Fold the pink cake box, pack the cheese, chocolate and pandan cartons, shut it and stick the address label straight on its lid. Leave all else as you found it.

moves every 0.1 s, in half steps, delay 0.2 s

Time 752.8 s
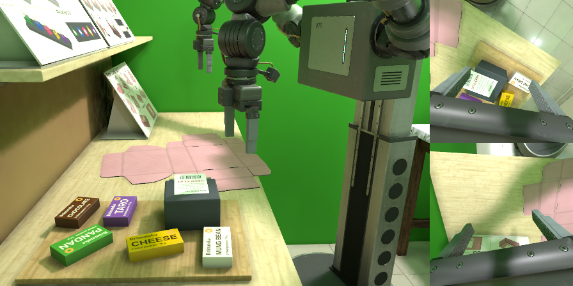C518 R490547644500600500532500405110e536461681 L514561440500600500532500405110e570474419

hold
B500500503
B500500509
B500500519
B500500529
R499498496 L503500495 B500500538
B500500547
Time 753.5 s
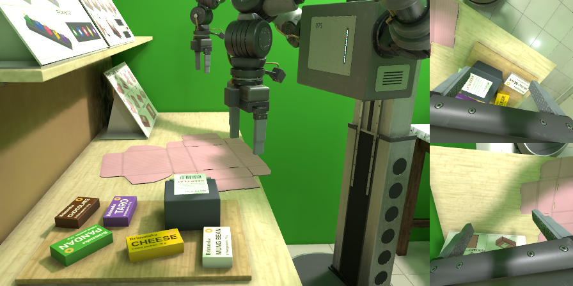C518 R486547637500600500537500407110e530461677 L520561435500600500537500407110e576474417

B500500554
R501500498 B500500561
L502500499 B500500566
B500500571
B500500576
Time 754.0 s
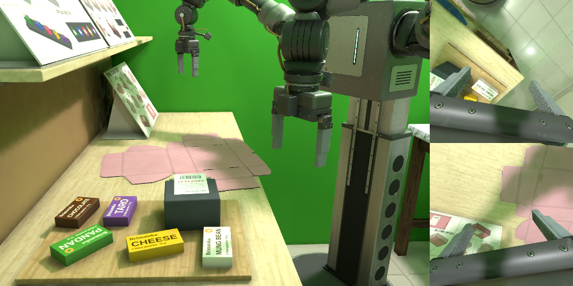C518 R473547610500600500553500415110e512461660 L545561418500600500553500415110e600474411

R501498498 B500500578
L502500499 B500500580
B500500581
R500500500 B500500580
B500500580
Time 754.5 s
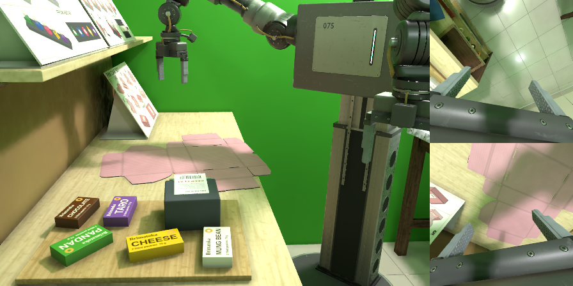C518 R464547560500600500578500437110e483461616 L593561400500600500578500437110e651474413

B500500577
B500500573
B500500567
B500500562
R499500504 B500500556
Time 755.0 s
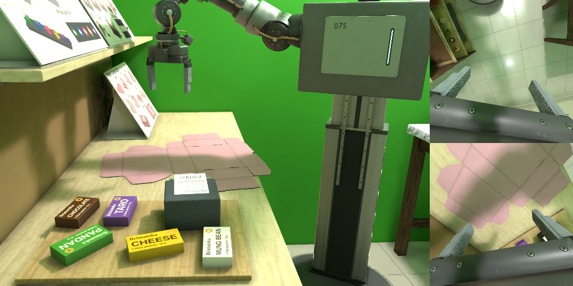C518 R468547519500600500591500459110e472461582 L635561398500600500591500459110e684474424

B500500549
L498500501 B500500539
B500500531
B500500522
R499500502 B500500513
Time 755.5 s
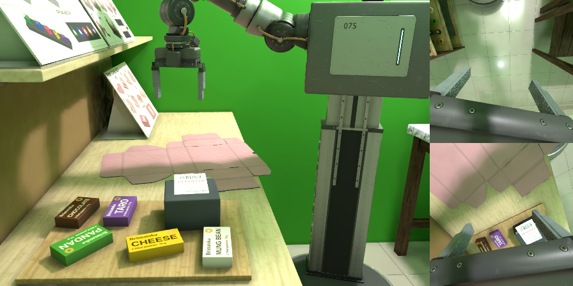C518 R478547490500600500597500478110e470461549 L665562404500600500597500478110e711474440

R497500503 L496500499 B502500504
B512500500
L498500499 B527500499
B541500500
B551500500
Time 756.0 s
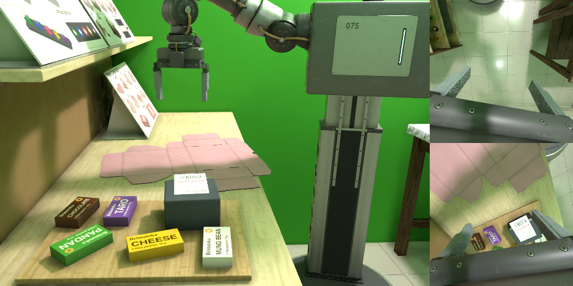C518 R479546485500600499598500480110e470461544 L667561403500600499598500480110e713474441

B557500500
B556500500
B551500500
R502498508 B542500500
B530500500
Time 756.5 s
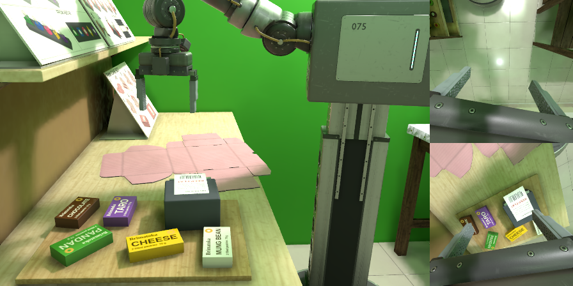C518 R473547453500600500598500480110e464461512 L661562371500600500598500480110e706474409

B514500500
B503500497
B499500492
B499500484
B499500476
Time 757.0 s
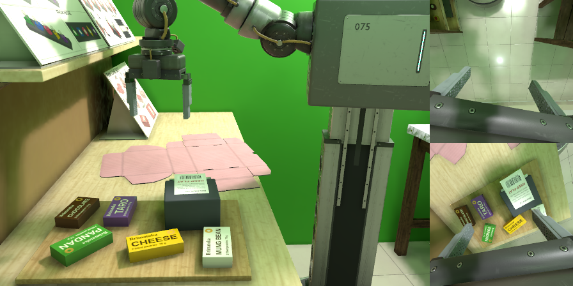C518 R471547447500600500598500479110e462461506 L658561364500600500598500479110e704474400

B500500469
R498502499 L495500497 B500500463
R499498504 B500500456
R500498506 B500500450
B500500444
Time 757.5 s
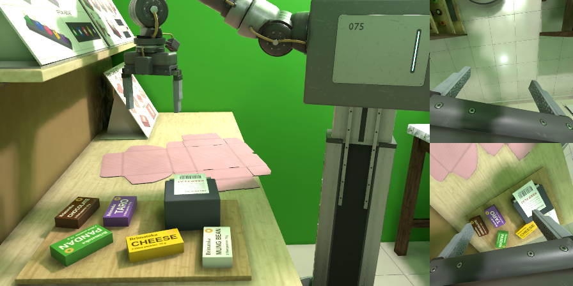C518 R464547462500600500595500469110e462461519 L642562359500600500595500469110e693474393

B500500439
R498500501 B500500435
B500500430
L499500502 B500500427
B500500423
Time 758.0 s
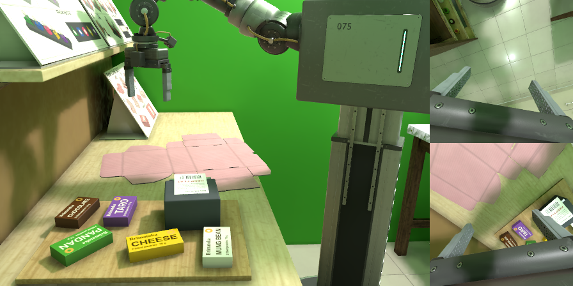C518 R456547498500600500586500448110e466461552 L606562357500600500586500448110e665474379

R501500502 B500500421
B500500419
B500500416
B500500415
L501498502 B500500415
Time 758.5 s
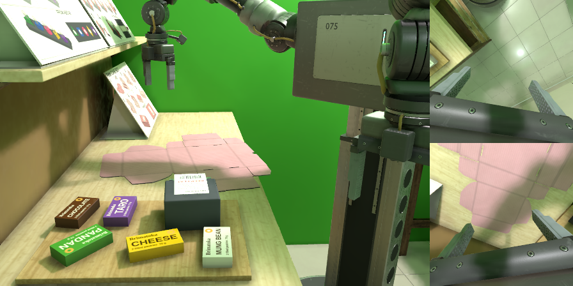C518 R459547550500600500564500423110e488461601 L555562368500600500564500423110e614474369

B500500415
B500500418
B500500419
B500500421
B500500423
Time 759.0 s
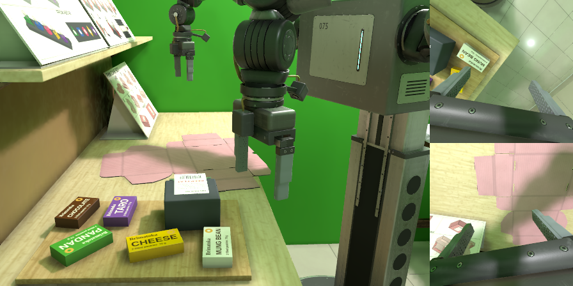C518 R475547592500600500540500408110e514461630 L516561391500600500540500408110e577474374

B500500428
B500500432
L501500498 B500500437
B500500441
B500500446
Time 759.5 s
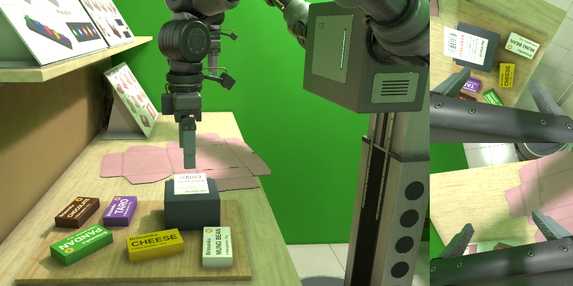C518 R504547629500600500511500401110e557461656 L483561425500600500511500401110e533474393

R499500498 B500500454
B500500460
L501500498 B500500466
B500500472
R499498498 B500500479
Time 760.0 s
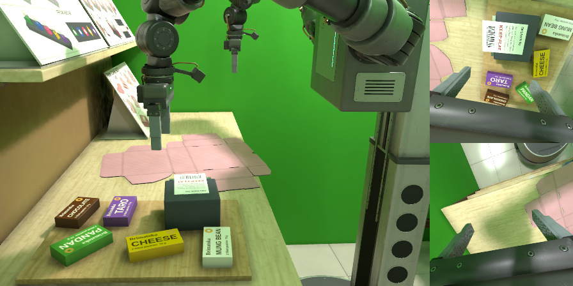C518 R523547645500600500495500400110e578461663 L471561447500600500495500400110e516474406

L501500498 B500500487
R498500499 B500500494
hold
hold
L499500498
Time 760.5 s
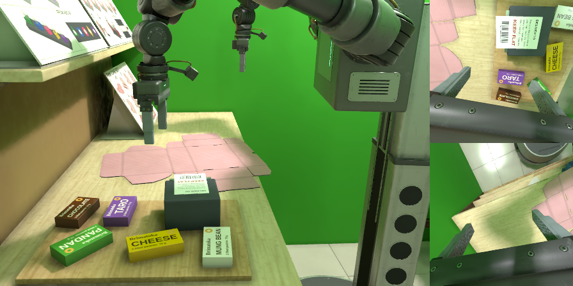C518 R530547650500600500490500401110e588461664 L467561454500600500490500401110e509474413

hold
hold
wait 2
R500500500
R503502503498498501500
R506504509496498501500
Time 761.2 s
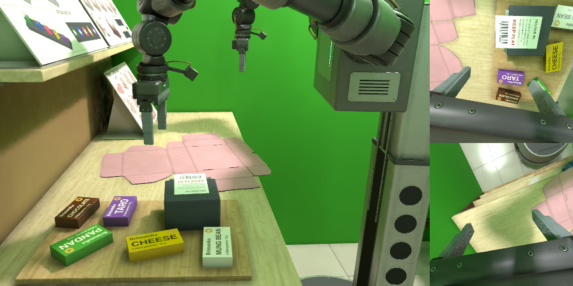C518 R530547650500600500490500401110e588461664 L467561454500600500490500401110e509474413

R509506512495496503500
R511510518493494504500e526518514
R513516519491492505500e531524516
R516522521489490505500e534532518
R517528518486486508500e543544522
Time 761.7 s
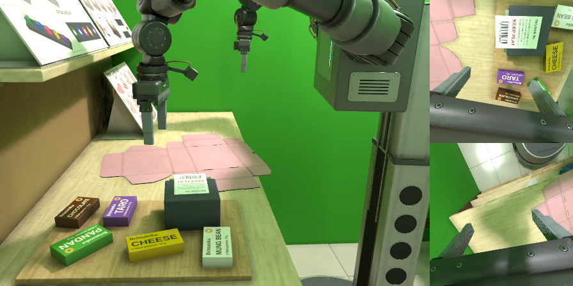C518 R532549653498600496493496400110e591464667 L467561454500600500490500401110e509474413

R517534516484484510500e544554523
R516542512482480511500e542564524
R514550505481476513500e537574523
R507558496479472516500
R500564484478468518500
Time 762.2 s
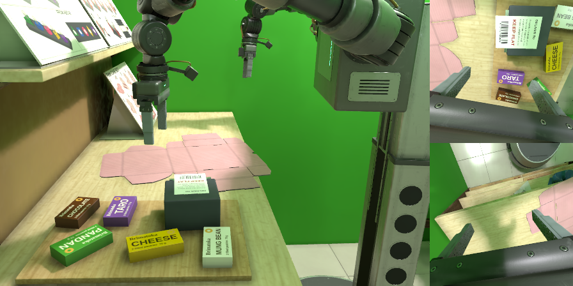C518 R536558657491597479510480402110e603480673 L467562454500600500490500401110e509474413

R492572471477462521500e512596515
R482576457477458523500e500608515
R470574442476452527500
R460572428477446531500e466606503
R451570412480442532500e447604496
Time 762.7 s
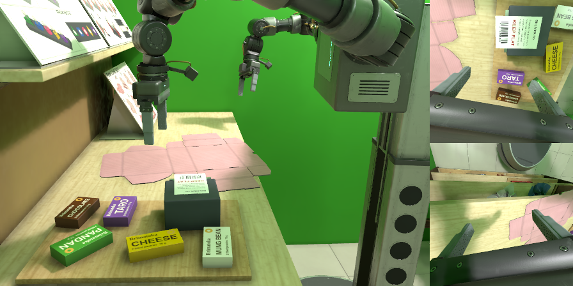C518 R534574650485590459542468415110e606499676 L467561454500600500490500401110e509474413

R439560398481438536500e430600486
R432554386484434540500e414588480
R430544378485430543500e401574473
R426532371490426546500e387560464
R428520370492424548500e378544456
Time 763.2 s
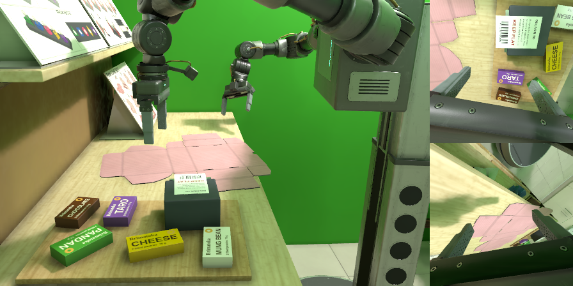C518 R519591623489575435590479461110e587528673 L467562454500600500490500401110e509474413

R430510372497422549500e372522450
R436502377499422550500e371502446
R440494386503422549500e374480441
R445490397505422548500e376468434
R447484411509422549500e386452431
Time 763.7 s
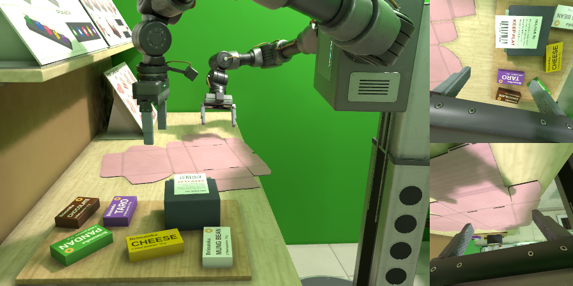C518 R503594594504571430597515521110e561533663 L467562454500600500490500401110e509474413

R451484426513424546500e396438429
R452482447516426545500e406430428
R451484466522430542500e416424425
R451486488526434541500e430420432
R451490511528442536500e448420439
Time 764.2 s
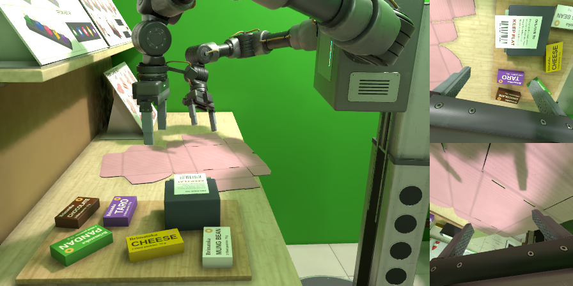C518 R489590575517583447545541579110e530517642 L467561454500600500490500401110e509474413

R451492532529448531500e461426446
R452492546530456527500e471432454
R455492556529464523500e480442466
R457490557528470519500e485454469
R463490556525474516500e492458477
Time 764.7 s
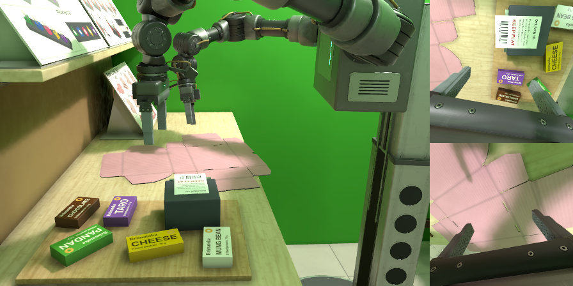C518 R478588581511596473501527596110e521502631 L467561454500600500490500401110e509474413

R468490552523480515500e495464481
R473488547520484511500
R481490536515488508500
R486492526510492506500
R492494515507496502500
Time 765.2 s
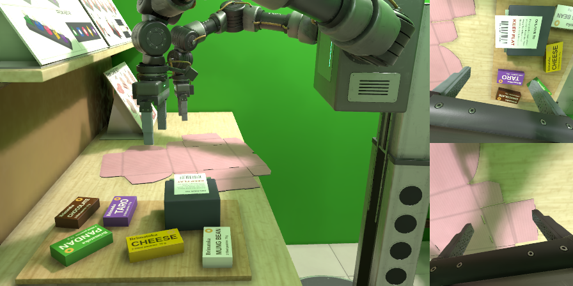C518 R470585594502600495479506598110e519492625 L467561454500600500490500401110e509474413

hold
hold
hold
hold
hold
R492518500498500501460 L505508509500518500460
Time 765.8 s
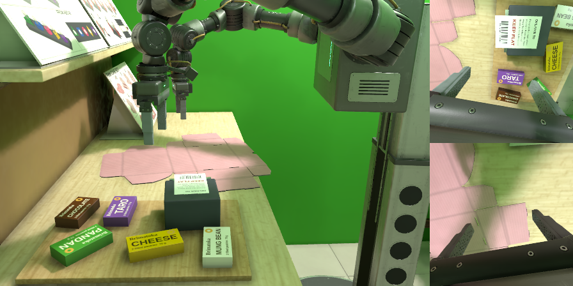C518 R468584596501600498477502597110e518491624 L467561454500600500490500401110e509474413

R484536500498500501460 L509518516500538500460
R476552502500500500460 L513526525500554500460
R472558503500500500460 L514530529501564502460
R474556503500500500460 L517532533501570502460e490504517
R478546502501500502460 L519534532501572502460e489504522
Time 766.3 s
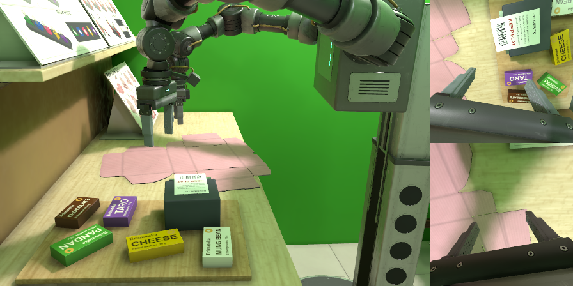C518 R464593597501600497477503597073e516498620 L469566459500600500458500409079e507476415

R486526502501500502460 L519532532500572500460
R496510501501500502460 L519532532500572500460
R500500500500500500470 L517532533501572502464
L517532533501572502500
L517534533501572502500e487506530
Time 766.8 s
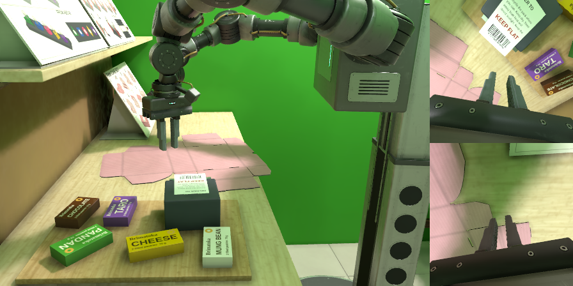C518 R461599597501600497477503597001e514503616 L474574467499600501413499451007e504478420

L518534535500572500500
L517532533501570502500
L517532533501572502500
L519534532501572502500
L517534533500572500500e486530525
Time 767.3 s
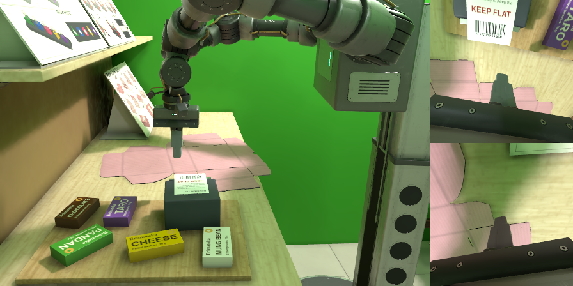C518 R461599597501600497477503597000e514503616 L477582474498600501400498505000e502479425

L517532533500572500500e486530526
L517532533501572502500
L518534535501572502500
L519534532499572502500
L517532533501572502500e490524532
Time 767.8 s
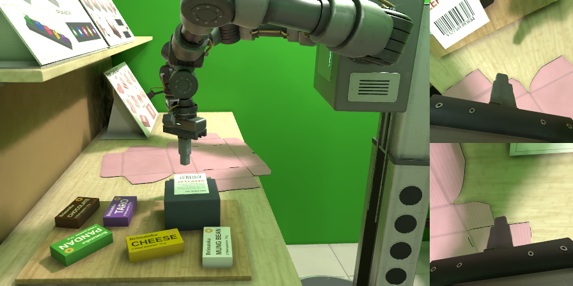C518 R461599597501600497477503597000e514503616 L482591483499600502426498567000e498486433

L517532533500570500500e490534523
L514528527500560500500e492528523
L512524522500548500500
L508512514501530502500
hold
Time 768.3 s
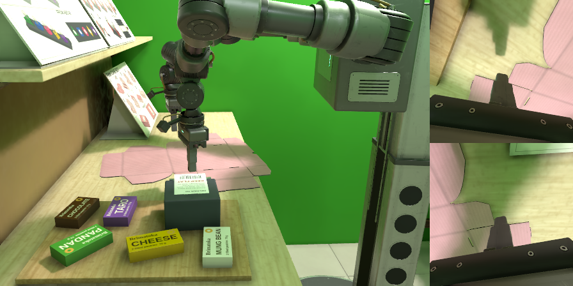C518 R461599597501600497477503597000e514503616 L486599490500600502472498596000e496492441

R500498500
hold
hold
R500524500 L500526500
R502548499 L500548500
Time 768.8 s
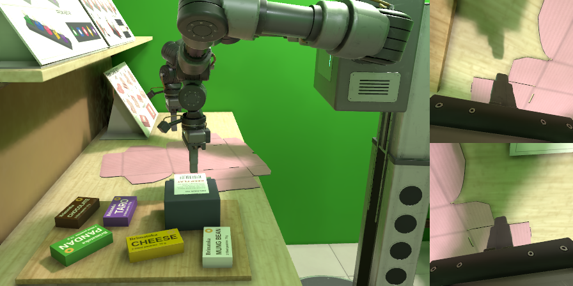C518 R461599597501600497477503597000e514502616 L486599491499600503477497597000e496492441

R503554497 L499552502e495552503
R501540496 L497538505e497550497
R501526496 L499526504e498534501
R501518498 L501518502e499518504
L500510500e498506501
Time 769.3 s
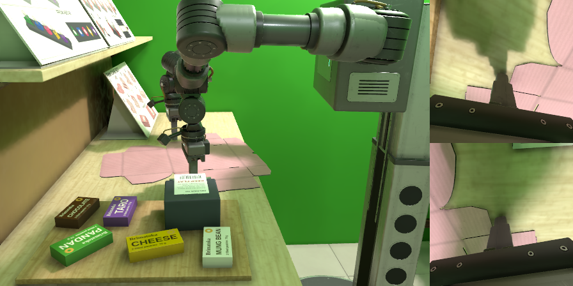C518 R461609596501600497477503597000e513509614 L486609492500600503477497597000e495501442

L502508499500502500500e499506496
hold
hold
hold
R500506494 L501504502
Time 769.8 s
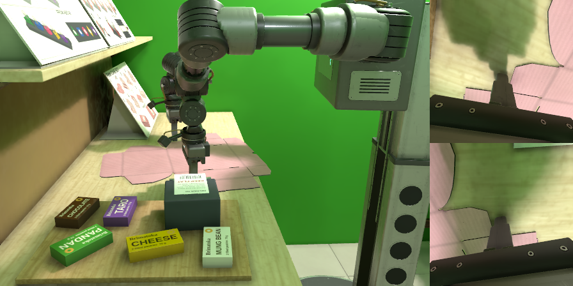C518 R461609596500600498477502597000e513509613 L486609492499600503477497597000e495503442

R503500487 L499500504
R504500478 L497500511
R506500476498500501500 L495500520
R504500482
R502498493 L498498509
R502490491 L498490509
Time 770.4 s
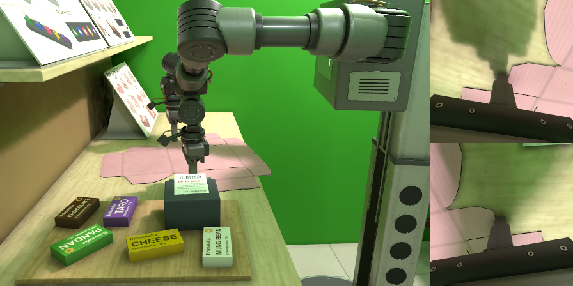C518 R462609593500600498477502597000e513509613 L485609494499600502478498597000e494503444

R502482491496500499500 L498480509504500501500
R503470489 L499468511
R502462485 L498460515
R504454478496498499500 L496454522504500501500
R506458476493498498500 L496458524506500500500
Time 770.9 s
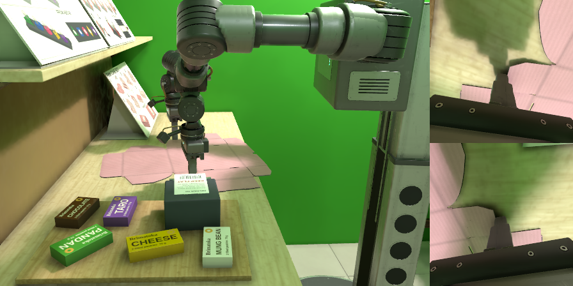C518 R462605593500600497478503597000e513506614 L485605494499600502477498597000e495499444

R502488491 L498488509509500502500
R497526511493500498500 L503524489
R492550525493500498500 L505548474506500500500
R492552525493500498500 L505550474506500500500
R496536516494500500500 L504534484507500502500
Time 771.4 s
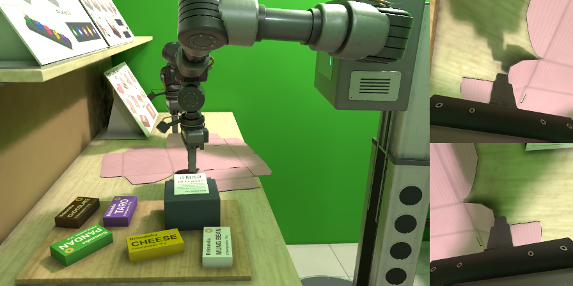C518 R462603592502600494477507597000e513506615 L485603495499600506477494597000e495500440

R500516500494500500500 L502516499507500502500
R507502486491500498500 L498502517509500504500
R506494478489500499500 L495494526511500503500e501500496
R505484480489500499500 L493474527511500501500e501480496
R504470482491500498500 L493450527
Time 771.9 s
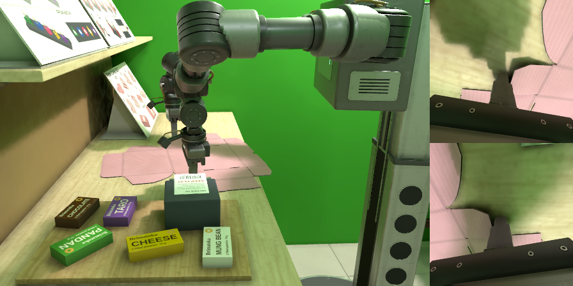C518 R462609593503599487477513596000e514510616 L485609494497599513477487597000e496504435

R504462478 L491440536
R506462476 L492448546
R507464471 L488464555507500502500
R507466463 L484478564514500505500
R512470451491500498500 L482492573522500506500
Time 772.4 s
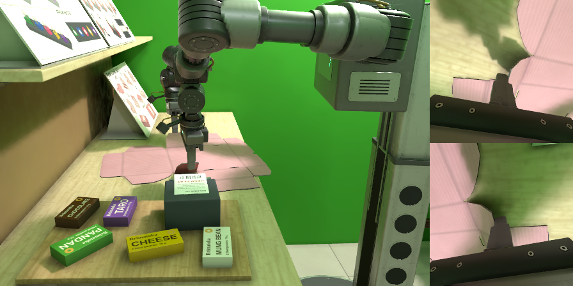C518 R463601589504598483478517596000e515505618 L483598502496599516478483596000e495497439

R514476438484500496500e499490502 L484506577526500505500
R518492429478500496500e501502502 L484522573520500505500
R518506423478500494500e497520497 L485536566511500503500
R518526427482500495500e493534489 L487548553
R516540436489500497500 L492554539
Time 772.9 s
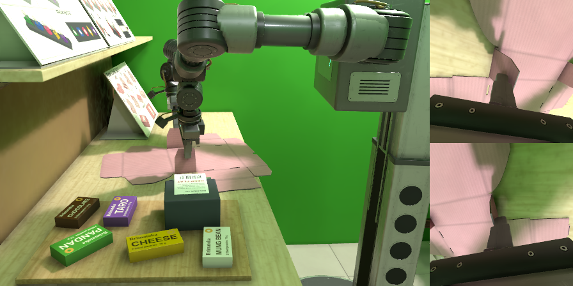C518 R466595575506596473478528593000e514504618 L479598519492594532479467592000e494504445

R511548447 L494534522
R509552458 L498518509
R506538476
hold
hold
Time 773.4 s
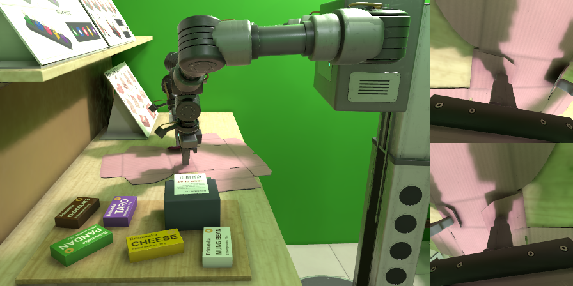C518 R469605562508594466479535591000e513512614 L478607526492594533479466592000e494510451

hold
R494472516 L504472478
R489440536500498500500 L511440456
R483418560507500502500 L515420432493498498500e505424441
R490422571516500504500 L524422427486498495500
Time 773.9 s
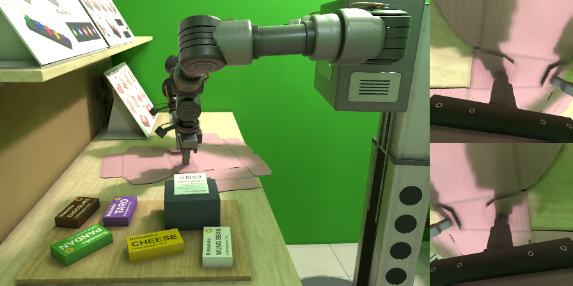C518 R470605561508594466479535591000e513513613 L478605525492594533479466592000e494509450

R512424569516500504500 L540422442484500496500
R538428564511500503500 L560426463487500497500
R565446563509500502500 L584446475486500495500
R581470569513498501500 L601474477482500496500e504458522
R587508570515498502500 L604518480482500495500e497490542
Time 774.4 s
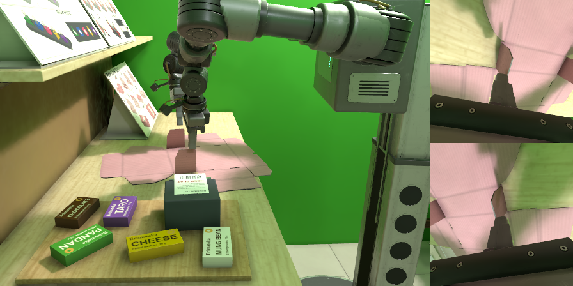C518 R470586577505597475478526594000e518497624 L486586511494597525478474594000e496492439

R586540564515500502500 L597556484484502494500e492522554
R582566559515500500500 L593578485483502492500e487552559
R577574554513500501500 L591578486486502493500e490560563
R579570555513500501500 L599566484488500493500e494554562
R582566557511500503500 L606554480488500495500
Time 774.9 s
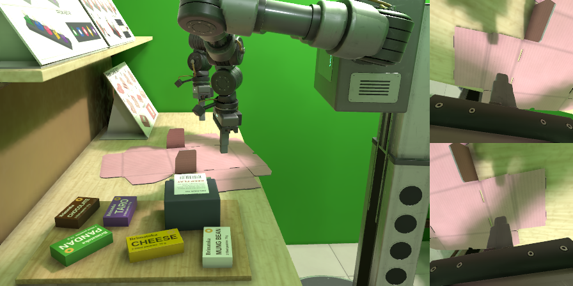C518 R492591594503599487477513596000e531498644 L512594507499599510477490597000e495495452

R576550552511500503500 L600536479492500500500
R566542544509500504500 L587530483495500503500
R542536524507500502500 L549528491
R518532505e501516502 L519530501498500501500
R502522493e489508491 L500524506
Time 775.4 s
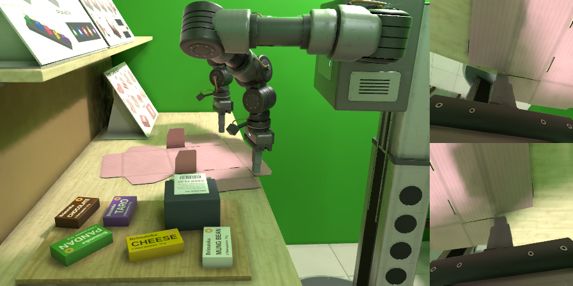C518 R509604606501600496477504597000e538504652 L534604503500600504477496597000e495504465

R499514488 L496514509
R502504483 L496506516
R505502482 L497502519
R504502484 L498500515
R502500491 L498500507
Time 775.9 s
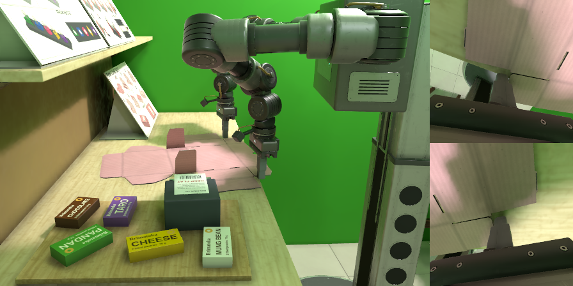C518 R512609606500600497477503597000e537506651 L536609504499600503477497597000e495509469

R502492491498500499500 L498492507
R502482491 L498482507
R503470489 L498470509504500501500
R505462486496500499500 L497460513
R504456478 L496454522507500502500
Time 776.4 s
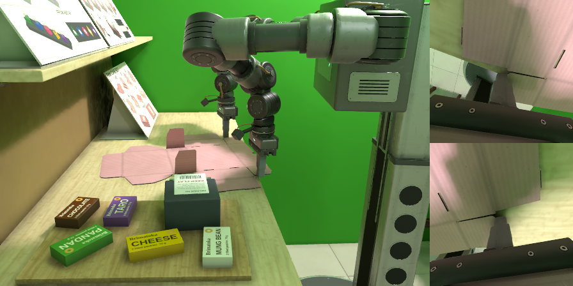C518 R512608604500600498477502597000e537506651 L535608505500600501477499597000e496508470

R506458476493500498500 L494458524
R502490491493498498500 L498488509507498502500
R495526514491498498500 L503524487507498502500e495526483
R493550527493500498500 L505548474508500500500
R493550527493500498500 L503550474506500500500
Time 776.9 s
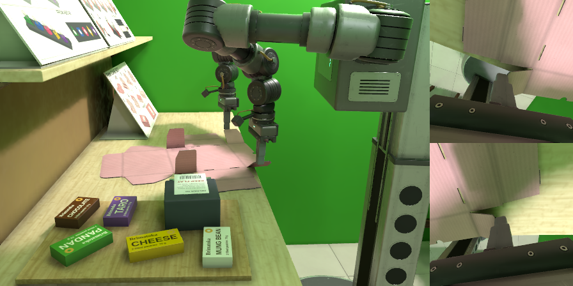C518 R513600602501600495477505597000e539502652 L535600507498600505477495597000e496502469

R497534513494500500500 L502536483506500500500
R501516498494500500500 L500516500507500502500
R504504484491500498500 L498504515509500504500
R506496476489500497500 L495494526511500503500
R504482478489500497500 L493472527511500503500
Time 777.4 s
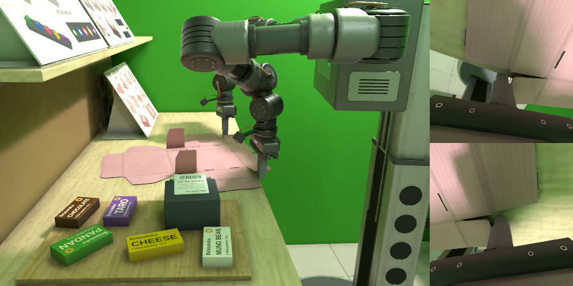C518 R512609606502599490477511597000e541507654 L536609504498599510477490597000e495511463

R504470482491500498500 L493450527
R505464480 L493442535e503436528
R506462478e497472495 L491448544500500500500e506440538
R507464471e489470491 L488464557506500500500e506464529
R507464465e489476489 L485478566515500502500e501488512
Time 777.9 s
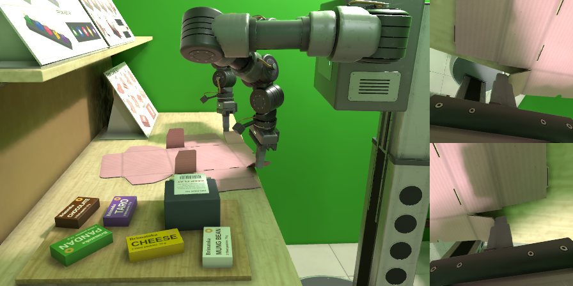C518 R513603601504598483477517596000e542504655 L534600510496599516477484596000e495501466

R514470451493500498500e492494492 L484494571522500504500
R514476438484500496500e494502493 L481504576526500505500
R516492427478500496500e492512494 L484522573520500505500
R518506423478500494500 L485536566513500503500
R518524427482500496500 L487548551
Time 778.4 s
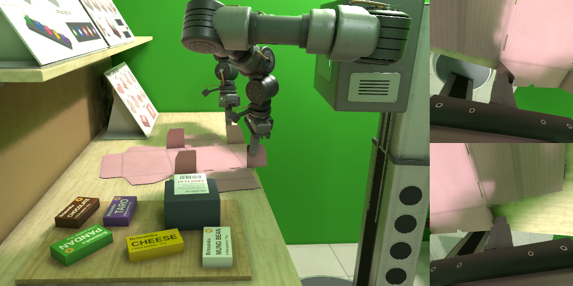C518 R515596590505597476478524594000e540502653 L530597527493595530478469593000e495505469

R515536434489500497500 L490552538502500501500
R513550447 L495538520
R509554458 L498518509
R506538478
hold
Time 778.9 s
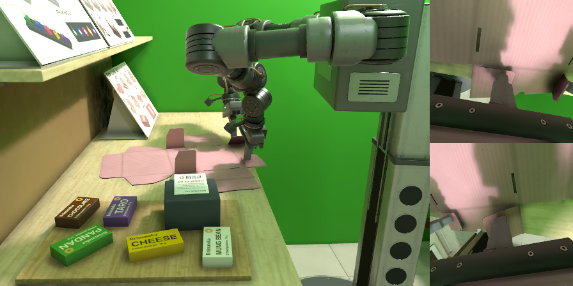C518 R519604574508594466478535591000e534512647 L528607537492594533478466591000e496514472

hold
R494472516 L504472482
R489440536500500500500 L507440459
R485420558507500502500 L513422434493500498500
R487424568514500505500e528426528 L519424426487500497500
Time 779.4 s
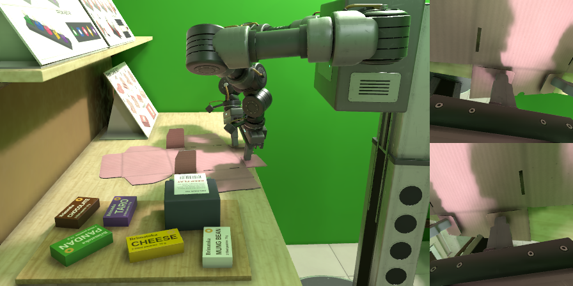C518 R520605573508594466478535591000e534512647 L528605536492594533478466591000e496513471

R487432559511500503500 L516430438487500497500
R489442544506502500500 L508440461493498498500e505424486
R498466523505514495500 L496464499494488493500
R503486512508526492500 L486480531494476491500
R507500504510534491500 L481492546493466489500
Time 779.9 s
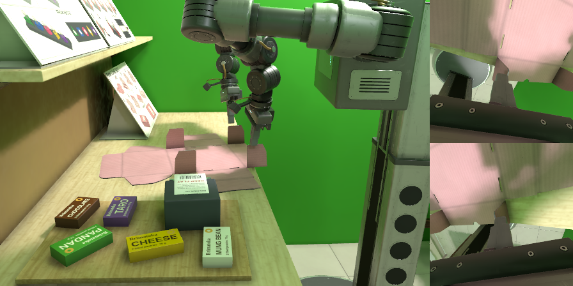C518 R516588587506596472478528593000e541498654 L531588522493596527477472593000e496494466

R507504502510538491500 L483496546494462487500
R506506500510540491500 L487500537494462487500
R506506500510540491500 L489500530495462489500
R509504502510538491500 L492502523495462491500
R511502503509538489500e489490489 L493502519495460491500
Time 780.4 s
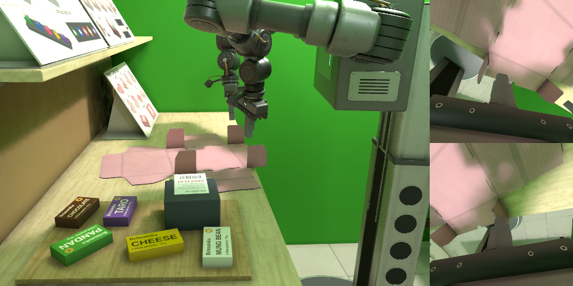C518 R517587588506597478511521597000e540497653 L527585532496598520448481583000e498490474

R512498507509538487500 L497504513495460489500
R513496511509538487500 L499504511497462490500
R518494512508538485500 L500504508497462490500
R520492513510538485500 L501504510497462490540e503506510
R525492514510536485500 L503508512497462490540e503508512
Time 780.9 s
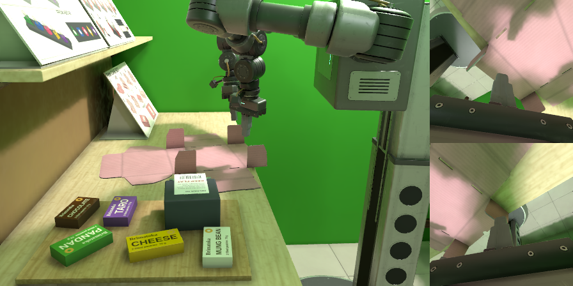C518 R520587590509598484544510589000e539495652 L526586536499599516422489562000e498492478

R526494514511536487500 L504510514497462490540e504512514
R528496511511538489500 L504514515497460490540
R527498509512538491500 L505516517495460491540
R528504505511540495500 L506522521494460491540
R527512501512540499500 L506526523494462493540
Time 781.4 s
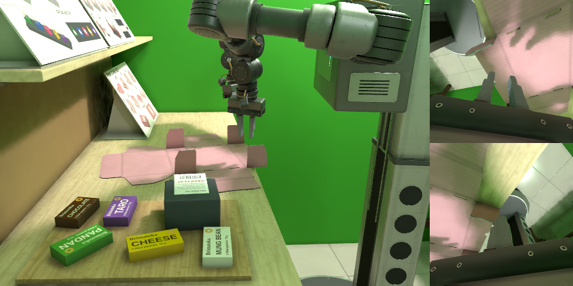C518 R526585593516598488568498573000e539494652 L527588539502599513407497536033e499494480

R526518495512538505500e492504492 L507532525492462494530
R522524488513538509500 L505538526491462496500
R518528483511538511500 L507544525489462497500
R515530479512536513500 L506548523489464499500
R513530480510530514500 L508546521490468501500
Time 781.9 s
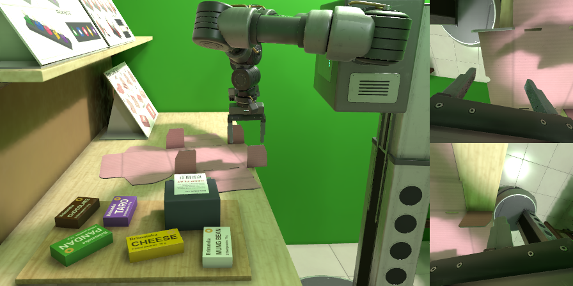C518 R533589592510599494590493543000e536496649 L528596545504600507400504499092e502504491

R509526481508524512500 L506538515490474503500
R505516488505514509500 L505524509494484502500
R501506496501506504500
hold
hold
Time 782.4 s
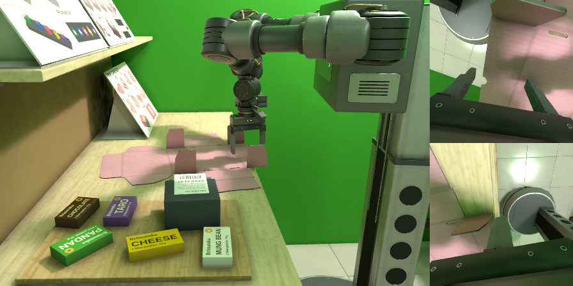C518 R535595588500600500597500524000e530500643 L529605549503600501403503477092e506510498

hold
R498514499 L499512498
R493526498 L499524498e503510503
R491528496 L499528498
R489520497 L500522500
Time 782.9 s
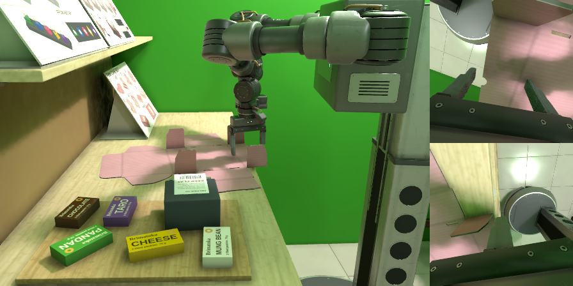C518 R535597588500600499597500523000e530501643 L529607549503600501403503477092e506511498

R489510497 L502518499
R487500497
R482490496
R478482496
R474472495
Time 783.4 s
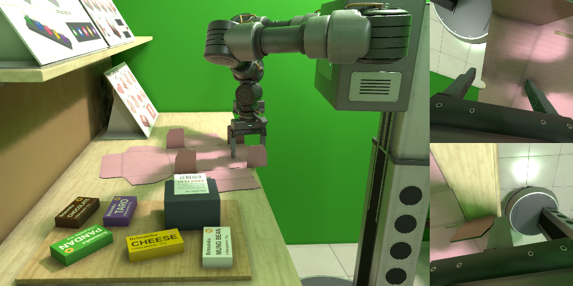C518 R532600587500600499597500523000e529505642 L529609549501600501403501477092e507512499

R467466494
R458464491
R449466489
R443470488 L502516499
R439478488
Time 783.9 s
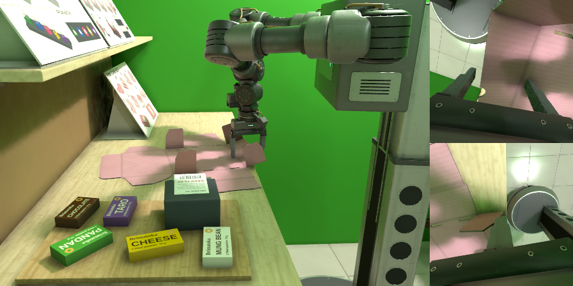C518 R524592586500600500597500523000e528497640 L529609549500600500403500477093e507512500

R438488486e485482477
R441498487
R447506489
R457512493
R472512497
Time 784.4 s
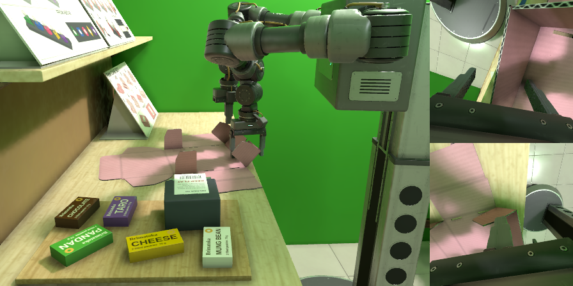C518 R512588583500600499597500523000e526493636 L529609549500600500403500477092e507512500

hold
hold
hold
L494514500502496491500
L483514498502492491460
L474514497500494494460
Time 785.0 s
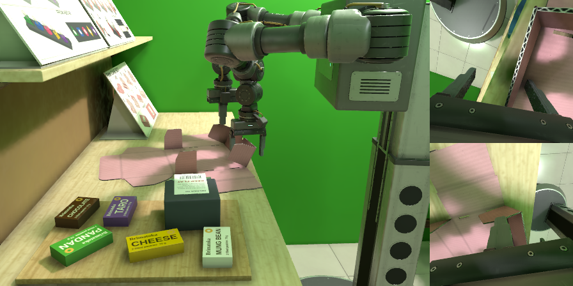C518 R508588582499600499597501523000e524494634 L529609549500600500403500477092e507512500

R494506502 L465514493499496496460
R481492499501496498500 L467512492499498498460
R461476494500492500540 L471510493499500498460
R432470485500492506540 L476508494501500498460
R409476477497496511540 L482508496501500498461
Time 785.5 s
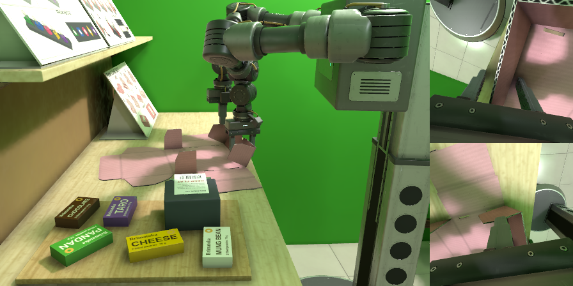C518 R507588581500600500597500524000e524493634 L523609548499600500404499473050e506511498

R395488470495500514540 L493508498
R388498470496500516540e476500457 L502508499
R388506470496500516540
R390510470496500516535
R403522472495500514500
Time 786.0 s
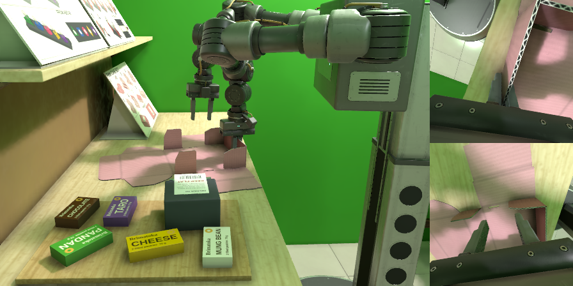C518 R482583575490599497596510527064e518491623 L519609547499600500404499473003e505511496

R419536476497500513500
R451558486
R479574493498500507500
R501572502
R512554505e500530508
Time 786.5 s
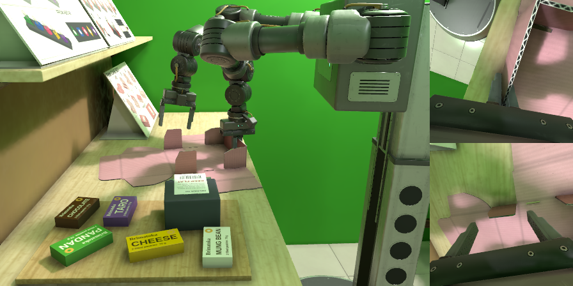C518 R464590569482598494595519527092e514498615 L520609547499600500404499473003e505511496

R521528507
R527504507
R531484508502500499500
R534470510501500496500
R540464512502500493500
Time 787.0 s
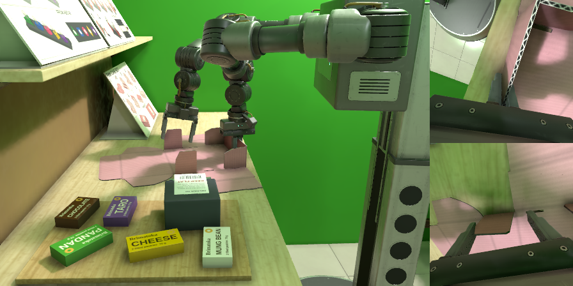C518 R467600570480598494594521526093e515504618 L520609547499600500404499474003e505511496

R547462514503500489497
R554468515505500486500
R558474515504500484500
R559486517505500482494
R557494518504500478488
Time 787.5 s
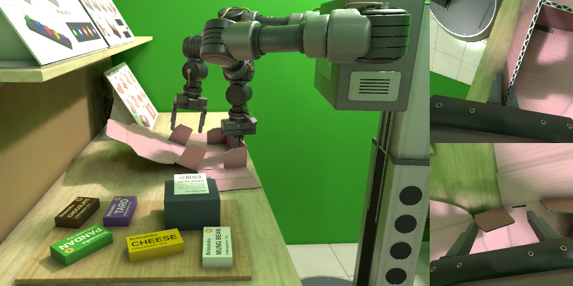C518 R476592573485599496595516527092e517498622 L521609548500600500403500475003e505511496

R552504515504500478500e501490498
R545512513505500480492e499494496
R534518510e496508493
R522520506502500491491e498514499
R514524505501500496500
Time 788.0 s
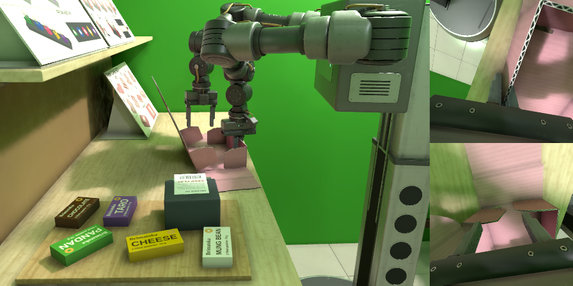C518 R489590577499600499596502527073e518495624 L521609548500600500403500474003e505511496

R507520504500500500500
R503518503500500500495
hold
hold
hold
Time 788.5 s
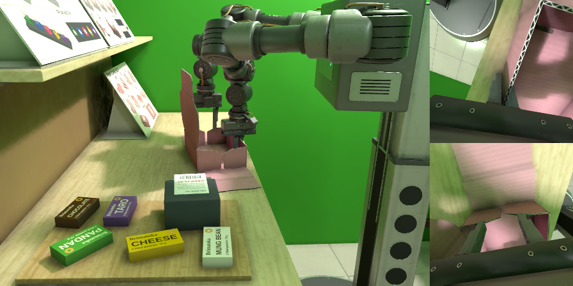C518 R492592577499600499596502527058e519496626 L521609548500600500403500474003e505511496

L498498499500498500519
L498484499
L498450499
L498418499
L496402501e497422490
L497406495500502500500
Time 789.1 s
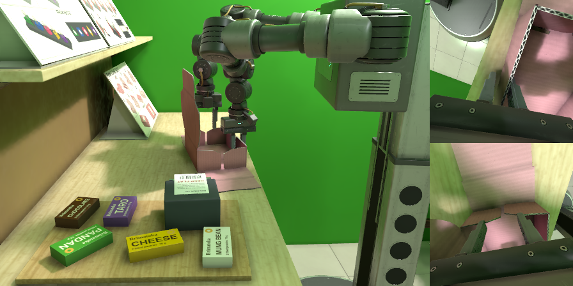C518 R492592577499600499596501527058e519496626 L520602547500600501403500474022e504505494

L494434464502516499500
L489466428504532501500
L480492402506548500500
L474504395507556502500
L470514396507560502500
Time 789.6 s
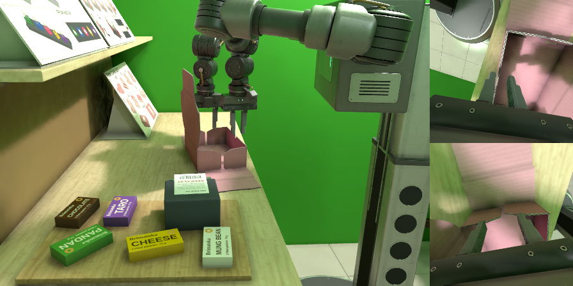C518 R492592577499600499596501527058e519497626 L519586538499600503401499488022e499493481

L470522398505560503500e480500389
L472524398502558501500e487504390
L474522395502556501478e493508384
L480520394504552501500e501512380
L483518393504550501500
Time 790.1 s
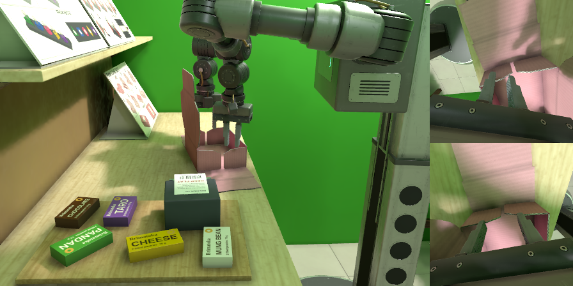C518 R492592577499600499596501527058e519497626 L513589512500600508407497537022e495494452

L488514393504550501500
L492514392503550503500
R498514507 L498514393505552505500
R495514512 L506520399506554507500
R495514520 L514532428509558512500e538530409
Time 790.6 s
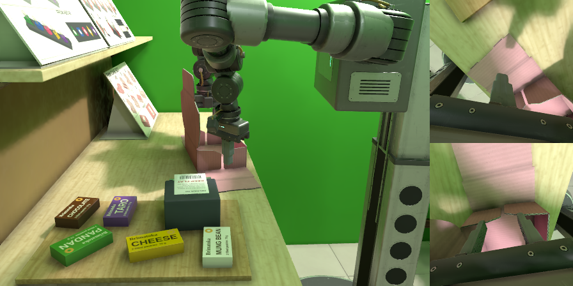C518 R492592577499600499596501527058e519496626 L510593485502599511432493573000e500497421

R494514522 L521544463510560516500e526540441
R494514522 L521548507509550518500
R494514516 L515544533507534517500
L508528531
R495512505 L502512516501506504500
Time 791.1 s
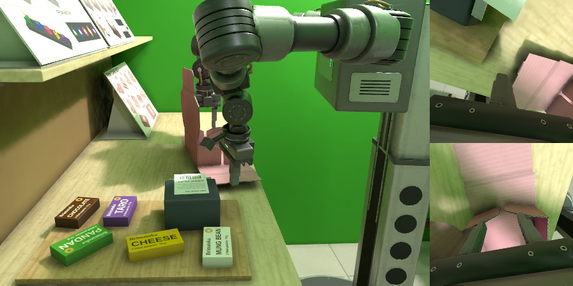C518 R491592581499600499596501527058e520497628 L514601473498598518469482593000e505504407

hold
hold
hold
hold
hold
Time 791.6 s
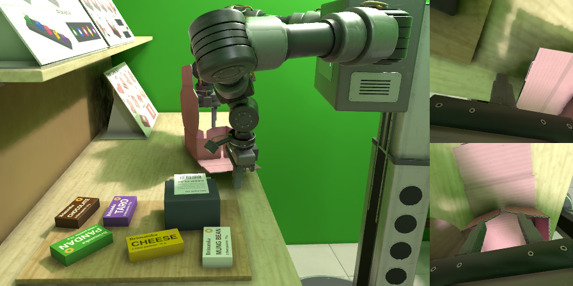C518 R491592582499600499596501527059e520497628 L516604477495598520477479595000e504509411

L494502502
hold
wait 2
L491490505499502498500
L485478506499502496500
L491470506
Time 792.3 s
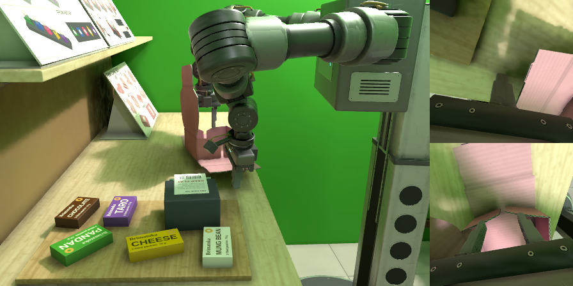C518 R491592582499600499596501527059e520497628 L515604478495598520477479595000e504508411

L503472505501498502500
L505490511503498503500
R498510501 L497508519505500503500
R500510492 L490510532511500501500
R502510485 L487494545518500504500
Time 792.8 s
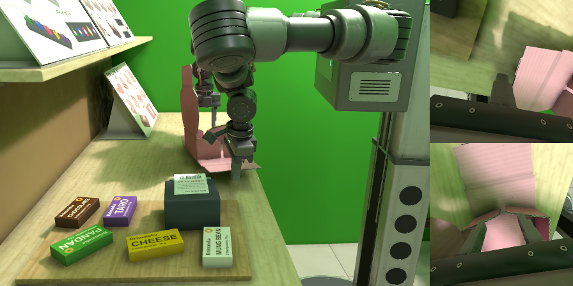C518 R491592582499600499596501527059e520497628 L515599479495598521477479595000e503504412

R504512478 L483462560527500507500
R505512480 L482436573533500508500
R505514482 L481430576524500506500e494468510
R505516486 L483440569512500505510
R504516491 L482454565501500512500
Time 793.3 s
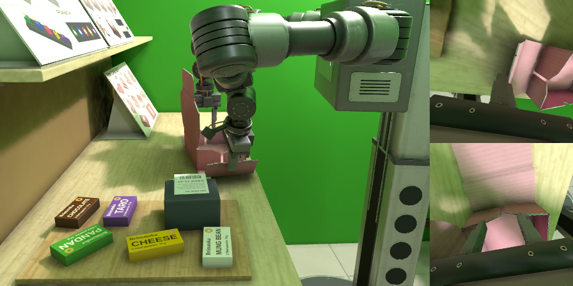C518 R492592578499600500596501527057e518497625 L512592492491592539478460589000e504505410

L482468563497500521532
L481482559495500528500
L483498550491500529533
L483512544486500526500
L484524542485498523533
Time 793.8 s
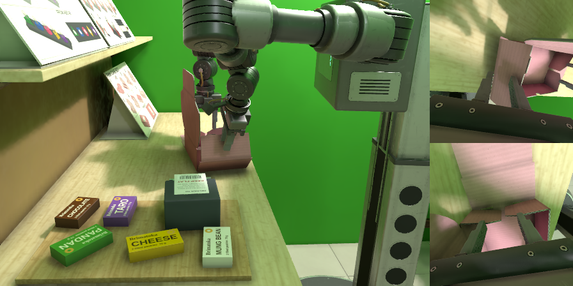C518 R492592576499600500596501527057e518497624 L508583506479589539484457589032e498497427

L485534537487498520500
L489538534487498520518
L491528538483496515500e512494636
L492514548476492511488e525474647
L491508552470488504500e536470640
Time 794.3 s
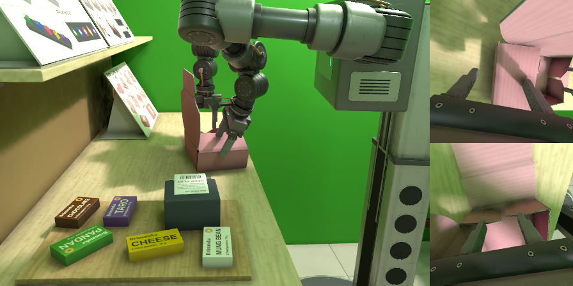C518 R492592576499600500596501527057e518497625 L505589516459587528491465593088e495495464

L492512548466486497476e535486615
L493526529467486494500e530504587
L496540507473488493495e520526559
L497548490480492495500
L496550485484494496485
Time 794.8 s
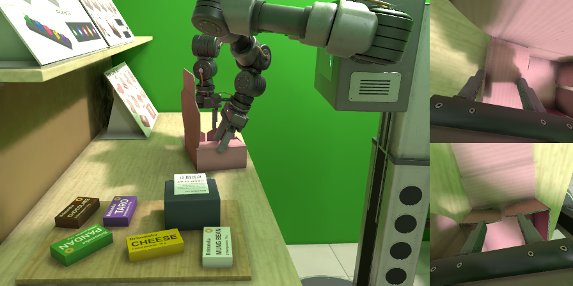C518 R492592576499600499596501527057e518497624 L503593526457590502481489598060e502494490

L496546478489496497500
L496542478493496498478
L500532475
L500520477
L501518481499500498490
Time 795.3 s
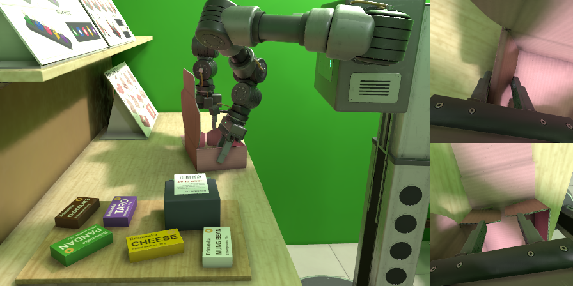C518 R492592576499600500596501527057e518497625 L503603522460591490476500597028e503501492

L502514483498500499479
hold
L500508485
L499502488
L499502488
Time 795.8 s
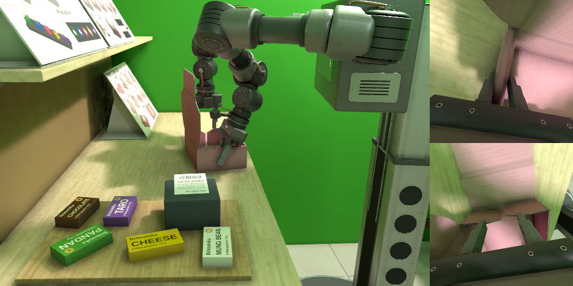C518 R492592576499600499596501527057e518497625 L503604521459591493476497597024e502502491

L497504490
L498516494
L497526497
L496536501
L496538501
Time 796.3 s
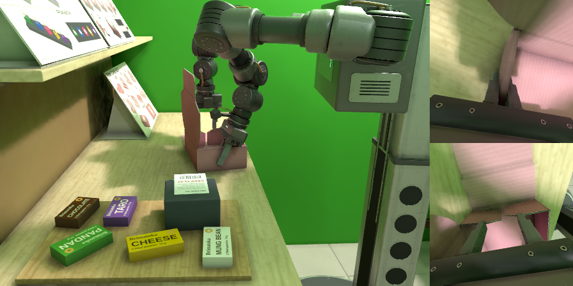C518 R492592576499600500596501527057e518497624 L504604519460591491476499597010e502503490

R501514502 L496534501500500500497
L496536501
hold
L492530500498500509497
L490530501499500511497
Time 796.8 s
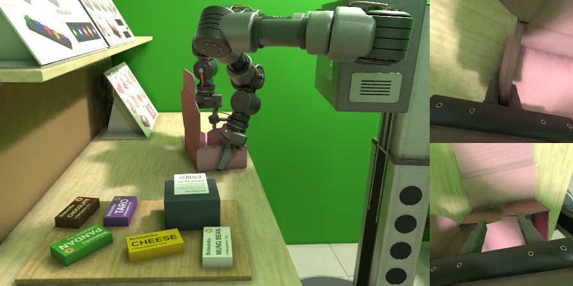C518 R492592576499600500596501527057e518497624 L504607519464593491476500597010e501505488

L490528501499500511497
R501514502 L490528501497500511497
hold
L489528499
hold
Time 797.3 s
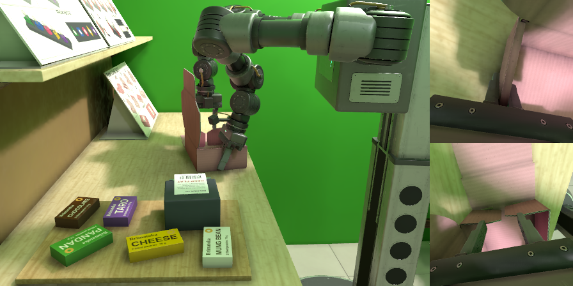C518 R492592576499600500596501527057e518497625 L504608519465593491476500597009e501505488

hold
R501486502 L490516501
R500464506499496498500 L490506501
R493464527496476501500e520464530 L490504501
R489486553493452504500 L491504498499500511500
R484504571489434505500
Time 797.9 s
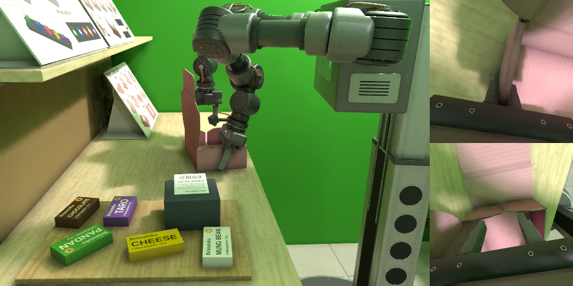C518 R492587578499600499595501533058e520493627 L504607519464593491477500597009e501505489

R482508577489428507500
R479498582489428507500
R477484583491428506460
R477474585489428507460e540474541
R479474584489426507460e534478532
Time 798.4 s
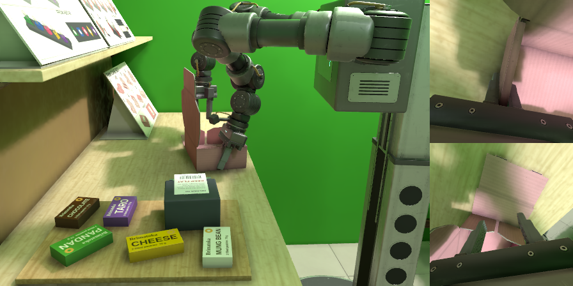C518 R488586597498599489560510579057e530492642 L504607519463593491477500597009e501505489

R478498580489426507460e523492523 L493506498502500508500
R479530570491428506472e508520512 L493506498506500509500
R482566557493432506500e492548502 L493506498509500510500
R487590543495440505500e484568496 L493506498508500508500
R491594529497452505500e481568491 L493506498506500509500
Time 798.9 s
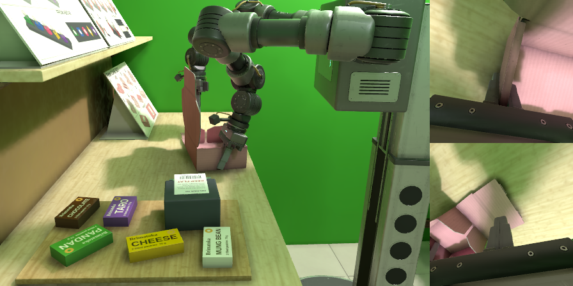C518 R483589615502598480503520598000e534493647 L504607519462592495477496597009e500505487

R493580521499466504500
R496546509499480502500
R499520502
hold
hold
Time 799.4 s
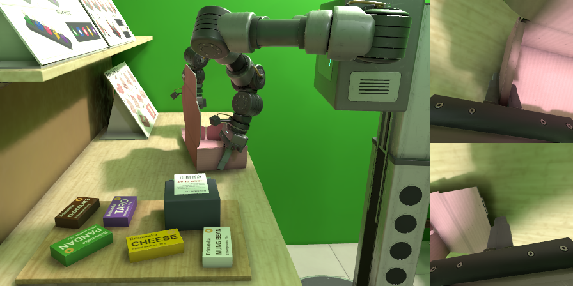C518 R482604620505598479477522595000e531504644 L504607519461592498477492597009e500505486

R501512489
R503522481496502499500
R505512472489500499500 L493508498498498507500
R506490469484500496500 L493508498493498506500
R507460465480500495500 L492506500491500505500
R511440456480500495500 L492506500491500506500
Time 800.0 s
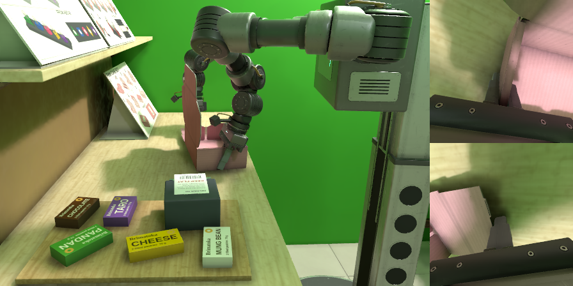C518 R482607617505597476477525594000e531506644 L504607519462592498477493597009e500505486

R512426443480500495500 L492506502494500508500
R512426439480500495500 L492506502496500507500
R512434437
R512444439492500500510
R512458439492500510500
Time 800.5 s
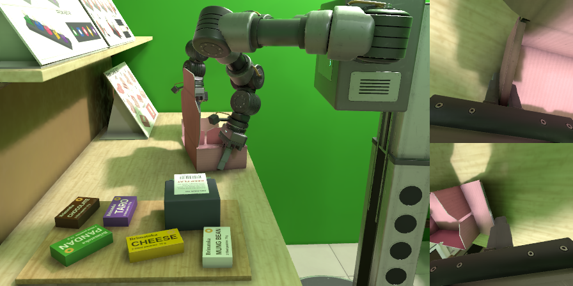C518 R485591605509591460479541589000e534500648 L504607519464593491476500597009e501505488

R512472437491500519532
R509486442493500527500 L492506502498500509500
R505498449495500528540
R504512455498500530528
R503524458501502527535
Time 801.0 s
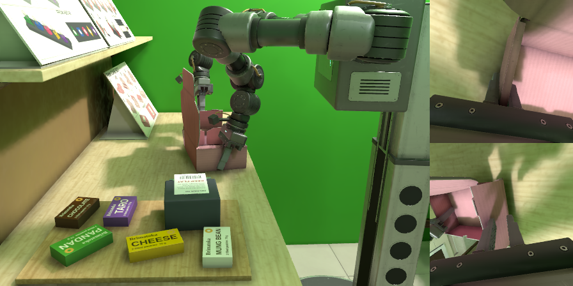C518 R488583592499590455474543587028e539499653 L504607519464593491477500597009e501505488

R503534464502502524500
R504538468502502522518e501526504
R509528464508504521500
R515514457515508519488
R517508450526512514500
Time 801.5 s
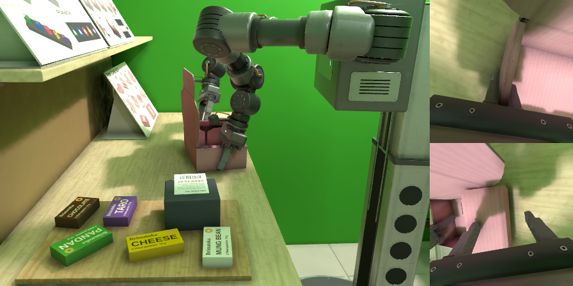C518 R489589581476587456466535587088e542506655 L504607519464593491477500597009e501505488

R515514455532514510476
R505526472531512508500
R498540492527510507488
R492548508520508505500
R491554513515506502485
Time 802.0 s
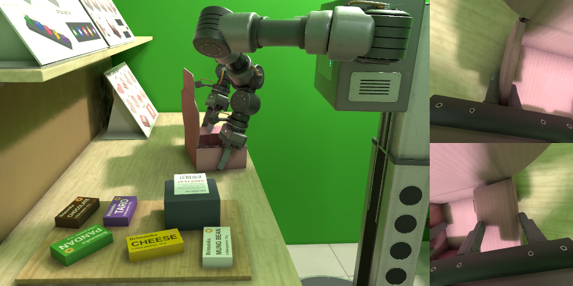C518 R492593572463590479472511596061e528504641 L504607519464593491477500597009e501505488

R488550518511506501500e484522479
R491546519506502498490e497522495
R490534523502502499480
R492522525
R495514518
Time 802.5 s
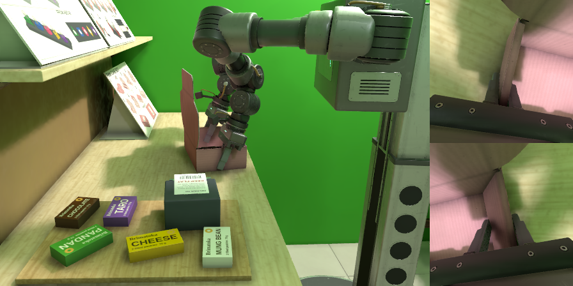C518 R491603575460591490477500597032e525510637 L504607519464593491477500597010e501505488

R494514516501500498490
R495512514504500499479
hold
hold
R495508512
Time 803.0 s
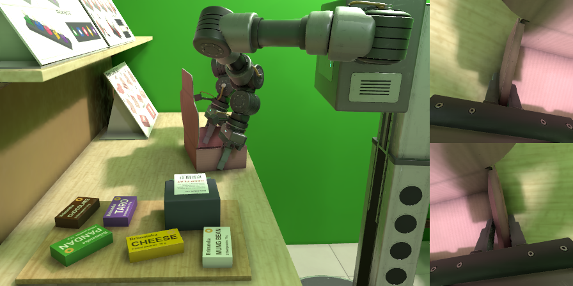C518 R490604576460591488477502597025e526511639 L504607519463593492477500597009e501505488

R495502512
R495500512
hold
R497508505
R498520501
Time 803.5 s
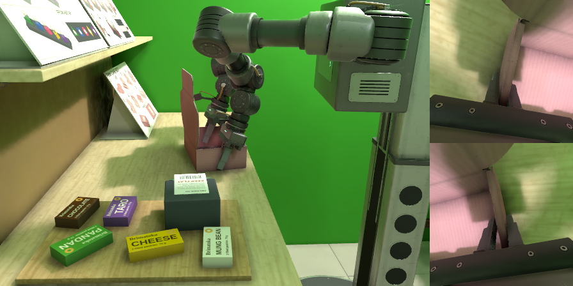C518 R490604577460591489477502597015e527510639 L504607519464593491477500597009e501505488

R499530498
R499540498
R499540498
R499538498499500498504
R498536499
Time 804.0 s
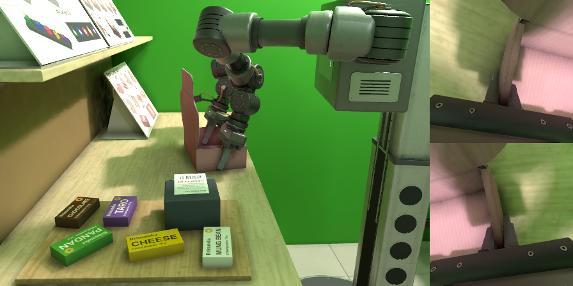C518 R490606578459591491477500597010e526512638 L504607519463593491477500597009e501505488

hold
hold
hold
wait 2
R495518495 L496498499499500504511
R495506497496500507490 L496484501500500500500
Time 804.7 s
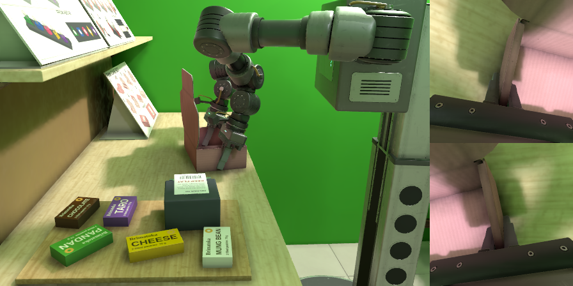C518 R490607578463593492477499597009e525512637 L504607519463593492477500597009e501505488

R497506497497500505500 L496452501e502454499
R499506498499500502500 L496422501e507424502
R499506498501500502500 L500408500e514398505
L498416494e516404498
R495506489501504502500 L494440462501498498500e500430461
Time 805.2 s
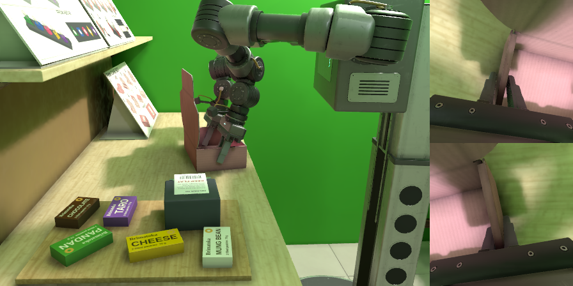C518 R490607578463593492477500597009e525512637 L503599519464593492476500597020e501497487

R492506477499508502500 L488462425503496495500e482456420
R482506457499514502500 L478478396503494495500e475470393
R477506444499518502500 L469486386503496495500
R475506436499520502500 L463490388503496495500
R478506440499518502500 L461494393
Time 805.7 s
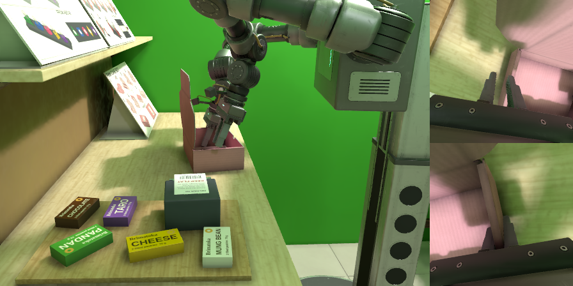C518 R489607575464593494482500598009e522512632 L502585507465593492474499597020e500480475

R483506451499514502500 L459496393
R486506464501512502500e478500448 L456498392502498499540
R490506480e487500468 L457500394502498501540
R495506489 L456502390502498501540
L458502391502498501538
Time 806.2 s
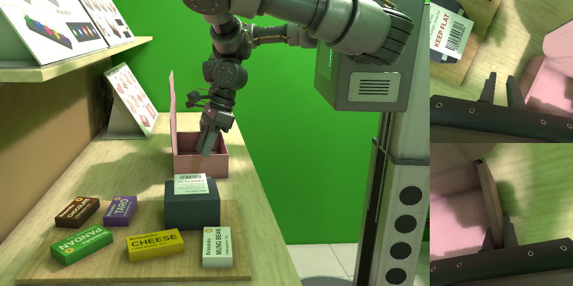C518 R485607562463593498495500600009e514512617 L492583480468594493473497596020e498479440

L458500391502498501500e552536349
L460500391502498501500e562546355
L461502388503498503500e570540369
L465504387505498503500e577528386
L468504390505498503500
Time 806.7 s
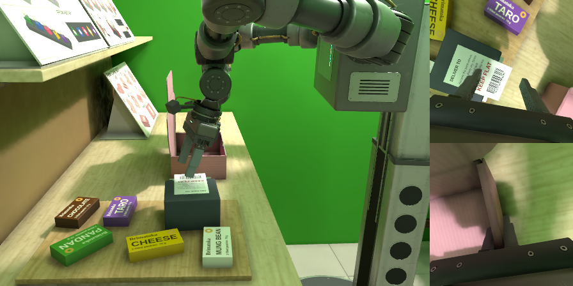C518 R484607561463593499496499600009e514512615 L481583450467594495471494595072e513488398

L470508390505498503500
L472512389505498505500
L477522392503496505500e580548429
L483532397504496507500e570544444
L491546420503496505500e554540461
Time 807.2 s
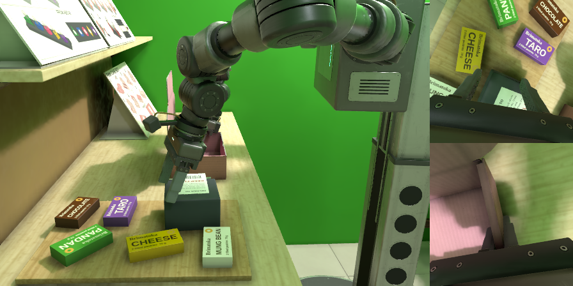C518 R484607561464593499496499600009e513512615 L475584425465594499469490595072e529494380

L494550448502498506500e531532477
L500536475e512520491
hold
R498506501499502504500 L500502500
L498498501
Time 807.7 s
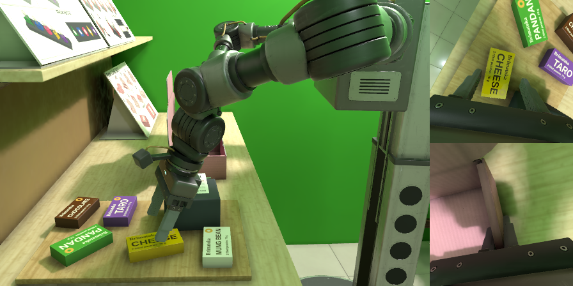C518 R484607561464593499496499600009e514512615 L472594407461592500468486594072e541502371

hold
L499512502
L499532504500498500500
L499546502
L496544501
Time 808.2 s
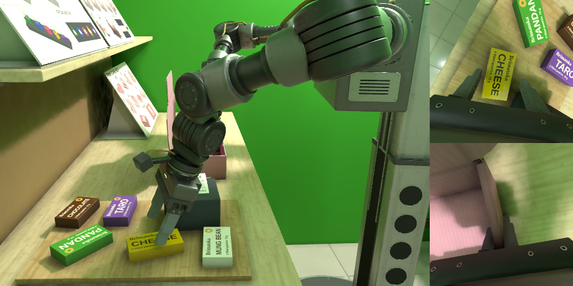C518 R484607561464593499496499600009e513512615 L472597408460592500467486594072e540504371

L496530501
L496514501
L498504501
hold
R498506501499500504511 L500500500502500499478
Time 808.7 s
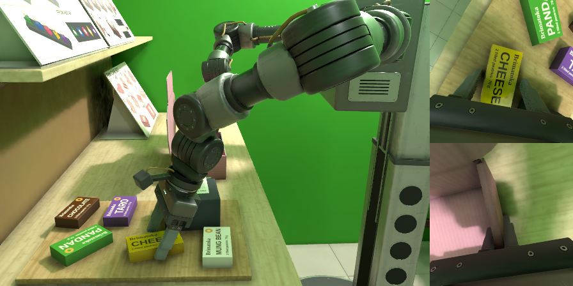C518 R484607561464593499496499600009e513512615 L472603408460592499467486593072e538506372

L500500500
L500500500500500500500
hold
hold
hold
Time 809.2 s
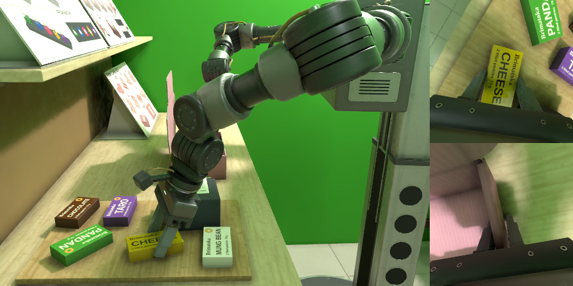C518 R484607561463593499496500600020e514512615 L472603408460592500467486593055e538506372

R498502501 L500494500500500500495
R500494500500500500500 L500482500
R500470500 L500466500
R500434500 L501448502
R500412500 L506432509499502498500
R500408500 L513418524501508496500e506462498
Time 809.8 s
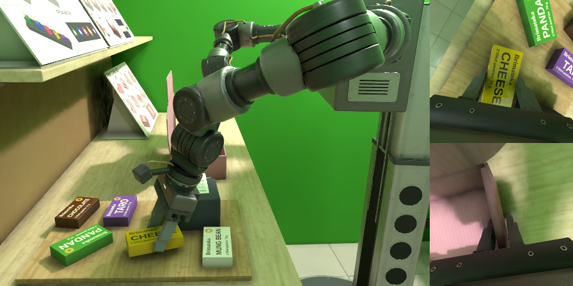C518 R484602561464593499496500600020e514508615 L472598408460592500467486593055e540504371

R500428506497506497500 L517420547500512494500e490458509
R496458516489516489500 L521434577498514492500e469458523
R494480524483524482500 L521452602498514494500e448462539
R493488529480528479500 L523468616497514495500
R495488528479528477500 L522480620497512497500
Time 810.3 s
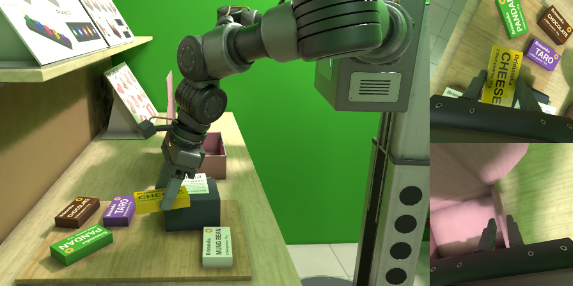C518 R484587562468595497502504600020e515497618 L475582418464593503474487596055e539497372

R497486526479528477500 L524488620498510499500
R496486522479528477500 L524494618499508498500
R496486522480528479500 L522496618499508498500e422474594
R494486524480530479500 L520498621499506498500e423474606
R492486525481530476500 L520498621498506501500e427476619
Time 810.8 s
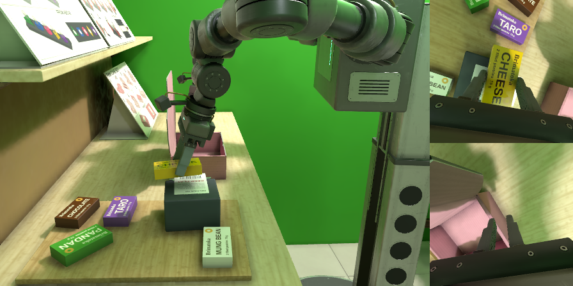C518 R483583569486598484531520593020e521498630 L481577450466594504483490598055e517489393

R490484523481528476526 L520498621498506501500e434480624
R489482522479528477500 L519498617500506500500e446484629
R489482522480528479500 L517496618500504500500
R485482521482528478500 L517496618500504500500
R481482522481528476500 L517496618500504500500
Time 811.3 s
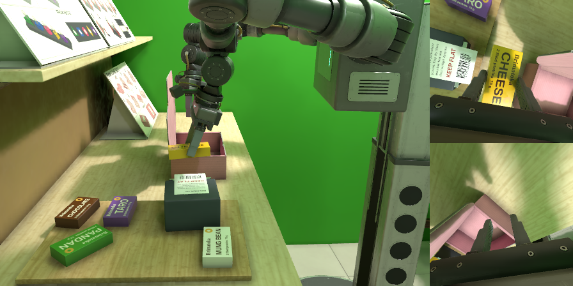C518 R480579575499595469557526578046e525499636 L485577480467594505487491599055e501484424

R480482520479528477500 L516496620
R478480518479528477500 L513494619500502500500e496478630
R476480517482528478500 L511494619500504500500e508468630
R475480515482528478500 L507496618501504502500e514476622
R475480513479530477500 L503498619
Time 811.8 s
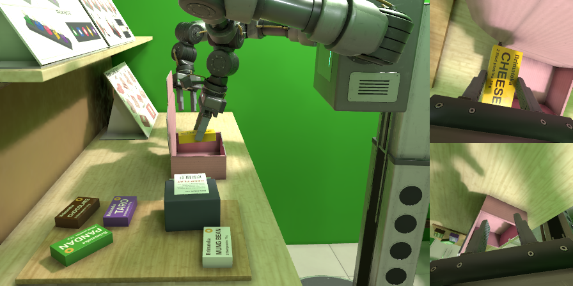C518 R475575579508589454577524559046e526501637 L489576507467594505489491599055e497482450

R474480511479530477500 L498504616503504503500
R473482509479528477500 L492514616502504506500
R474484505482528478500 L486522603500506506500
R478484502482528478500 L484526587500506506500
R481486497482528478500 L487522559502504506500
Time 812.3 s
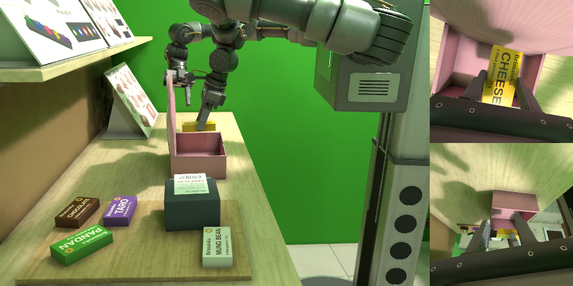C518 R469570582511577437593515534046e524503635 L488578536465593506493491599055e501482478

R484488494480528479500 L493512527501502504500
R489490489482526480500
R494494487485524481500
R497496490488516487500
R501498496494508493500
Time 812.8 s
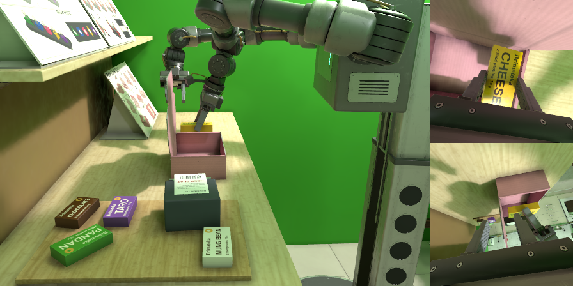C518 R465567581507563423600499508046e523509634 L486581546462592507495491599055e504487490

R499498498
hold
hold
L500500500
hold
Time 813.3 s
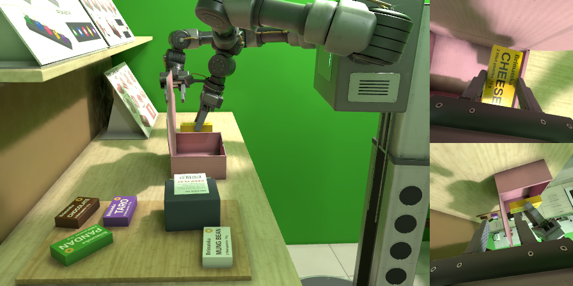C518 R465567580506561421600496505046e523511634 L486581546462592507495491599055e504487490

L497522505
L493560512498498501500
L491588513
L490592509
L492578502e494580500
Re500498500 L498558499e494570493
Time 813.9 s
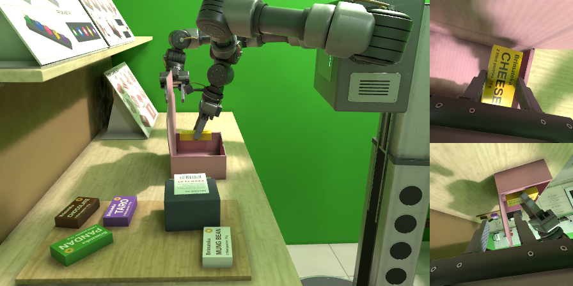C518 R465567580506561421600496505046e523511634 L485591548462592505494492600055e504495493

L501538498
L499518498
L500508500500500500510
L500502500500500500506
hold
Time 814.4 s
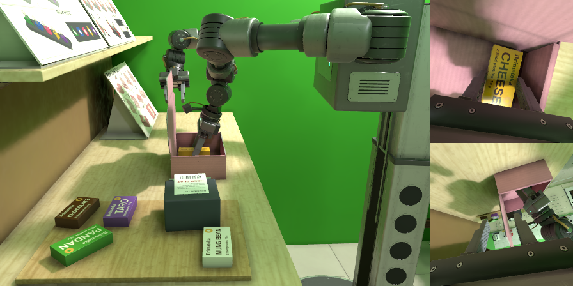C518 R465567580506561421600496505046e523511634 L483605548462592506495492599055e503509493

L502498499
hold
hold
hold
L500500500
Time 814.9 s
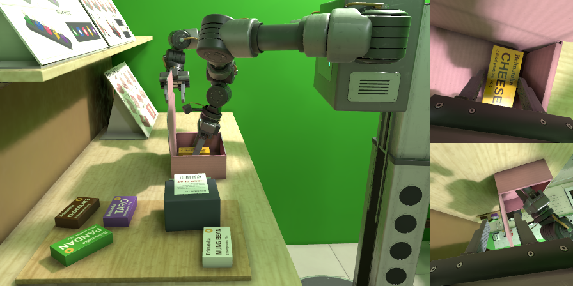C518 R465567580506561421600496505046e523511634 L484605548462592506494492599061e503509493

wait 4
L504498499
hold
hold
hold
L501472498
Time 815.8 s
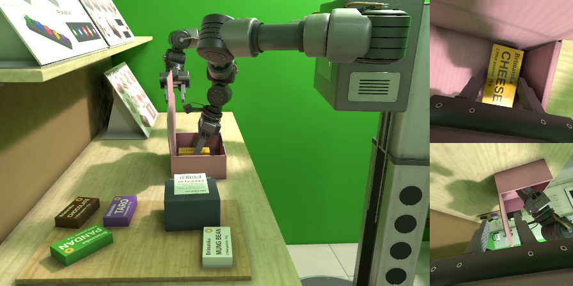C518 R465567580506561421600496505046e523511634 L484605548462592506495492599061e503508493

L502442493
L510412485
L519408472500502500500
L520432445499512502500
L512466416495522505500e477458423
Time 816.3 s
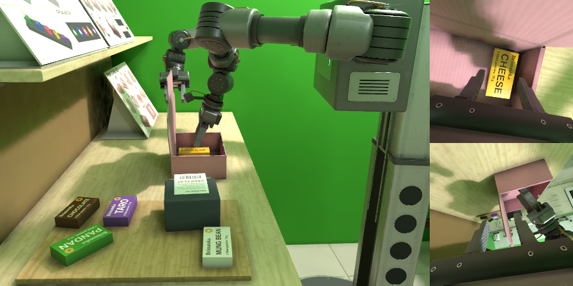C518 R465567580506561421600496505046e523511634 L485593546462592506495491599061e502502491

L505488395494530508500e475470407
L501494388494534508500e476478397
L499496390492536508500e480482389
L494498392492538508500
L485498398492538508500
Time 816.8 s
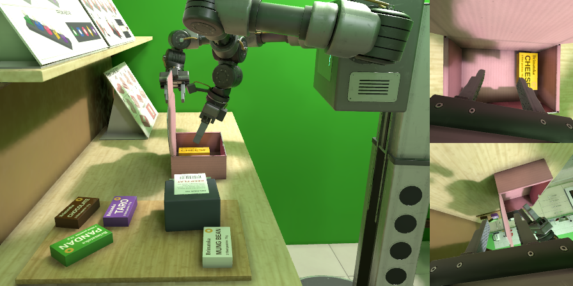C518 R465567580506561421600496505046e523511634 L488585524458590511517496598061e497491472

L477498400492538508500
L470500405494538510500
L462500407494538510511
L455500411494538510500e535516347
L448498415494538510500e546516357
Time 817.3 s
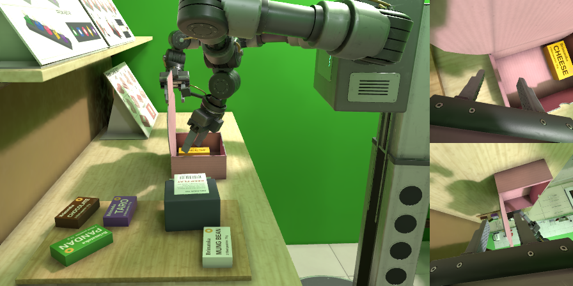C518 R465567580506561421600496505046e523511634 L483585499456588520548504588061e496491439

L441496419494538510500
L437498420496540509500
L431496421497540511500
L427498422497540513500
L424498425497538513500
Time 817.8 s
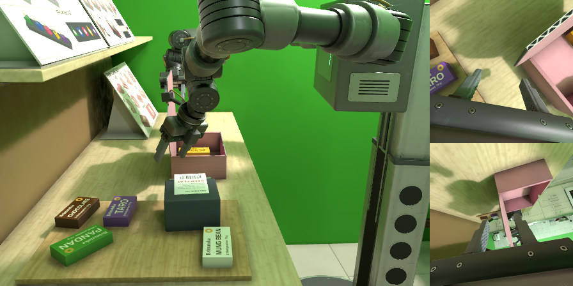C518 R465567580506561421600496505046e523511634 L469585478458585530573512567072e507496405

L423500430497538511500
L422500432497538511500e517500479
L423504436497540513500
L426506439497538513500
L427512443495538512500
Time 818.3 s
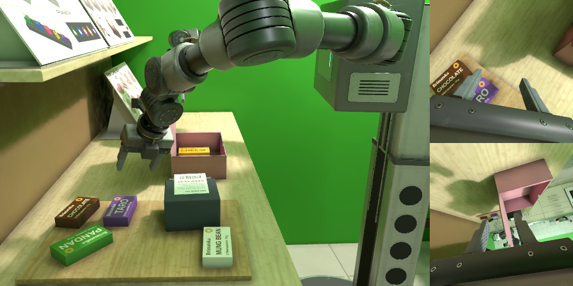C518 R465567580506561421600496505046e523511634 L448585459462582543590522537072e517500391

L429516451495538512500
L432524456494538510500
L438528463494536510500
L444532468492536508500
L454534477494532508500
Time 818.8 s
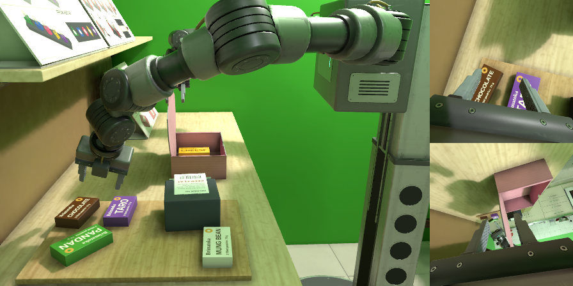C518 R465567580506561421600496505046e523511634 L431590446471581551595531505072e510505400

L465530487493526506500
L481520493495514503500
hold
L499500498
hold
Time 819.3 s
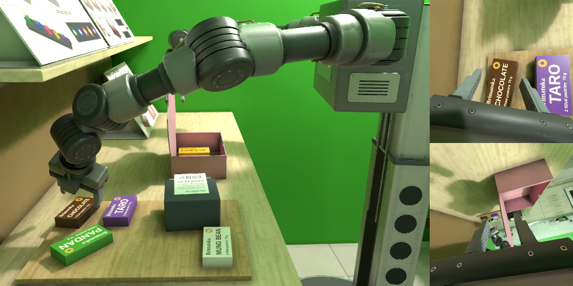C518 R464567580506561421600496505046e523511634 L424596443477582553593535486072e503512412

hold
hold
hold
hold
L500498500
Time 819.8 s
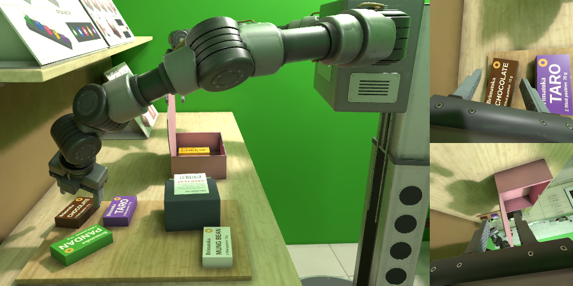C518 R465567580506561421600496505046e523511634 L424595443477582552593535486072e503512412

hold
L498500501
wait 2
L501518504499500490500
L500534508497500482500
L499540513497500480500
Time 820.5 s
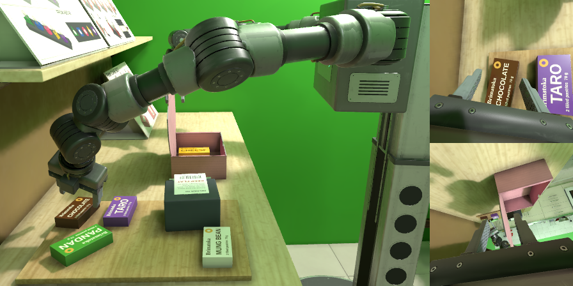C518 R465567580506561421600496505046e523511634 L423596443477582552593535486072e503512413

L497530511498500486500
L500516506
hold
hold
L500498500500500500478
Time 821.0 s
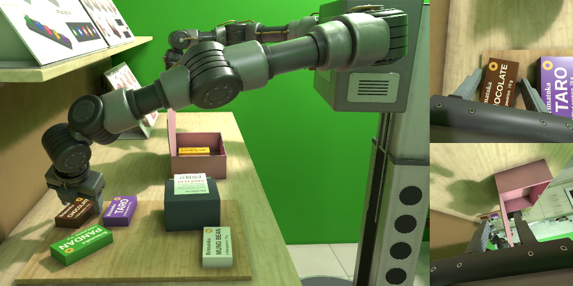C518 R465567580506561421600496505046e523511634 L423603445487585551596523486072e499523427

hold
hold
hold
hold
L502488499499500504500
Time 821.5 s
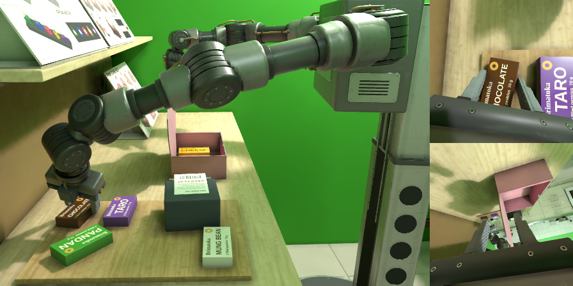C518 R465567580506561421600496505046e523511634 L423602445487585551596523486056e499523427

L504476499501500510494
L510460499503500520500
L519452501505498526500
L529444507507488517500
L539446514509478504500
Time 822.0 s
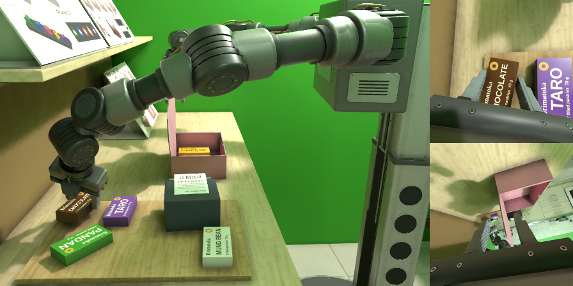C518 R464567580507561421600496505046e523511634 L424598445479583552594532486055e501515418

L551452521509470494500
L565458526508466490500
L576464529505464488500
L583468531503462489500
L586474535503464489500
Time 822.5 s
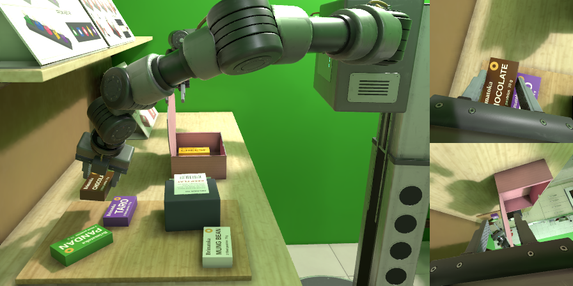C518 R465567580507561421600496505046e523511634 L436586449466580550594533510055e513503396

L586478541503464487500
L585480547501464487500
L582482550501464487500
L579484555501464489500e486472518
L576486558501462489500e471470537
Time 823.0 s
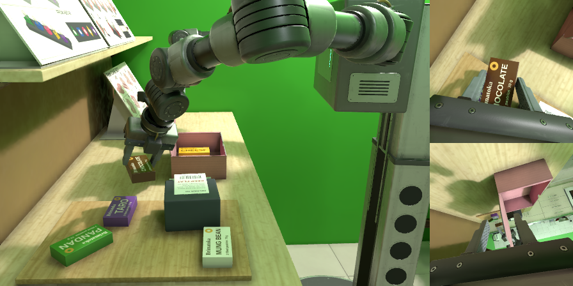C518 R465567580507561421600496505046e523511634 L459579460459583538587523543055e521498387

L573486563501462489500e457466557
L567486571501462489500
L560486575501462489500
L554486579504462491500
L549488580504460493500
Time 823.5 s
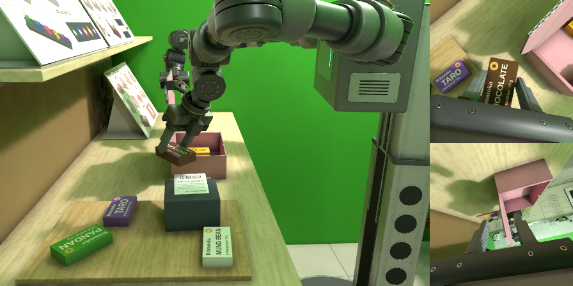C518 R465567580506561421600496505046e523511634 L475576475456586527573516566055e513492397

L543490582504460493500e451448662
L536492586505460495500
L528494590505460495500
L521498594505460497500
L512500592507460496500
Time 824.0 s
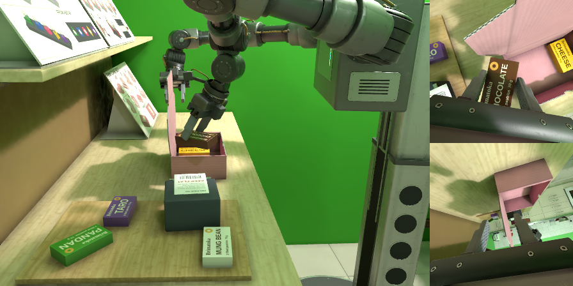C518 R465567580506561421600496505046e523511634 L485573495454588515548510587055e500480432

L504504590508462498500
L497510590508462500500e520492627
L489520588508462500500e525498622
L481526584509462502500e522516606
L478532570507468502500e516532583
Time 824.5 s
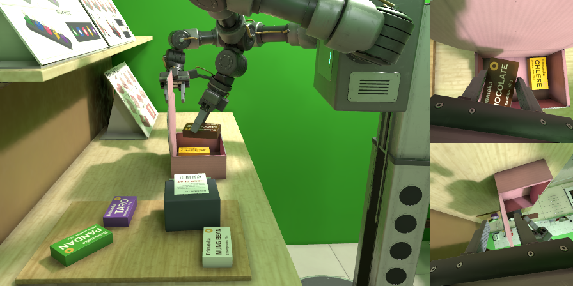C518 R465567580507561421600496505046e523511634 L486575518453588504517504599055e500477468

L477532552505474503500
L485520527
L492508510502494499500
hold
hold
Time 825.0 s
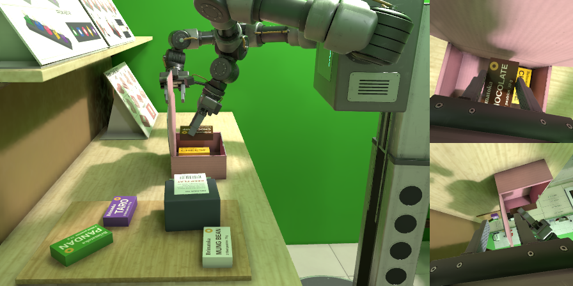C518 R465567580506561421600496505046e523511634 L482581531451587497495500600055e504483487

hold
hold
L496536499
L493574496
L491592496499500502500
L489586499e489586499
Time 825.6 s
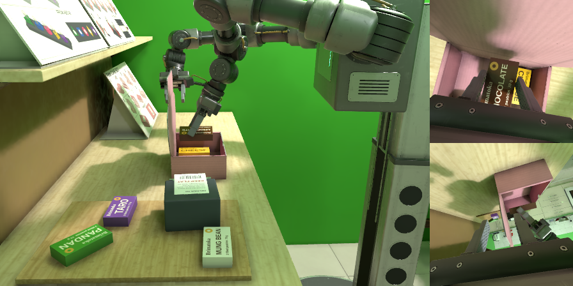C518 R465567580506561421600496505046e523511634 L481584531452588497494500600055e503485487

L494568500e492572494
L498548501e495554497
L501526510e503528510
L503512518500500500510e506512513
L502506516502500499506e505506509
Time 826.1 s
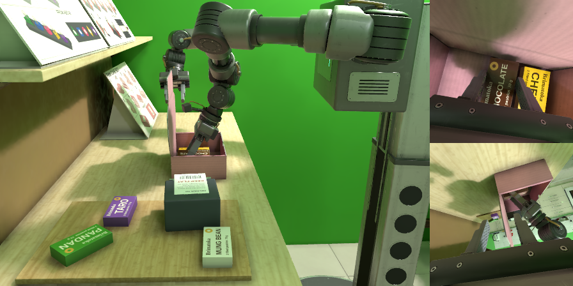C518 R465567580506561421600496505046e523511634 L479603531451587497494501600055e501504489

Le501500504
hold
hold
hold
hold
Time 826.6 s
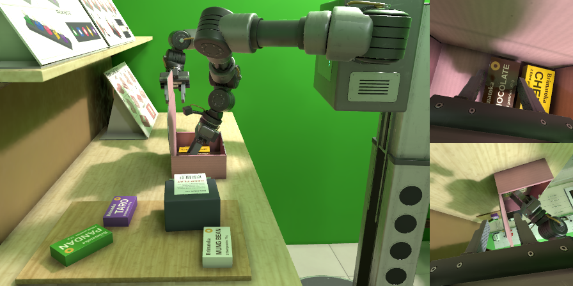C518 R464567580506561421600496505046e523511634 L479604534451587497494500600061e502505490

hold
hold
L502470499
L506440498
L514412498
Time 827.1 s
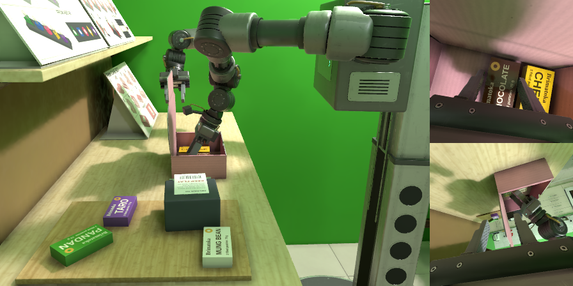C518 R465567580506561421600496505046e523511634 L480604533451587497494500600061e502505490

L521406492
L519430462500496500500e502426477
L515464424499490498500e498434463
L509482396499486498500
L505486389501486498500
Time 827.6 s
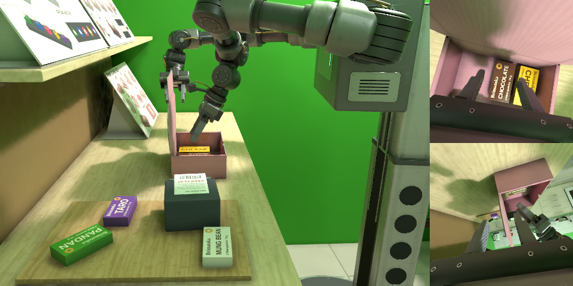C518 R465567580506561421600496505046e523511634 L483585526451587496492500600061e502487485

L500488386501484498500
L496490385501484498500
L491492389501482498500e489482406
L485494390504482499511
L477494390504482499500
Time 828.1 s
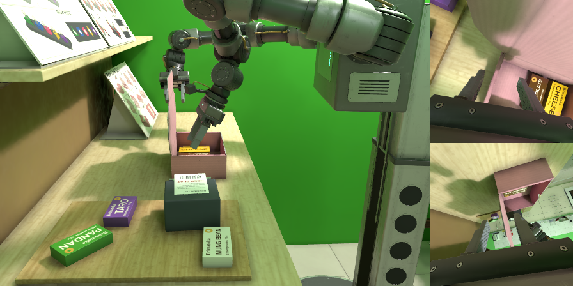C518 R465567580506561421600496505046e523511634 L483582498454588491478498598061e498481463

L471496392503482497500
L464498392501480498500
L461500394503480497500e514500393
L456502398504480499500
L450502400504480499500
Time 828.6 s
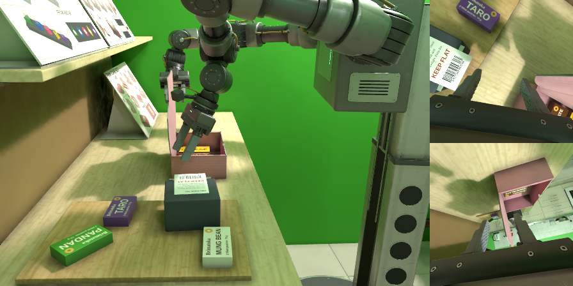C518 R465567580506561421600496505046e523511634 L476582472457589487463496593072e499480435

L447504403504482499500e526532398
L445506403504480499500e529536401
L443508404504480501500e528530420
L441508404504480501500e529528430
L440510408504480501500e527534439
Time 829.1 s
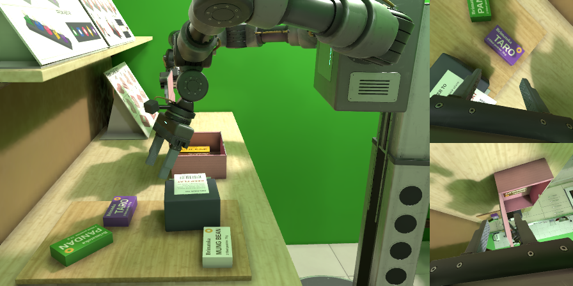C518 R465567580506561421600496505046e523511634 L463583447460590483447493585072e506486411

L440514407504478501500e522536451
L438516409504478501500
L438520409504478501500
L439526413506478500500
L443532420507478502500
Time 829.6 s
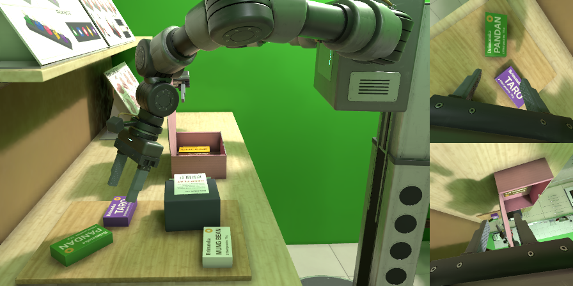C518 R465567580506561421600496505046e523511634 L449586426464591480434490575072e510493401

L452540436507480502500
L464540452505484503500e493546504
L479528475
hold
hold
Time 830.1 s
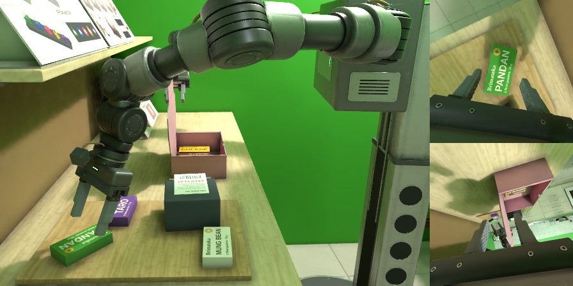C518 R465567580506561421600496505046e523511634 L438595409466592479423486562072e510502400

hold
hold
R500500500
L500504500
L498520501500498500500
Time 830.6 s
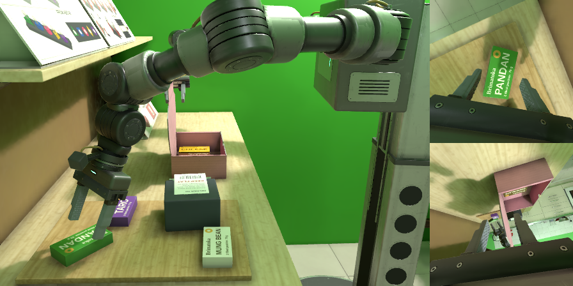C518 R465567580506561421600496505046e523511634 L437595409466592479423486562072e510503400

L496536499501498498500
L494540500
L493532498
L497518497
hold
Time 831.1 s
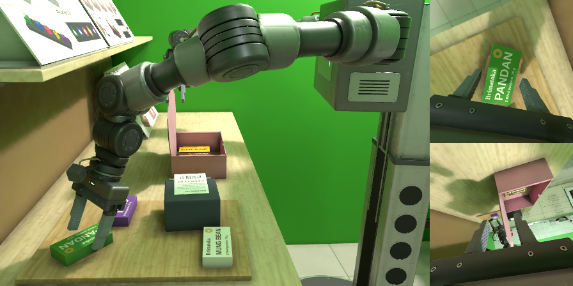C518 R465567580506561421600496505046e523511634 L436603409467592479422487561072e508508403

hold
L501500502501500502477
hold
L500500500500500500500
hold
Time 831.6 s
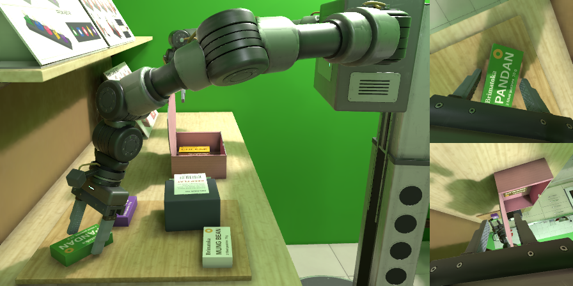C518 R465567580506561421600496505046e523511634 L436603409467592479422486562068e508509403

hold
hold
L500496500
L500488500
L500476500
L502462501
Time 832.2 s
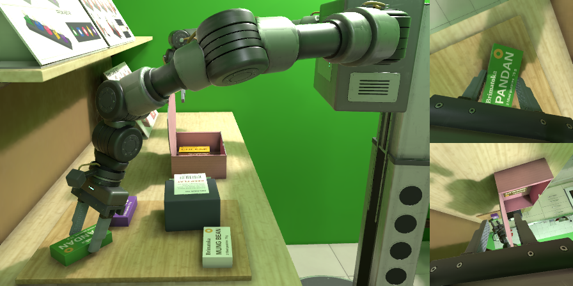C518 R465567580506561421600496505046e523511634 L436603408467592479422486562055e508508403

L505452505500502500500
L518440520497508497500
L531430537496514493500
L551434559494518491500
L569444572494522491500e507452496
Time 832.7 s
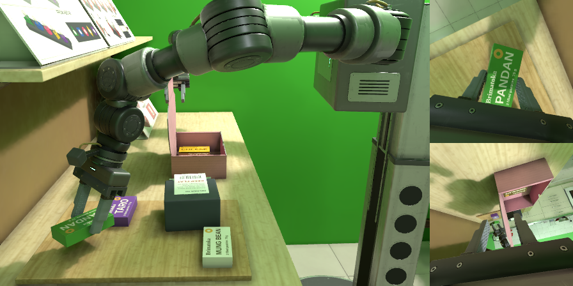C518 R465567580507561421600496505046e523511634 L438592411467592479424487564055e510503400

L578462582494522493500e506462498
L579474586496522493500e498472509
L578484589496522493500e491480519
L576488591497520495500e484482531
L574490596497520495500e478470547
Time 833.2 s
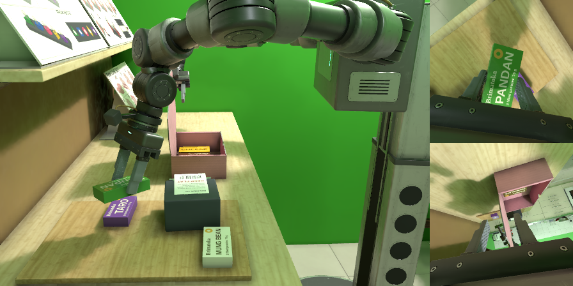C518 R465567580506561421600496505046e523511634 L455581429469593481437495577055e511493400

L572492599497520497500e472460566
L569492602497520497500e469460579
L566492605495520497500e467456594
L561492604495520497500e469462606
L557490605495518497500e472470611
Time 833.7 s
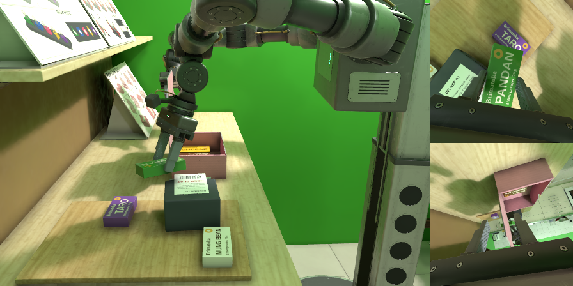C518 R465567580506561421600496505046e523511634 L473579456468593483452499588055e504483417

L554492608497518497500e480468619
L550490609498518499500e489464629
L544488610496520499500e497466627
L541488613496520499500e502480624
L533492613496520499500e507490616
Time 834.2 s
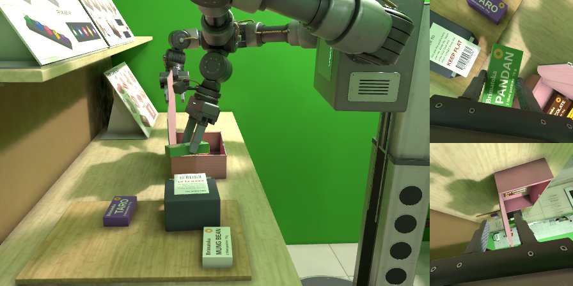C518 R465567580506561421600496505046e523511634 L486576483466593485467503594055e499474447

L524496614496522501500
L512504615498524501500
L501514612498524501500
L486528587498522501500
L477536562500518500500
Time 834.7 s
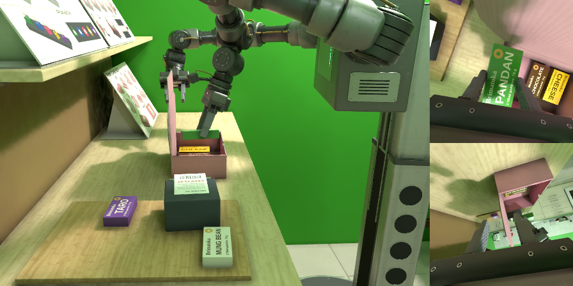C518 R465567580506561421600496505046e523511634 L491576508464593488484506598055e501474469

L479528530502512499500
hold
hold
hold
hold
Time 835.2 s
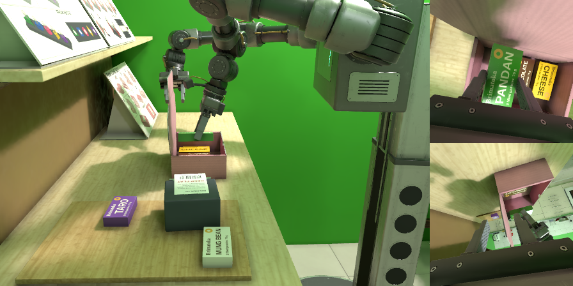C518 R464567580506561421600496505046e523511634 L487582519463593492495507600055e501481479

L500500500
L499508498
L499540490498498501500
L497576482
L494592485e488572508
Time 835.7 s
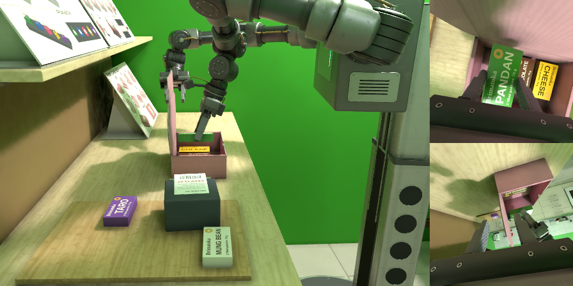C518 R465567580506561421600496505046e523511634 L487584519463593491494507600055e501483479

L492588492e493564512
L494568500e496550509
L499546502
L502526506
L501512510500500500510
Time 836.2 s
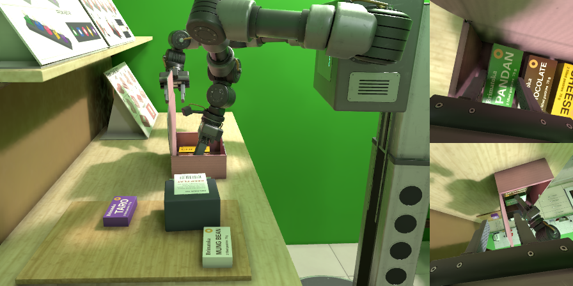C518 R465567580506561421600496505046e523511634 L486604517463593491494507600055e499498481

L500504508500500500506
hold
hold
hold
hold
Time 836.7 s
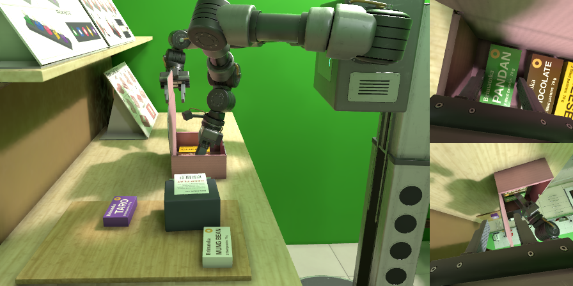C518 R465567580506561421600496505046e523511634 L486605518463592491494508600061e499499482

hold
L502470501
L505440505
L512412513
L520406513503498497500
L521424484514484490500
L516450446525468479500e481458383
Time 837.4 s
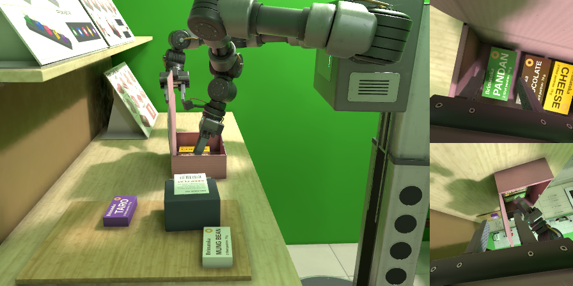C518 R465567580507561421600496505046e523511634 L487593520463593491494507600061e500488481

L515468417533458470500
L515474409537454467500
L514478407539452467500
L508480413537450467489
L492482415535450468500
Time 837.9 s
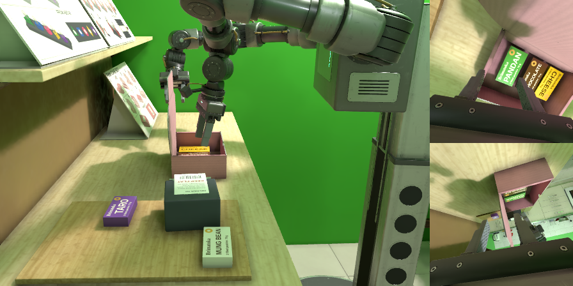C518 R464567580507561421600496505046e523511634 L492581505483598506464488593061e497483444

R501498496 L474482420535452470500
R502492468501498504500 L457482425535452470500e553532353
R506482438500496506500 L442480433536452472500e554528384
R509472411 L425476446538450471500
R508468400 L416476456538450471500
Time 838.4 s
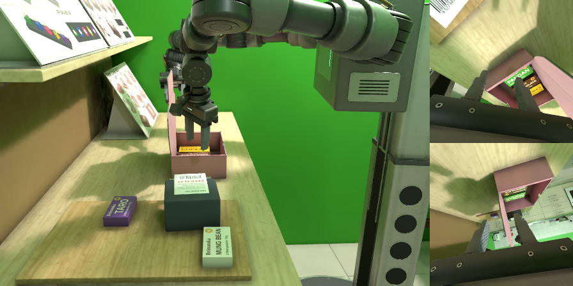C518 R465566578506561421600497505046e524511635 L488577487499595530429478567050e505489410

R507466395 L408474475540452471500
R504468401 L407474494540454471500
R504476424e486498479 L418476520540454471500
R504484453500500500460e490498484 L436478540536456474500
R503492479500500500460e495498491 L464482557533462475500
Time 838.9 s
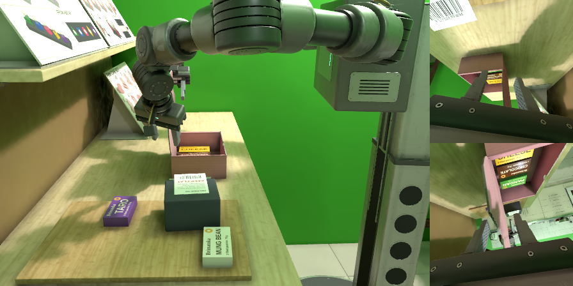C518 R467559554506561421600498507046e522515631 L467571477503579561404485524050e513499396

R502496491498500501460 L485484560528470480500
R501500498 L497492542515482488500
R500500500500500500469 L498496517507492496500
R500500500
hold
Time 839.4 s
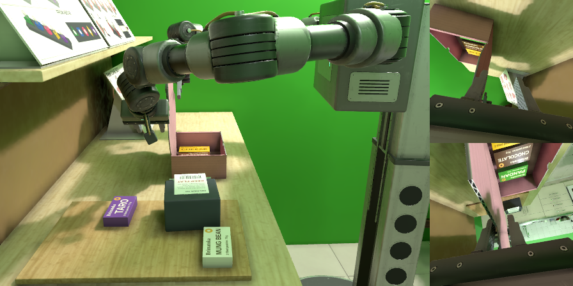C518 R467557548506561421600499507017e520515629 L458567489496562578400502494050e512509397

R502500499 L502500499
hold
hold
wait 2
L521500501
L539498500500498500500
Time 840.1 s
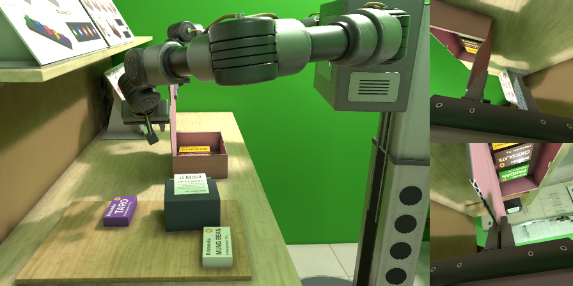C518 R467557548506561421600499507003e520515629 L458567489495561579400502493050e512510396

L549498505
L548498510
L546500523500500500500e506498490
L539500531
L531500539
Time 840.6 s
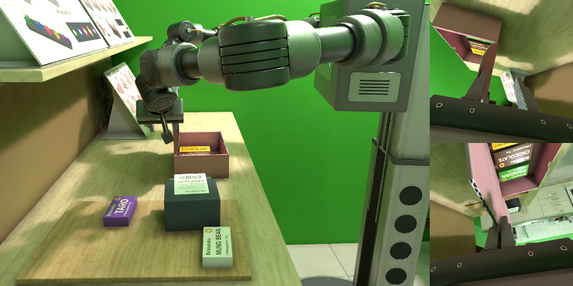C518 R468557548507561421600499508003e520514629 L467567490494562579400501492049e516511392

L522500544
L511502549
L503504551500500500497
L499506550
L498506548500498500488
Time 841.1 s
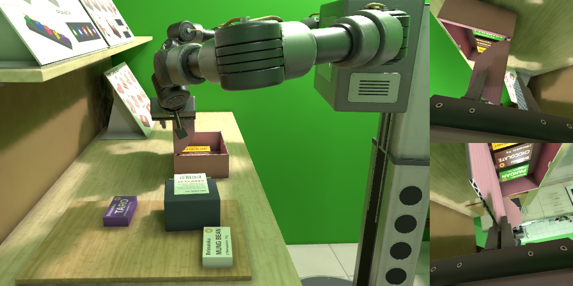C518 R467557548507561421600498507003e520514629 L474567500495562579400502492050e514511394

L500504546
L499504542500500500492
L492504533
L487502528500500500489
L484502517
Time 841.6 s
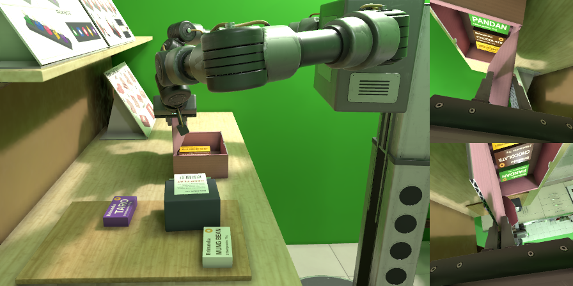C518 R467557548506561421600499507003e520515629 L473568510495562578400502492030e509513402

L486502510
hold
L496500501
hold
L500500500500500500480
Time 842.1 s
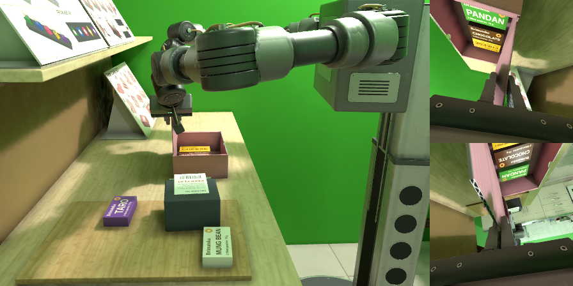C518 R467557548506561421600499507003e520515629 L470568514495562578400502492020e506513406

hold
hold
hold
hold
hold
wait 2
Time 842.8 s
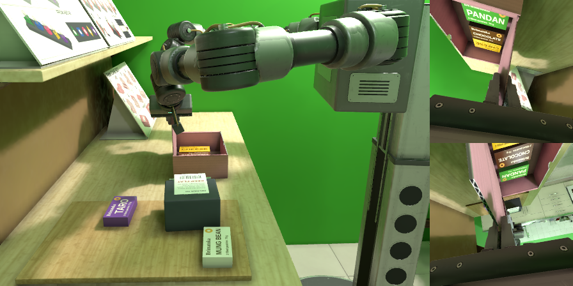C518 R467557548506561421600499507003e520515629 L471568514496562579400502493009e506513406

R500500500500498500540
R500504506500498500540
R499512535500498500540
R497524571500500500540
R493530595500500500534
R489534605
R481532605
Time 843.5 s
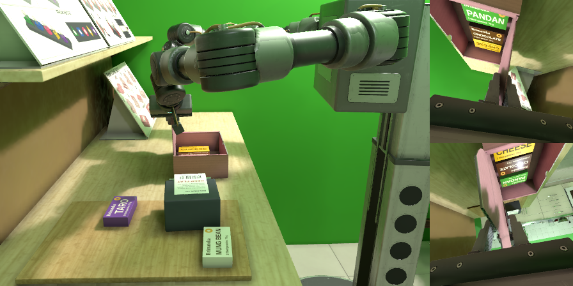C518 R466561559507561421600499508045e522514632 L470568513495562579400502493009e506513406

R470530597
R453522564
R438510525e445466397
R446500484e455480404
R472498458
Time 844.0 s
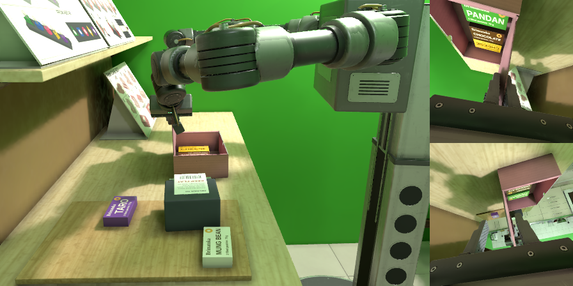C518 R457567578507561421600499508050e516507622 L470568514495562578400502492009e506513406

R503500458e501508502
R525500470e521514546
R538500488e534522572
R545498490e539528574
R547498483
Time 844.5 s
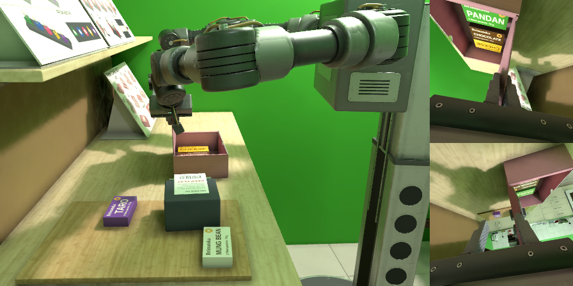C518 R458567571507562421600499508049e517509623 L471568513495562578400502493009e506513406

R545498473
R536496465
R529498461
R518500458
R512502453498500499497
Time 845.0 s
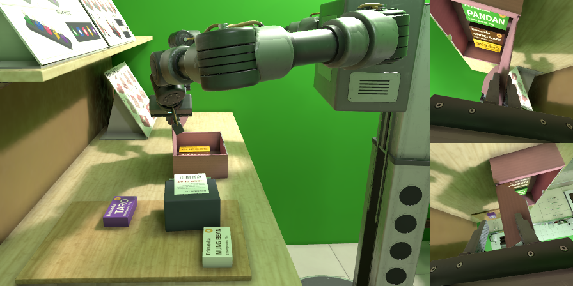C518 R467567566507562422600499508050e523515634 L471568513496562579400502493009e506513406

R509502450
R508504452500500500489
R507506457500500500500
R504506462500500500492
R499504467
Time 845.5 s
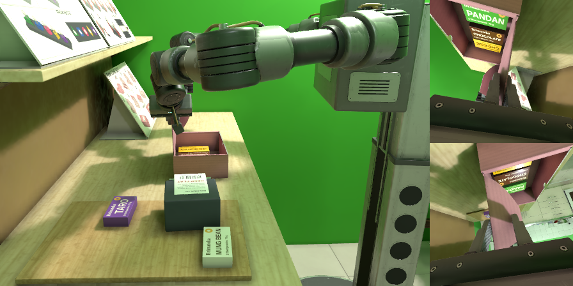C518 R470567555507562422600499508038e523520633 L470568513495562578400502492009e506513406

R494504471500500500490
R490502478500500500489
R490502486
R492500494
hold
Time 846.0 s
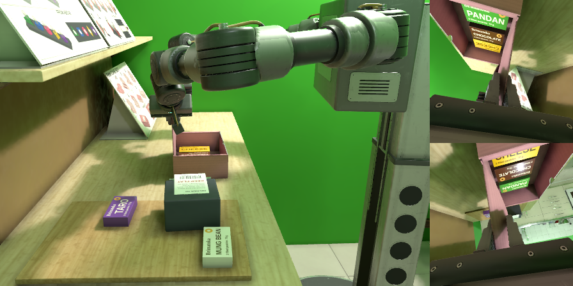C518 R469568548507562422600499508020e521521629 L471568513496562578400502493009e506513406

R498500501500500500497
R498500501498500501490
R500500500500502500491
R502500499500502500495
R502500499500500500495
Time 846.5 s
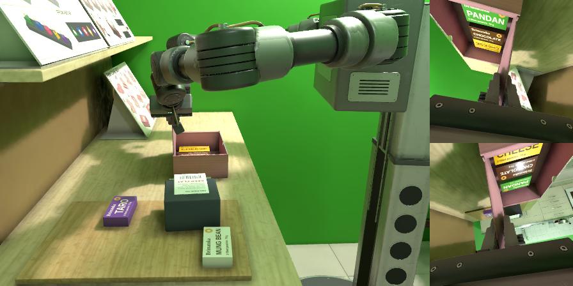C518 R468568548507561421600499508010e520521627 L471568514496562578400502493009e506513406

R500500500500500500495
hold
hold
R506502500500500506537 L502500501500496506500
R513502503499500513500 L509500504500494515500
R526504512499500525500 L519502503499494525500e510500483
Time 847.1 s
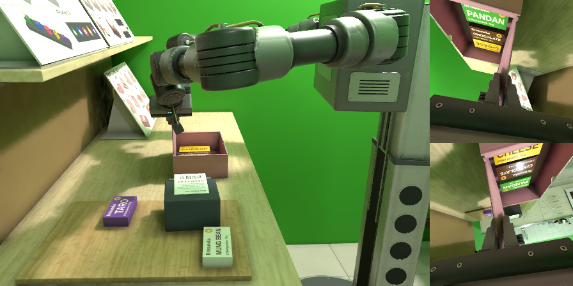C518 R468568548508561421600499509009e521521628 L471568514496562578400502493009e506513406

R537506521497500536500 L528504503497498534500
R541510543494500541500 L532506504496500540500
R538512562494500541500 L535508505497500542500
R529514575494500541500 L532510504497500542500
R525516576496500540500 L530512502496500540500
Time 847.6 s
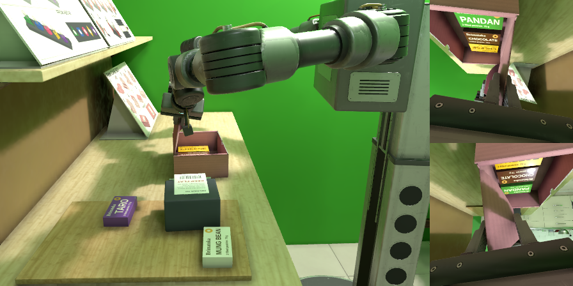C518 R475570553492559420596525509046e536529645 L476569514478560577403475491009e510516401

R517516570497500542500 L528516503494500541500
R512508559498502540500 L528518503497500542500
R503474543504504522500 L528520503497500542500
R500436523513506503500 L525522501497500542500
R506416492523510492500e474432503 L523524502497500542500e536588496
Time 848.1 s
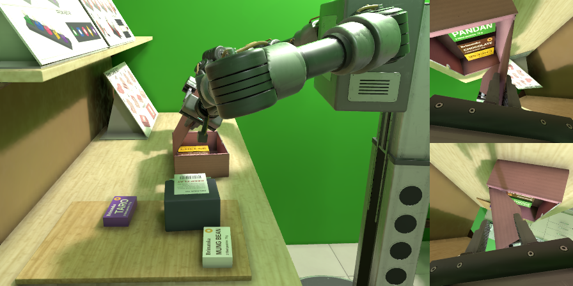C518 R480573569474552419584554508046e552533657 L483572515459552575416446492009e512524399

R524424465527512486460 L523526500496500540500
R537444438529512486460 L521528501496500540500
R545466422527512486460 L518526499496500538500
R548486410525510487467 L510520499499500527500
R548496408522510488500
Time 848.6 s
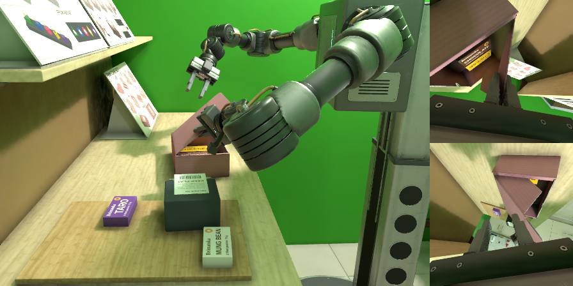C518 R485556564470569434587547510025e542518655 L489578516442536574443418495008e525551399

R547502406522508488500
R545506405520508490500e412440397 L498500499500500500500
R545510405520508490500e420414389
R547512405520510490500e429400374
R547512405520510488500e440400361
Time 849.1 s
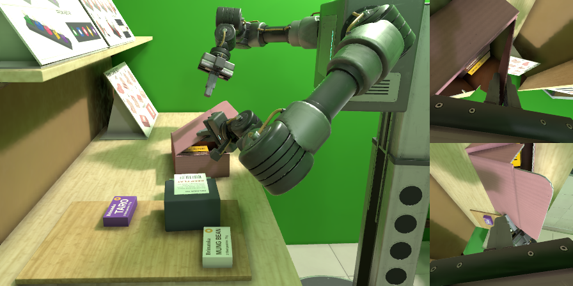C518 R497556541473582450592538511000e522504632 L490580516440531573450414495008e527554399

R545512407520510488500e453414349
R540510417518508491500e470420359
R534510433516506491500e484440380
R521506461511504495500e494464425
R508502485
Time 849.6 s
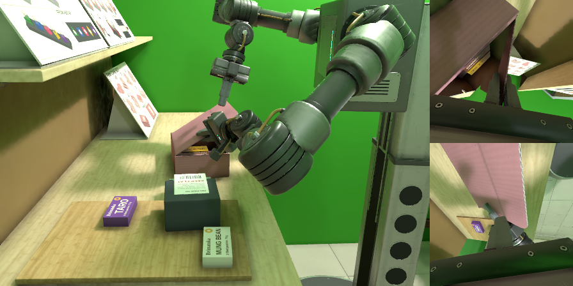C518 R507558520476591465595529509000e512486603 L490580515440531573450414495008e527554399

hold
hold
hold
R508516506499492498500
R514532513500486500500
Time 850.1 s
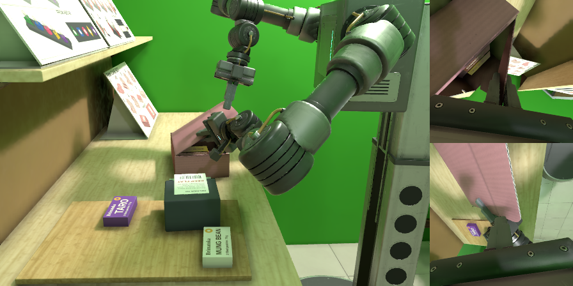C518 R509559516477593470596526509000e511482593 L490580515440531573450414495008e527554399

R516540514500488500500
R515540508
R509544502500498500500 L501500502
R504550501
R506556500
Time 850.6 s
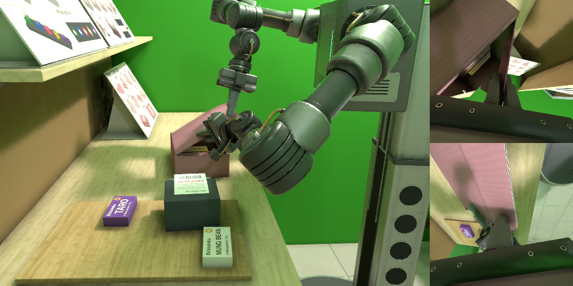C518 R512567518480593468595526516000e510490596 L490580515439532573450413496008e527555399

R511558501
R498550501
R479540497
R465530495
R464522495
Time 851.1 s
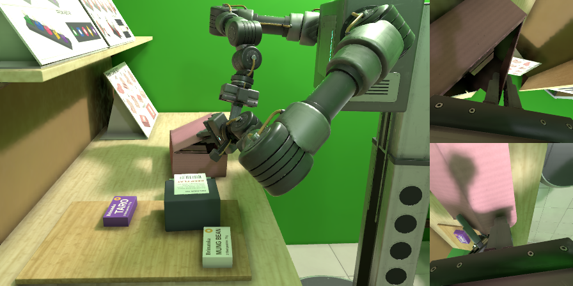C518 R513577518479592468595527516000e509498595 L490581516439531573451413497010e528555399

R476518496 L504498501501500504500
R491516498 L509502502501500510500
R502516499 L513508503500502516500
R506516500 L511512503501502518500
R506516500 L509514502499502519500
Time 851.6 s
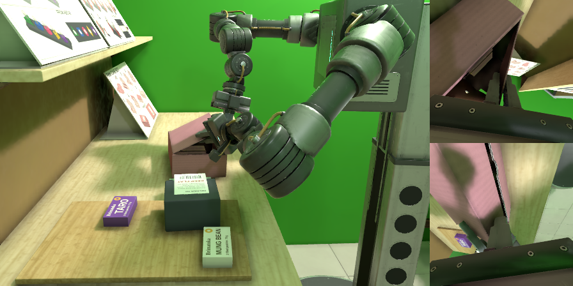C518 R508582517480593468595526516000e508503596 L489581515438530572454411497009e529557400

R506514500 L509516502497502519500
R504512499 L509514502496502516500
R502508499 L508514500497500511500
L506510500498500507500
R499500498
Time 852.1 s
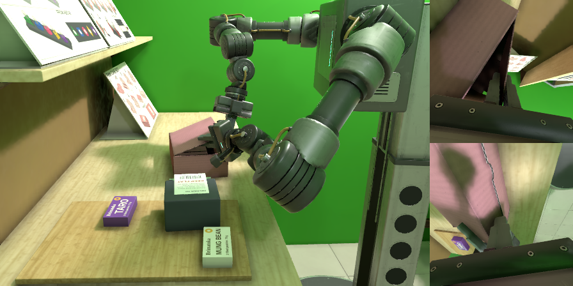C518 R510586517480593469595526516000e508506595 L491584516434521572469405499008e535565402

hold
hold
R497468513e504466515
R497442528500498500500 Le498500501
R490436540509500502500
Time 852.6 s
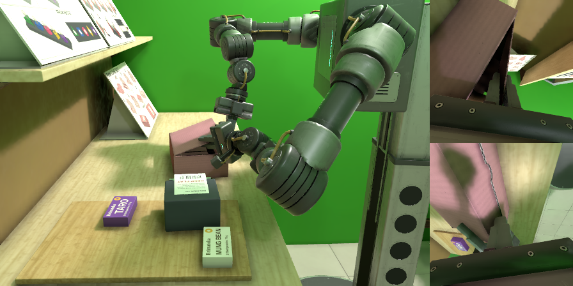C518 R510584518480593469595526516000e508504596 L491584516434519572471404499008e535566402

R478454543518504504500
R450480545526506503500
R425498543528508505500e503446474
R430518540528508505500e500460463
R453528533524508506500e497482459 L499504498500500500500
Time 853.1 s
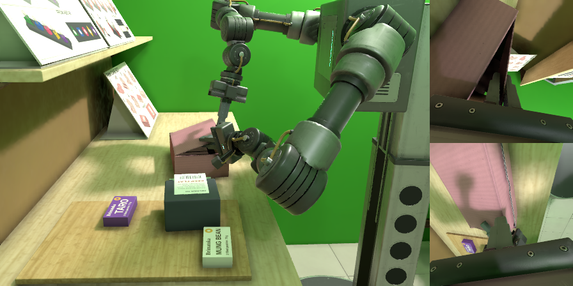C518 R501575528477596483595526517000e510490596 L491584516434520572471404499008e535566402

R480530524515504502500
R493522519 L499502498500500500526
R497514513 L499500498
L501496496
L512490482
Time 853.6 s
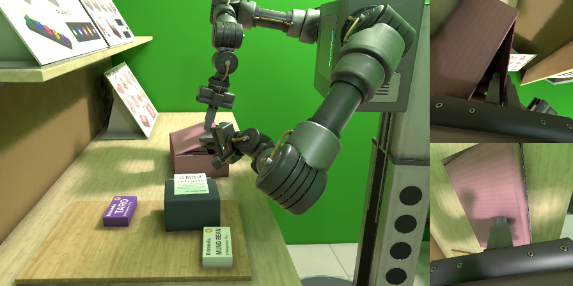C518 R494580533475597494595526517000e509489592 L492585516434519572471404499008e535566402

L527488468
R502504499 L546484448
R502506499 L559482436
R504512501 L564480429
R506520500 L554482432499500498500
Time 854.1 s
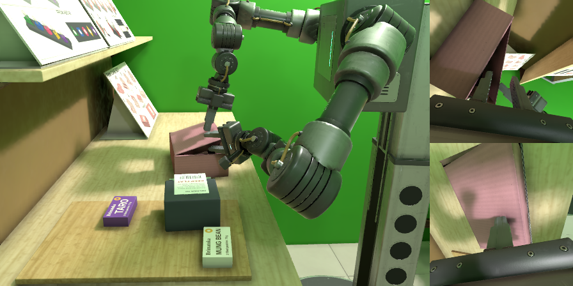C518 R494581534475597495595526517000e509489593 L498582508434520572471404499034e540564397

R506528500 L503480451495498489500e503446456
R506532500 L450480470490494478500e449420472
R502534501500500500500 L414478482488492470500
R502534501 L406478482485490467500
R500526500 L409478477485490467500e422368496
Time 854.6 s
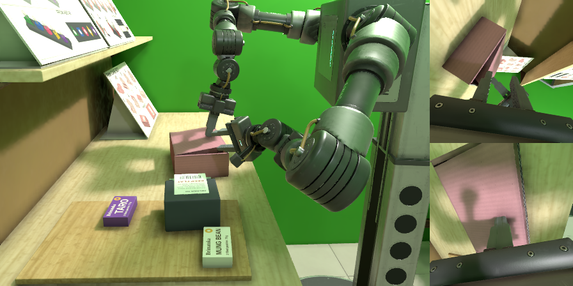C518 R496587534474597495595526517000e509495592 L498576496435532569459409503034e540548383

R500518500 L414478473485488467500e426368512
R500510500 L420480472484486465500e430372523
R500504500 L427482474482484463466
R500490500 L436488476482484463500
R499474496 L446490477484484463500
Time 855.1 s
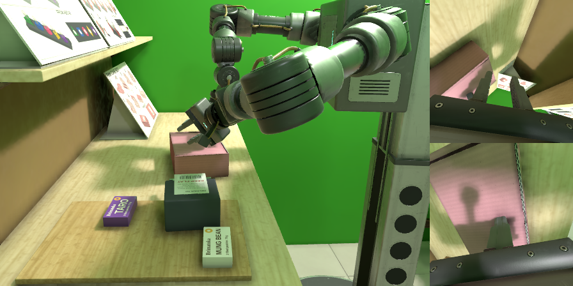C518 R495591534474596495595526517000e508497592 L479572490440554559437422507034e526523384

R491464475495490505500 L463492477484482465500
R485470450489480511500 L475492478485480467500
R479478431484472517500 L485496481485480467500
R478486427482470517500e498508494 L491496484487480466500
R478492427482470517500 L493494483487480466500
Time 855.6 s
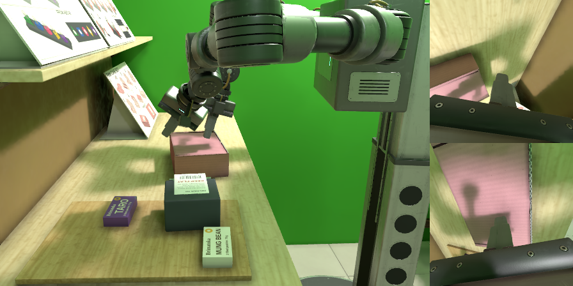C518 R493585528470595488592532524000e508495591 L468569484452577542417445505000e514503395

R483496428481468515500 L495490481485480469500
R487498429481468515500 L490486480485480469500
R486500431479468516524 L486482479485480467500e481454551
R487502435479468516500 L480480479485482467500
R487502437479468516500 L478480479485482469500
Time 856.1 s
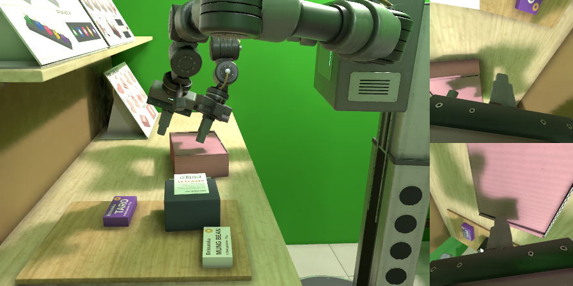C518 R489584510464587465578548540000e508499591 L466567480470592526405470494000e508492405

R490502441481468515500e501540512 L480482480486484473500e484466550
R492502440481468515500e503540510 L485486483490486478500e490462546
R493502444481468515500e502540508 L491490490494492487500e495472528
R494500446479468516500
R494498448481468513500
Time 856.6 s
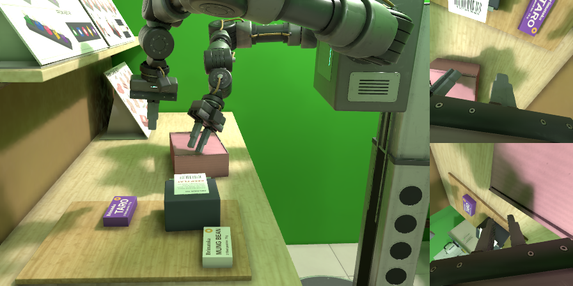C518 R486584493467573441556566551024e508512594 L461562475490599513402493482000e504481418

R495498450481468513500
R495496452481468513500
R498496453481468513500
R497492457481468515500
R499492459481466515500
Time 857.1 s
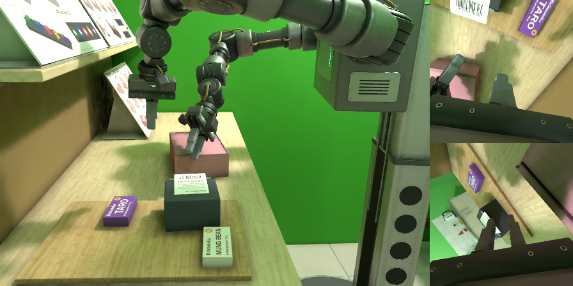C518 R484584481478559422533579551024e509521593 L461562475491599512402493482000e504481419

R500494463481466513500
R501496465483466513500
R501496466483468513500
R504498468483468513500
R505500474484472510500
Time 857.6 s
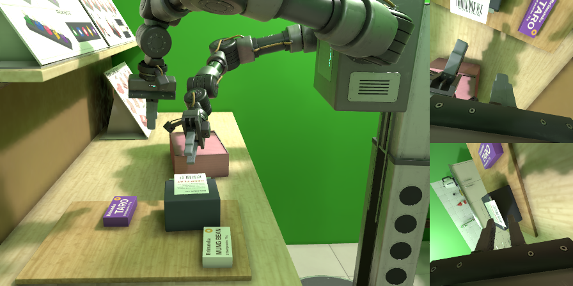C518 R484582472495546412511588546024e510526589 L461562475491599512402493482000e504481419

R505500480488478509500
R505502488493486504500
hold
hold
hold
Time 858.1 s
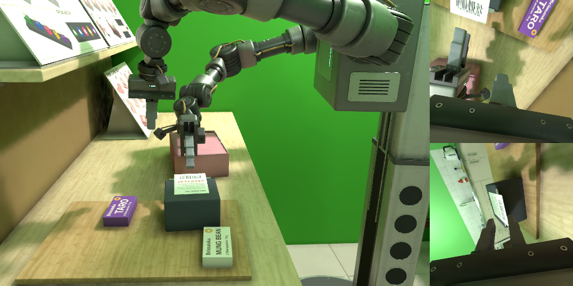C518 R485583467509537408496593537024e511530582 L461562475491599512402493482000e504481419

R500512471
R501524444
R506526436500498500500
R502520454
R502510477
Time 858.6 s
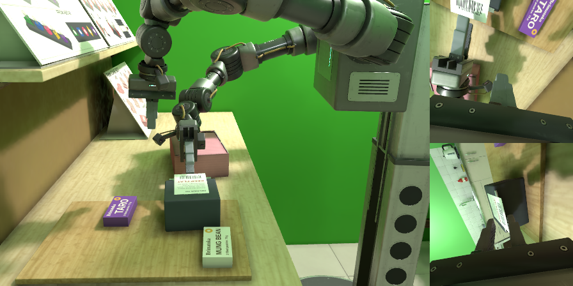C518 R486586459510537408496593537024e512534573 L461562475491599512402493482000e504481419

L501498502
hold
R501500502500500500476
hold
hold
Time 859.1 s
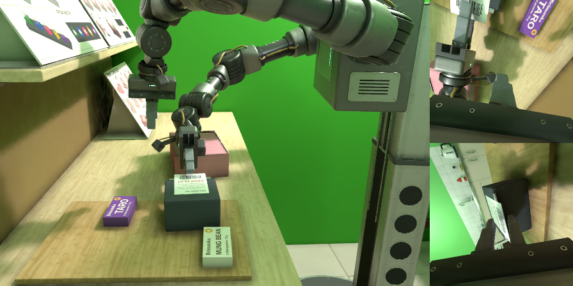C518 R486587456510537408496593537022e513535569 L461562475491599512402493482000e504481419

hold
R501506502
R500500506
R499486511e491476513
R499464521
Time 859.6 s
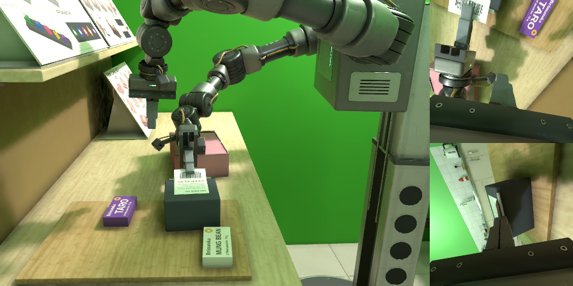C518 R486586455510536407496593535000e513535569 L461562474491599513402493482000e504481419

R497446528
R499436527
R499438521500502500500
R499450519496512501500
R500464523492524500500
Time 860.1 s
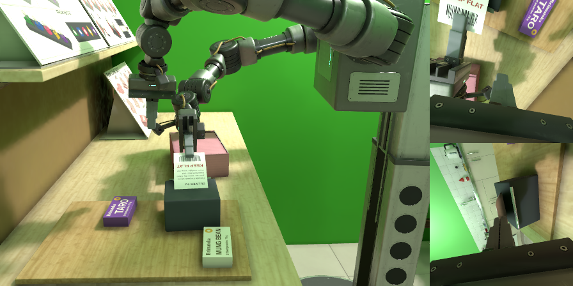C518 R486575460510537408496593537000e510527576 L461562475491599512402493482000e504481419

R507476540488534501500
R511484557488540501500e513526586
R515492572490542503500e518528590
R517496578493542504500e523532587
R518500582493540504500e528538581
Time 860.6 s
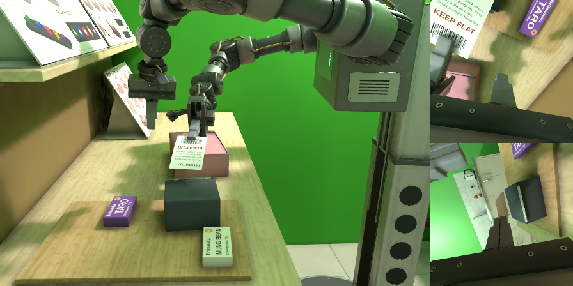C518 R487568472482529406504596529000e511528596 L461562475491599512402493482000e504481419

R517502585493540504500
R515504587495540503500
R515504587495542505500
R513504586495542505500
R510508584495542503500e560584538 L503502503
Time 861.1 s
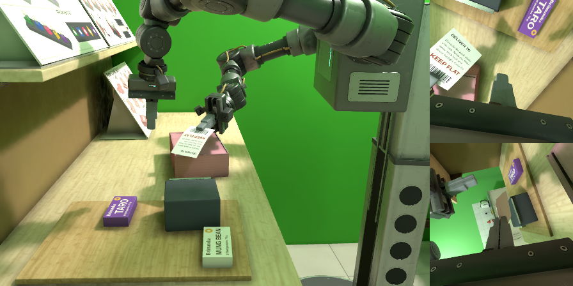C518 R491568491453524415510597523000e518537611 L461562475491599513402493482000e504481419

R508506583495542503500e567592525 L510508520
R506506583495542505500e577606510 L517516541
R504508584495542505500e589616492 L525524564
R502508582495544505500e595616474 L529528577
R499508581495544503500e595610460 L531530585
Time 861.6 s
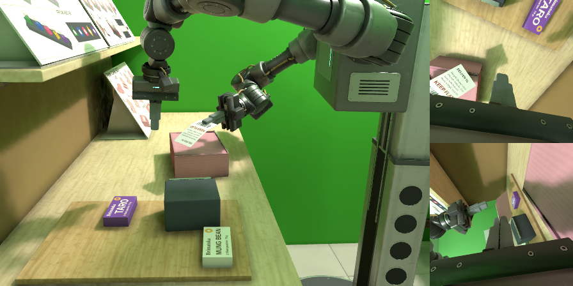C518 R493569512426520436513598515000e533558621 L463564480491599512402493482000e503482421

R498508577495544503500e604606447 L534532586
R497510573495544505500e615604436 L536532588
R496510569497544505500e618592431 L534532588
R495516559497540505500e605570434 L534532586
R494518547497532505500e581548447 L531530583
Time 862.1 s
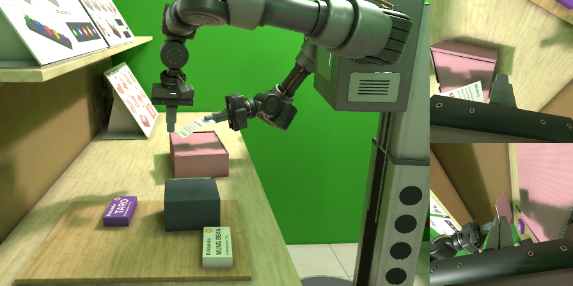C518 R493572533407516468515599505000e563587610 L472573503491599512402493482000e497487439

R495514526499520504500e547528469 L528526571
L521520556
L513512532
hold
L502500499
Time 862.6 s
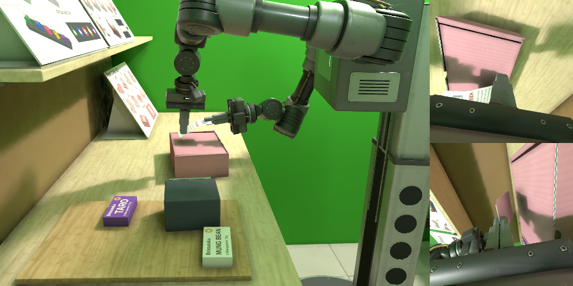C518 R493575539403514482514599502000e573594603 L478579519491599512402493482000e495491452

hold
hold
R501518504501500489500e516506491 L494512541
R503536505502500477500e530512480 L490526577
R506542507503500472500e537516467 L489536590
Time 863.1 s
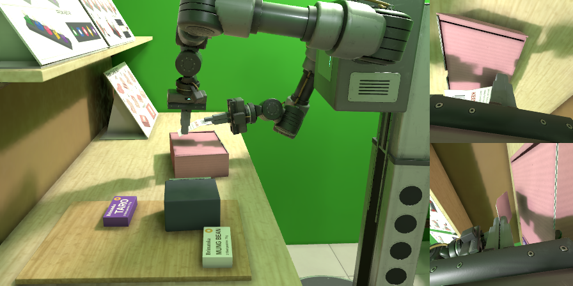C518 R493575539403514483514599503000e573594603 L478579519491599512402493482000e495491454

R505536505503500474500e535516461 L489538575
R504530501503500481500e530514465 L493536550
R504524499503500487500e522510475 L495534526
R504514499502500493500e513506488 L496528509
L499520502
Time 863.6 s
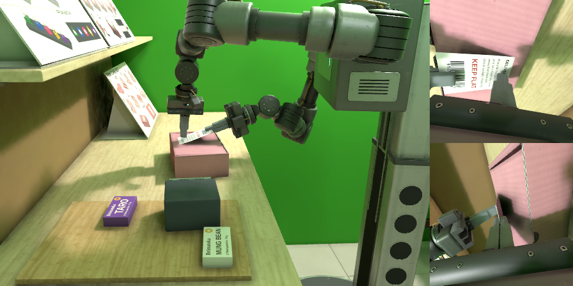C518 R494584540407534483533594505000e581597596 L475588537491599512402493482000e496498472

L500510500
R500500500500500500510 L500508500
R500500500
hold
hold
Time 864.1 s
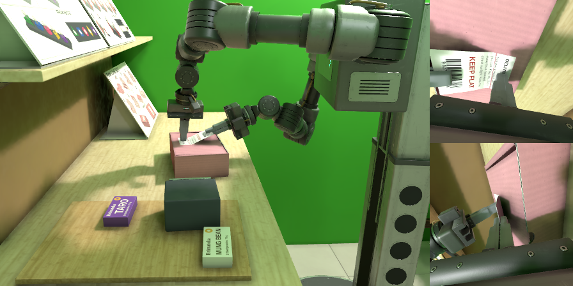C518 R494585540408536484535593506006e583598594 L475590538491599512402493482000e497500474

R502498501
R518494504e531508483
R535488507e560514463
R544484509e578514450
R539482512e572510454 L500506500
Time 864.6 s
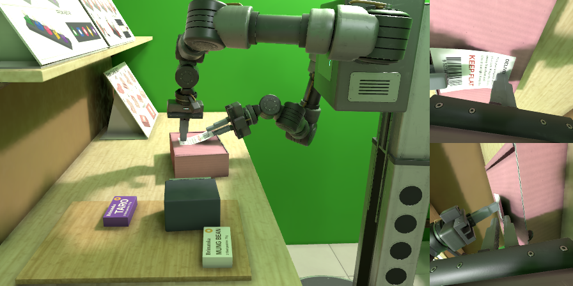C518 R496584540408536483535593506010e585598593 L475590538491599512402493482000e497500474

R521484525e542504487 L502498501
R502486545 L507488502
R484486571 L524490506
R471484591 L539498508
R464486603 L536512505
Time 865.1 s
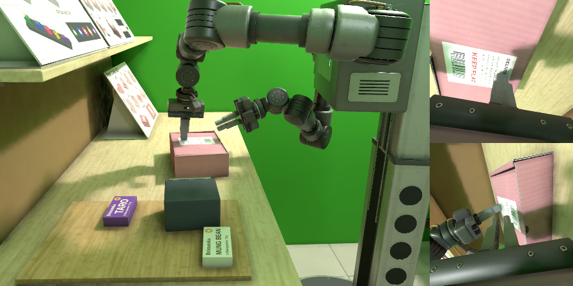C518 R501580549408536483535593506010e596600593 L477589538491599513402493482000e497499474

R458488607500500500530 L518518504
R454494608 L504514501
R456498607500500500540 L502506501
R461502602499500498540e462324674 L504498501
R468502587498498499540 L509488502
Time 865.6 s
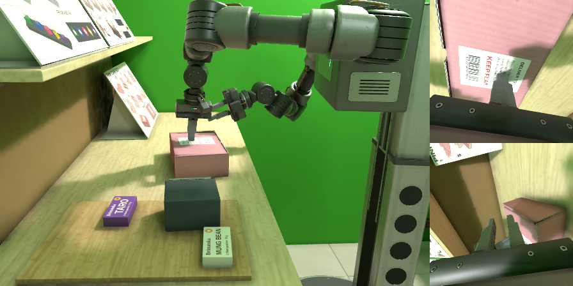C518 R491577575408535484534594506036e580574644 L481590539490599512402493482000e497501474

R474500571499498498539 L528490505
R483502550 L541498506
R491500527 L536512505
L518518504
L504514501
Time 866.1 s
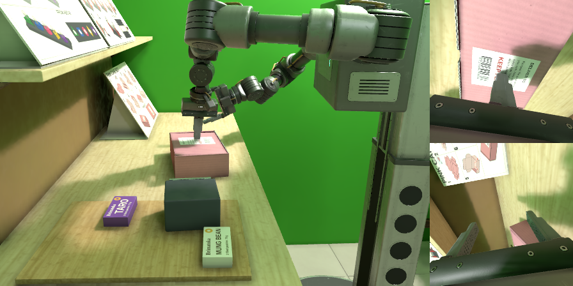C518 R485578591408536484535593506090e578551661 L487589540491599513402493482000e497500474

L502506499
L504498501
L511488501
L528490505e502488506
L541498507e503496510
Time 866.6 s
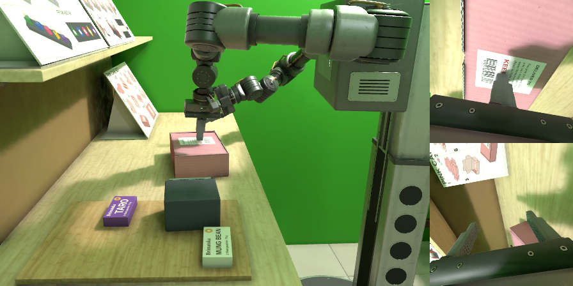C518 R485578591408536483535593506090e578550662 L489590540491599512402493482000e497501475

L537512507e504506514
L519520503
hold
hold
hold
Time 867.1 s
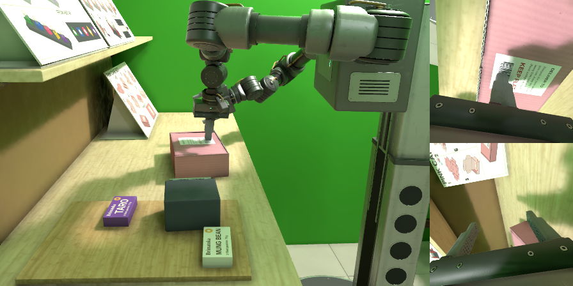C518 R485578591408536483535593506090e578550662 L495591542490599513402493482000e497501476

L499484498
L497460497
L493434489
L494422479500500500540e501434475
L494420456500500500540e501428456
L492424438500500500540e499436436
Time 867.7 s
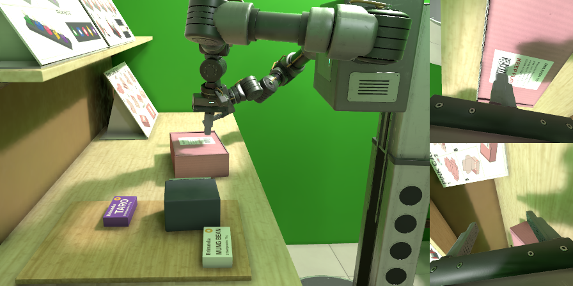C518 R485578591408536483535593506090e578550662 L495582540491599512402493482000e497493473

L491436420499500498540e503436420
L488448410499500498540e508436413
L489462406500500500540e508452409
L492474411500500500540e507474411
L494486425500500500540e507486426
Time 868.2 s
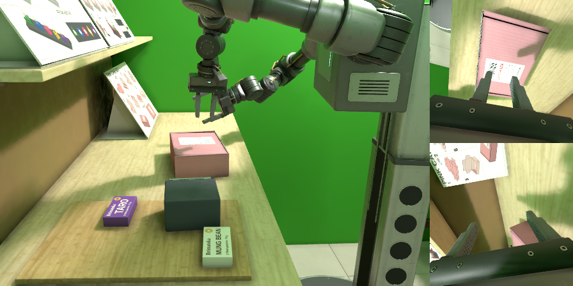C518 R485578591408536483535593506090e578550662 L493567525491599512402493482042e498479459

L494492446499500498540e505496449
L496498470e503498472
Le502500491
L500500500
hold
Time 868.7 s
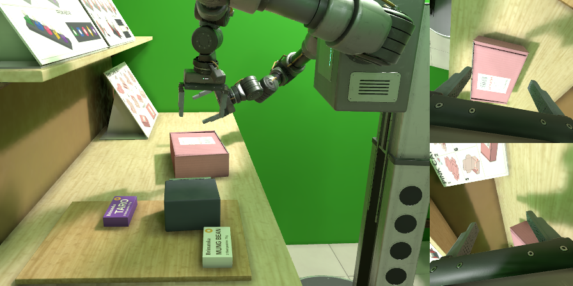C518 R485578591408536483535593506090e578550662 L491563509491599513402493482110e499476442

hold
hold
hold
hold
hold
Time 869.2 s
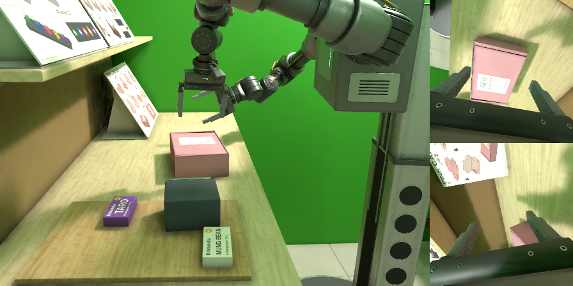C518 R485578591408536483535593506090e578550662 L491563509491599512402494482110e500476442

hold
R500500500
hold
hold
hold
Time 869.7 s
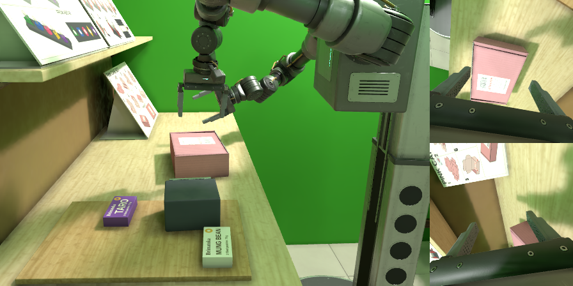C518 R485578591408536483535593506090e578550662 L491563509491599512402494482110e500476442

done
